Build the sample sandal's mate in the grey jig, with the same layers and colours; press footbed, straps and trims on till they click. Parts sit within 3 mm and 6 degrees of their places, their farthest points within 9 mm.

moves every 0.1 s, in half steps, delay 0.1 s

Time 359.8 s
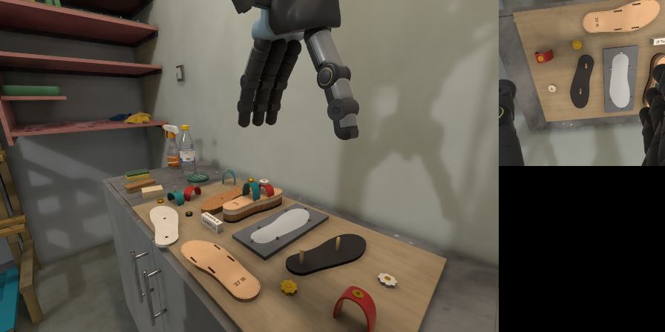C516 R514505339500600500446500584152t500408676i530590678m500590678r470590678e453373264

hold
B505500500
B518500500
B534500500
B545500500
B547500500
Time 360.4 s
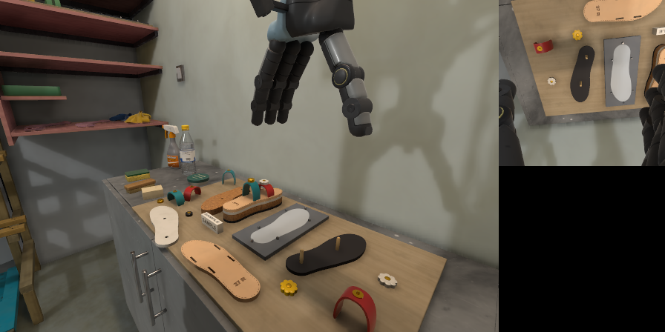C516 R523505345500600500446500584152t500408676i530590678m500590678r470590678e459373268

B540500500
B526500500
B511500500
hold
hold
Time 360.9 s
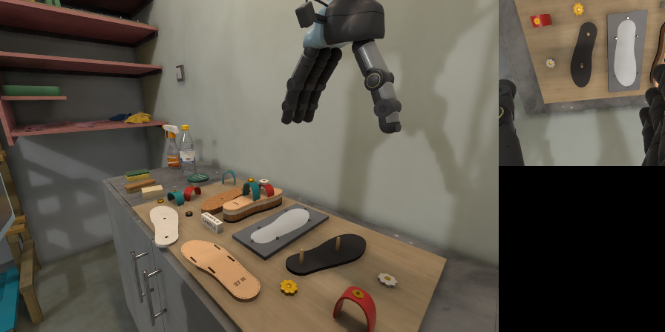C516 R535505353500600500446500584152t500408676i530590678m500590678r470590678e474373278

hold
R502506501
R500512500t500504500i500496500m500496500r500496500
R499530502500504500500t500507500i500493500m500493500r500493500
R499550502500506500500t500510500i500490500m500490500r500490500
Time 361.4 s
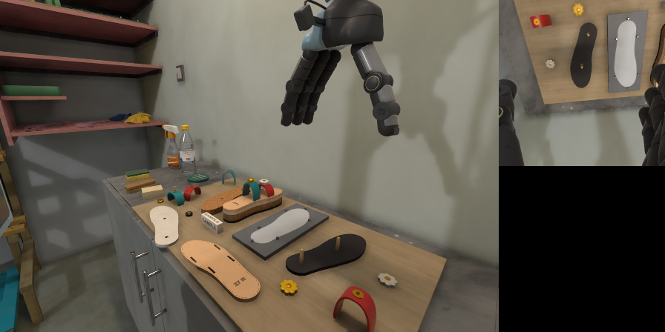C516 R535507353500600500446500584152t500410676i530588678m500588678r470588678e475373278

R498568504500506500500t500510499i500490499m500490499r500490499
R498580504500506500500t500509499i500489499m500489499r500489499
R498586504500508500500t500508500i500489500m500489500r500489500
R500588504501508498500t500507500i500489500m500489500r500489500
R498588504501508498500t500507500i500489500m500489500r500489500
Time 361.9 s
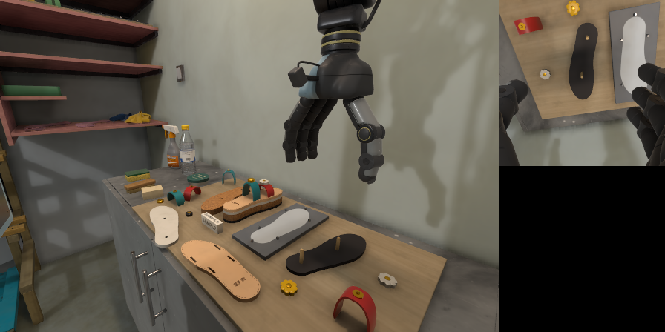C516 R535528354499600500453500588125t500423676i530571678m500571678r470571678e483379285

R498586504501508498500t500507500i500489500m500489500r500489500
R498586504502508501500t500507499i500489500m500489500r500489500
R498586504502508501500t500508499i500488500m500488500r500488500
R498586504501508498500t500509499i500488500m500488500r500488500
R498584504501506498500t500510500i500488500m500488500r500488500
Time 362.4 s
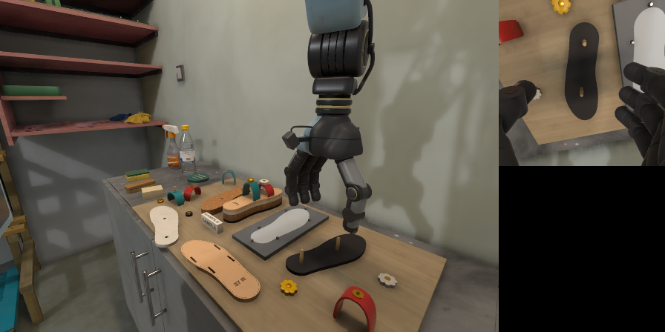C516 R535552355499600500460500592097t500434676i530554678m500554678r470554678e494389296

R498572504501506498500t500510500i500495500m500495500r500495500
R502558501501506498500t500511500i500495500m500495500r500495500
R500536500t500511500i500496500m500496500r500496500
R497518501t500510500
R500504500500500500500t500502500i500498500m500498500r500498500
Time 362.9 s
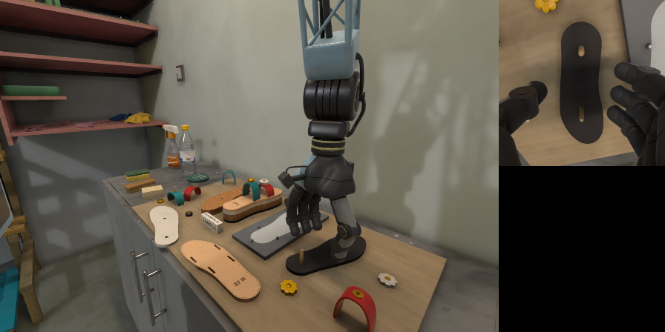C516 R535568356500600500464500593074t500447676i530545678m500545678r470545678e501399306

Rt500510499i500494499m500494499r500494499
Rt500502500i500499500m500499500r500499500
hold
R500502500t500501501i500499501m500499501r500499501
R498512499t500504500i500495500m500495500r500495500
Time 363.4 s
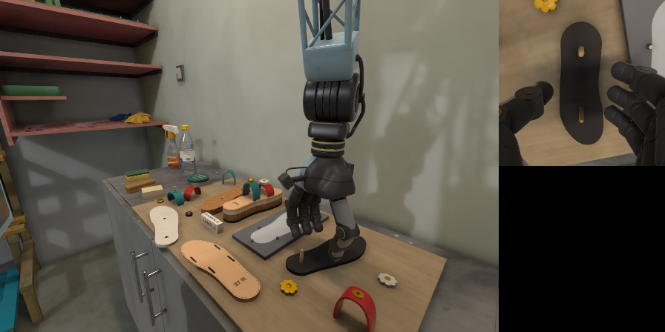C516 R535568356500600500464500593065t500453676i530542678m500542678r470542678e501400306

R498522499t500505500i500495500m500495500r500495500
R498528499t500505500i500495500m500495500r500495500
R498530499502502501500t500505500i500495500m500495500r500495500
R500522500t500505500i500495500m500495500r500495500
R501512498500500500500t500505500i500495500m500495500r500495500
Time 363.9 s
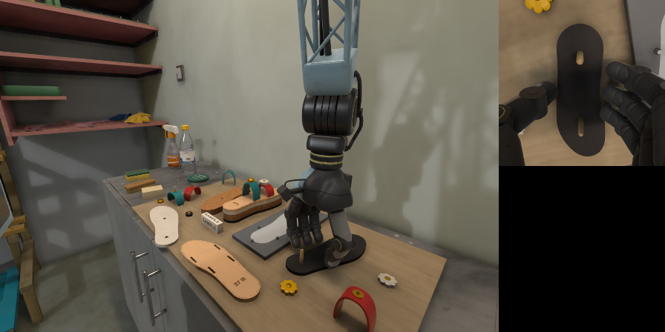C516 R534574356499600501465499594053t500459676i530535678m500535678r470535678e504403309

R500504500t500505500i500495500m500495500r500495500
Rt500505500i500495500m500495500r500499500
Rt500505500i500495500m500495500r500501500
Rt500505500i500495500m500495500
Rt500505500i500495500m500495500
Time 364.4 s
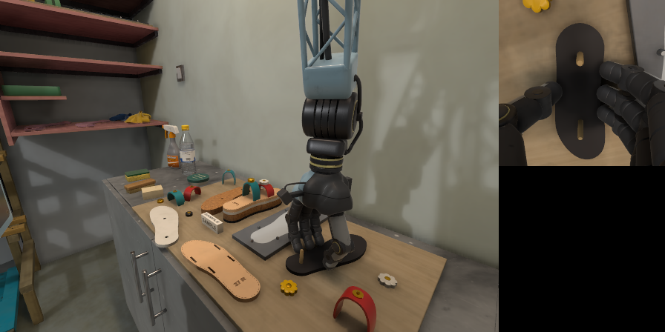C516 R534575356500600501464499593040t500464676i530528678m500528678r470532678e504404310

Rt500505500i500495500m500495500
Rt500506500i500495500m500494500
Ri500495500m500494500
Rt500506500i500495500m500494500
Rt500501499i500499499m500493499
Ri500500499m500492499
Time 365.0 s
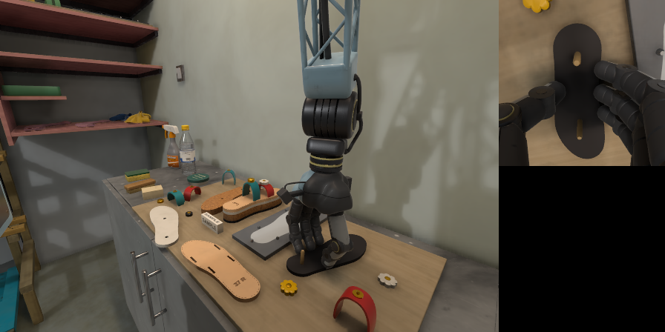C516 R534575356500600501464499593033t500468677i530522679m500524679r470533678e504404310

hold
Rm500492499
Rt500501499m500492499
hold
Rm500491498
Rt500501499
Rt500501500
Rt500501500m500491499
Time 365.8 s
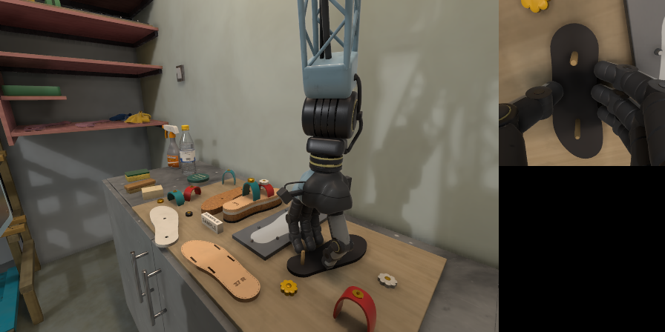C516 R534575356500600501464499593033t500465676i530522678m500521679r470533678e504404309

Rt500503500i500508500m500510498r500498500
R502502496t500500499i500512500m500513498r500501500
R502500496t500496499i500514500m500515497r500505500
Rt500490499i500513500m500517499r500509500
R500498500t500489500i500510500m500512500r500509500
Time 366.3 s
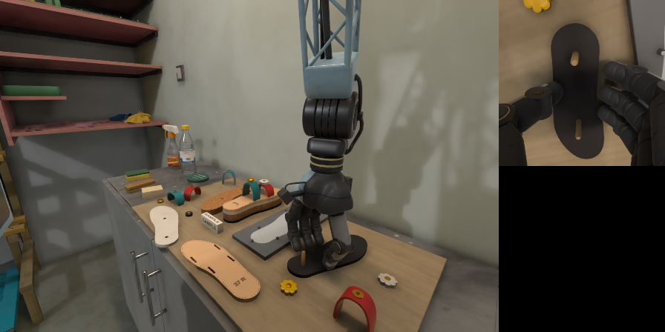C516 R534575356500600501464499593050t500462675i530536678m500535677r470536678e504404309

R501498498t500493500m500508501
R502498496500498500500m500503501
R502498494
R502498496
hold
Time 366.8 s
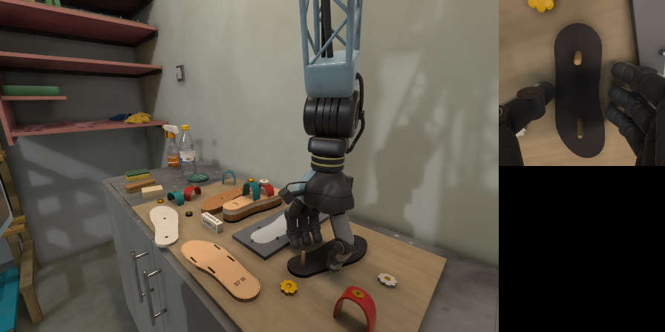C516 R535574355500600501464499593064t500455675i530542678m500543678r470542678e504403309

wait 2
R499500497t500503500i500497500m500497500r500497500
R499502497t500505500i500495500m500495500r500495500
hold
R501502498t500504500i500495500m500495500r500495500
R501502498500498500500t500504500i500495500m500495500r500495500
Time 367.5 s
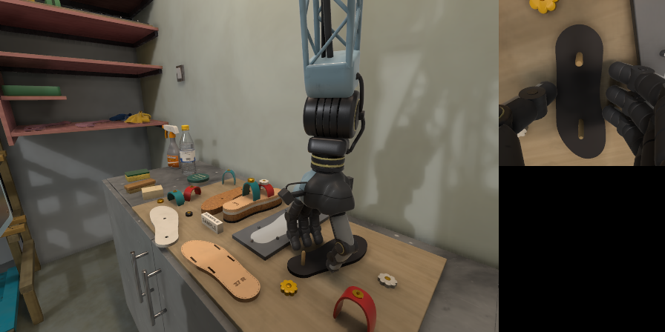C516 R535575355500600500464499593057t500459675i530538678m500539678r470538678e504403309

Rt500504500m500495500r500495500
Rt500504500i500495500m500495500r500495500
Rt500504500i500496500m500495500r500495500
Rt500504500i500496500m500495500r500495500
Rt500504500i500496500m500495500r500501500
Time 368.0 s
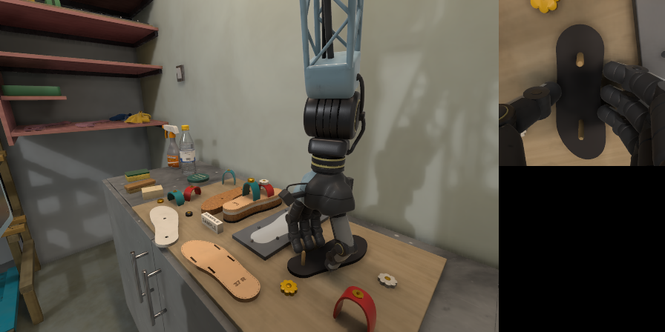C516 R535575354500600500463499593046t500463676i530532678m500532678r470532678e505404309

Rt500504500i500496500m500495500r500502500
Rt500504500i500496500m500495500
Rt500504500i500496500m500495500
Rt500504500i500496500m500495500
Rt500499500i500496500m500500501
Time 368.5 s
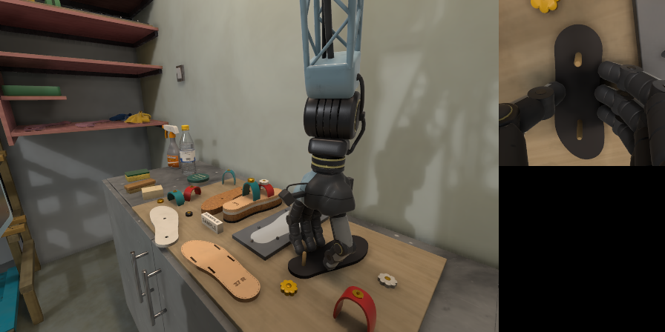C516 R535575354500600500463499593034t500468676i530526678m500525678r470533678e505404309

Ri500496500m500500499
Ri500500501m500500499
Rt500507498i500498499m500496498r500496499
Rt500514496i500495498m500492498r500493498
R500498500t500519494i500492497m500490497r500490497
R498496499r500492498
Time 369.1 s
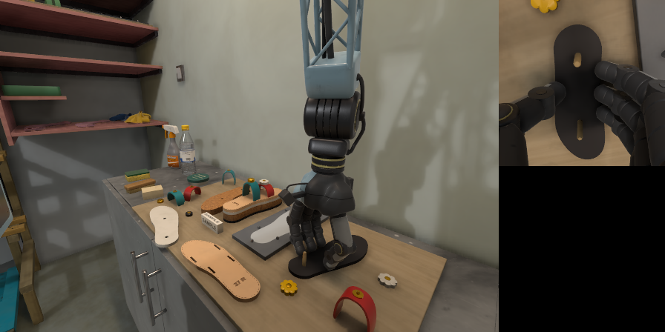C516 R535575354500600500463499593033t500468676i530523678m500525678r470531678e505404309

R496490505
R490484513500496500500
R474472535500490500500
R456460558500484500500
R440464581500476500500
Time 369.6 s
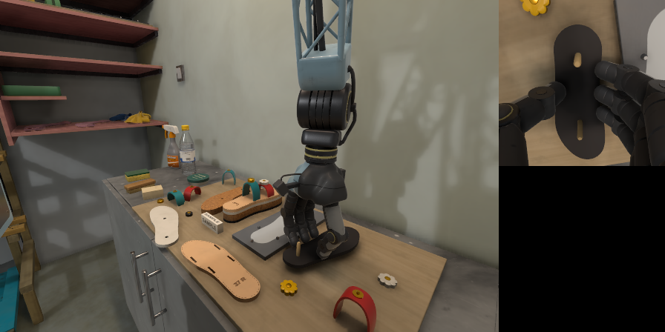C516 R531570360499600500458499591033t500468676i530523678m500525678r470531678e502402309

R432476591500472500500
R436496584500476500500
R449508570500480500500
R469512543500486500500
R484512522
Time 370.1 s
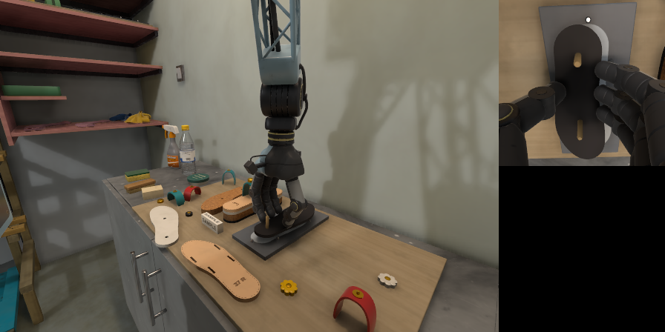C516 R515567380499600500439500580033t500468676i530523678m500525678r470531678e494402318

R493508506502498501500
hold
hold
hold
hold
R499502497501502498500
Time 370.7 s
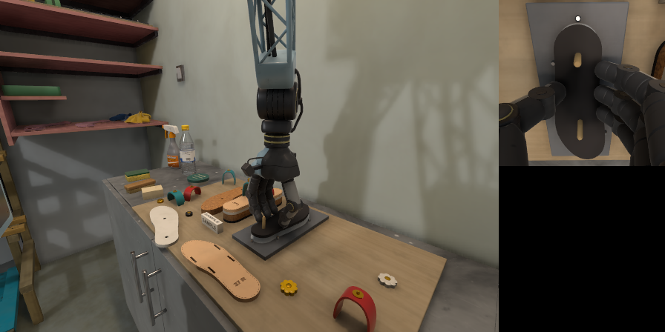C516 R514569382499600500438499579033t500468676i530523678m500525678r470531678e494404320

R500504496
R499506497
R501506498
R500506500e497504507
R500508500e496504509
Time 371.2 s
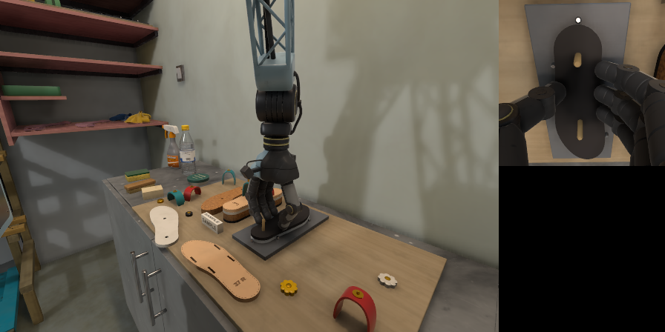C516 R514570381500600500439500579033t500468676i530523678m500525678r470531678e493404321

R500510500
R500508500
R500504500
hold
hold
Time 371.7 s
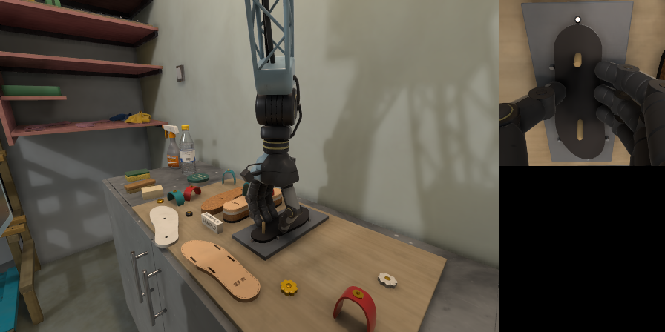C516 R514572382500600501439499579033t500469676i530523678m500525678r470531678e493405323

Rt500516495i500495498m500492498r500493498
Rt500504498i500504499m500502499r500501499
Rt500491500i500513500m500513500r500509500
Rt500486500i500514500m500514500r500511500
Rt500485501i500517501m500515501r500510501
Rt500491501i500516501
R500498500i500508500
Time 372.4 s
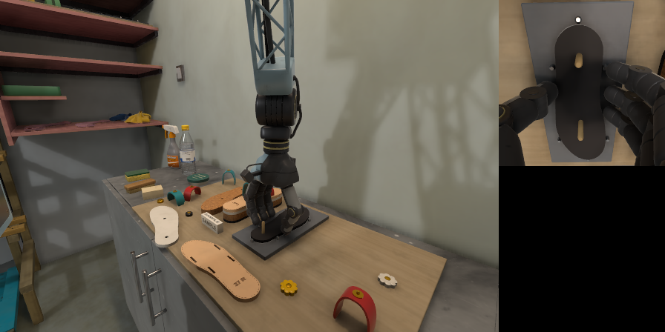C516 R514572382500600500439500579059t500457676i530538678m500540678r470541678e493405323

R500496500i500502500
R500490500
R500480500
R494456508
R488434523
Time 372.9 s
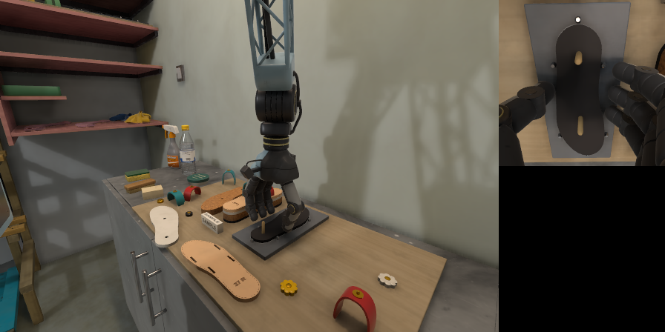C516 R513569382500600500439500579064t500455676i530543678m500542678r470543678e493404321

R474418546500496500500
R462412569499494502500
R452418588499492502500
R446432597500492500500
R444456602500492500500
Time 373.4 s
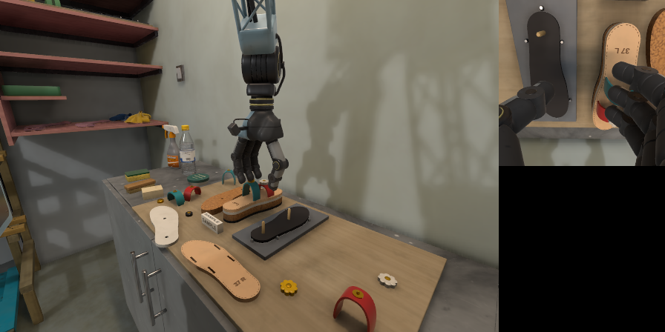C516 R504547399499600501435499576064t500455676i530543678m500542678r470543678e484396318

R444480602500492500500
R444504602500492500500
R445522600500492500500
R449546591502492501500
R457566577502492501500
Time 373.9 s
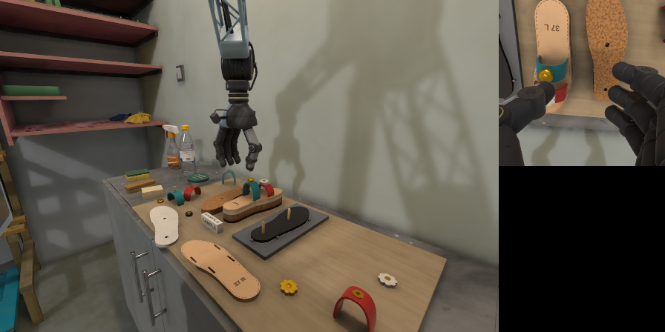C516 R489546426499600500430500571064t500455676i530543678m500542678r470543678e478405333

R471574553
R483568530
R493546512
R499524502
R501508498502498501500
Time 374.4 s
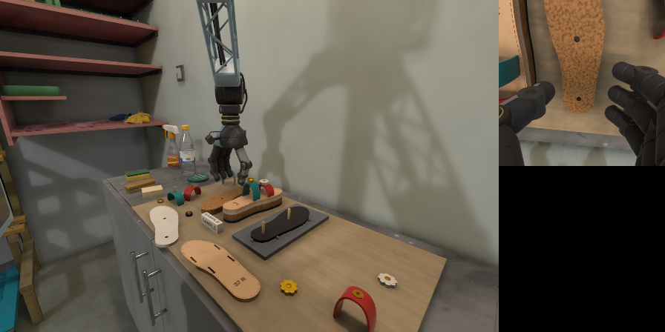C516 R483562437499600500428499569064t500455676i530543678m500542678r470543678e476421347

hold
hold
R500500500
R500502500t500502500i500498500m500498500r500498500
R500514500t500505500i500495500m500495500r500495500
R501528498
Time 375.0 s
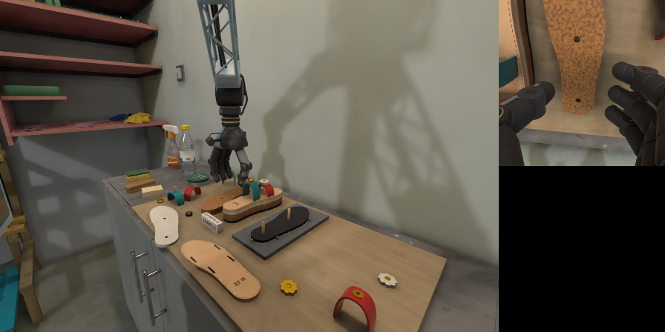C516 R483563437499600500427499568064t500455676i530543678m500542678r470543678e477421347

R500536500t500505500i500495500m500495500r500495500
R500536500t500506500i500495500m500495500r500495500
R501526498t500506500i500495500m500494500r500494500
R501516498t500506500i500495500m500494500r500494500
Rt500506500i500495500m500494500r500494500
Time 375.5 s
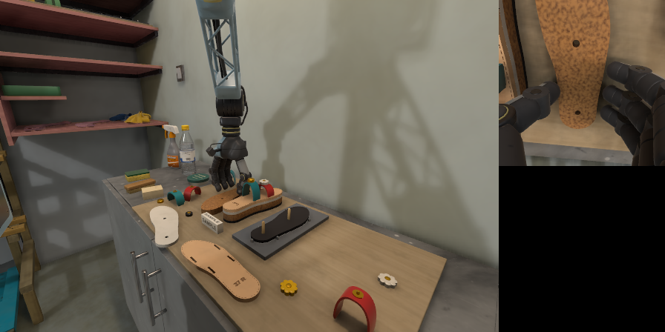C516 R483571437499600500427499568049t500462676i530536678m500535678r470535678e478426349

Rt500506500i500495500m500494500r500494500
Rt500506500i500495500m500494500r500494500
R500500500t500506500i500495500m500494500r500494500
Rt500506500i500495500m500494500r500494500
Rt500501500i500495500m500499500r500494500
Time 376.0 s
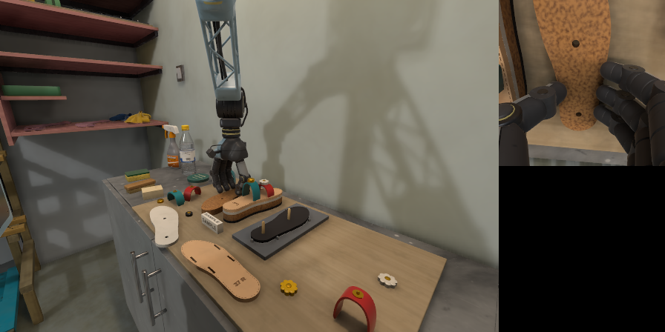C516 R483572437499600500427499568033t500470677i530528678m500527679r470526679e478426350

Rt500505498i500498499m500497499r500498499
Rt500512496i500496499m500494498r500495498
Rt500519494i500493498m500491497r500492497
Rt500520493i500491498m500490497r500491497
Ri500491497
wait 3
R500496500
R500492500
R500486500
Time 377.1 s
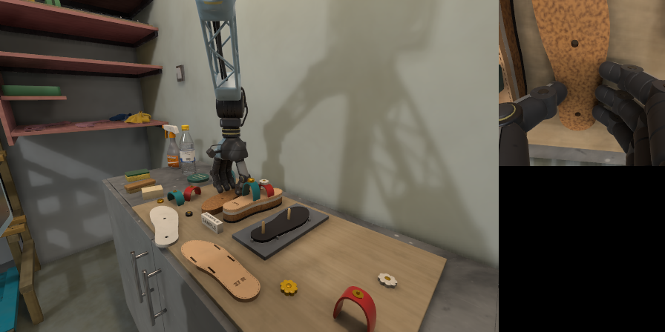C516 R483572437499600500427499568033t500470676i530528678m500526679r470525679e478426350

R501470498
R502454496500504500500
R506442492500514500500
R509436484498526499500
R516436472498544499500
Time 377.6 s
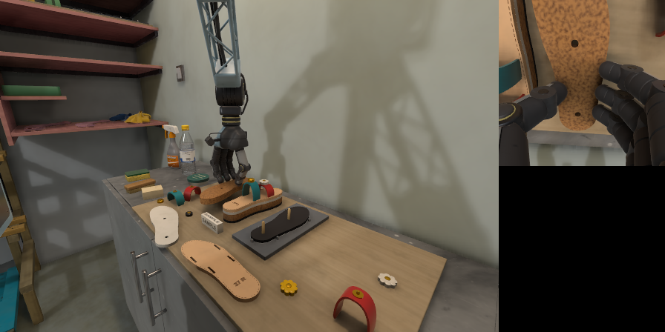C516 R484561436499600501432499573033t500470676i530528678m500526679r470525679e477420346

R520436463500562500500
R525434456500572500500
R526434453500576500500e466442462
R526436453498578499500e464446463
R526438453497580501500e466452462
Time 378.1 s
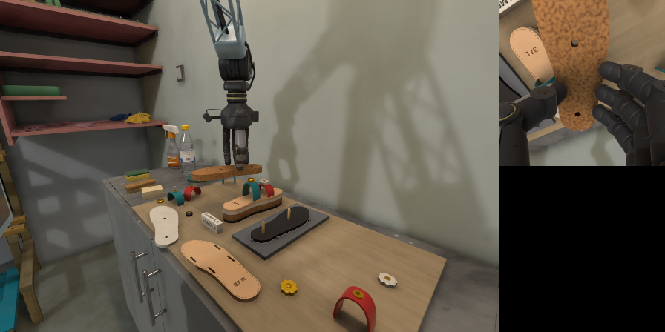C516 R490543425500600501488499599033t500470676i530528678m500526679r470525679e470405336

R526446453499578502500
R527456451500578500500
R527472451498578499500
R526488453498578499500
R528498453498578499500
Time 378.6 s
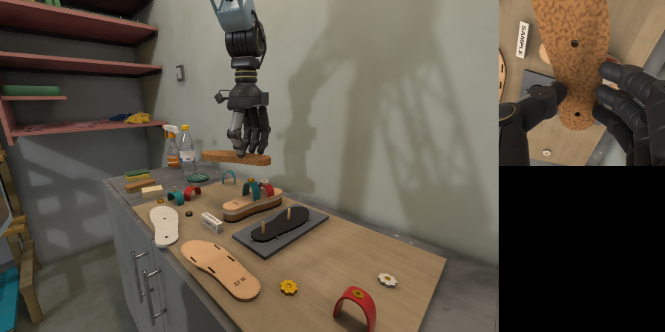C516 R497532411500600501559499581033t500470676i530528678m500526679r470525679e462393327

R526500453498578499500
R526504453500578500500
R526512453500578500500
R527528451500578500500
R526542453500578500500
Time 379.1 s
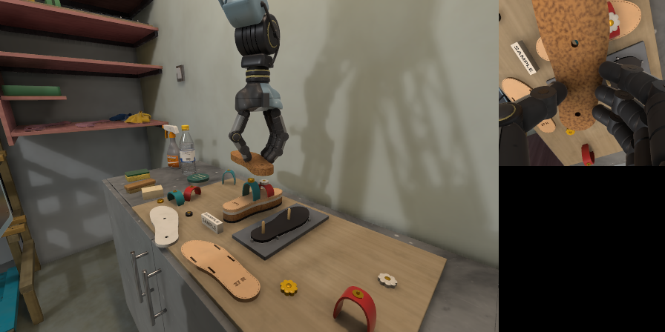C516 R504534399500600501598500519033t500470676i530528678m500526679r470525679e457390324

R526554453498578499500
R526560453498578499500
R526564454501578498500
R526562454501576498500
R524554458500566500500
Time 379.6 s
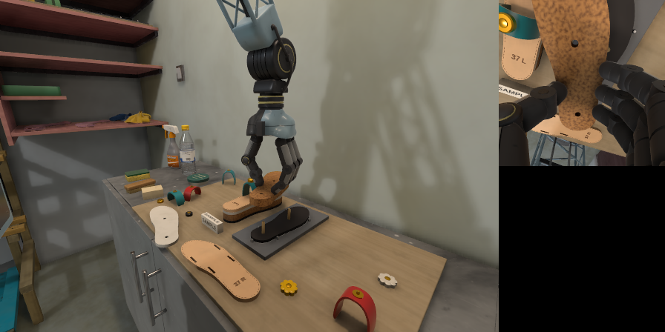C516 R512550386500600500585500447033t500470676i530528678m500526679r470525679e456394330

R518542467500552500500
R511528479499532497500
R504512491499516497500
R501502498500506500500
R501500498
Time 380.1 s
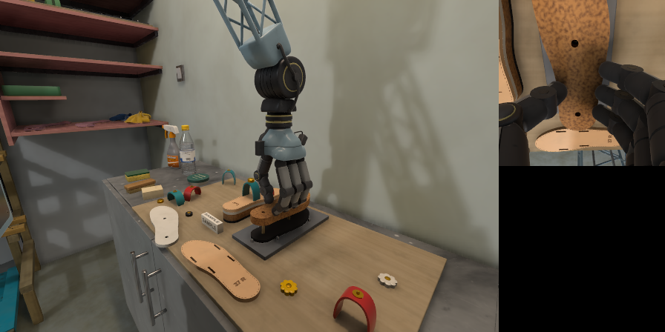C516 R515558380501600499561499421033t500470676i530528678m500526679r470525679e457399335

hold
hold
R500500500
R503504499
R504508500503500499500
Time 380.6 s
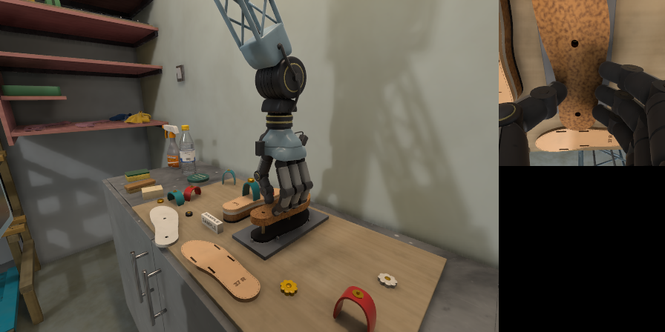C516 R515558379500600499561499421033t500470676i530528678m500526679r470525679e457400335

R502508501
R500508500
R500508500
R500510500
R501514498
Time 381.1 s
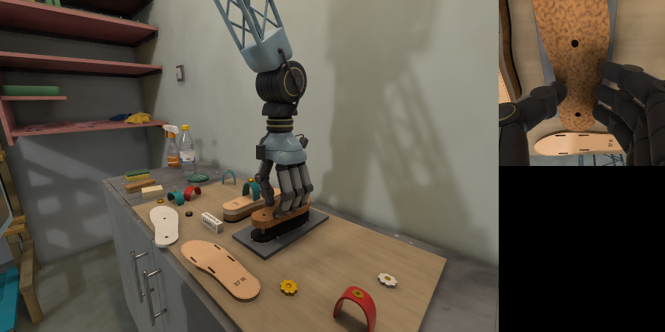C516 R516560380501600500561500421033t500470676i530528678m500526679r470526678e458400336

R500498500
R503488499
hold
hold
hold
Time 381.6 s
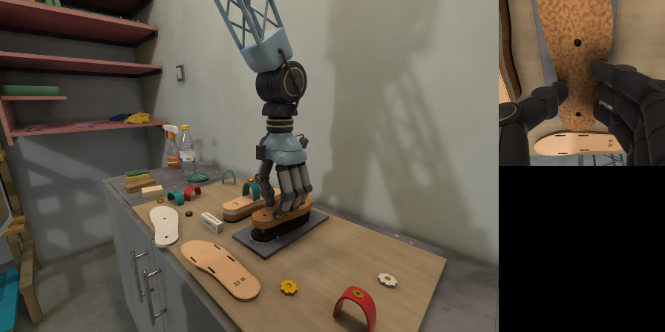C516 R516560380501600500561500421033t500472676i530519675m500528679r470527679e458400336

hold
hold
hold
R501498498
R501494498
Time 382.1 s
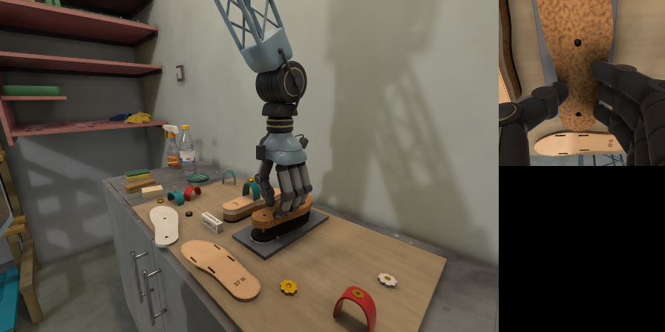C516 R516560380501600500561500421033t500472676i530519675m500528679r470527679e458400336

R500494500499500497500
R495496502498496495500
R495500502498496495500
R497504501
R500508500
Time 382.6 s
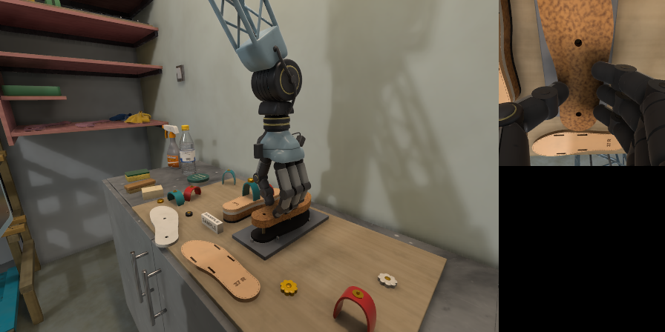C516 R515559380503600499563497422033t500472676i530519675m500529679r470527679e456400336

R500510500
R501512498
R500500500
hold
hold
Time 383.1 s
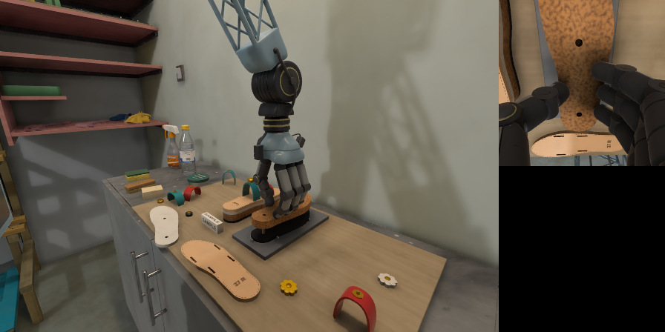C516 R515560380503600499563497422033t500473675i530519675m500529680r470528679e456400336

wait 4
R501500498
R501502498
R501504498
R501504498
R501504498
hold
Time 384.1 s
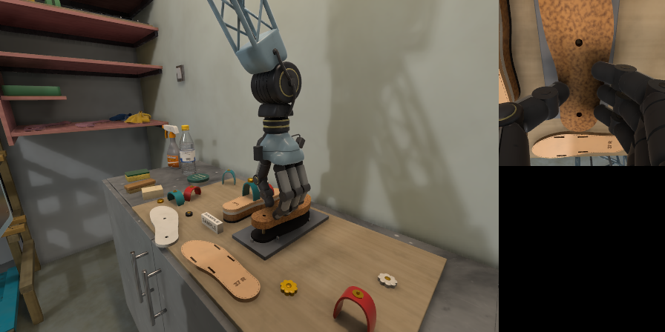C516 R515561380503600499563498422033t500473675i530519675m500529680r470528679e456401337

hold
R501498498
R501500498
R500502500
R500504500
hold
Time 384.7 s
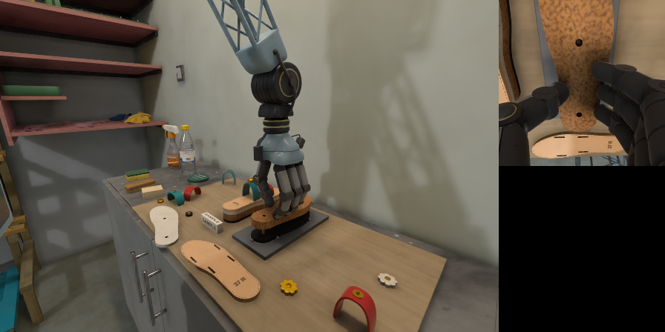C516 R515561380503600499563497422033t500473675i530519675m500529680r470528679e456401337

R501504498
R500504500
hold
R500502500
R500502500
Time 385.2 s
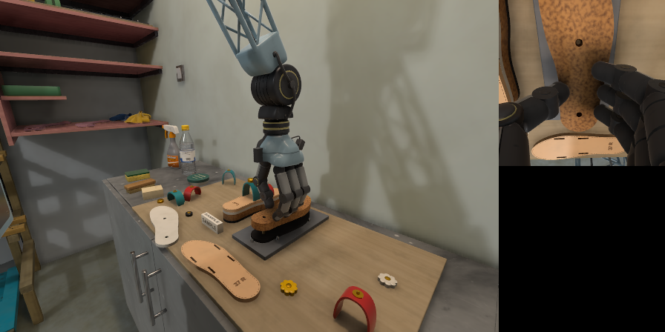C516 R515562380503600499563497422033t500473675i530519675m500529680r470528679e456401337

R500504500
R500504500502502501500
R501504498
R501504498500500500500
R500504500
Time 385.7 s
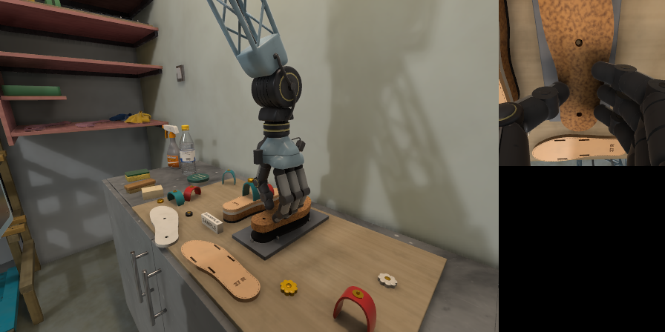C516 R515563380503600500562498422033t500473675i530519675m500529679r470528679e457402337

R500504500
R500502500501498498500
R500504500
hold
R503504499
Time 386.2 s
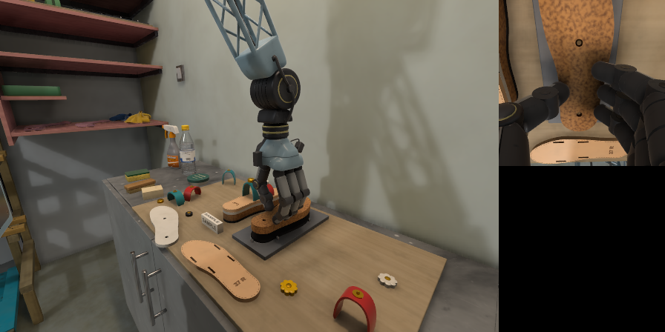C516 R515564380504600500563498422033t500473675i530519675m500529680r470528679e457402338

R501504498
R500504500
R500504500
hold
R501504498
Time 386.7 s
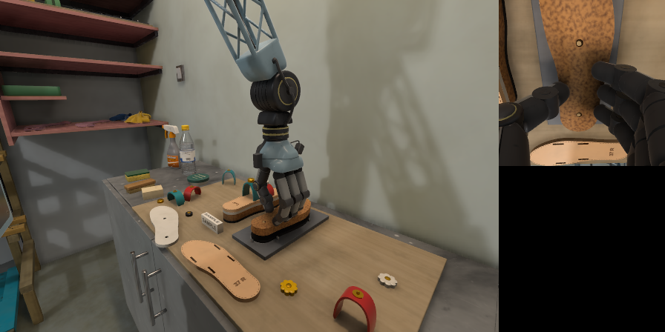C516 R515565380504600500563498422033t500473675i530519675m500529680r470527679e457403338

R501504498499500497500
R500504500
R500504500
R503504499500498500500
hold
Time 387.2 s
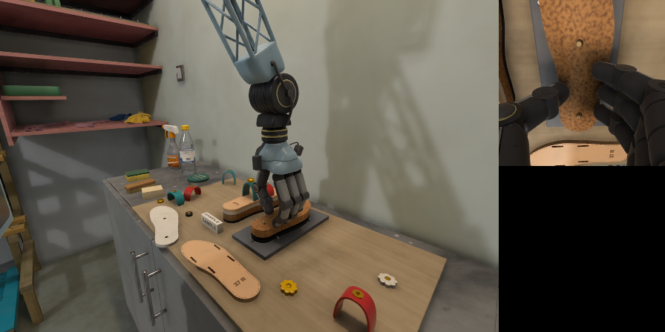C516 R515566380505600499563497423033t500473675i530519675m500529680r470527679e457403339

R501502498
R500504500
hold
R500502500
R501502498
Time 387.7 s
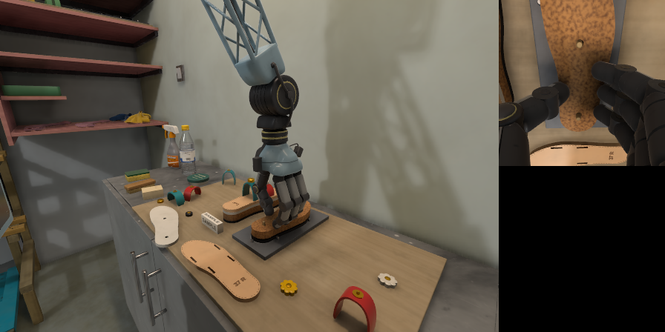C516 R515567380505600500564497423033t500473675i530519675m500529680r470527679e457404340

R501504498503498499500
R500504500
R500504500
hold
R500502500498500499500
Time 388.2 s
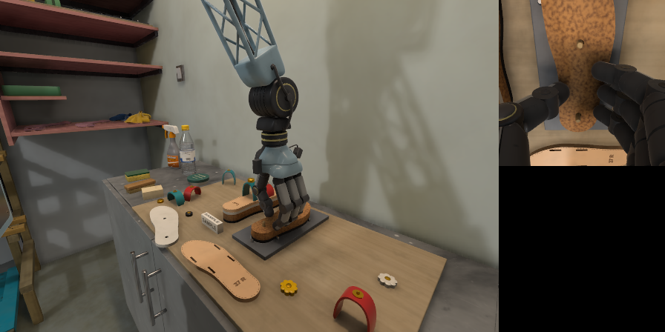C516 R515568380505600501565497424033t500473675i530519675m500529680r470527679e458404339

R500504500
R500506500
R501506498498500499500
hold
R500506500496500498500
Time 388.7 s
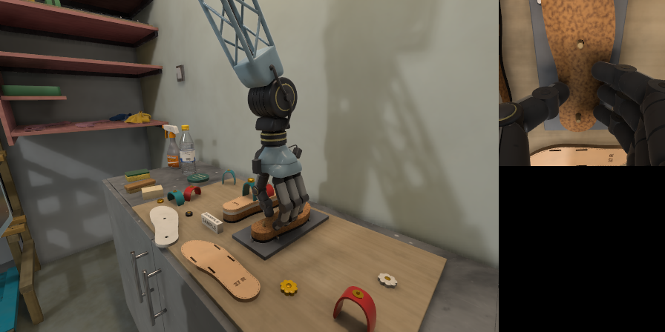C516 R515568380506600499565495424033t500473675i530519675m500530680r470527679e457405340

R501504498
R501504498500500500500
R501504498504500502500
R500500500498500499500
R500500500
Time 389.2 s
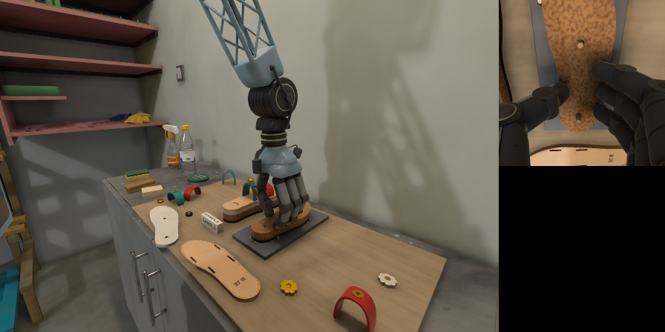C516 R515568380506600500565496424033t500473675i530519675m500530680r470527679e457405340

hold
hold
hold
Rt500515495i500501501m500487496r500490497
Rt500504498i500509502m500496497r500498498
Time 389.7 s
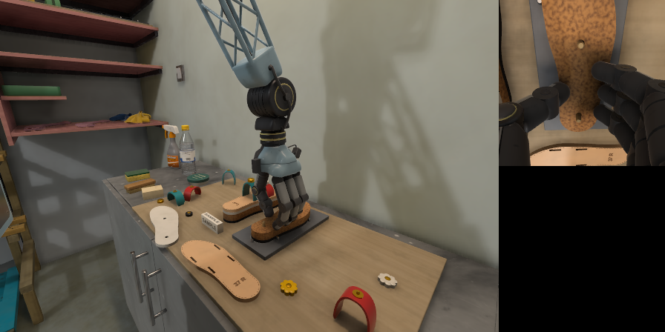C516 R515568381506600498565494424033t500473675i530519675m500530680r470527679e456405341

Rt500489500i500518502m500507498r500510499
R500500500500500500500t500482501i500522502m500512499r500513500
Rt500480501m500514500r500516500
R500500500m500509500r500509500
R500498500t500494500
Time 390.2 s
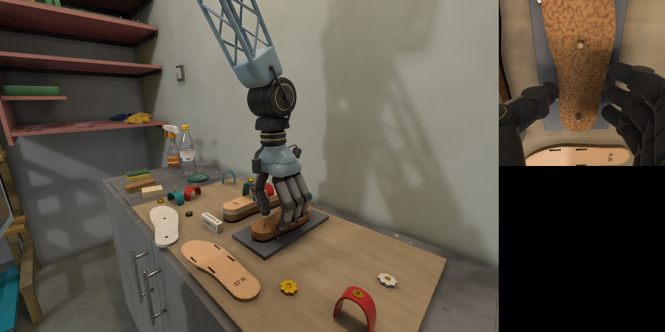C516 R515568381506600498565495424060t500458676i530541678m500541678r470540678e456405341

R500496500t500499500m500501500
R494492500500498500500
R485488500500492500500
R460474503502480501500
R433460504501468503500
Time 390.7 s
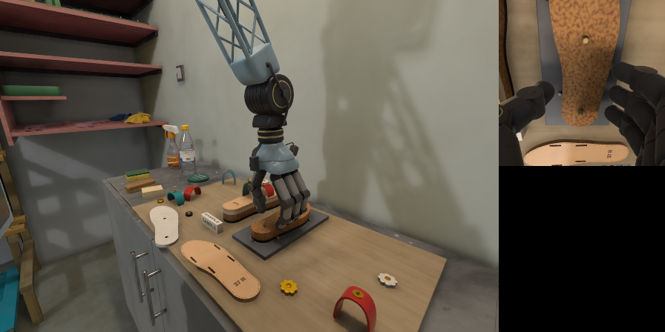C516 R512566381506600499568495427065t500455676i530542678m500543678r470542678e455404340

R407456504499456502500
R391464506499448502500
R382478507498444504500
R382490507498442504500
R384500508498442504500
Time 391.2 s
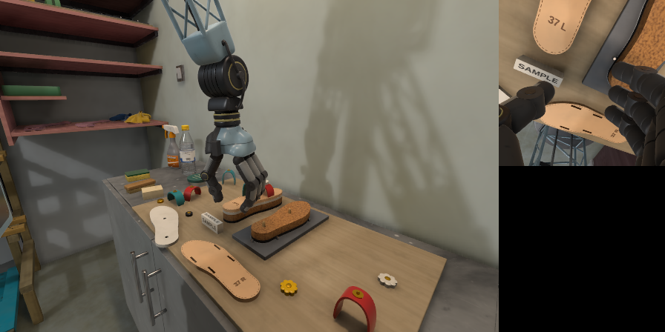C516 R485557382504600501593496465065t500455676i530542678m500543678r470542678e444392330

R382506507498444504500
R384516508498444504500
R388530507498444504500
R402538506498452504500
R420538505498462504500
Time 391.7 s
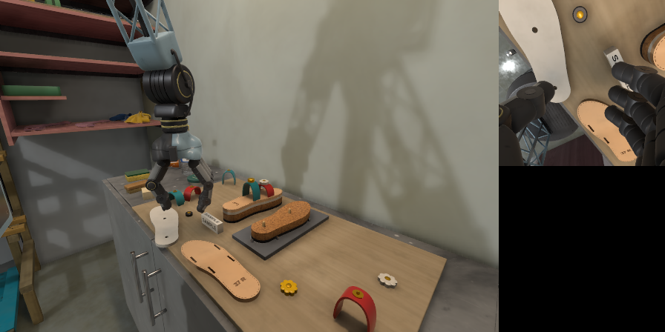C516 R454561384502600501598498518065t500455676i530542678m500543678r470542678e436391329

R449528502498476504500
R476516501499488502500
R494504500
hold
hold
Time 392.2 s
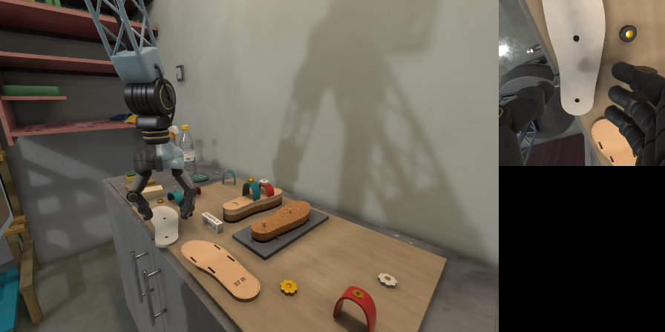C516 R444566385501600501594499533065t500455676i530542678m500543678r470542678e433394333

hold
R500514500t500504500i500496500m500497500r500497500
R497528501t500505500i500495500m500495500r500495500
R499536502500502500500t500505500i500495500
R500532500t500505500i500495500m500495500r500495500
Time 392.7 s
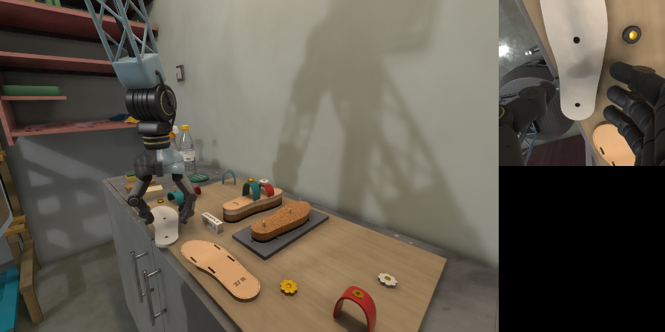C516 R443570385500600500594500533059t500458676i530539678m500540678r470539678e433396335

R499524497t500505500i500495500m500495500r500495500
R500514500t500505500i500495500m500495500r500495500
R500506500t500505500i500495500m500495500r500495500
R500502500t500505500i500495500m500495500r500495500
Rt500506500i500495500m500495500r500495500
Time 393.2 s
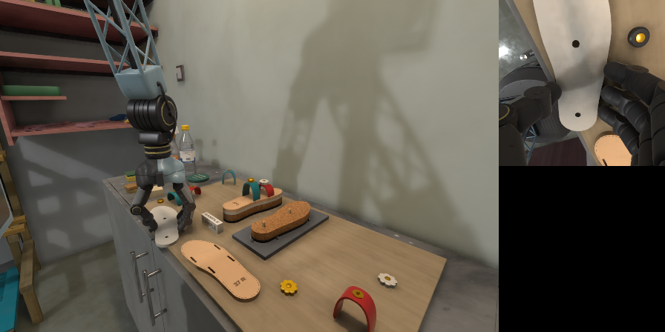C516 R443575385500600501595500532046t500464676i530532678m500533678r470533678e434400339

Rt500506500i500495500m500495500r500495500
Rt500506500i500495500m500495500r500495500
Rt500506500i500499500m500495500r500495500
Rt500506500m500495500r500499500
Rt500506500m500501500
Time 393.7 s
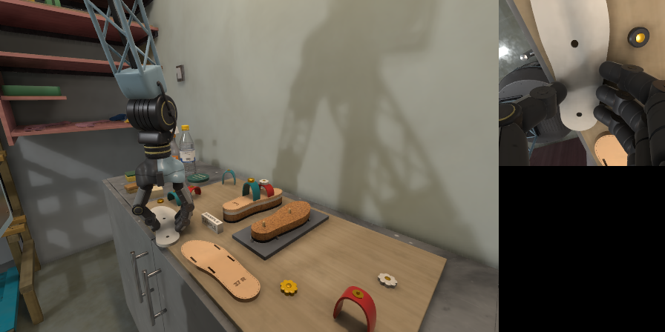C516 R443575385500600501595500532034t500470676i530528678m500527678r470527678e434400339

Rt500504498i500497499m500498499r500497499
Rt500510496i500493498m500494498r500493498
Rt500516494i500489497m500490497r500490497
Rt500518493i500489497m500489497r500489497
hold
R500500500
R500498500
R500492500
R503482499
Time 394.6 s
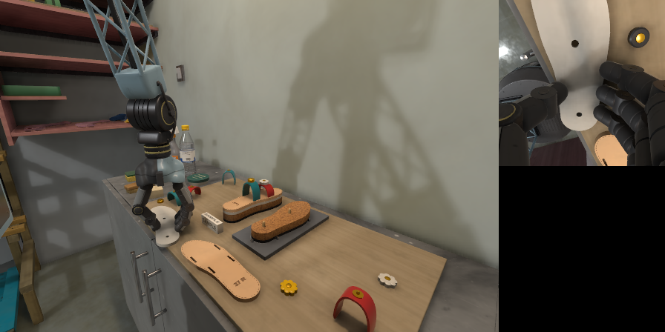C516 R443575385500600501595500532033t500471676i530528678m500528678r470527678e434400339

R510460498499504502500
R522438499499512502500
R545424495500524500500
R565418495500534500500
R585416494500542500500
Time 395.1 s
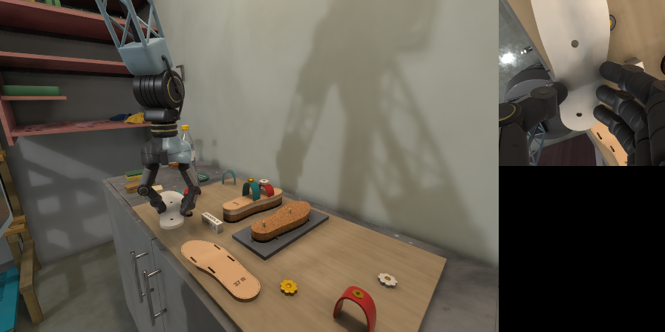C516 R451560384500600501598500520033t500471676i530528678m500527678r470527678e435392330

R596418493500546500500
R599430492500548500500
R596448493498550499500
R596472493498550499500
R598492494500548500500
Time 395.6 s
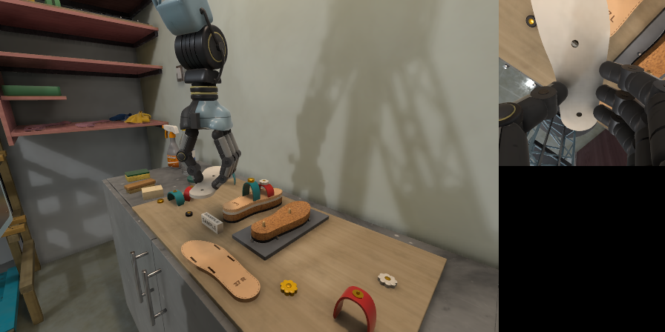C516 R476542383500600501597500475033t500471676i530528678m500527678r470527678e440383318

R599512492500548500500
R598528494499548497500
R596550495499548497500
R594566494500548500500
R584572492500542500500
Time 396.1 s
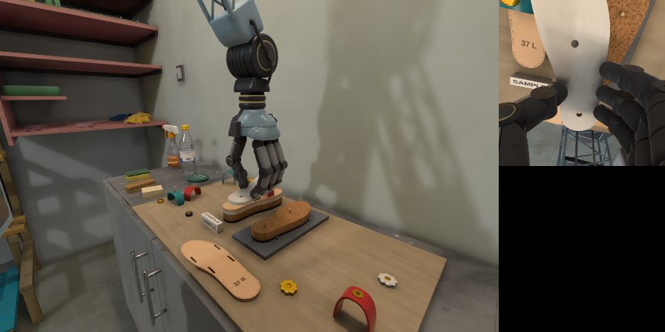C516 R503550381500600500575500434033t500471676i530528678m500527678r470527678e449390327

R566562493501532498500
R538540497502520496500
R519520497501510498500
R507506499
hold
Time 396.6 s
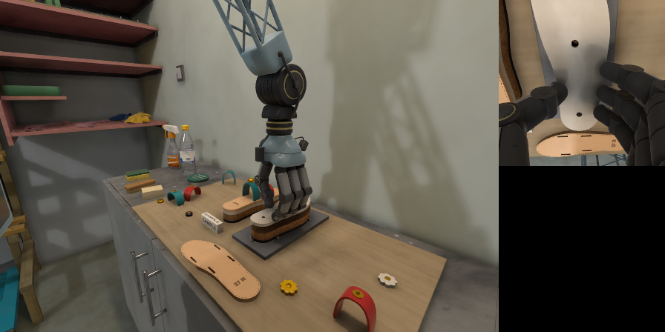C516 R515562380500600500559500419033t500471676i530528678m500527678r470527678e459401336

R500500500
hold
R500500500
R497502501
R497504501
R500504500
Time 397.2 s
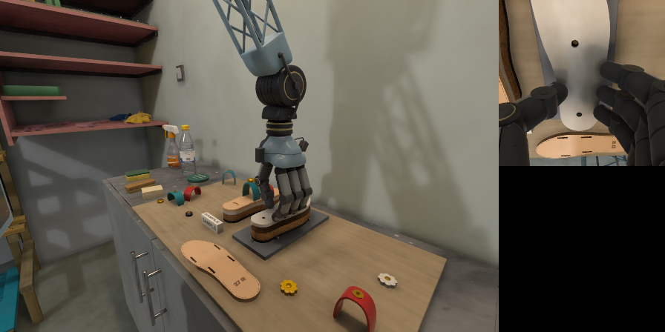C516 R515562380500600500559500420033t500471676i530528678m500527678r470527678e459401337

R500506500
R500508500
R500510500
R500510500
R500512500
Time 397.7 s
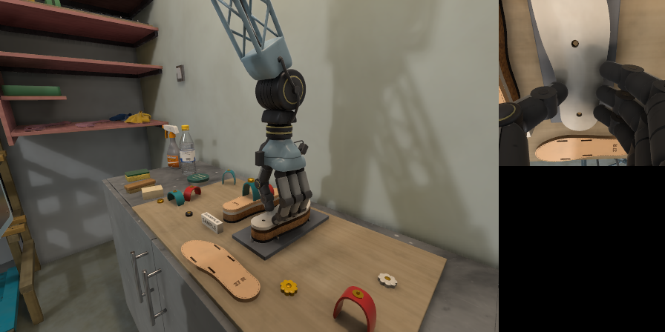C516 R515564380500600500559500419033t500471676i530528678m500528678r470527678e460403338

R500512500
R500510500
hold
R498504499
hold
hold
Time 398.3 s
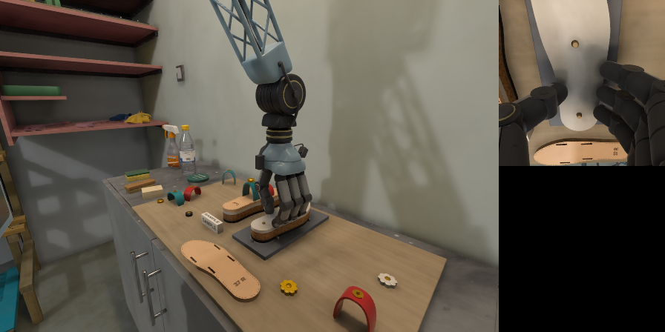C516 R515566380500600500559500420033t500471676i530528678m500528678r470527678e460404339

Rt500516495i500492498m500492498r500492498
R498502499t500503498i500501499m500501499r500501499
Rt500490500i500511500m500511500r500512500
Rt500484500i500514500m500514500r500514500
R500500500t500481500i500514500m500515500r500516500
Rt500483500i500507500m500508500r500508500
R500498500t500493500
R501496498t500499500
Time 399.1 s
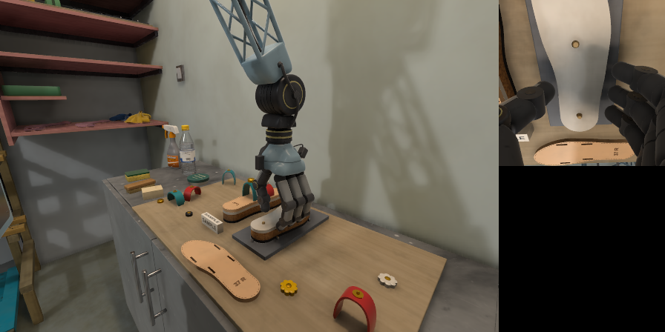C516 R515566380500600500559500420067t500453675i530543678m500543678r470543678e460404339

R498490495500496500500t500502500
R495486491500490500500
R484476480500474500500
R475470466500456500500
R466476453500440500500
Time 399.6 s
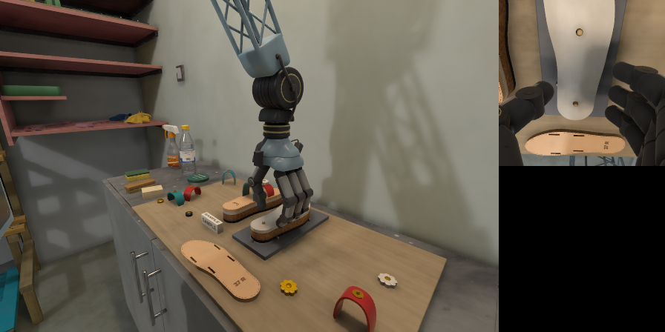C516 R513562377500600500570500429065t500454675i530543678m500543678r470543678e460400335

R459488444500430500500
R457496443500424500500
R456498440499422502500
R456500440499424502500
R457500443499424502500
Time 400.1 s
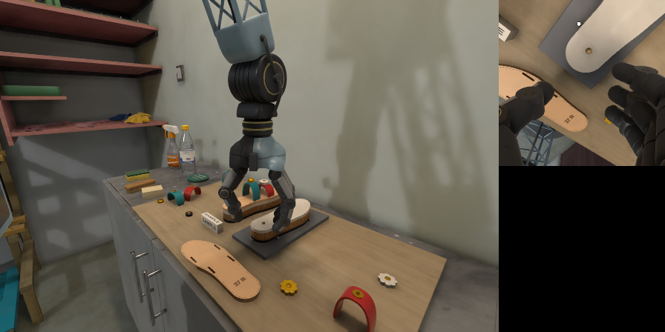C516 R501559362501600501599499490065t500454675i530543678m500543678r470543678e463390321

R455504442500424500500
R457512443500426500500
R463524450497436501500
R471532462497448501500
R480526476499466502500
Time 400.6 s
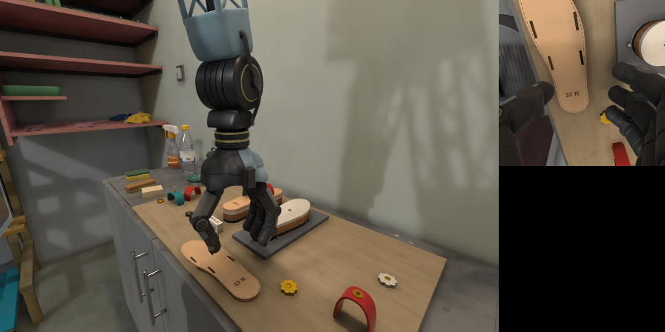C516 R490564347501600501582499558065t500454675i530543678m500543678r470543678e469386313

R490514487499484502500
R498506495
R500502500500500500500
hold
hold
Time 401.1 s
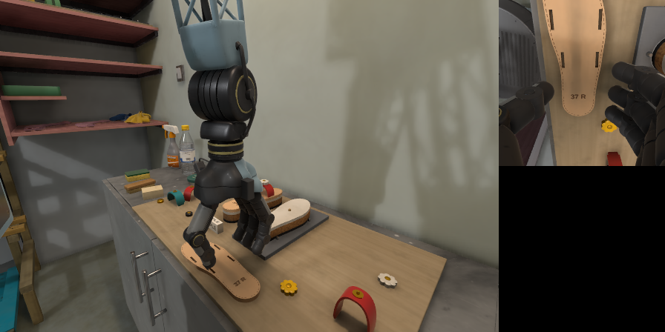C516 R488566345500600501577499564065t500454675i530543678m500543678r470543678e471387313

R501514498t500501500i500498500m500498500r500498500
R500528500t500505500i500495500m500495500r500495500
R502536501
R502534501i500495500m500495500r500495500
R501526498t500505500i500495500m500495500r500495500
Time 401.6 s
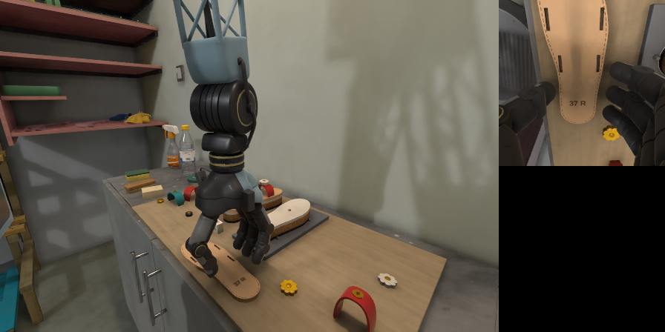C516 R489572345500600501577500563058t500458676i530539678m500539678r470539678e473390317

R500514500i500495500m500495500r500495500
Rt500504500i500495500m500495500r500495500
Rt500504500i500495500m500495500r500495500
R500500500t500504500i500495500m500495500r500495500
Rt500504500i500495500m500495500r500495500
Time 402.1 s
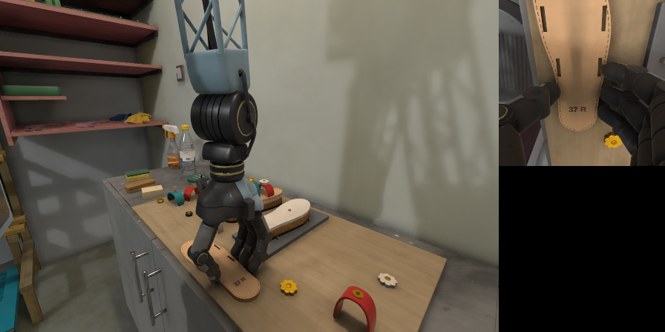C516 R489575345500600501577500563046t500463676i530532678m500532678r470532678e475393320

Rt500504500i500495500m500495500r500495500
Rt500504500i500495500m500495500r500495500
Rt500504500i500495500m500495500r500495500
Rt500504500i500495500m500495500r500495500
Rt500504500i500501500m500495500r500495500
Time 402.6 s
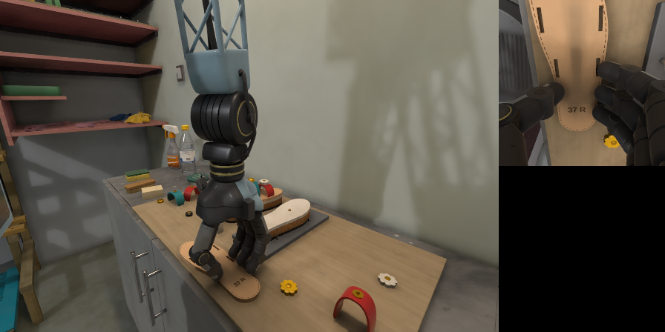C516 R489575345500600501577499563034t500467676i530526678m500525678r470525678e475393320

Rt500499500i500501500m500499500r500495500
Rt500503499i500497499m500498499r500498499
Rt500511497i500493498m500494498r500495498
Rt500519494i500489497m500491497r500492497
R501500498t500521494i500489497m500490497r500490497
R500498500
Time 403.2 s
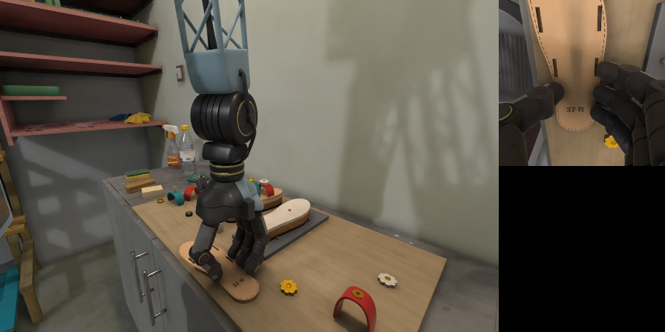C516 R489575345500600501577500563033t500467676i530525678m500524678r470523678e475393320

R503492503500504500500
R506484507500510500500
R516464518500526500500t500520493
R525444532500544500500
R535428545500560500500
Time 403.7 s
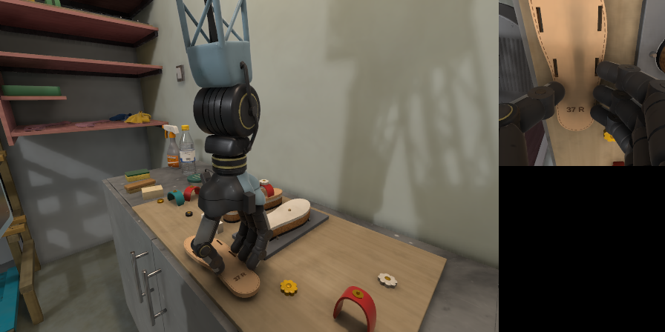C516 R490571347500600501583500555033t500467676i530525678m500524678r470523678e473391318

R543424553500570500500
R546432556500576500500
R545446558500576500500
R545468558500576500500
R548488557500576500500
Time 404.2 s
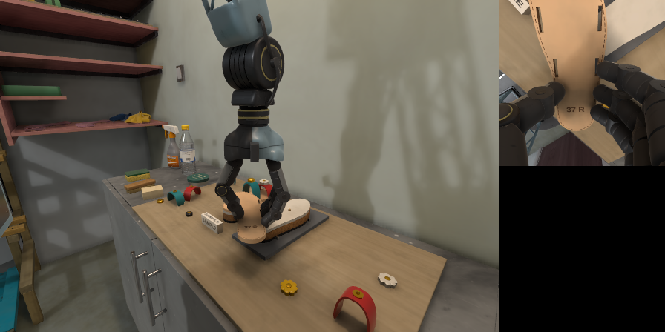C516 R501553361500600501600500493033t500467676i530525678m500524678r470523678e461385315

R548508557500576500500
R544522555501574498500
R538536549501564498500
R531544539501552498500
R521536522501534498500
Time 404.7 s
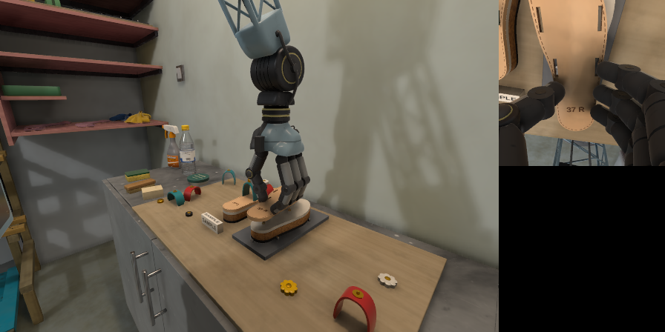C516 R513556376500600500572500431033t500467676i530525678m500524678r470523678e458395330

R509520510501516498500
R504506502
R502502501
R500500500502500501500
hold
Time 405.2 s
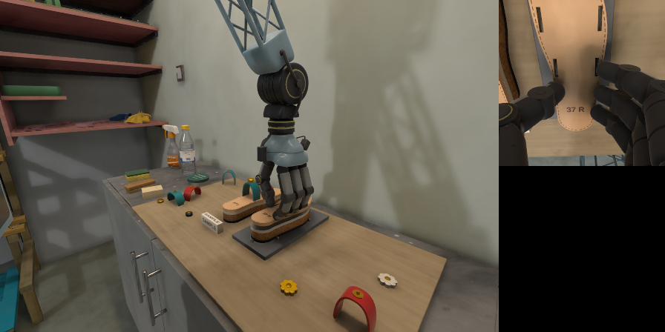C516 R516561379500600500560500420033t500467676i530525678m500524678r470523678e459401336

hold
hold
R500502500500498500500
R500506500
R500506500
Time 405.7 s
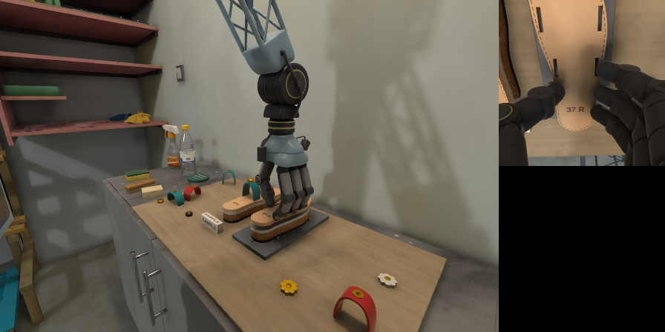C516 R516561379500600500560500420033t500467676i530525678m500524678r470523678e460401336

R500506500
R498506499
R500508500
R500508500
R500508500
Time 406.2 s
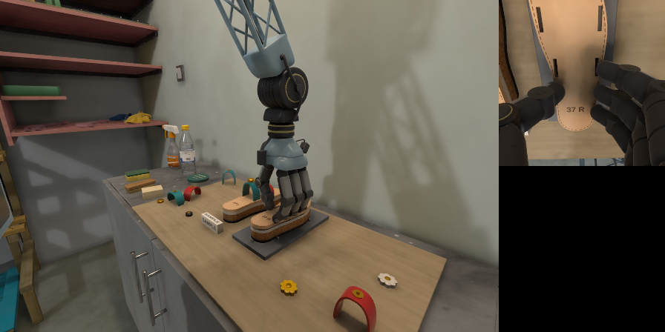C516 R516563379500600500560500420033t500467676i530525678m500524678r470523678e460402337

R500512500
R500514500
R500518500
R500500500
hold
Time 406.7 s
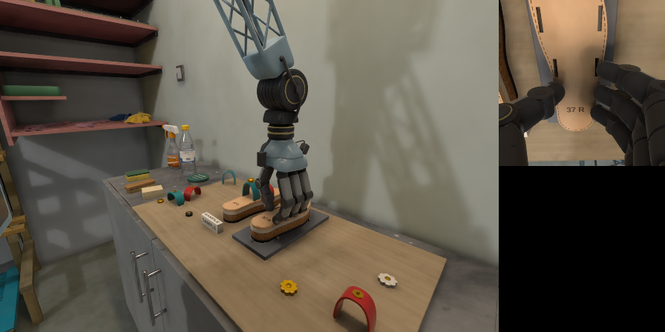C516 R516564379500600501560500420033t500467676i530525678m500524678r470523678e461402337

hold
hold
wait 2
Rt500516495i500494498m500491497r500494498
Rt500504502i500512504m500506503r500516504
Rt500476507i500552503m500533506r500553504
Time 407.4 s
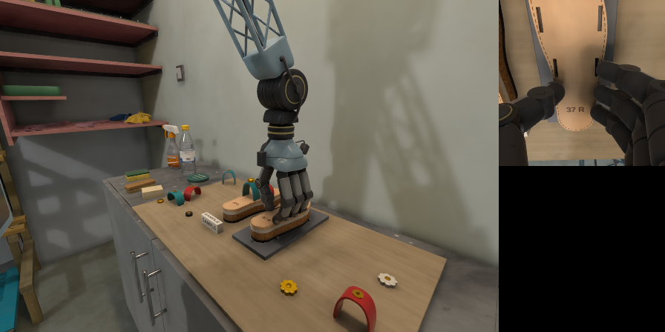C516 R516564379500600500560500420033t500467676i530525678m500524678r470523678e460402337

Rt500453505i500582491m500549504r500584491
R501502498500500500500t500446501i500577482m500550500r500577482
Rt500450495m500536494r500547481
Rt500468492m500524494r500520488
Rt500487495i500515489r500514489
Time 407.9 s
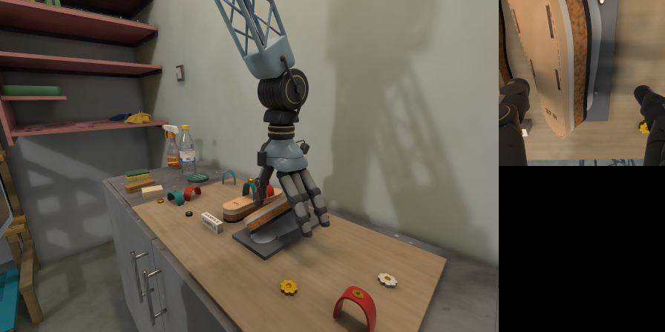C516 R516564380500600500561500420139t500418680i530612667m500580681r470612667e461402337

Rt500494497i500512491r500511491
R500500500t500496498
R499500502t500500499m500498500
R494494504500498500500t500504500m500494500
R481484514500496500500t500508500m500491500r500501499
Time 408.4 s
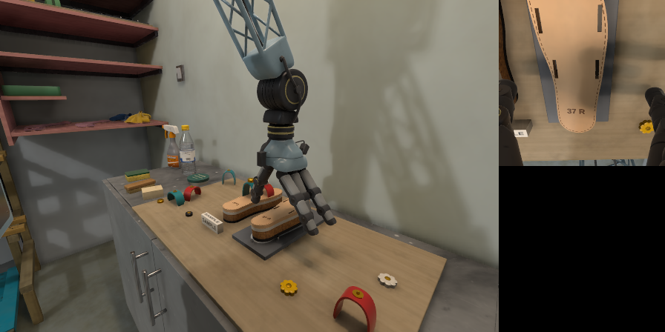C516 R516564380500600500561500420152t500409676i530624658m500589678r470624658e460402337

R460468533500492500500t500510500m500490500
R439454552500488500500t500510499m500489499
R419448568500484500500t500509499m500490499
R409456577500482500500t500507499m500490499
R405470582500480500500t500506500m500490500
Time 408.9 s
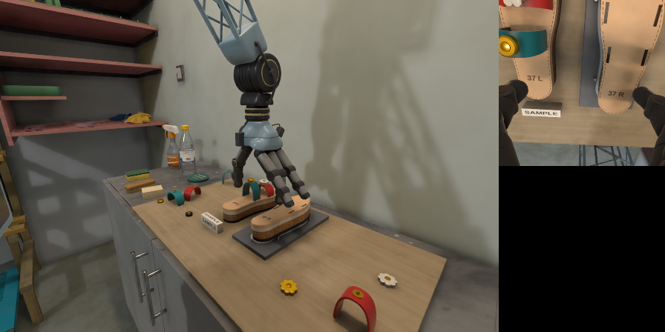C516 R500553392500600500569500427126t500423676i530624658m500572678r470625657e450398336

R402484583500480500500t500506500m500489500
R402494583500480500500t500507500m500488500
R403500581499480502500t500508500m500488500
R405504582501480503500t500508500m500488500
R405510582502480501500t500509500m500489501
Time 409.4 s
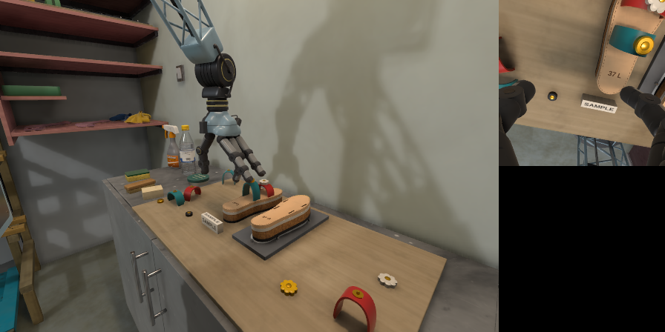C516 R474550415500600499581500442100t500432676i530624658m500556678r470625657e435401340

R405522582502480501500t500509500m500488500
R409532577502482501500t500509500m500488500
R425540564500484500500t500509500m500490500
R443536548502488501500t500510500m500495500
R466524529502492501500t500509500m500497500
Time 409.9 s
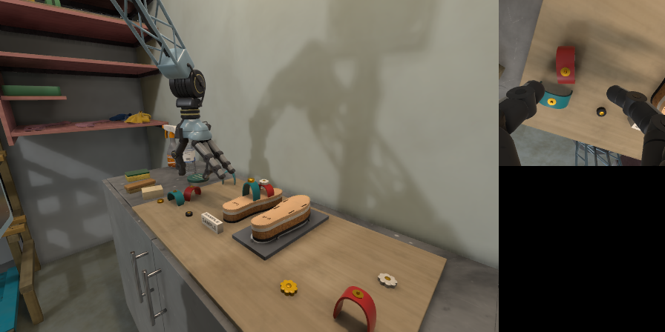C516 R451558435500600499590499456073t500444676i530624658m500540678r470625657e424413350

R484510513t500510500m500498500
Rt500511500
Rt500501500i500501499m500497500
Rt500506499i500499501m500489498r500497503
Rt500502500i500501499m500501500r500501500
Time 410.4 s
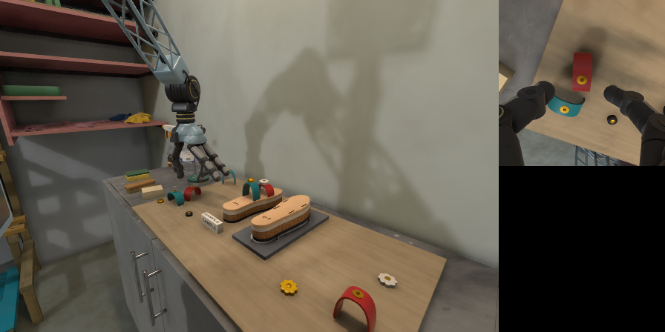C516 R447560437500600500591500458059t500455676i530623658m500537678r470625657e423417352

Rt500505500m500502500
R501500498t500501500m500501501r500501499
R503512499t500503500m500496500
R504526500t500505500
R504536500m500495500
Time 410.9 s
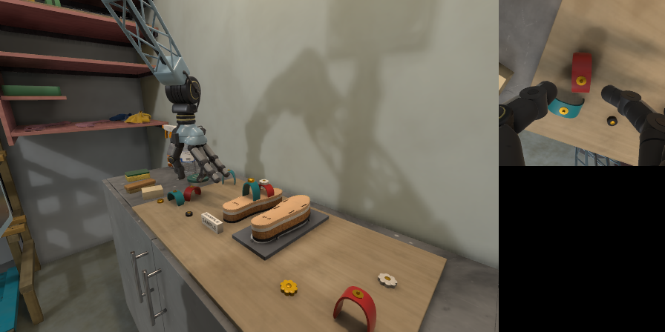C516 R447562437500600500591500458051t500458676i530623659m500533678r470623659e423417353

R503536499t500505500m500495500
R501528498502500501500t500505500
R500518500t500505500m500495500
Rt500506500m500495500
Rt500505500
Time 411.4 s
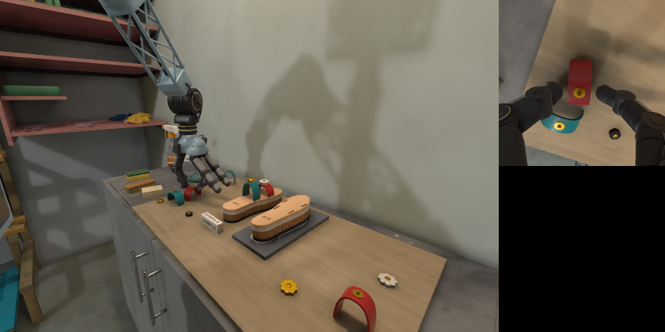C516 R448569437499600500591501458038t500465676i530623659m500527678r470622659e424421356

Rt500505500m500495500
R501500498t500505500m500495500
Rt500505500
Rt500505500m500495500
Rt500503499m500496499
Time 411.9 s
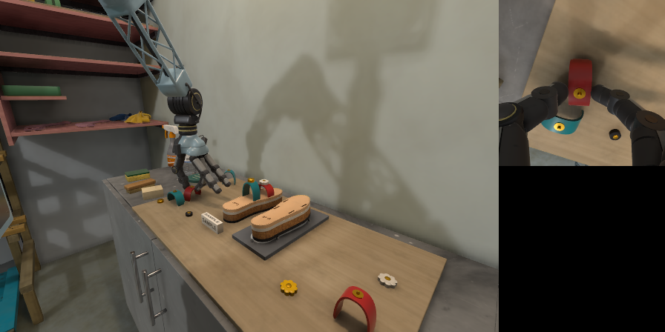C516 R448569437499600501591501458025t500472676i530623659m500521678r470622659e424421356

Rt500511496i500499500m500482493r500499500
Rt500520492i500496504m500470485r500496503
Rt500524490i500492506m500464481r500493506
Ri500492506m500466482r500494505
Rt500524490i500492506m500466483r500495503
Ri500492505r500495503
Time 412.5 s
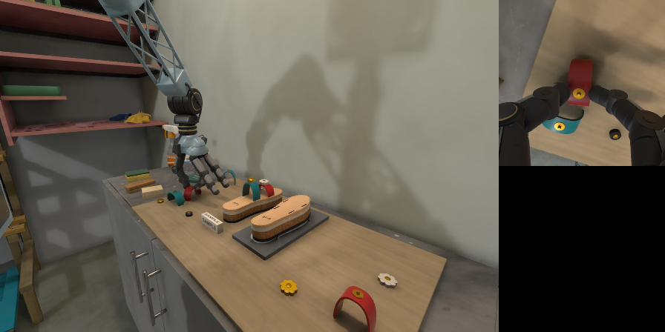C516 R448569437499600501591501458020t500474675i530615665m500518677r470614666e424421356

R505496498500498500500i500492505r500497502
R511488494500496500500
R531466483500488500500i500493504r500503498
R553440472500478500500t500523491m500472486
R575422462499470502500t500516494i500495503m500481491
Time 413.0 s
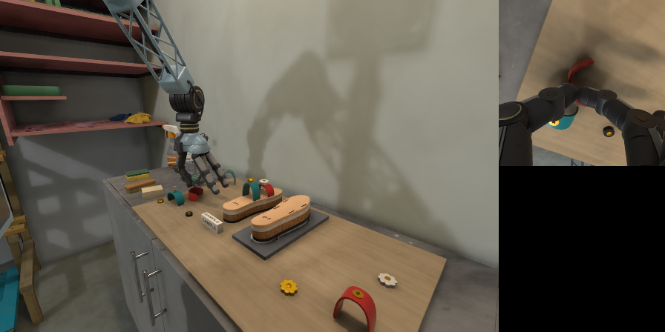C516 R451566436499600501593501462000t500484672i530605672m500501670r470605672e427418354

R592416452499464502500i500496502
R567440465499474502500t500494504i500524483m500510507r500520484
R528476486t500498503m500507506
R500500500498498499500m500506506
Rt500502501m500500502
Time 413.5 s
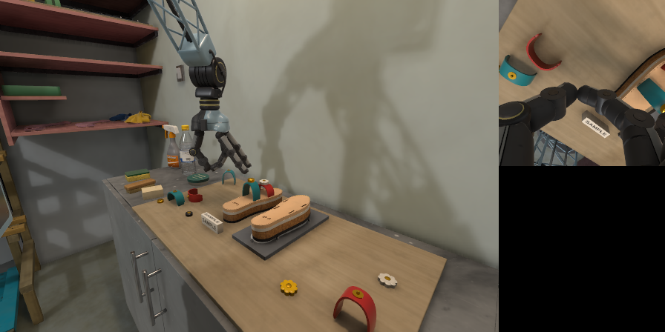C516 R468550427498600501599502484001t500482675i530617664m500506676r470614666e439405344

Rt500504501m500498501
Rt500501500m500506500r500505496
R497500501500496500500t500496500m500511500r500505496
R497500501497490501500t500492500m500514500r500505496
R495500502494478500500t500489500m500513500r500504497
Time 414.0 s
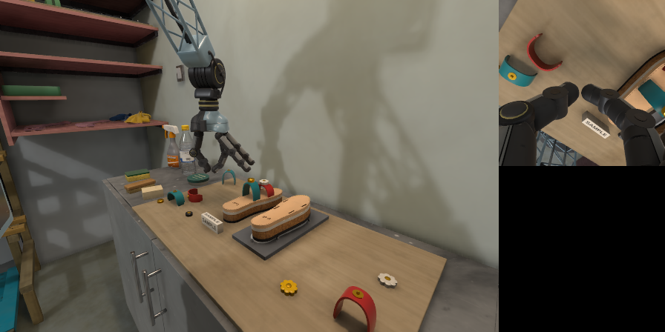C516 R467550427498600500599502486005t500484676i530624657m500512678r470621660e438406344

R489500506491462501500t500488500m500512500
R482500507487448499500t500488500m500512500
R482498507486438498500t500487500m500512500
R479500509484434496500t500487500m500512500
R479500509486432492500t500487500m500512500
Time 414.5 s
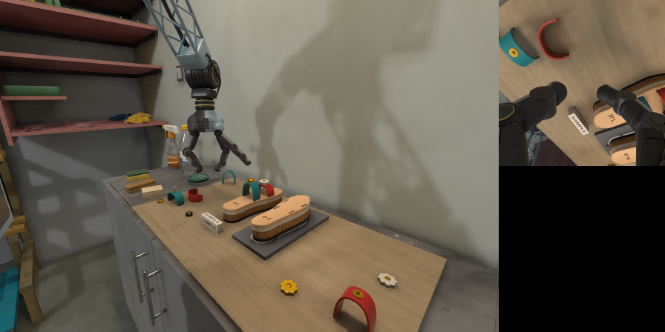C516 R464550429501600491597501525039t500468676i530624657m500530678r470624657e439409347

R477500508487432490500t500487500m500512500
R475498507487434490500t500488500m500512500
R477500508488434488500
R478500506491434485500
R476500505494432484500
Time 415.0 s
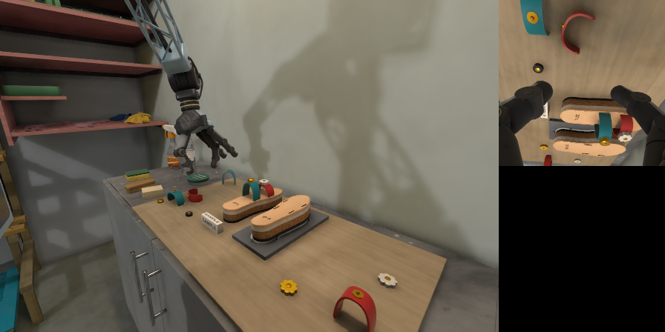C516 R458550431518597484562501578073t500451676i530625657m500547678r470625657e434413350

R476502505494432484500
R477514503496434483500
R477528503499434482500
R478540501501434483500
R480550502503436484500
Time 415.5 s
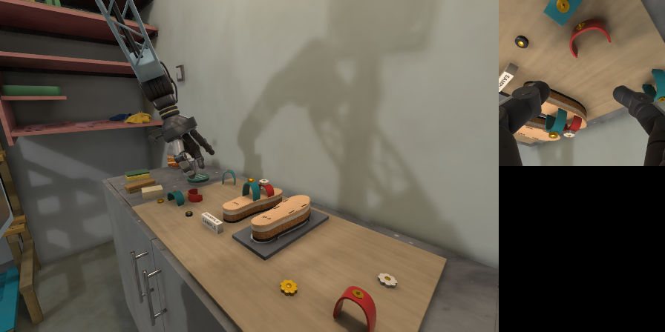C516 R453553432539592499503500600076t500449676i530625657m500549678r470625657e423411348

R482550501504444486500
R485544500505454489500
R492528499505472493500
R496514500503486497500
hold
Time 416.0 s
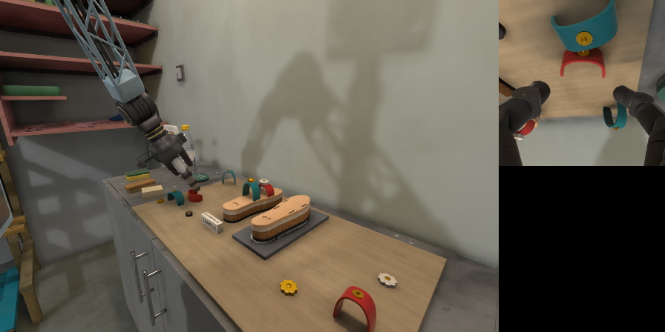C516 R448565433544587521458500591076t500449676i530625657m500549678r470625657e411413348

hold
R501500498
hold
R503502499t500502500m500498500
R502516501t500505500m500495500
R502532501
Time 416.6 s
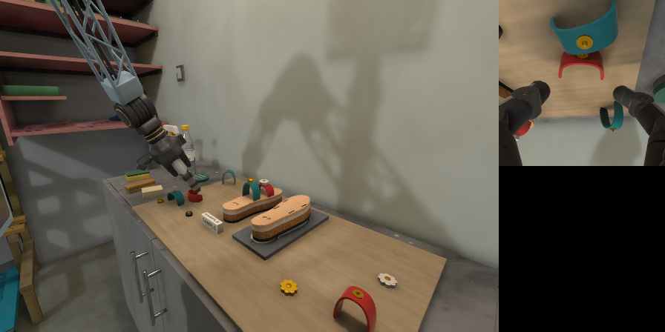C516 R448566434544587522456499590075t500450676i530625657m500548678r470625657e410415349

R500542500t500505500m500495500
R501540498t500505500m500495500
R500530500t500505500m500495500
R500518500t500505500m500495500
R500506500t500505500m500495500
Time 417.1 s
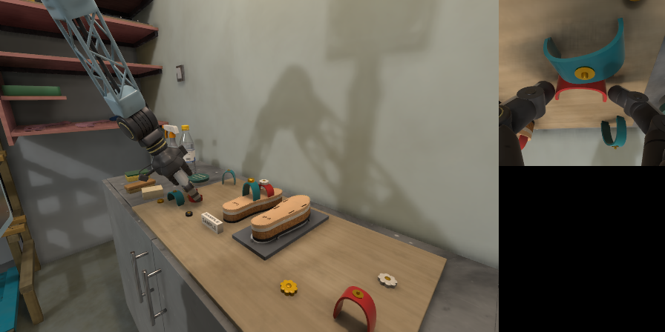C516 R448575434544587522456500590063t500456676i530625657m500542678r470625657e407421352

Rt500501500m500499500
Rt500510498i500498502m500485497r500497503
Rt500519495i500495505m500470491r500493506
Rt500526493i500491508m500461487r500493506
Ri500491507r500492506
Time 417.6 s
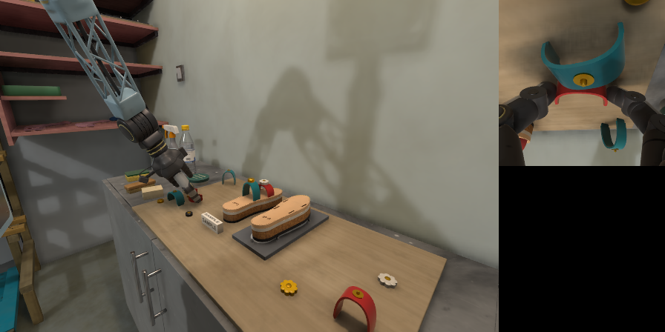C516 R448576434544587522456500590056t500459676i530621660m500538678r470621660e407421353

Rt500526493i500492506m500461487r500492506
Ri500492506r500492506
Ri500492505r500492505
R503496497499504502500i500492505r500492505
R509488495498510504500r500492505
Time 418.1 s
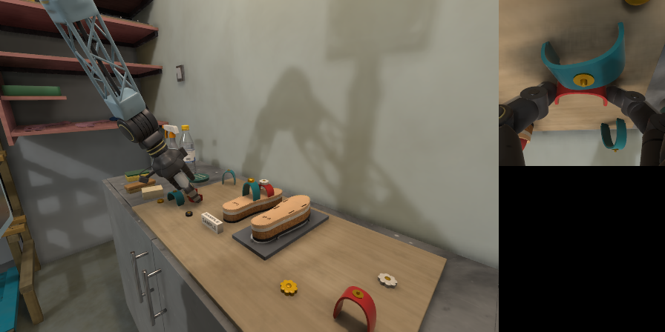C516 R448576434544587522456500590055t500459676i530608670m500538678r470609669e407421353

R524470490496522509500i500494503r500492505
R534454486493534517500i500494503r500492504
R545444480492542525500e602458484
R551442476494550530500i500494503
R557440474498556532500i500495502r500496502
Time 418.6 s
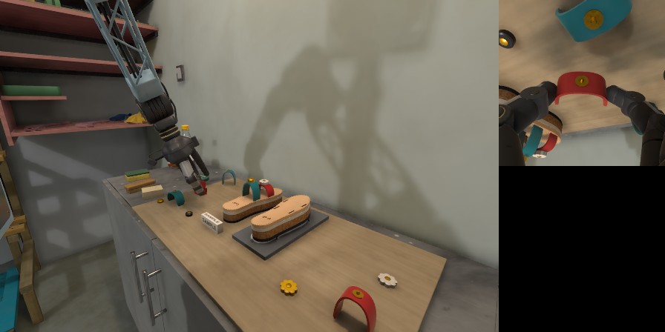C516 R456566430536593507483500598055t500459676i530600674m500538678r470598675e423414351

R562436472499560534500
R564434471502560536500i500497501r500497501
R565436469507560535500
R563438468512562533500
R562442465515562532500
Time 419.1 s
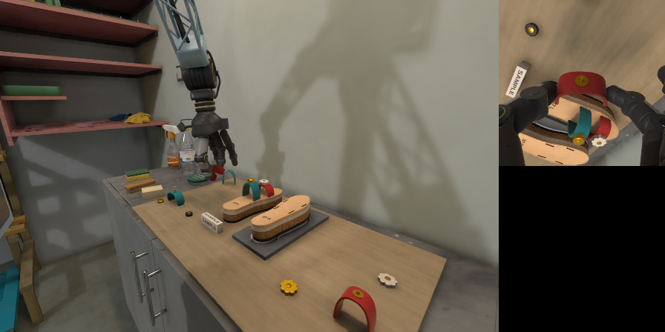C516 R472549422506600498537499593055t500459676i530595676m500538678r470594676e450403341

R562454465517562531500
R562472465521562528500
R560488467524560525500
R558496466526558522500
R551500467525552517500
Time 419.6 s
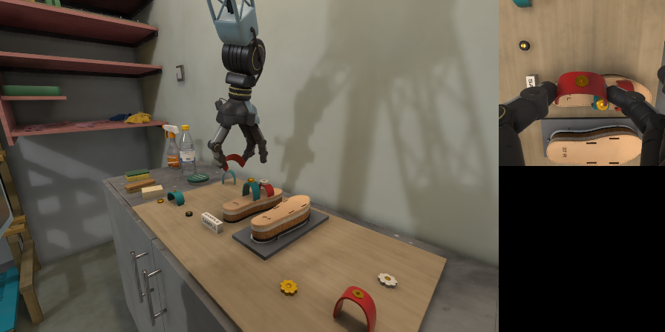C516 R487541414486597520582500558055t500459676i530595676m500538678r470594676e470393323

R542500472523546512500
R538500477522540509500
R533500479518536508500
R529502482515530506500
R521502485514524504500
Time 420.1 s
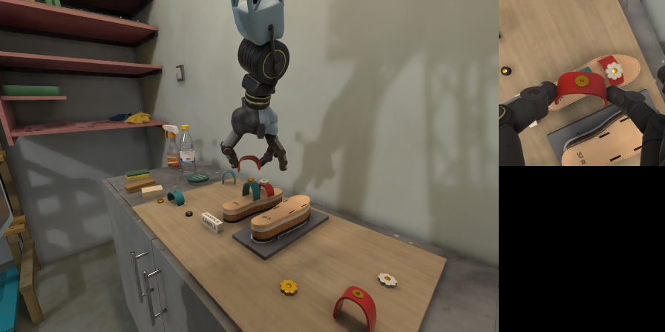C516 R499540408489589544598501521055t500459676i530595676m500538678r470594676e484389308

R519502486514522502500
R521502485513524501500
R521502485513524501500
R521506487513524501500
R523508486515524500500
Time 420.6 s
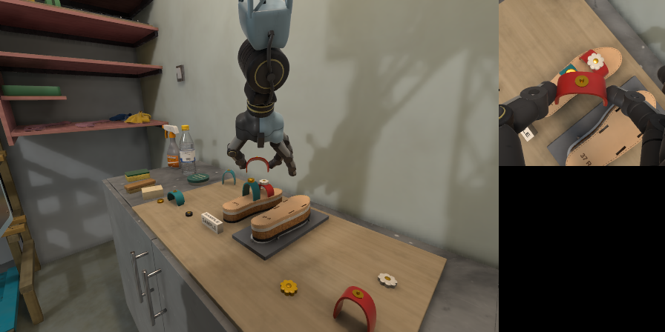C516 R504541404500583555600501499055t500459676i530595676m500538678r470594676e497391296

R523506488515524500500e577538450
R521506487513524499500e559534464
R521514487516528498500e555540473
R532528481519536495500e559552488
R538538477523542492500e552558511
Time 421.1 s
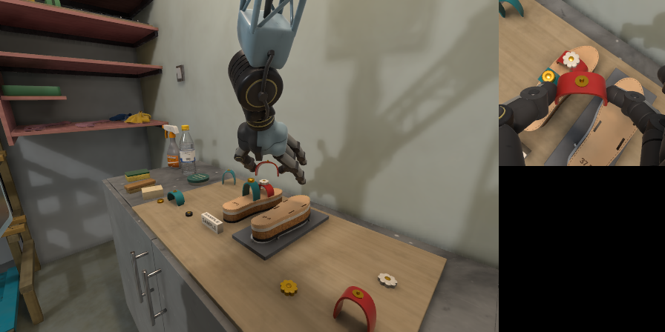C516 R512544401516575564597501474055t500459676i530595676m500538678r470594676e515401286

R537544479524546490500e534558543
R537550479525548487500e514556575
R537552479521548485500e497556601
R535550480520544484500e492560603
R531544483515538485500
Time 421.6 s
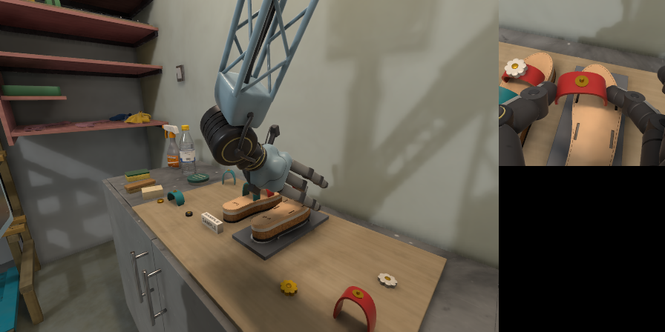C516 R523556395551558564577503437055t500459676i530595676m500538678r470594676e523415298

R521530487509526489500
R512516492503514493500
R503506497500506496500
hold
hold
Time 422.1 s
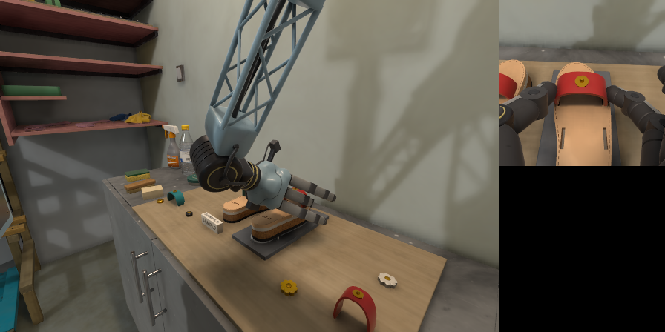C516 R527561392564550558566502425055t500459676i530595676m500538678r470594676e523426311

hold
R500498500
R500494500
hold
R503500499502500501500
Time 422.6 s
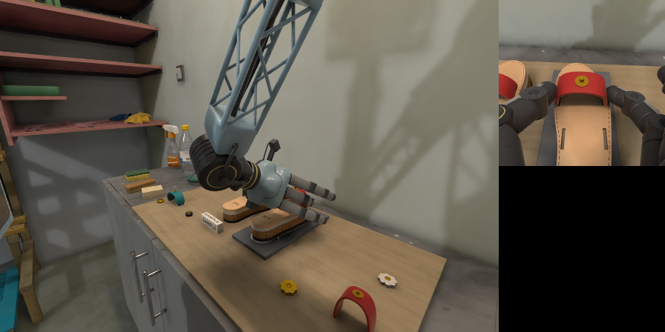C516 R527560392564550558566502425055t500459676i530595676m500538678r470594676e523426311

R503504499
R503506499
R500506500
R500510500
R500514500
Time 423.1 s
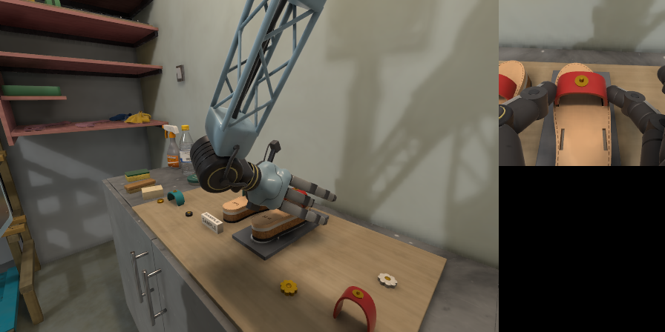C516 R528561392565549558566502425055t500459676i530595676m500538677r470594676e524427310

R500518500
R501520498
R500498500
hold
hold
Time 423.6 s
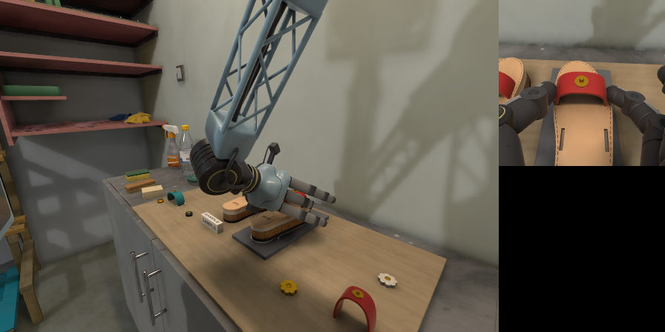C516 R528561392565550558566502425055t500459676i530595676m500538677r470594676e524427311

hold
R500502500
hold
hold
R501498498499498502500
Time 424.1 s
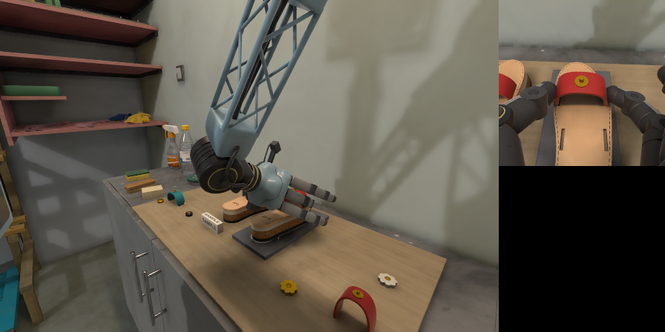C516 R527561392564550558566502425055t500459676i530595676m500538677r470594676e524427311

hold
R501498498502496501500
hold
R501504498
R500508500
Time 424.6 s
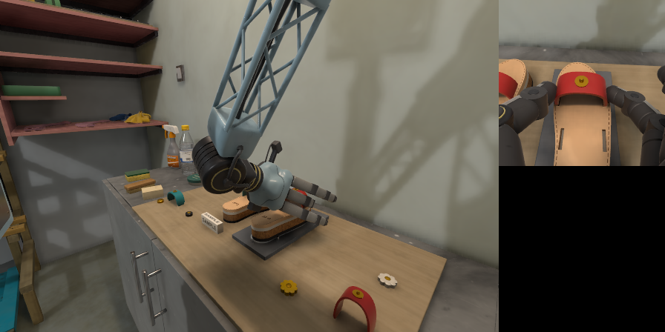C516 R528561392562550560568503427055t500459676i530595676m500538677r470594676e525426309

R500512500
R500512500
R501512498
R501516498
R501518498
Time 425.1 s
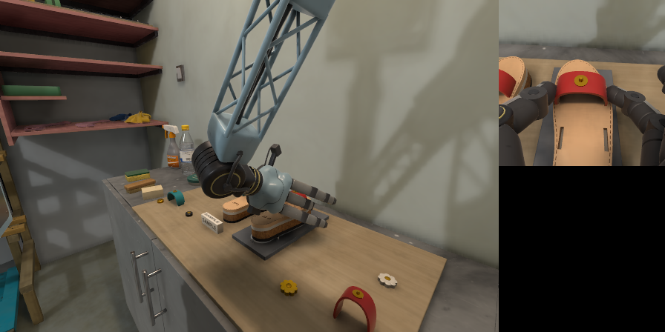C516 R528563392563549560568503427055t500459676i530595676m500538677r470594676e525429310

R500500500
hold
R500502500501500503500
hold
hold
hold
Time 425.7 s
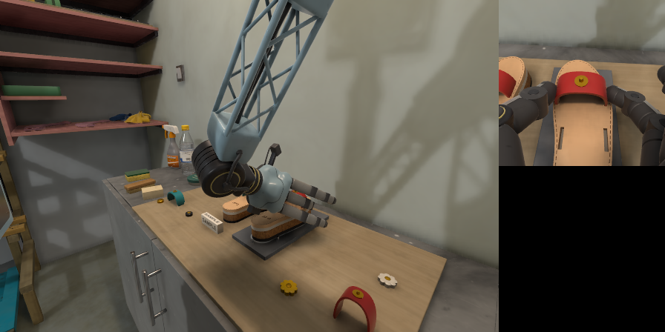C516 R527563392563550560568502427055t500459676i530595676m500538677r470594676e525428310

R501504498
R501510498
R501514498
R501518498
R501522498
R501526498
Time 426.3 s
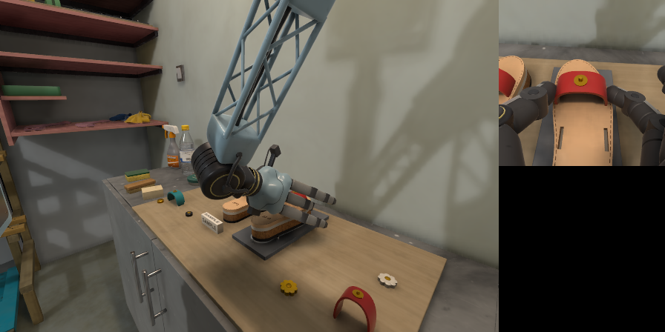C516 R527563392563549560568502427056t500459676i530595676m500538677r470594676e525429311

R501530498
R501534498
R500536500
R501502503500500500500
hold
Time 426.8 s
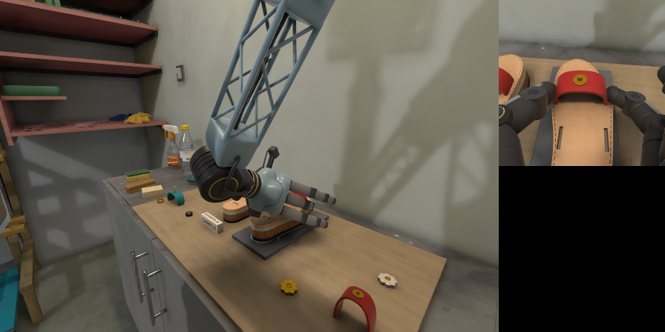C516 R528564392565548560568499427056t500458676i530595676m500537677r470594676e525431313

hold
hold
hold
hold
R502504501t500520495m500471492
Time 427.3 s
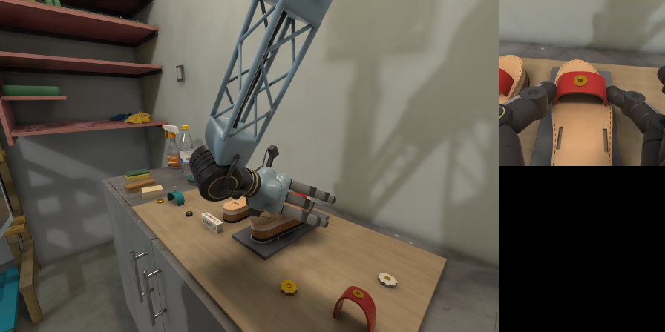C516 R528563392565547559568499427055t500459676i530595676m500537677r470594676e524430313

Rt500507499m500490499
Rt500499500m500500501
hold
Rt500499500m500501500
R502502501501500503500
R502500501t500498500m500503500
R502498501t500494500i500510495m500508500r500510495
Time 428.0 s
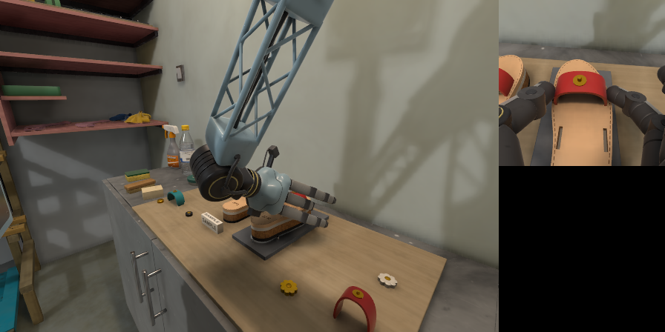C516 R528564393565548559568500427060t500456676i530595676m500539677r470594676e524430312

R502494501t500492500i500519489m500510501r500517491
R499486502t500494500i500520488m500509501r500517491
R492468510497496503500t500497500i500519487m500503501r500516490
R484452523493494506500i500513491r500514490
R469440548486488513500i500508494r500511491
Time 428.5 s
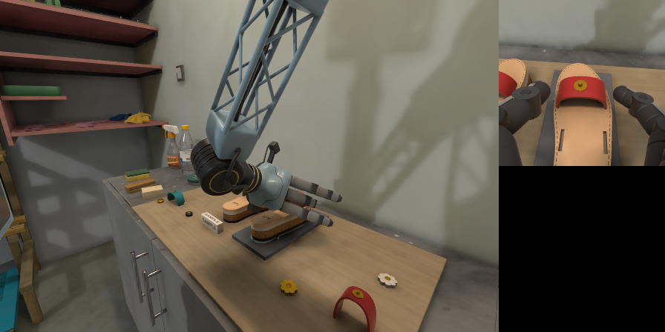C516 R527560394563549560569500427076t500449676i530615664m500549678r470612667e523426310

R455436570479482519500i500504496r500507494
R447442580474480521500i500502498r500504496
R446450582474478521500
R453462576477480519500
R465478557481484514500
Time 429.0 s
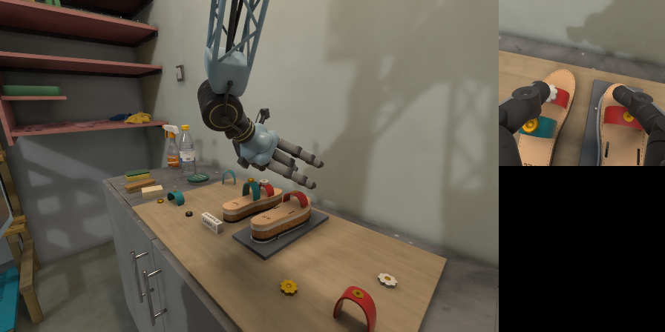C516 R514545413543570557580499440076t500449676i530625657m500548678r470624657e502402309

R472490545485488511500
R477494540485488509500
R476494542485488509500e464494528
R474496541486490507500e488508523
R476502542486490507500e514522519
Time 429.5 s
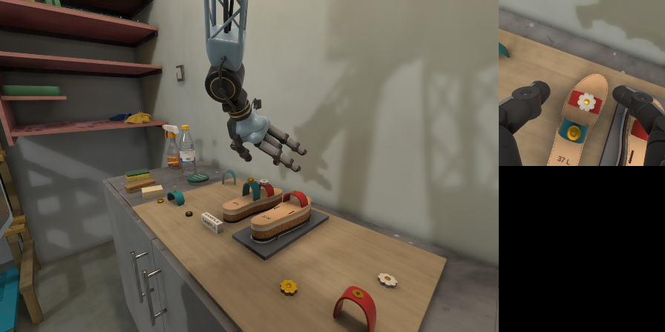C516 R506542425530581550586499449076t500449676i530625657m500548678r470624657e492399315

R476506542484490506500e537538516
R475504544484488506500e548548514
R474506541484488508500e545550517
R472508545484488508500e539556527
R464520559479486509500
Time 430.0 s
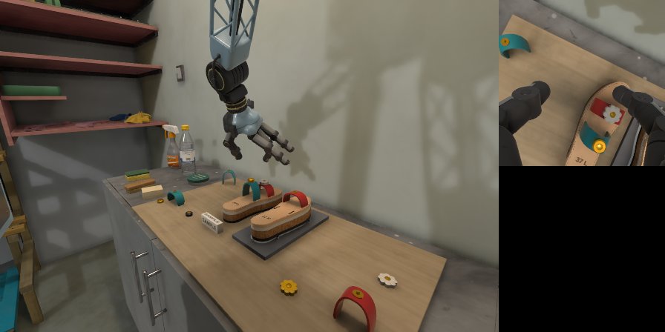C516 R498543437519590539591498459076t500449676i530625657m500548678r470625657e502412321

R457532571475482509500e517590568
R456538575475480509500e492590581
R455540572475482507500e480594585
R458544569475482507500e472604588
R461548568476482505500e462608586
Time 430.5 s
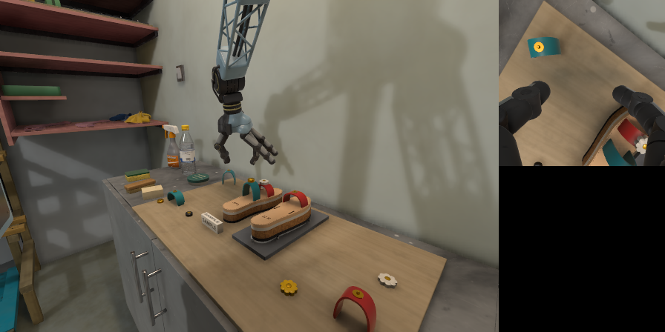C516 R488551454508597521596498474076t500449676i530625657m500548678r470625657e503432338

R463544562478484501500
R466538555480486500500
R473528543487490501500
R485518526491494501500
R494506510
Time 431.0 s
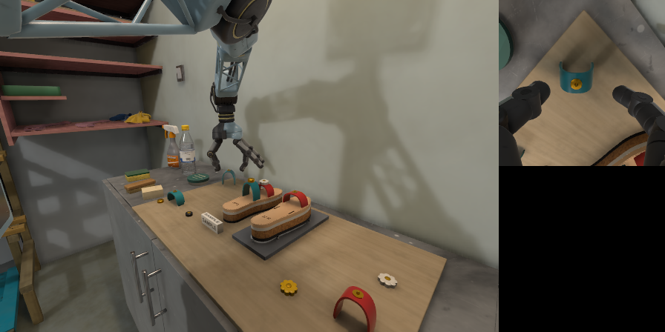C516 R478563469503600501599498488076t500449676i530625657m500548678r470625657e489459358

R498500504
hold
hold
R500502500
R501512498501500503500t500504500m500496500
R503522499500500504500t500505500m500495500
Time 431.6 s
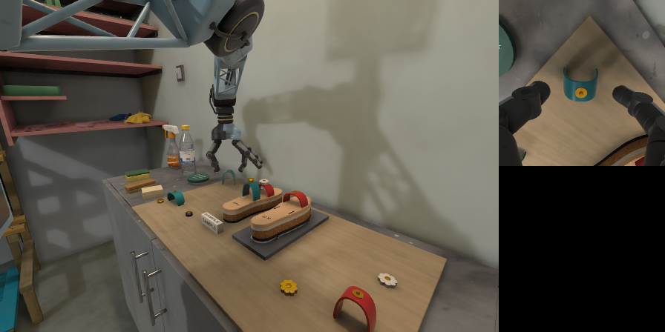C516 R477564471503600500599497489076t500449676i530625657m500548678r470625657e487462360

R504530500500498504500m500495500
R501530498500498504500t500505500m500495500
R501522498t500505500m500495500
R501514498t500505500m500495500
Rt500505500m500495500
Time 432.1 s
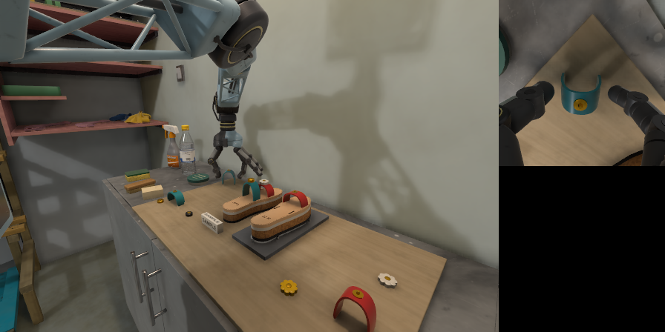C516 R478571470499600500600501490063t500455676i530625657m500542678r470625657e489467360

R500500500t500505500m500495500
Rt500505500m500495500
Rt500505500m500494500
Rt500505500m500494500
Rt500505500m500494500
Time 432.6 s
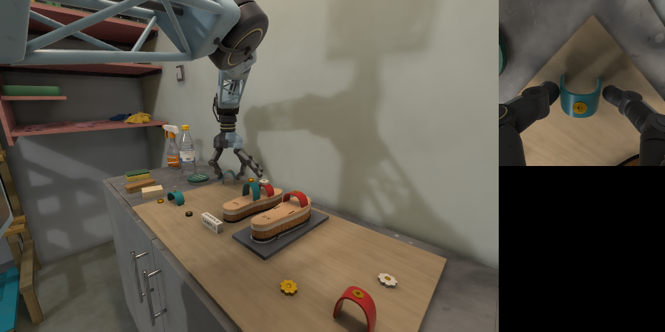C516 R478571470499600500600501490050t500462676i530625657m500535678r470625657e489467360

Rt500501500m500498500
Rt500509497i500496503m500484495r500497503
Rt500519494i500493506m500471489r500494505
Rt500526492i500493506m500462484r500493506
Rt500525492i500492506r500492506
Rt500525492i500492506m500463485r500492506
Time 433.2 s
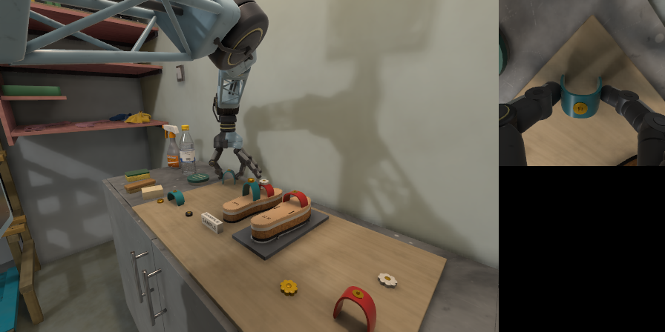C516 R478571470499600500600501490043t500465675i530618662m500531678r470619662e489467360

R501498498i500492506r500492506
R502494494500502500500i500492505r500492505
R508486486500504500500i500492505r500492505
R519466465500510500500i500492505r500492505
R532446440500516500500i500492505r500492505
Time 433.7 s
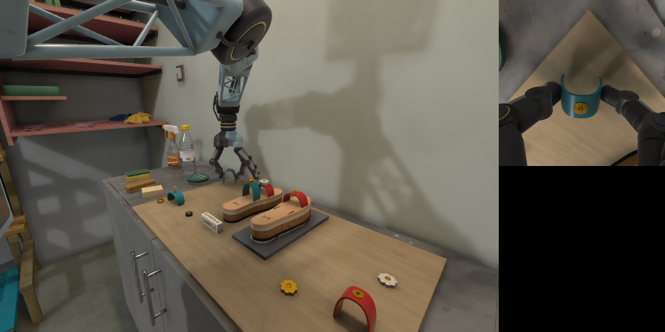C516 R479568467499600500599501486042t500465675i530605671m500531678r470606670e492462357

R544432416500520500500i500492504r500492505e558400433
R550426402500524500500r500492504e557390422
R553424394497526501500e554394412
R554426392497526501500i500496502e547404409
R553434394497526501500r500498501e539410408
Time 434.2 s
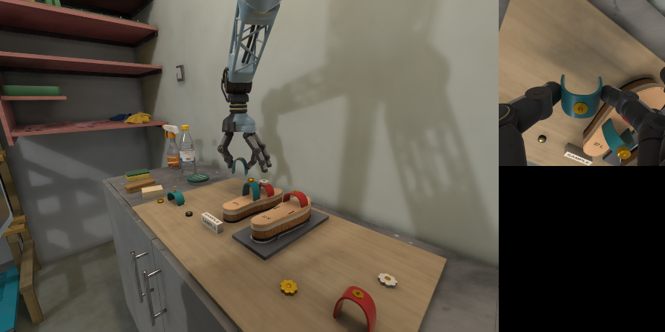C516 R491551444500600501594500467042t500465675i530597675m500531678r470596676e505439341

R553444394497526501500e532420409
R555464395497526501500e528430414
R556484393497526501500e523442419
R556500393497528501500e521452424
R553514394497528501500e521462429
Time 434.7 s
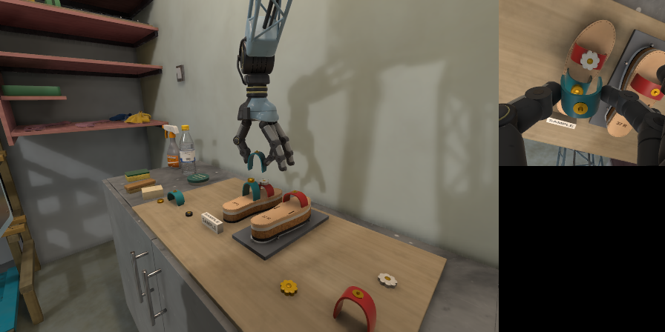C516 R506541416501600501584500445042t500465675i530594677m500531678r470595676e513418316

R553532394497526501500e520474437
R553548399497524501500e520484448
R545554413497522501500
R536550430498518499500
R521536455498510499500
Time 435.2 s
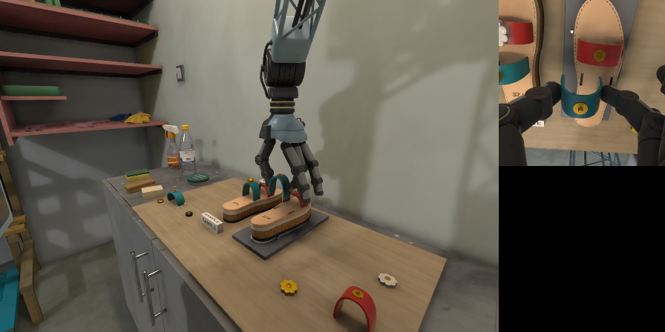C516 R519552390500600499569500427042t500465675i530594677m500531678r470595676e518411300

R509516478500504500500
R506504492500502500500
hold
R500500500
hold
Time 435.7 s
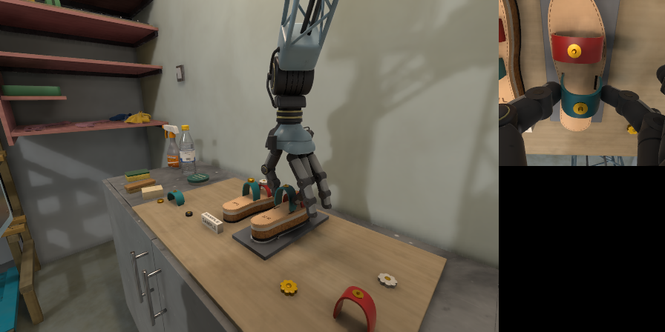C516 R521556385500600499566500425042t500465675i530594677m500531678r470595676e520411297

hold
R497502501497500497500
R496502505493500495500
R492502508492500492500
R493504506492500492500
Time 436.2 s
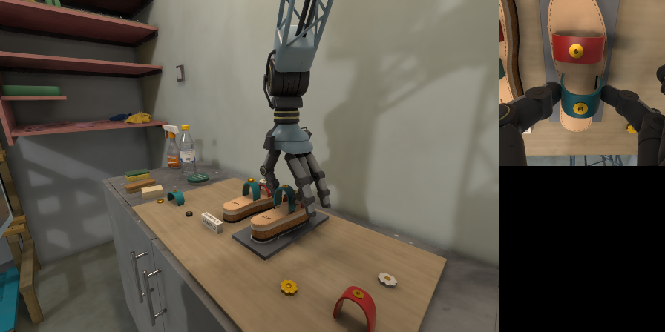C516 R521556386502600496566496425042t500465675i530594677m500531678r470595676e519411300

hold
hold
hold
hold
hold
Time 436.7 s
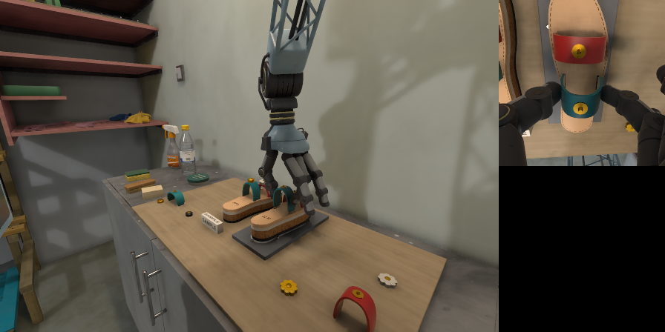C516 R520556386505600494566492425042t500465675i530594677m500531678r470595676e517412303

R500500500498500499500
R500502500
R498504499
R501504498
R501506498
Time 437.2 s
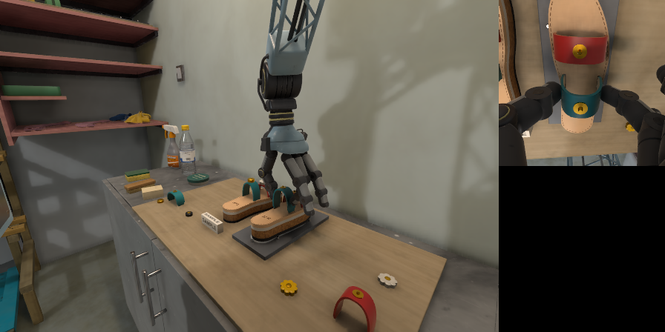C516 R520557386505600493566491425042t500465675i530594677m500531678r470595676e517412304

R500508500
R500510500
R501510498
R501510498
R501512498
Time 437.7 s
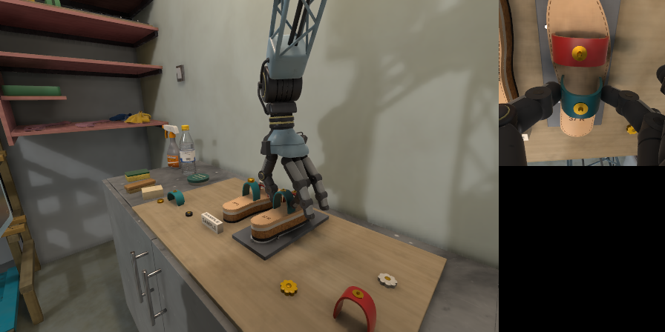C516 R520559386505600493566491425042t500465675i530594677m500531678r470595676e517413305

R501516498
R502518496
R502500501
R500500500
hold
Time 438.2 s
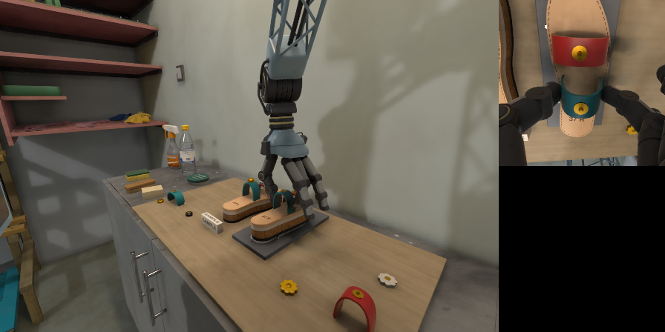C516 R520559386506600493566491425042t500465675i530594677m500531678r470595676e517413305

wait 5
R498500499
hold
R497500501500498500500
R497500503
R497500503502498501500
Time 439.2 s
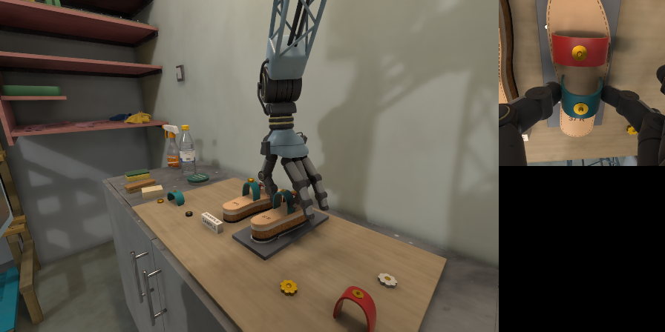C516 R520559386506600493566491426042t500465675i530594677m500531678r470595676e517413305

R498502499505498504500
R502502496508498508500
R505504493510500508500
R506508492511500509500
R503510493508500508500
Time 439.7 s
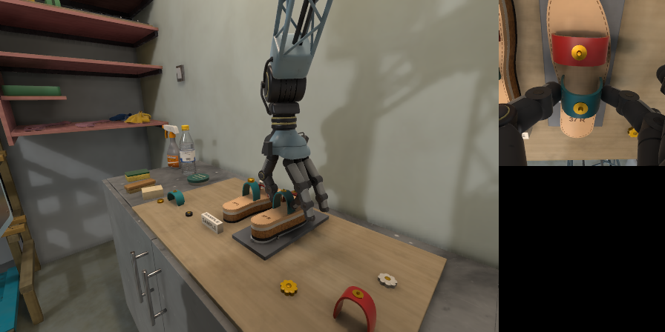C516 R520559386502600497567496426042t500465675i530594677m500531677r470595676e519413301

R499500502498500499500
hold
hold
hold
hold
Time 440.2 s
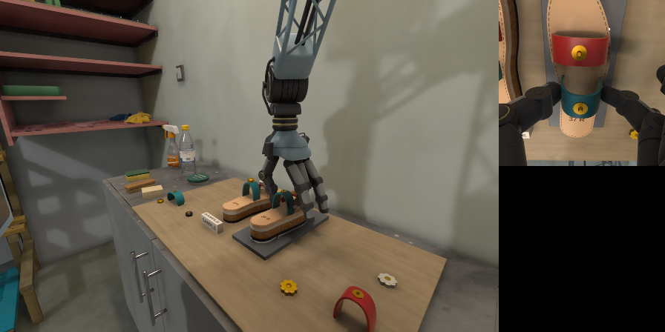C516 R520560386502600498567497426042t500465675i530594677m500531677r470595676e520414300

hold
hold
R501498498
R501498498502500501500
R502498496504500502500
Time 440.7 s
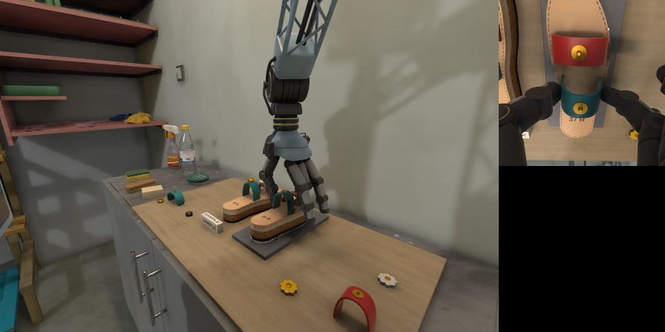C516 R520559386501600498567498426042t500465675i530594677m500531677r470595676e520414300

R502498496506500502500
R500500496
R501500498502500501500
R500500500
R500502500
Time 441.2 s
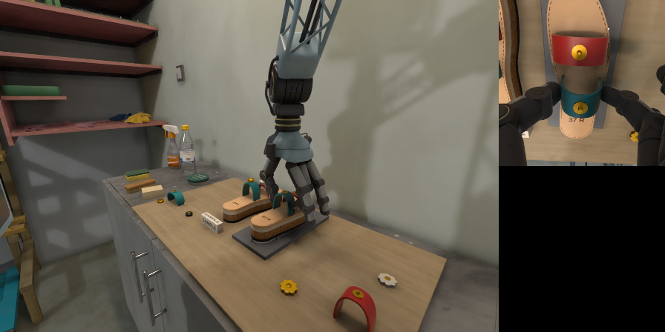C516 R521560385500600501567501426042t500465675i530594677m500531677r470595676e521413298

hold
R500500500
R500502500
hold
R500502500
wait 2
Rt500513497m500480495
R500500500t500501500m500499500
R500498500t500499500m500501500
hold
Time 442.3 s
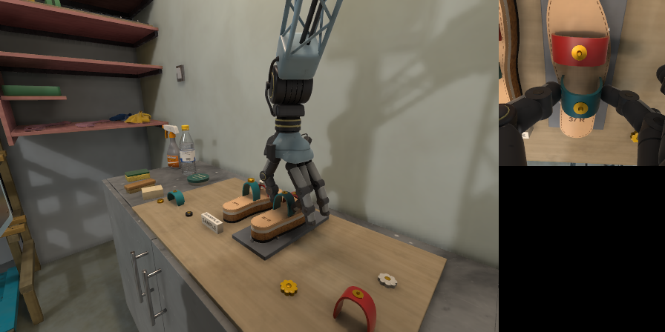C516 R521560385500600501567501426044t500465675i530594677m500532678r470595676e522414298

Rt500499500
Rm500500499
Rt500495500i500502499m500504500r500502499
R501496498t500490500i500516491m500510500r500515492
R501492498t500490500i500519489m500510500r500520488
R500486500t500495500i500520488m500506500r500520487
R500474500i500517488r500516489
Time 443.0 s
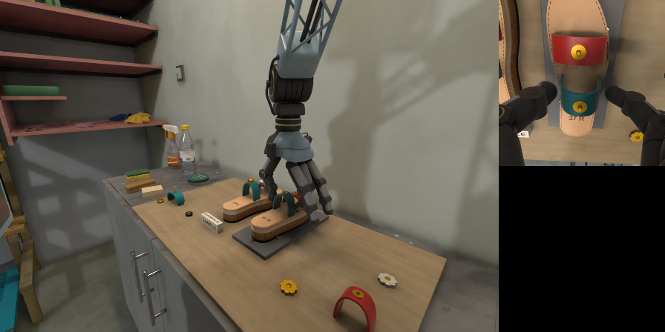C516 R521559385500600501567501426061t500456676i530606671m500541678r470606671e521413297

R500466500i500512491r500511491
R498470499i500508494r500507494
R500482500r500504497
R500492500
Ri500501499r500501499
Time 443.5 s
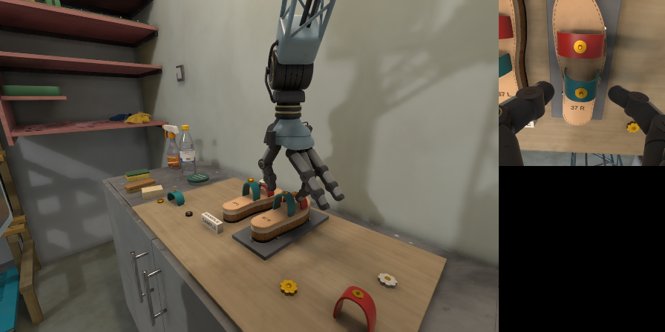C516 R521552385500600502567501426065t500454676i530624658m500543678r470623658e520410295

hold
Ri500503497
hold
Rt500494503m500507503
Rt500478505m500522504
Rt500462503m500537502
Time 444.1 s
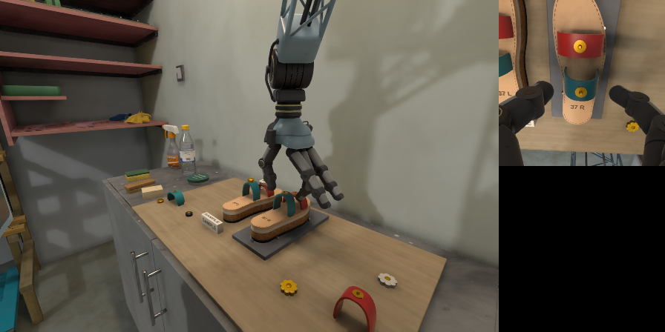C516 R521552385500600501567501426071t500452677i530622659m500546679r470624657e520410294

Rt500459498m500538498
Rt500473497m500528496
hold
Rt500492497
Rt500495498
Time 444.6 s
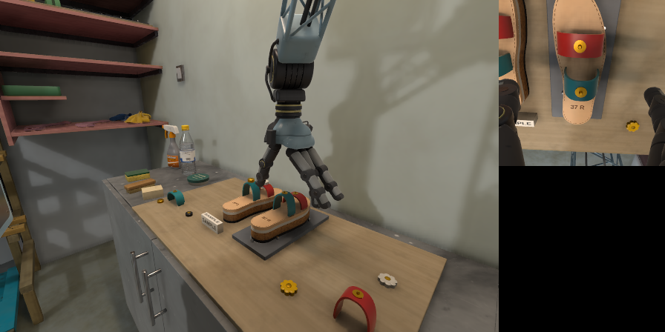C516 R521552385500600501567501426152t500411678i530622659m500589678r470624657e520410294

Rt500499499i500502498m500498500
R503494497t500504499m500495500
R508488492t500508500m500492500
R517474479t500510500i500503497m500490500
R529460467500502500500t500510500m500490500
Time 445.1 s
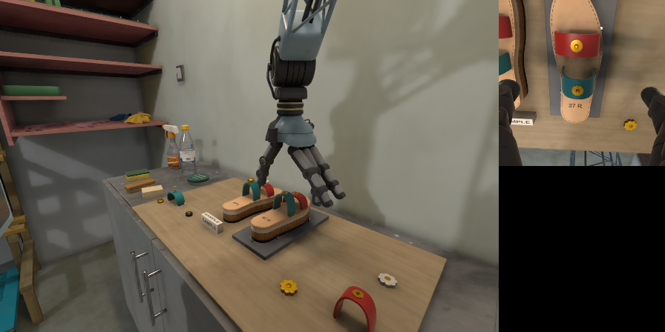C516 R522550384500600501567501426146t500414676i530621660m500583678r470624657e520409293

R540458456t500509499m500489499
R546466448t500507499m500489499e500478448
R552482444t500506499m500489499e504484450
R550494443499502502500t500506500m500490500e509492454
R553510442t500507500m500489501
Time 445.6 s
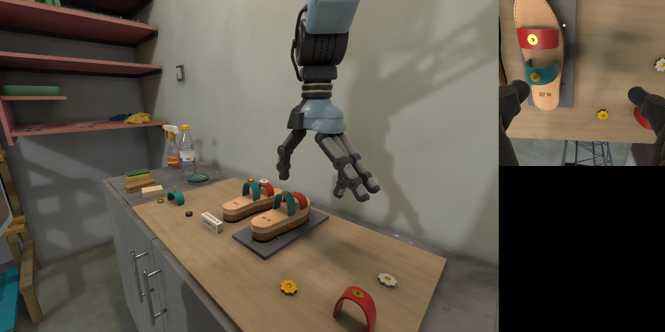C516 R534542371500600502567501425117t500425676i530621661m500566678r470624657e520403280

R553522442t500508500m500489501
R552536444t500509500m500488500
R552550444498502499500t500509500m500489500
R552560444t500509500m500489496
R550564443t500509500m500489491
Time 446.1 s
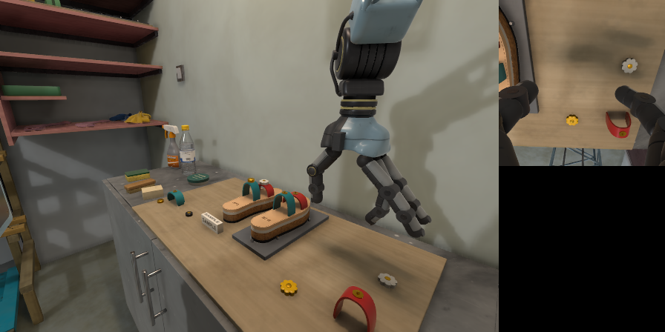C516 R548551355500600501566501424091t500436676i530621661m500550678r470624657e526406270

R551564441t500509500m500488486e527532481
R549562445t500510500m500489486
R544554453t500510500m500496493
R534544460498502499500t500510495m500497495
R522526474t500510490m500497498
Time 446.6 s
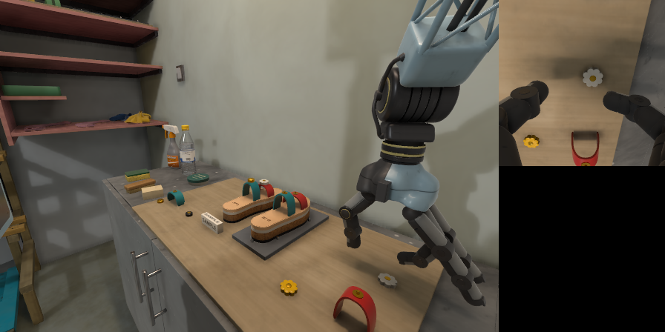C516 R561568341499600501565501424062t500449676i530621661m500534662r470624657e534416264

R509512489t500511486
R504504495t500510485
Rt500509492m500497499
Rt500505501i500501499m500490496r500496503
Rt500497503i500504496m500500499r500501500
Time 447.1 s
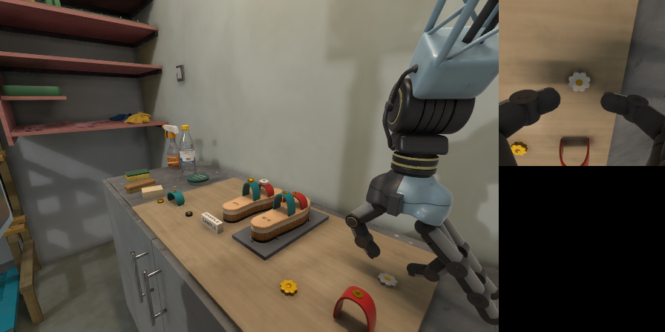C516 R563571338500600500565500424042t500465659i530621661m500530660r470624657e536418262

Rt500499498m500502501
R499508502t500501496m500502502
R499524502t500503497m500496501
R499536502t500503499m500495500
R499538502503500499500t500503500m500495500
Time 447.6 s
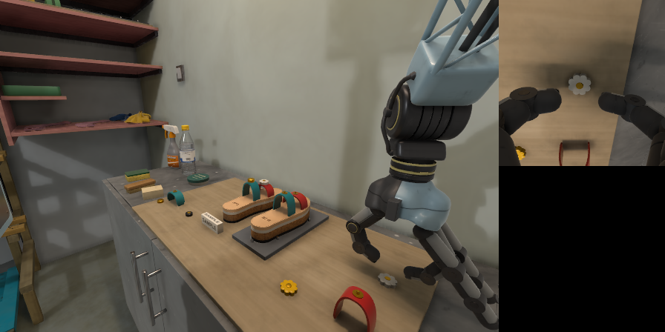C516 R563574339500600500565500424038t500466658i530620661m500527660r470625656e537420263

R500530500t500506500m500495500
R501520498m500495500
R500512500t500505500m500495500
Rt500504499m500495500
Rt500504499m500495500
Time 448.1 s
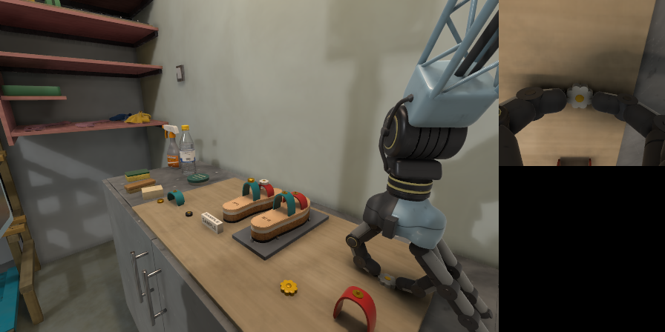C516 R563580339500600501565501424025t500472658i530620661m500520660r470625656e539424265

Rt500501499m500497499r500499501
Rt500502498i500502499m500496497r500496504
Rt500504498i500499500m500494497r500494505
Ri500498501r500494505
Ri500495504m500494498r500495504
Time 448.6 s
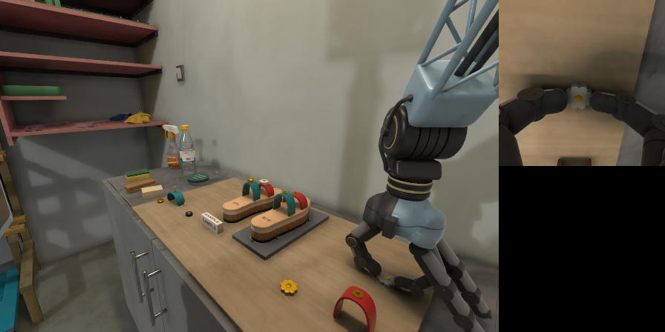C516 R563580339500600501565501424023t500472658i530619661m500519660r470620661e539424265

Rt500505498i500492506m500493497r500498502
Rt500506498m500492497r500499501
Ri500492505m500491496r500498501
Rt500507498i500492505m500490496r500497502
Rt500507497i500492505m500489495r500496503
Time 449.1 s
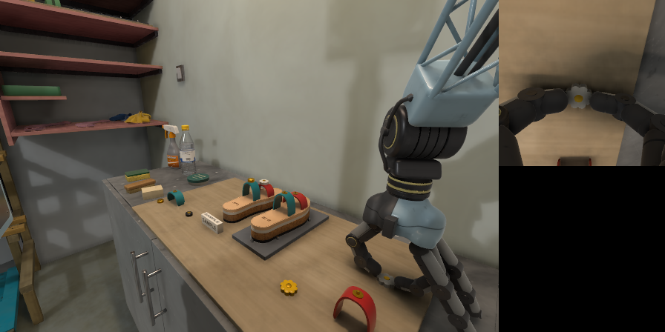C516 R563580339500600501565501424022t500473658i530610668m500519660r470613667e539424265

R498496504i500492505r500493504
R495490507i500492504r500494504
R485472524
R472450545i500495502r500495503e477470525
R461432566498498499500i500496502r500496502e468460534
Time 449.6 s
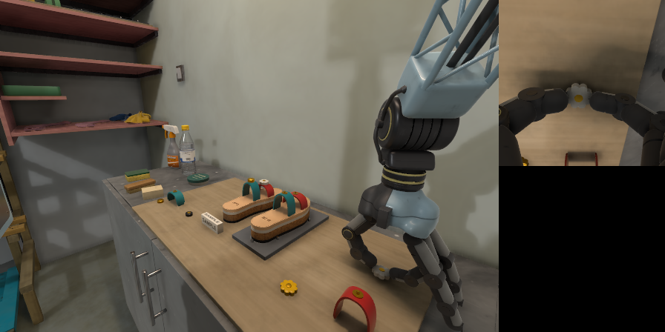C516 R561576342500600501565501424022t500473658i530599674m500519660r470606671e538422266

R452424582498496499500e466462540
R447422590500496500500i500497501r500498501e465466542
R446422592r500497501e467470543
R446430592500498500500
R446448592500496500500r500497501
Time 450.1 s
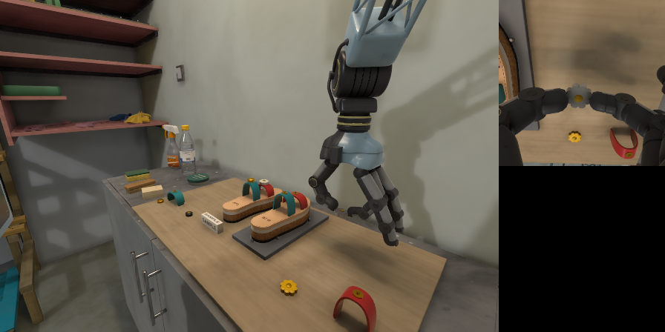C516 R548555365501600501567500425022t500473658i530594676m500519660r470600674e529412277

R446472592r500496502
R446490592500498500500
R452510584
R460526570502498501500e491526563
R472530547e493522547
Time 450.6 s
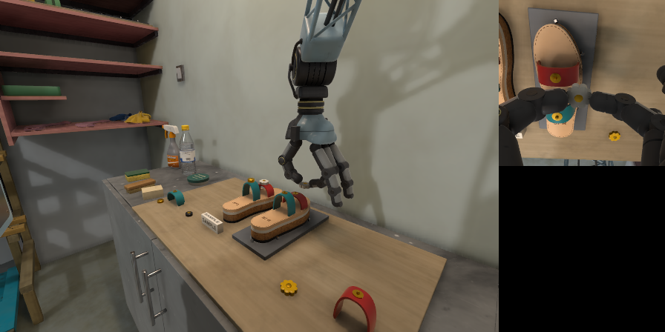C516 R533551389501600500568499427022t500473658i530594676m500519660r470596676e524414293

R485522526501498498500e499516528
R494514508e502510512
Re501502503
R500500500502500501500
R500498500
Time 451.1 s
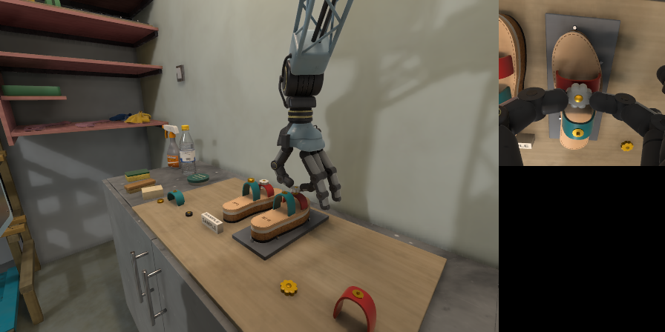C516 R530556394501600500569499428022t500473658i530594676m500519660r470596676e524418301

hold
R498500499
R497502501499500502500
R497504501498500504500
R500506500
R500508500
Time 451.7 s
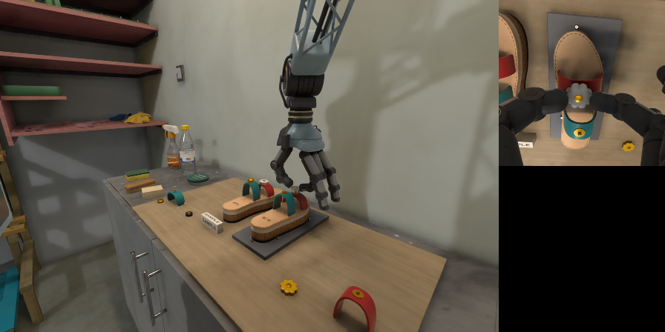C516 R530556394500600500569500428022t500473658i530594676m500519660r470596676e525419301

R500510500
R500510500
R500510500
R500514500
R500518500
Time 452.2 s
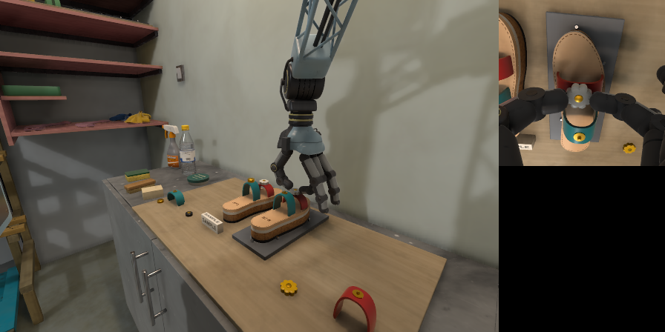C516 R530558394500600500569501428022t500473658i530594676m500519660r470596676e525420301

R500518500
R500500500
hold
hold
hold
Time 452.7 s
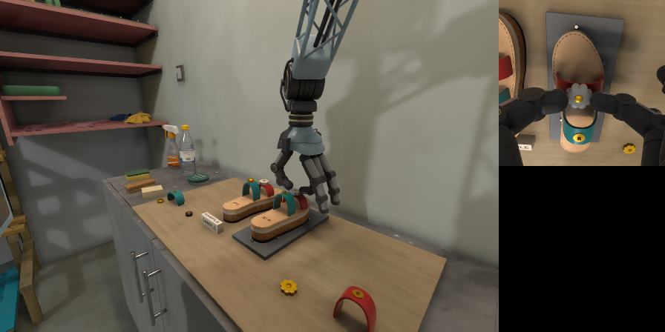C516 R530558394500600500569501428022t500473658i530594676m500519660r470596676e525420301

hold
hold
R500500500
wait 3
Rt500504498m500493497r500499500
Rt500501500m500499500r500499500
Rt500499500m500501500r500501500
Rr500501500
Rt500498500m500502500
Rt500498500m500502500
R500498500t500495500i500502499m500505500r500501499
R500496500t500494500i500514493m500509500r500514492
R500492500t500497500i500520489r500517490
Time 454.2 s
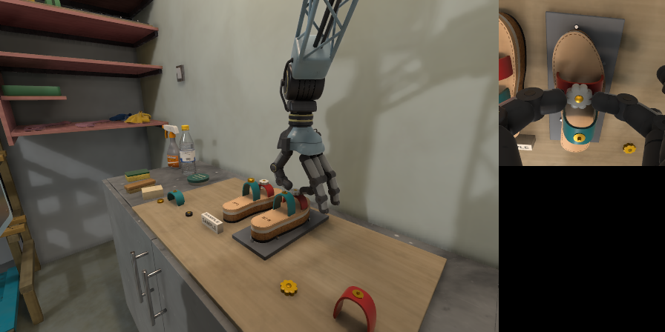C516 R530558394500600500569501428027t500471658i530594676m500521660r470596676e525420301

R498488499t500499500m500505500r500519488
R488474502t500501500i500515490r500516489
R475462507i500512491r500512491
R449460518500504500500i500510492r500508493
R424468527
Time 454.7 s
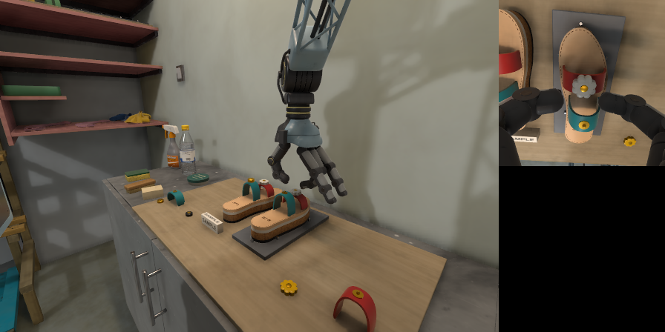C516 R527552395500600500569501428037t500468658i530618662m500529660r470620661e523417300

R400480532500504500500r500502498
R391492532500506500500
R388498535500506500500r500501499e451486549
R387502537499506502500e450490553
R387500537500506500500
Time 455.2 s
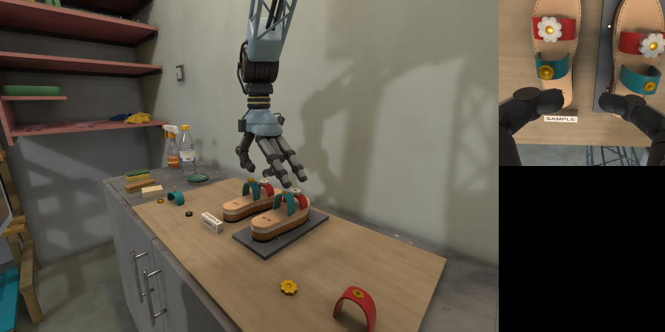C516 R498548404500600500565500424037t500468658i530624657m500529660r470624657e509411312

R388500533500506500500
R388502533500506500500
R388506535501506503500
R388516535501504503500
R388530535500504500500
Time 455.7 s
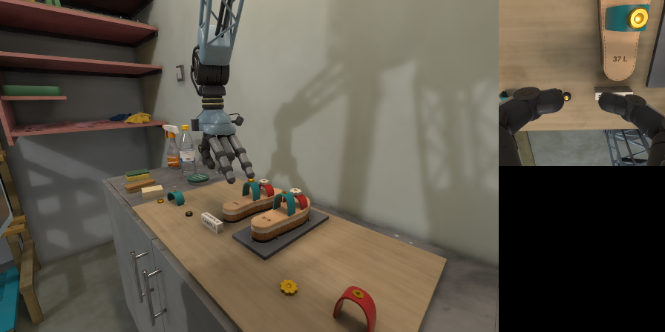C516 R470549413500600500560500420037t500468658i530624657m500529660r470624657e499411324

R388546535500506500500e438528569
R388556535500506500500e435536572
R390560534502506501500e436542571
R393562533502506501500
R405556530
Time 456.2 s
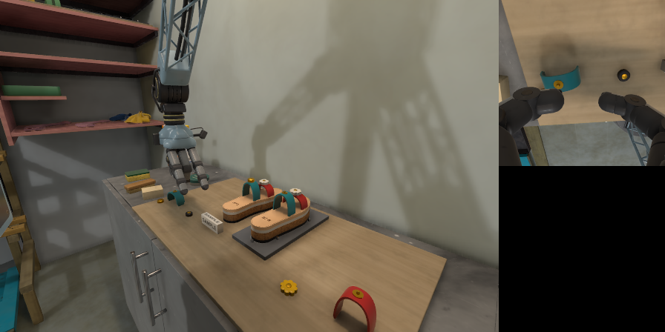C516 R440561423499600500556500417037t500468658i530624657m500529660r470624657e482420343

R423542524502502501500
R454526516502502501500
R478512506
R493502501
hold
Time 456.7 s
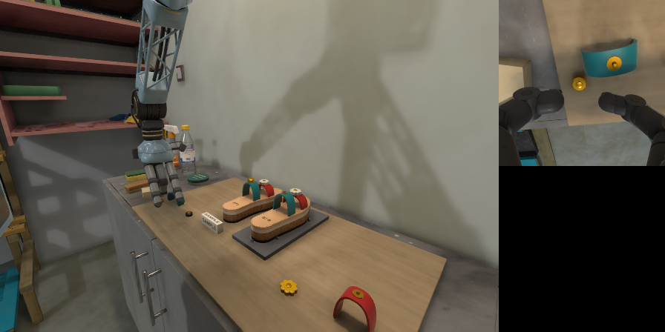C516 R422571428499600500554500416037t500468658i530624657m500529660r470624657e472429353

hold
hold
R500500500
R500502500t500502500m500498500
R500512500t500505500m500495500
R502524501t500505500
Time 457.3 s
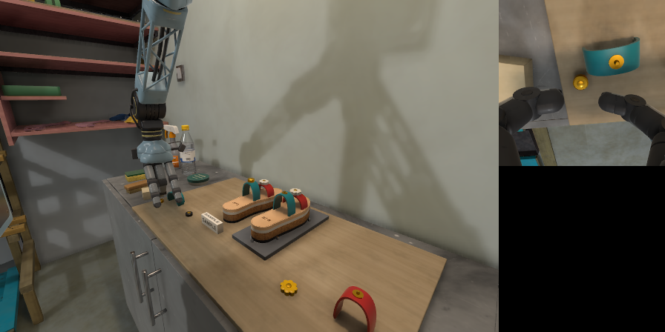C516 R422572428499600500554501416036t500469658i530624657m500528660r470624657e472429353

R502534501t500504500m500495500
R500534500501500498500t500503500m500495500
R500524500t500503500m500495500
R499514497t500503500m500495500
R501506498t500504500m500495500
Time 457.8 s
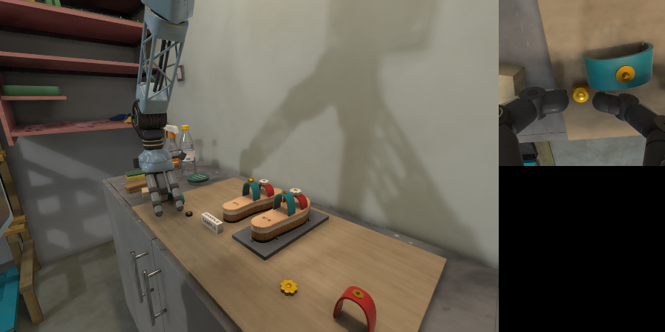C516 R422579428500600500554500416023t500474658i530624657m500520660r470624657e471433356

Rt500504500m500495500
Rt500504500m500495500
Rt500504500m500495500
Rt500501500m500499500
Rt500501498i500499501m500497498r500499501
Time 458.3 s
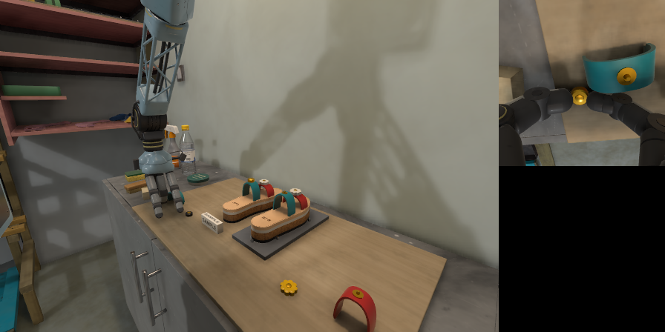C516 R422580428500600500554500416014t500478659i530624657m500515661r470624657e471434356

Rt500502498i500495505m500495497r500496504
Rt500504498i500493506m500494497r500494505
Rt500505498i500492506m500493497r500492506
Ri500493505r500492506
Rt500506497i500492506m500492496r500492506
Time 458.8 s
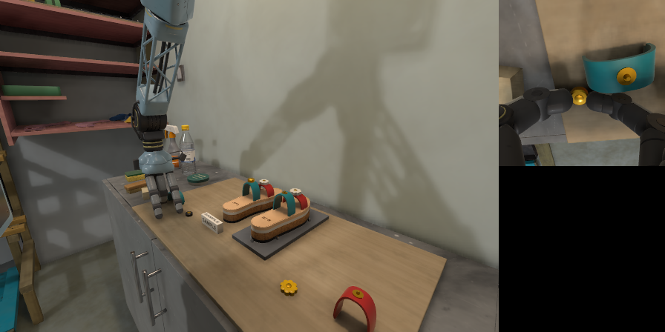C516 R422580428500600500554500416013t500478658i530616664m500515660r470617663e471434356

R500496500i500492505m500491496r500492505
R500488500t500507497i500492505m500490495r500492505
R501472498i500492505m500489495r500492505e498478490
R503454497i500492505r500492505
R518442493t500507496i500492505r500492504
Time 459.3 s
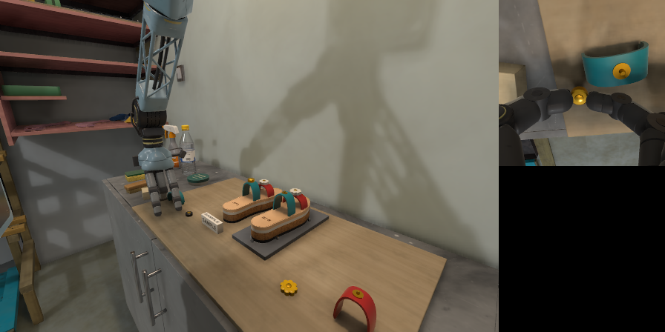C516 R422576428500600500554500416013t500478659i530606670m500515660r470607670e471431355

R537438483499502502500i500492504r500492504
R566436471r500493504
R589436459500502500500
R606438454498502499500i500497501r500496502e556442428
R612440451497504501500
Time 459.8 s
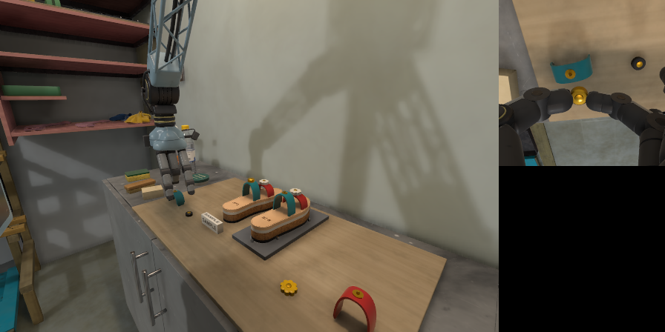C516 R439559421500600501552501415013t500478659i530597675m500514660r470597675e480418343

R612448450
R615460449498504499500
R612476450
R612490450497502501500e548484438
R614498450499502502500
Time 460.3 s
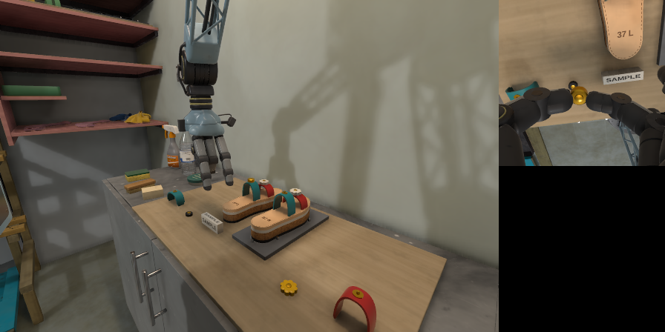C516 R472548406499600500550500413013t500478659i530595676m500514660r470594676e498406319

R612500450500504500500
R612500450498504499500
R612500450498504499500
R612500450
R607500452498502499500e536500450
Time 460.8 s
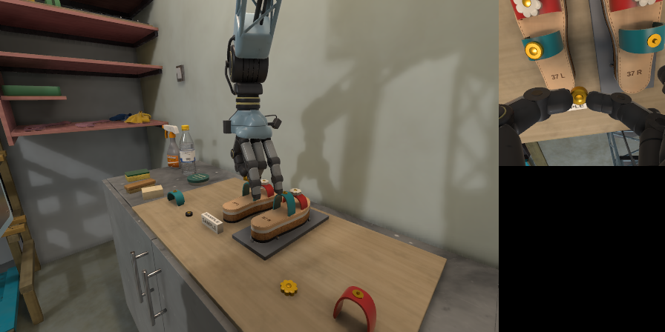C516 R500548394499600500547500412013t500478659i530595676m500514660r470594676e508405306

R593506459498502499500e532504461
R577512467e528508470
R549514477500502500500
R523512488
R507508499
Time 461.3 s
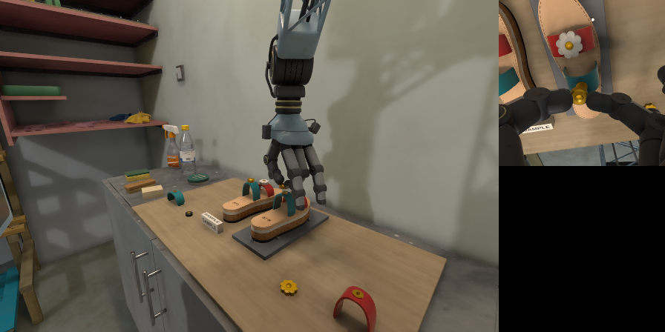C516 R520550385498600500546500411013t500478659i530595676m500514660r470594676e517407296

R502502501
hold
hold
hold
R499502497501502498500
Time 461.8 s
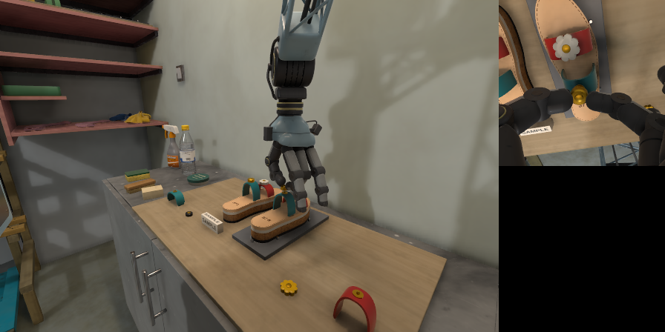C516 R521551385499600499546500411013t500478659i530595676m500514660r470594676e518408296

R499504497503502497500
R499504497
R500506500
R502508501
R500510500
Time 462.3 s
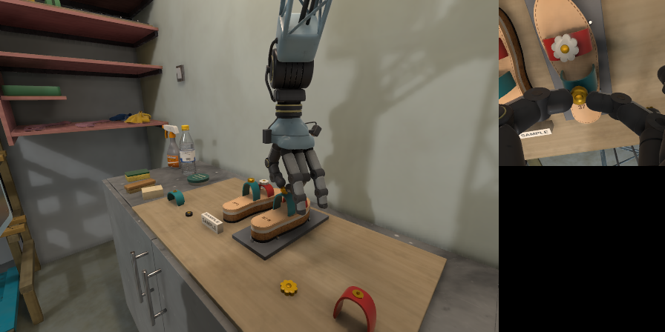C516 R521552384500600501545501411013t500478659i530595676m500514660r470594676e517407296

R500510500
R500512500
R500516500
R501518498
R500500500
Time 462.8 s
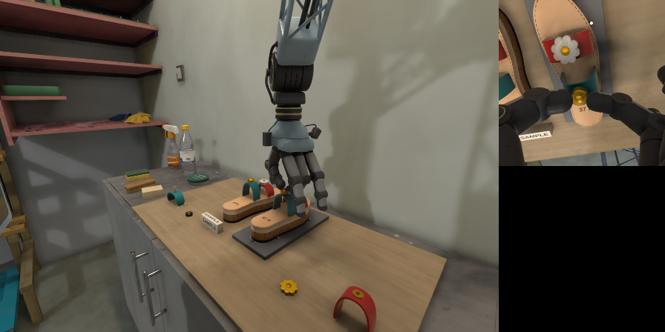C516 R521554385500600501545501411014t500478657i530595676m500515659r470594676e518408297

hold
R500502500
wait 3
R501500498t500507497m500490495
Rt500503499m500495498
Rt500500499m500501500
Rt500499500
hold
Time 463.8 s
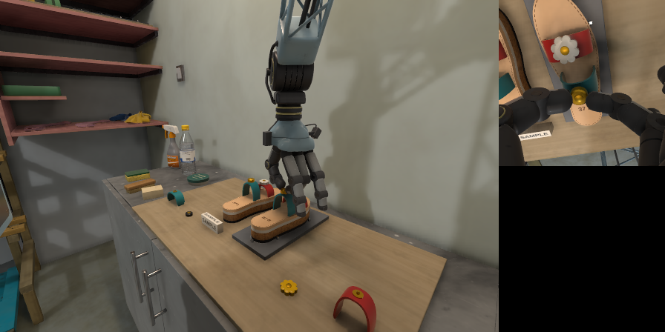C516 R521553384500600501545501411014t500477658i530595676m500515660r470594676e518408297

Rt500498500m500502500
R500498500t500497500m500503500
R500496500t500494500i500505497m500507500r500506497
R500492500t500492500i500516492m500511500r500517491
R498486499t500491500i500517491m500512500r500520489
R498468499t500490501i500520487m500513500r500519488
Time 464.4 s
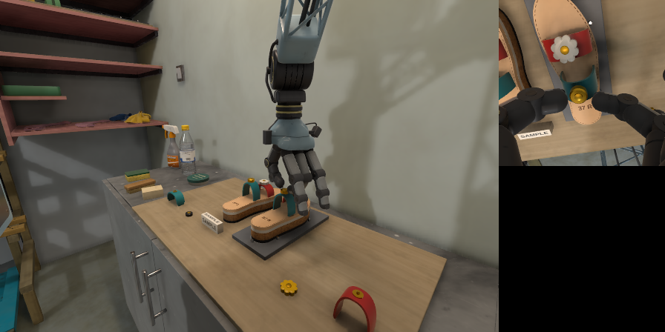C516 R521552384500600501545501411029t500471658i530604672m500523660r470604671e517408296

R500448500t500489507i500515489m500512504r500514490
R500428500t500488512i500512491m500512509r500510492
R500420500t500487516i500507494m500508512r500507494
R500426500t500488512m500512514
R499438502t500488508m500511510
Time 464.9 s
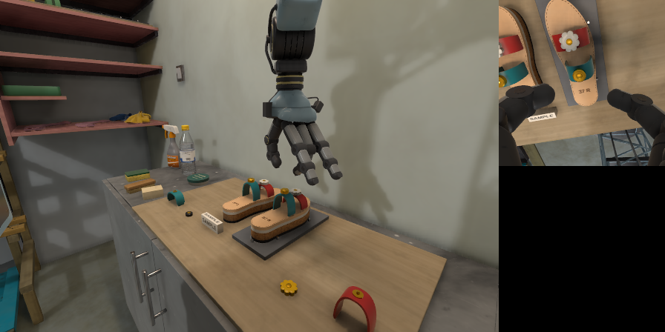C516 R521535384501600501545501411063t500454671i530623658m500541670r470623658e513400290

R500462500t500489503i500504496m500512506
R500482500t500489501i500505496m500511502
R500494500t500490499m500510500
Rt500495499e495496502
R500500500i500501499
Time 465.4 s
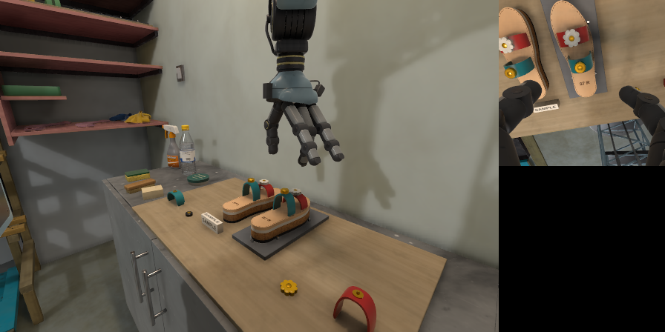C516 R521528384500600501545501411097t500437677i530624657m500558678r470624657e511397286

hold
hold
hold
hold
hold
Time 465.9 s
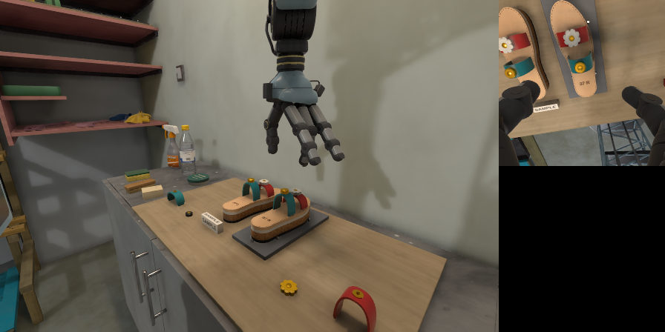C516 R521528384500600501545501411100t500437676i530625657m500560678r470624657e510396287

hold
hold
hold
hold
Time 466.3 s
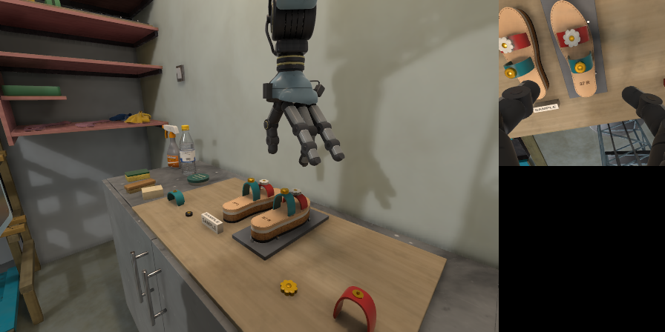C516 R521528384500600501545501411100t500437676i530625657m500560678r470624657e510396287

hold
hold
hold
hold
hold
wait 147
done
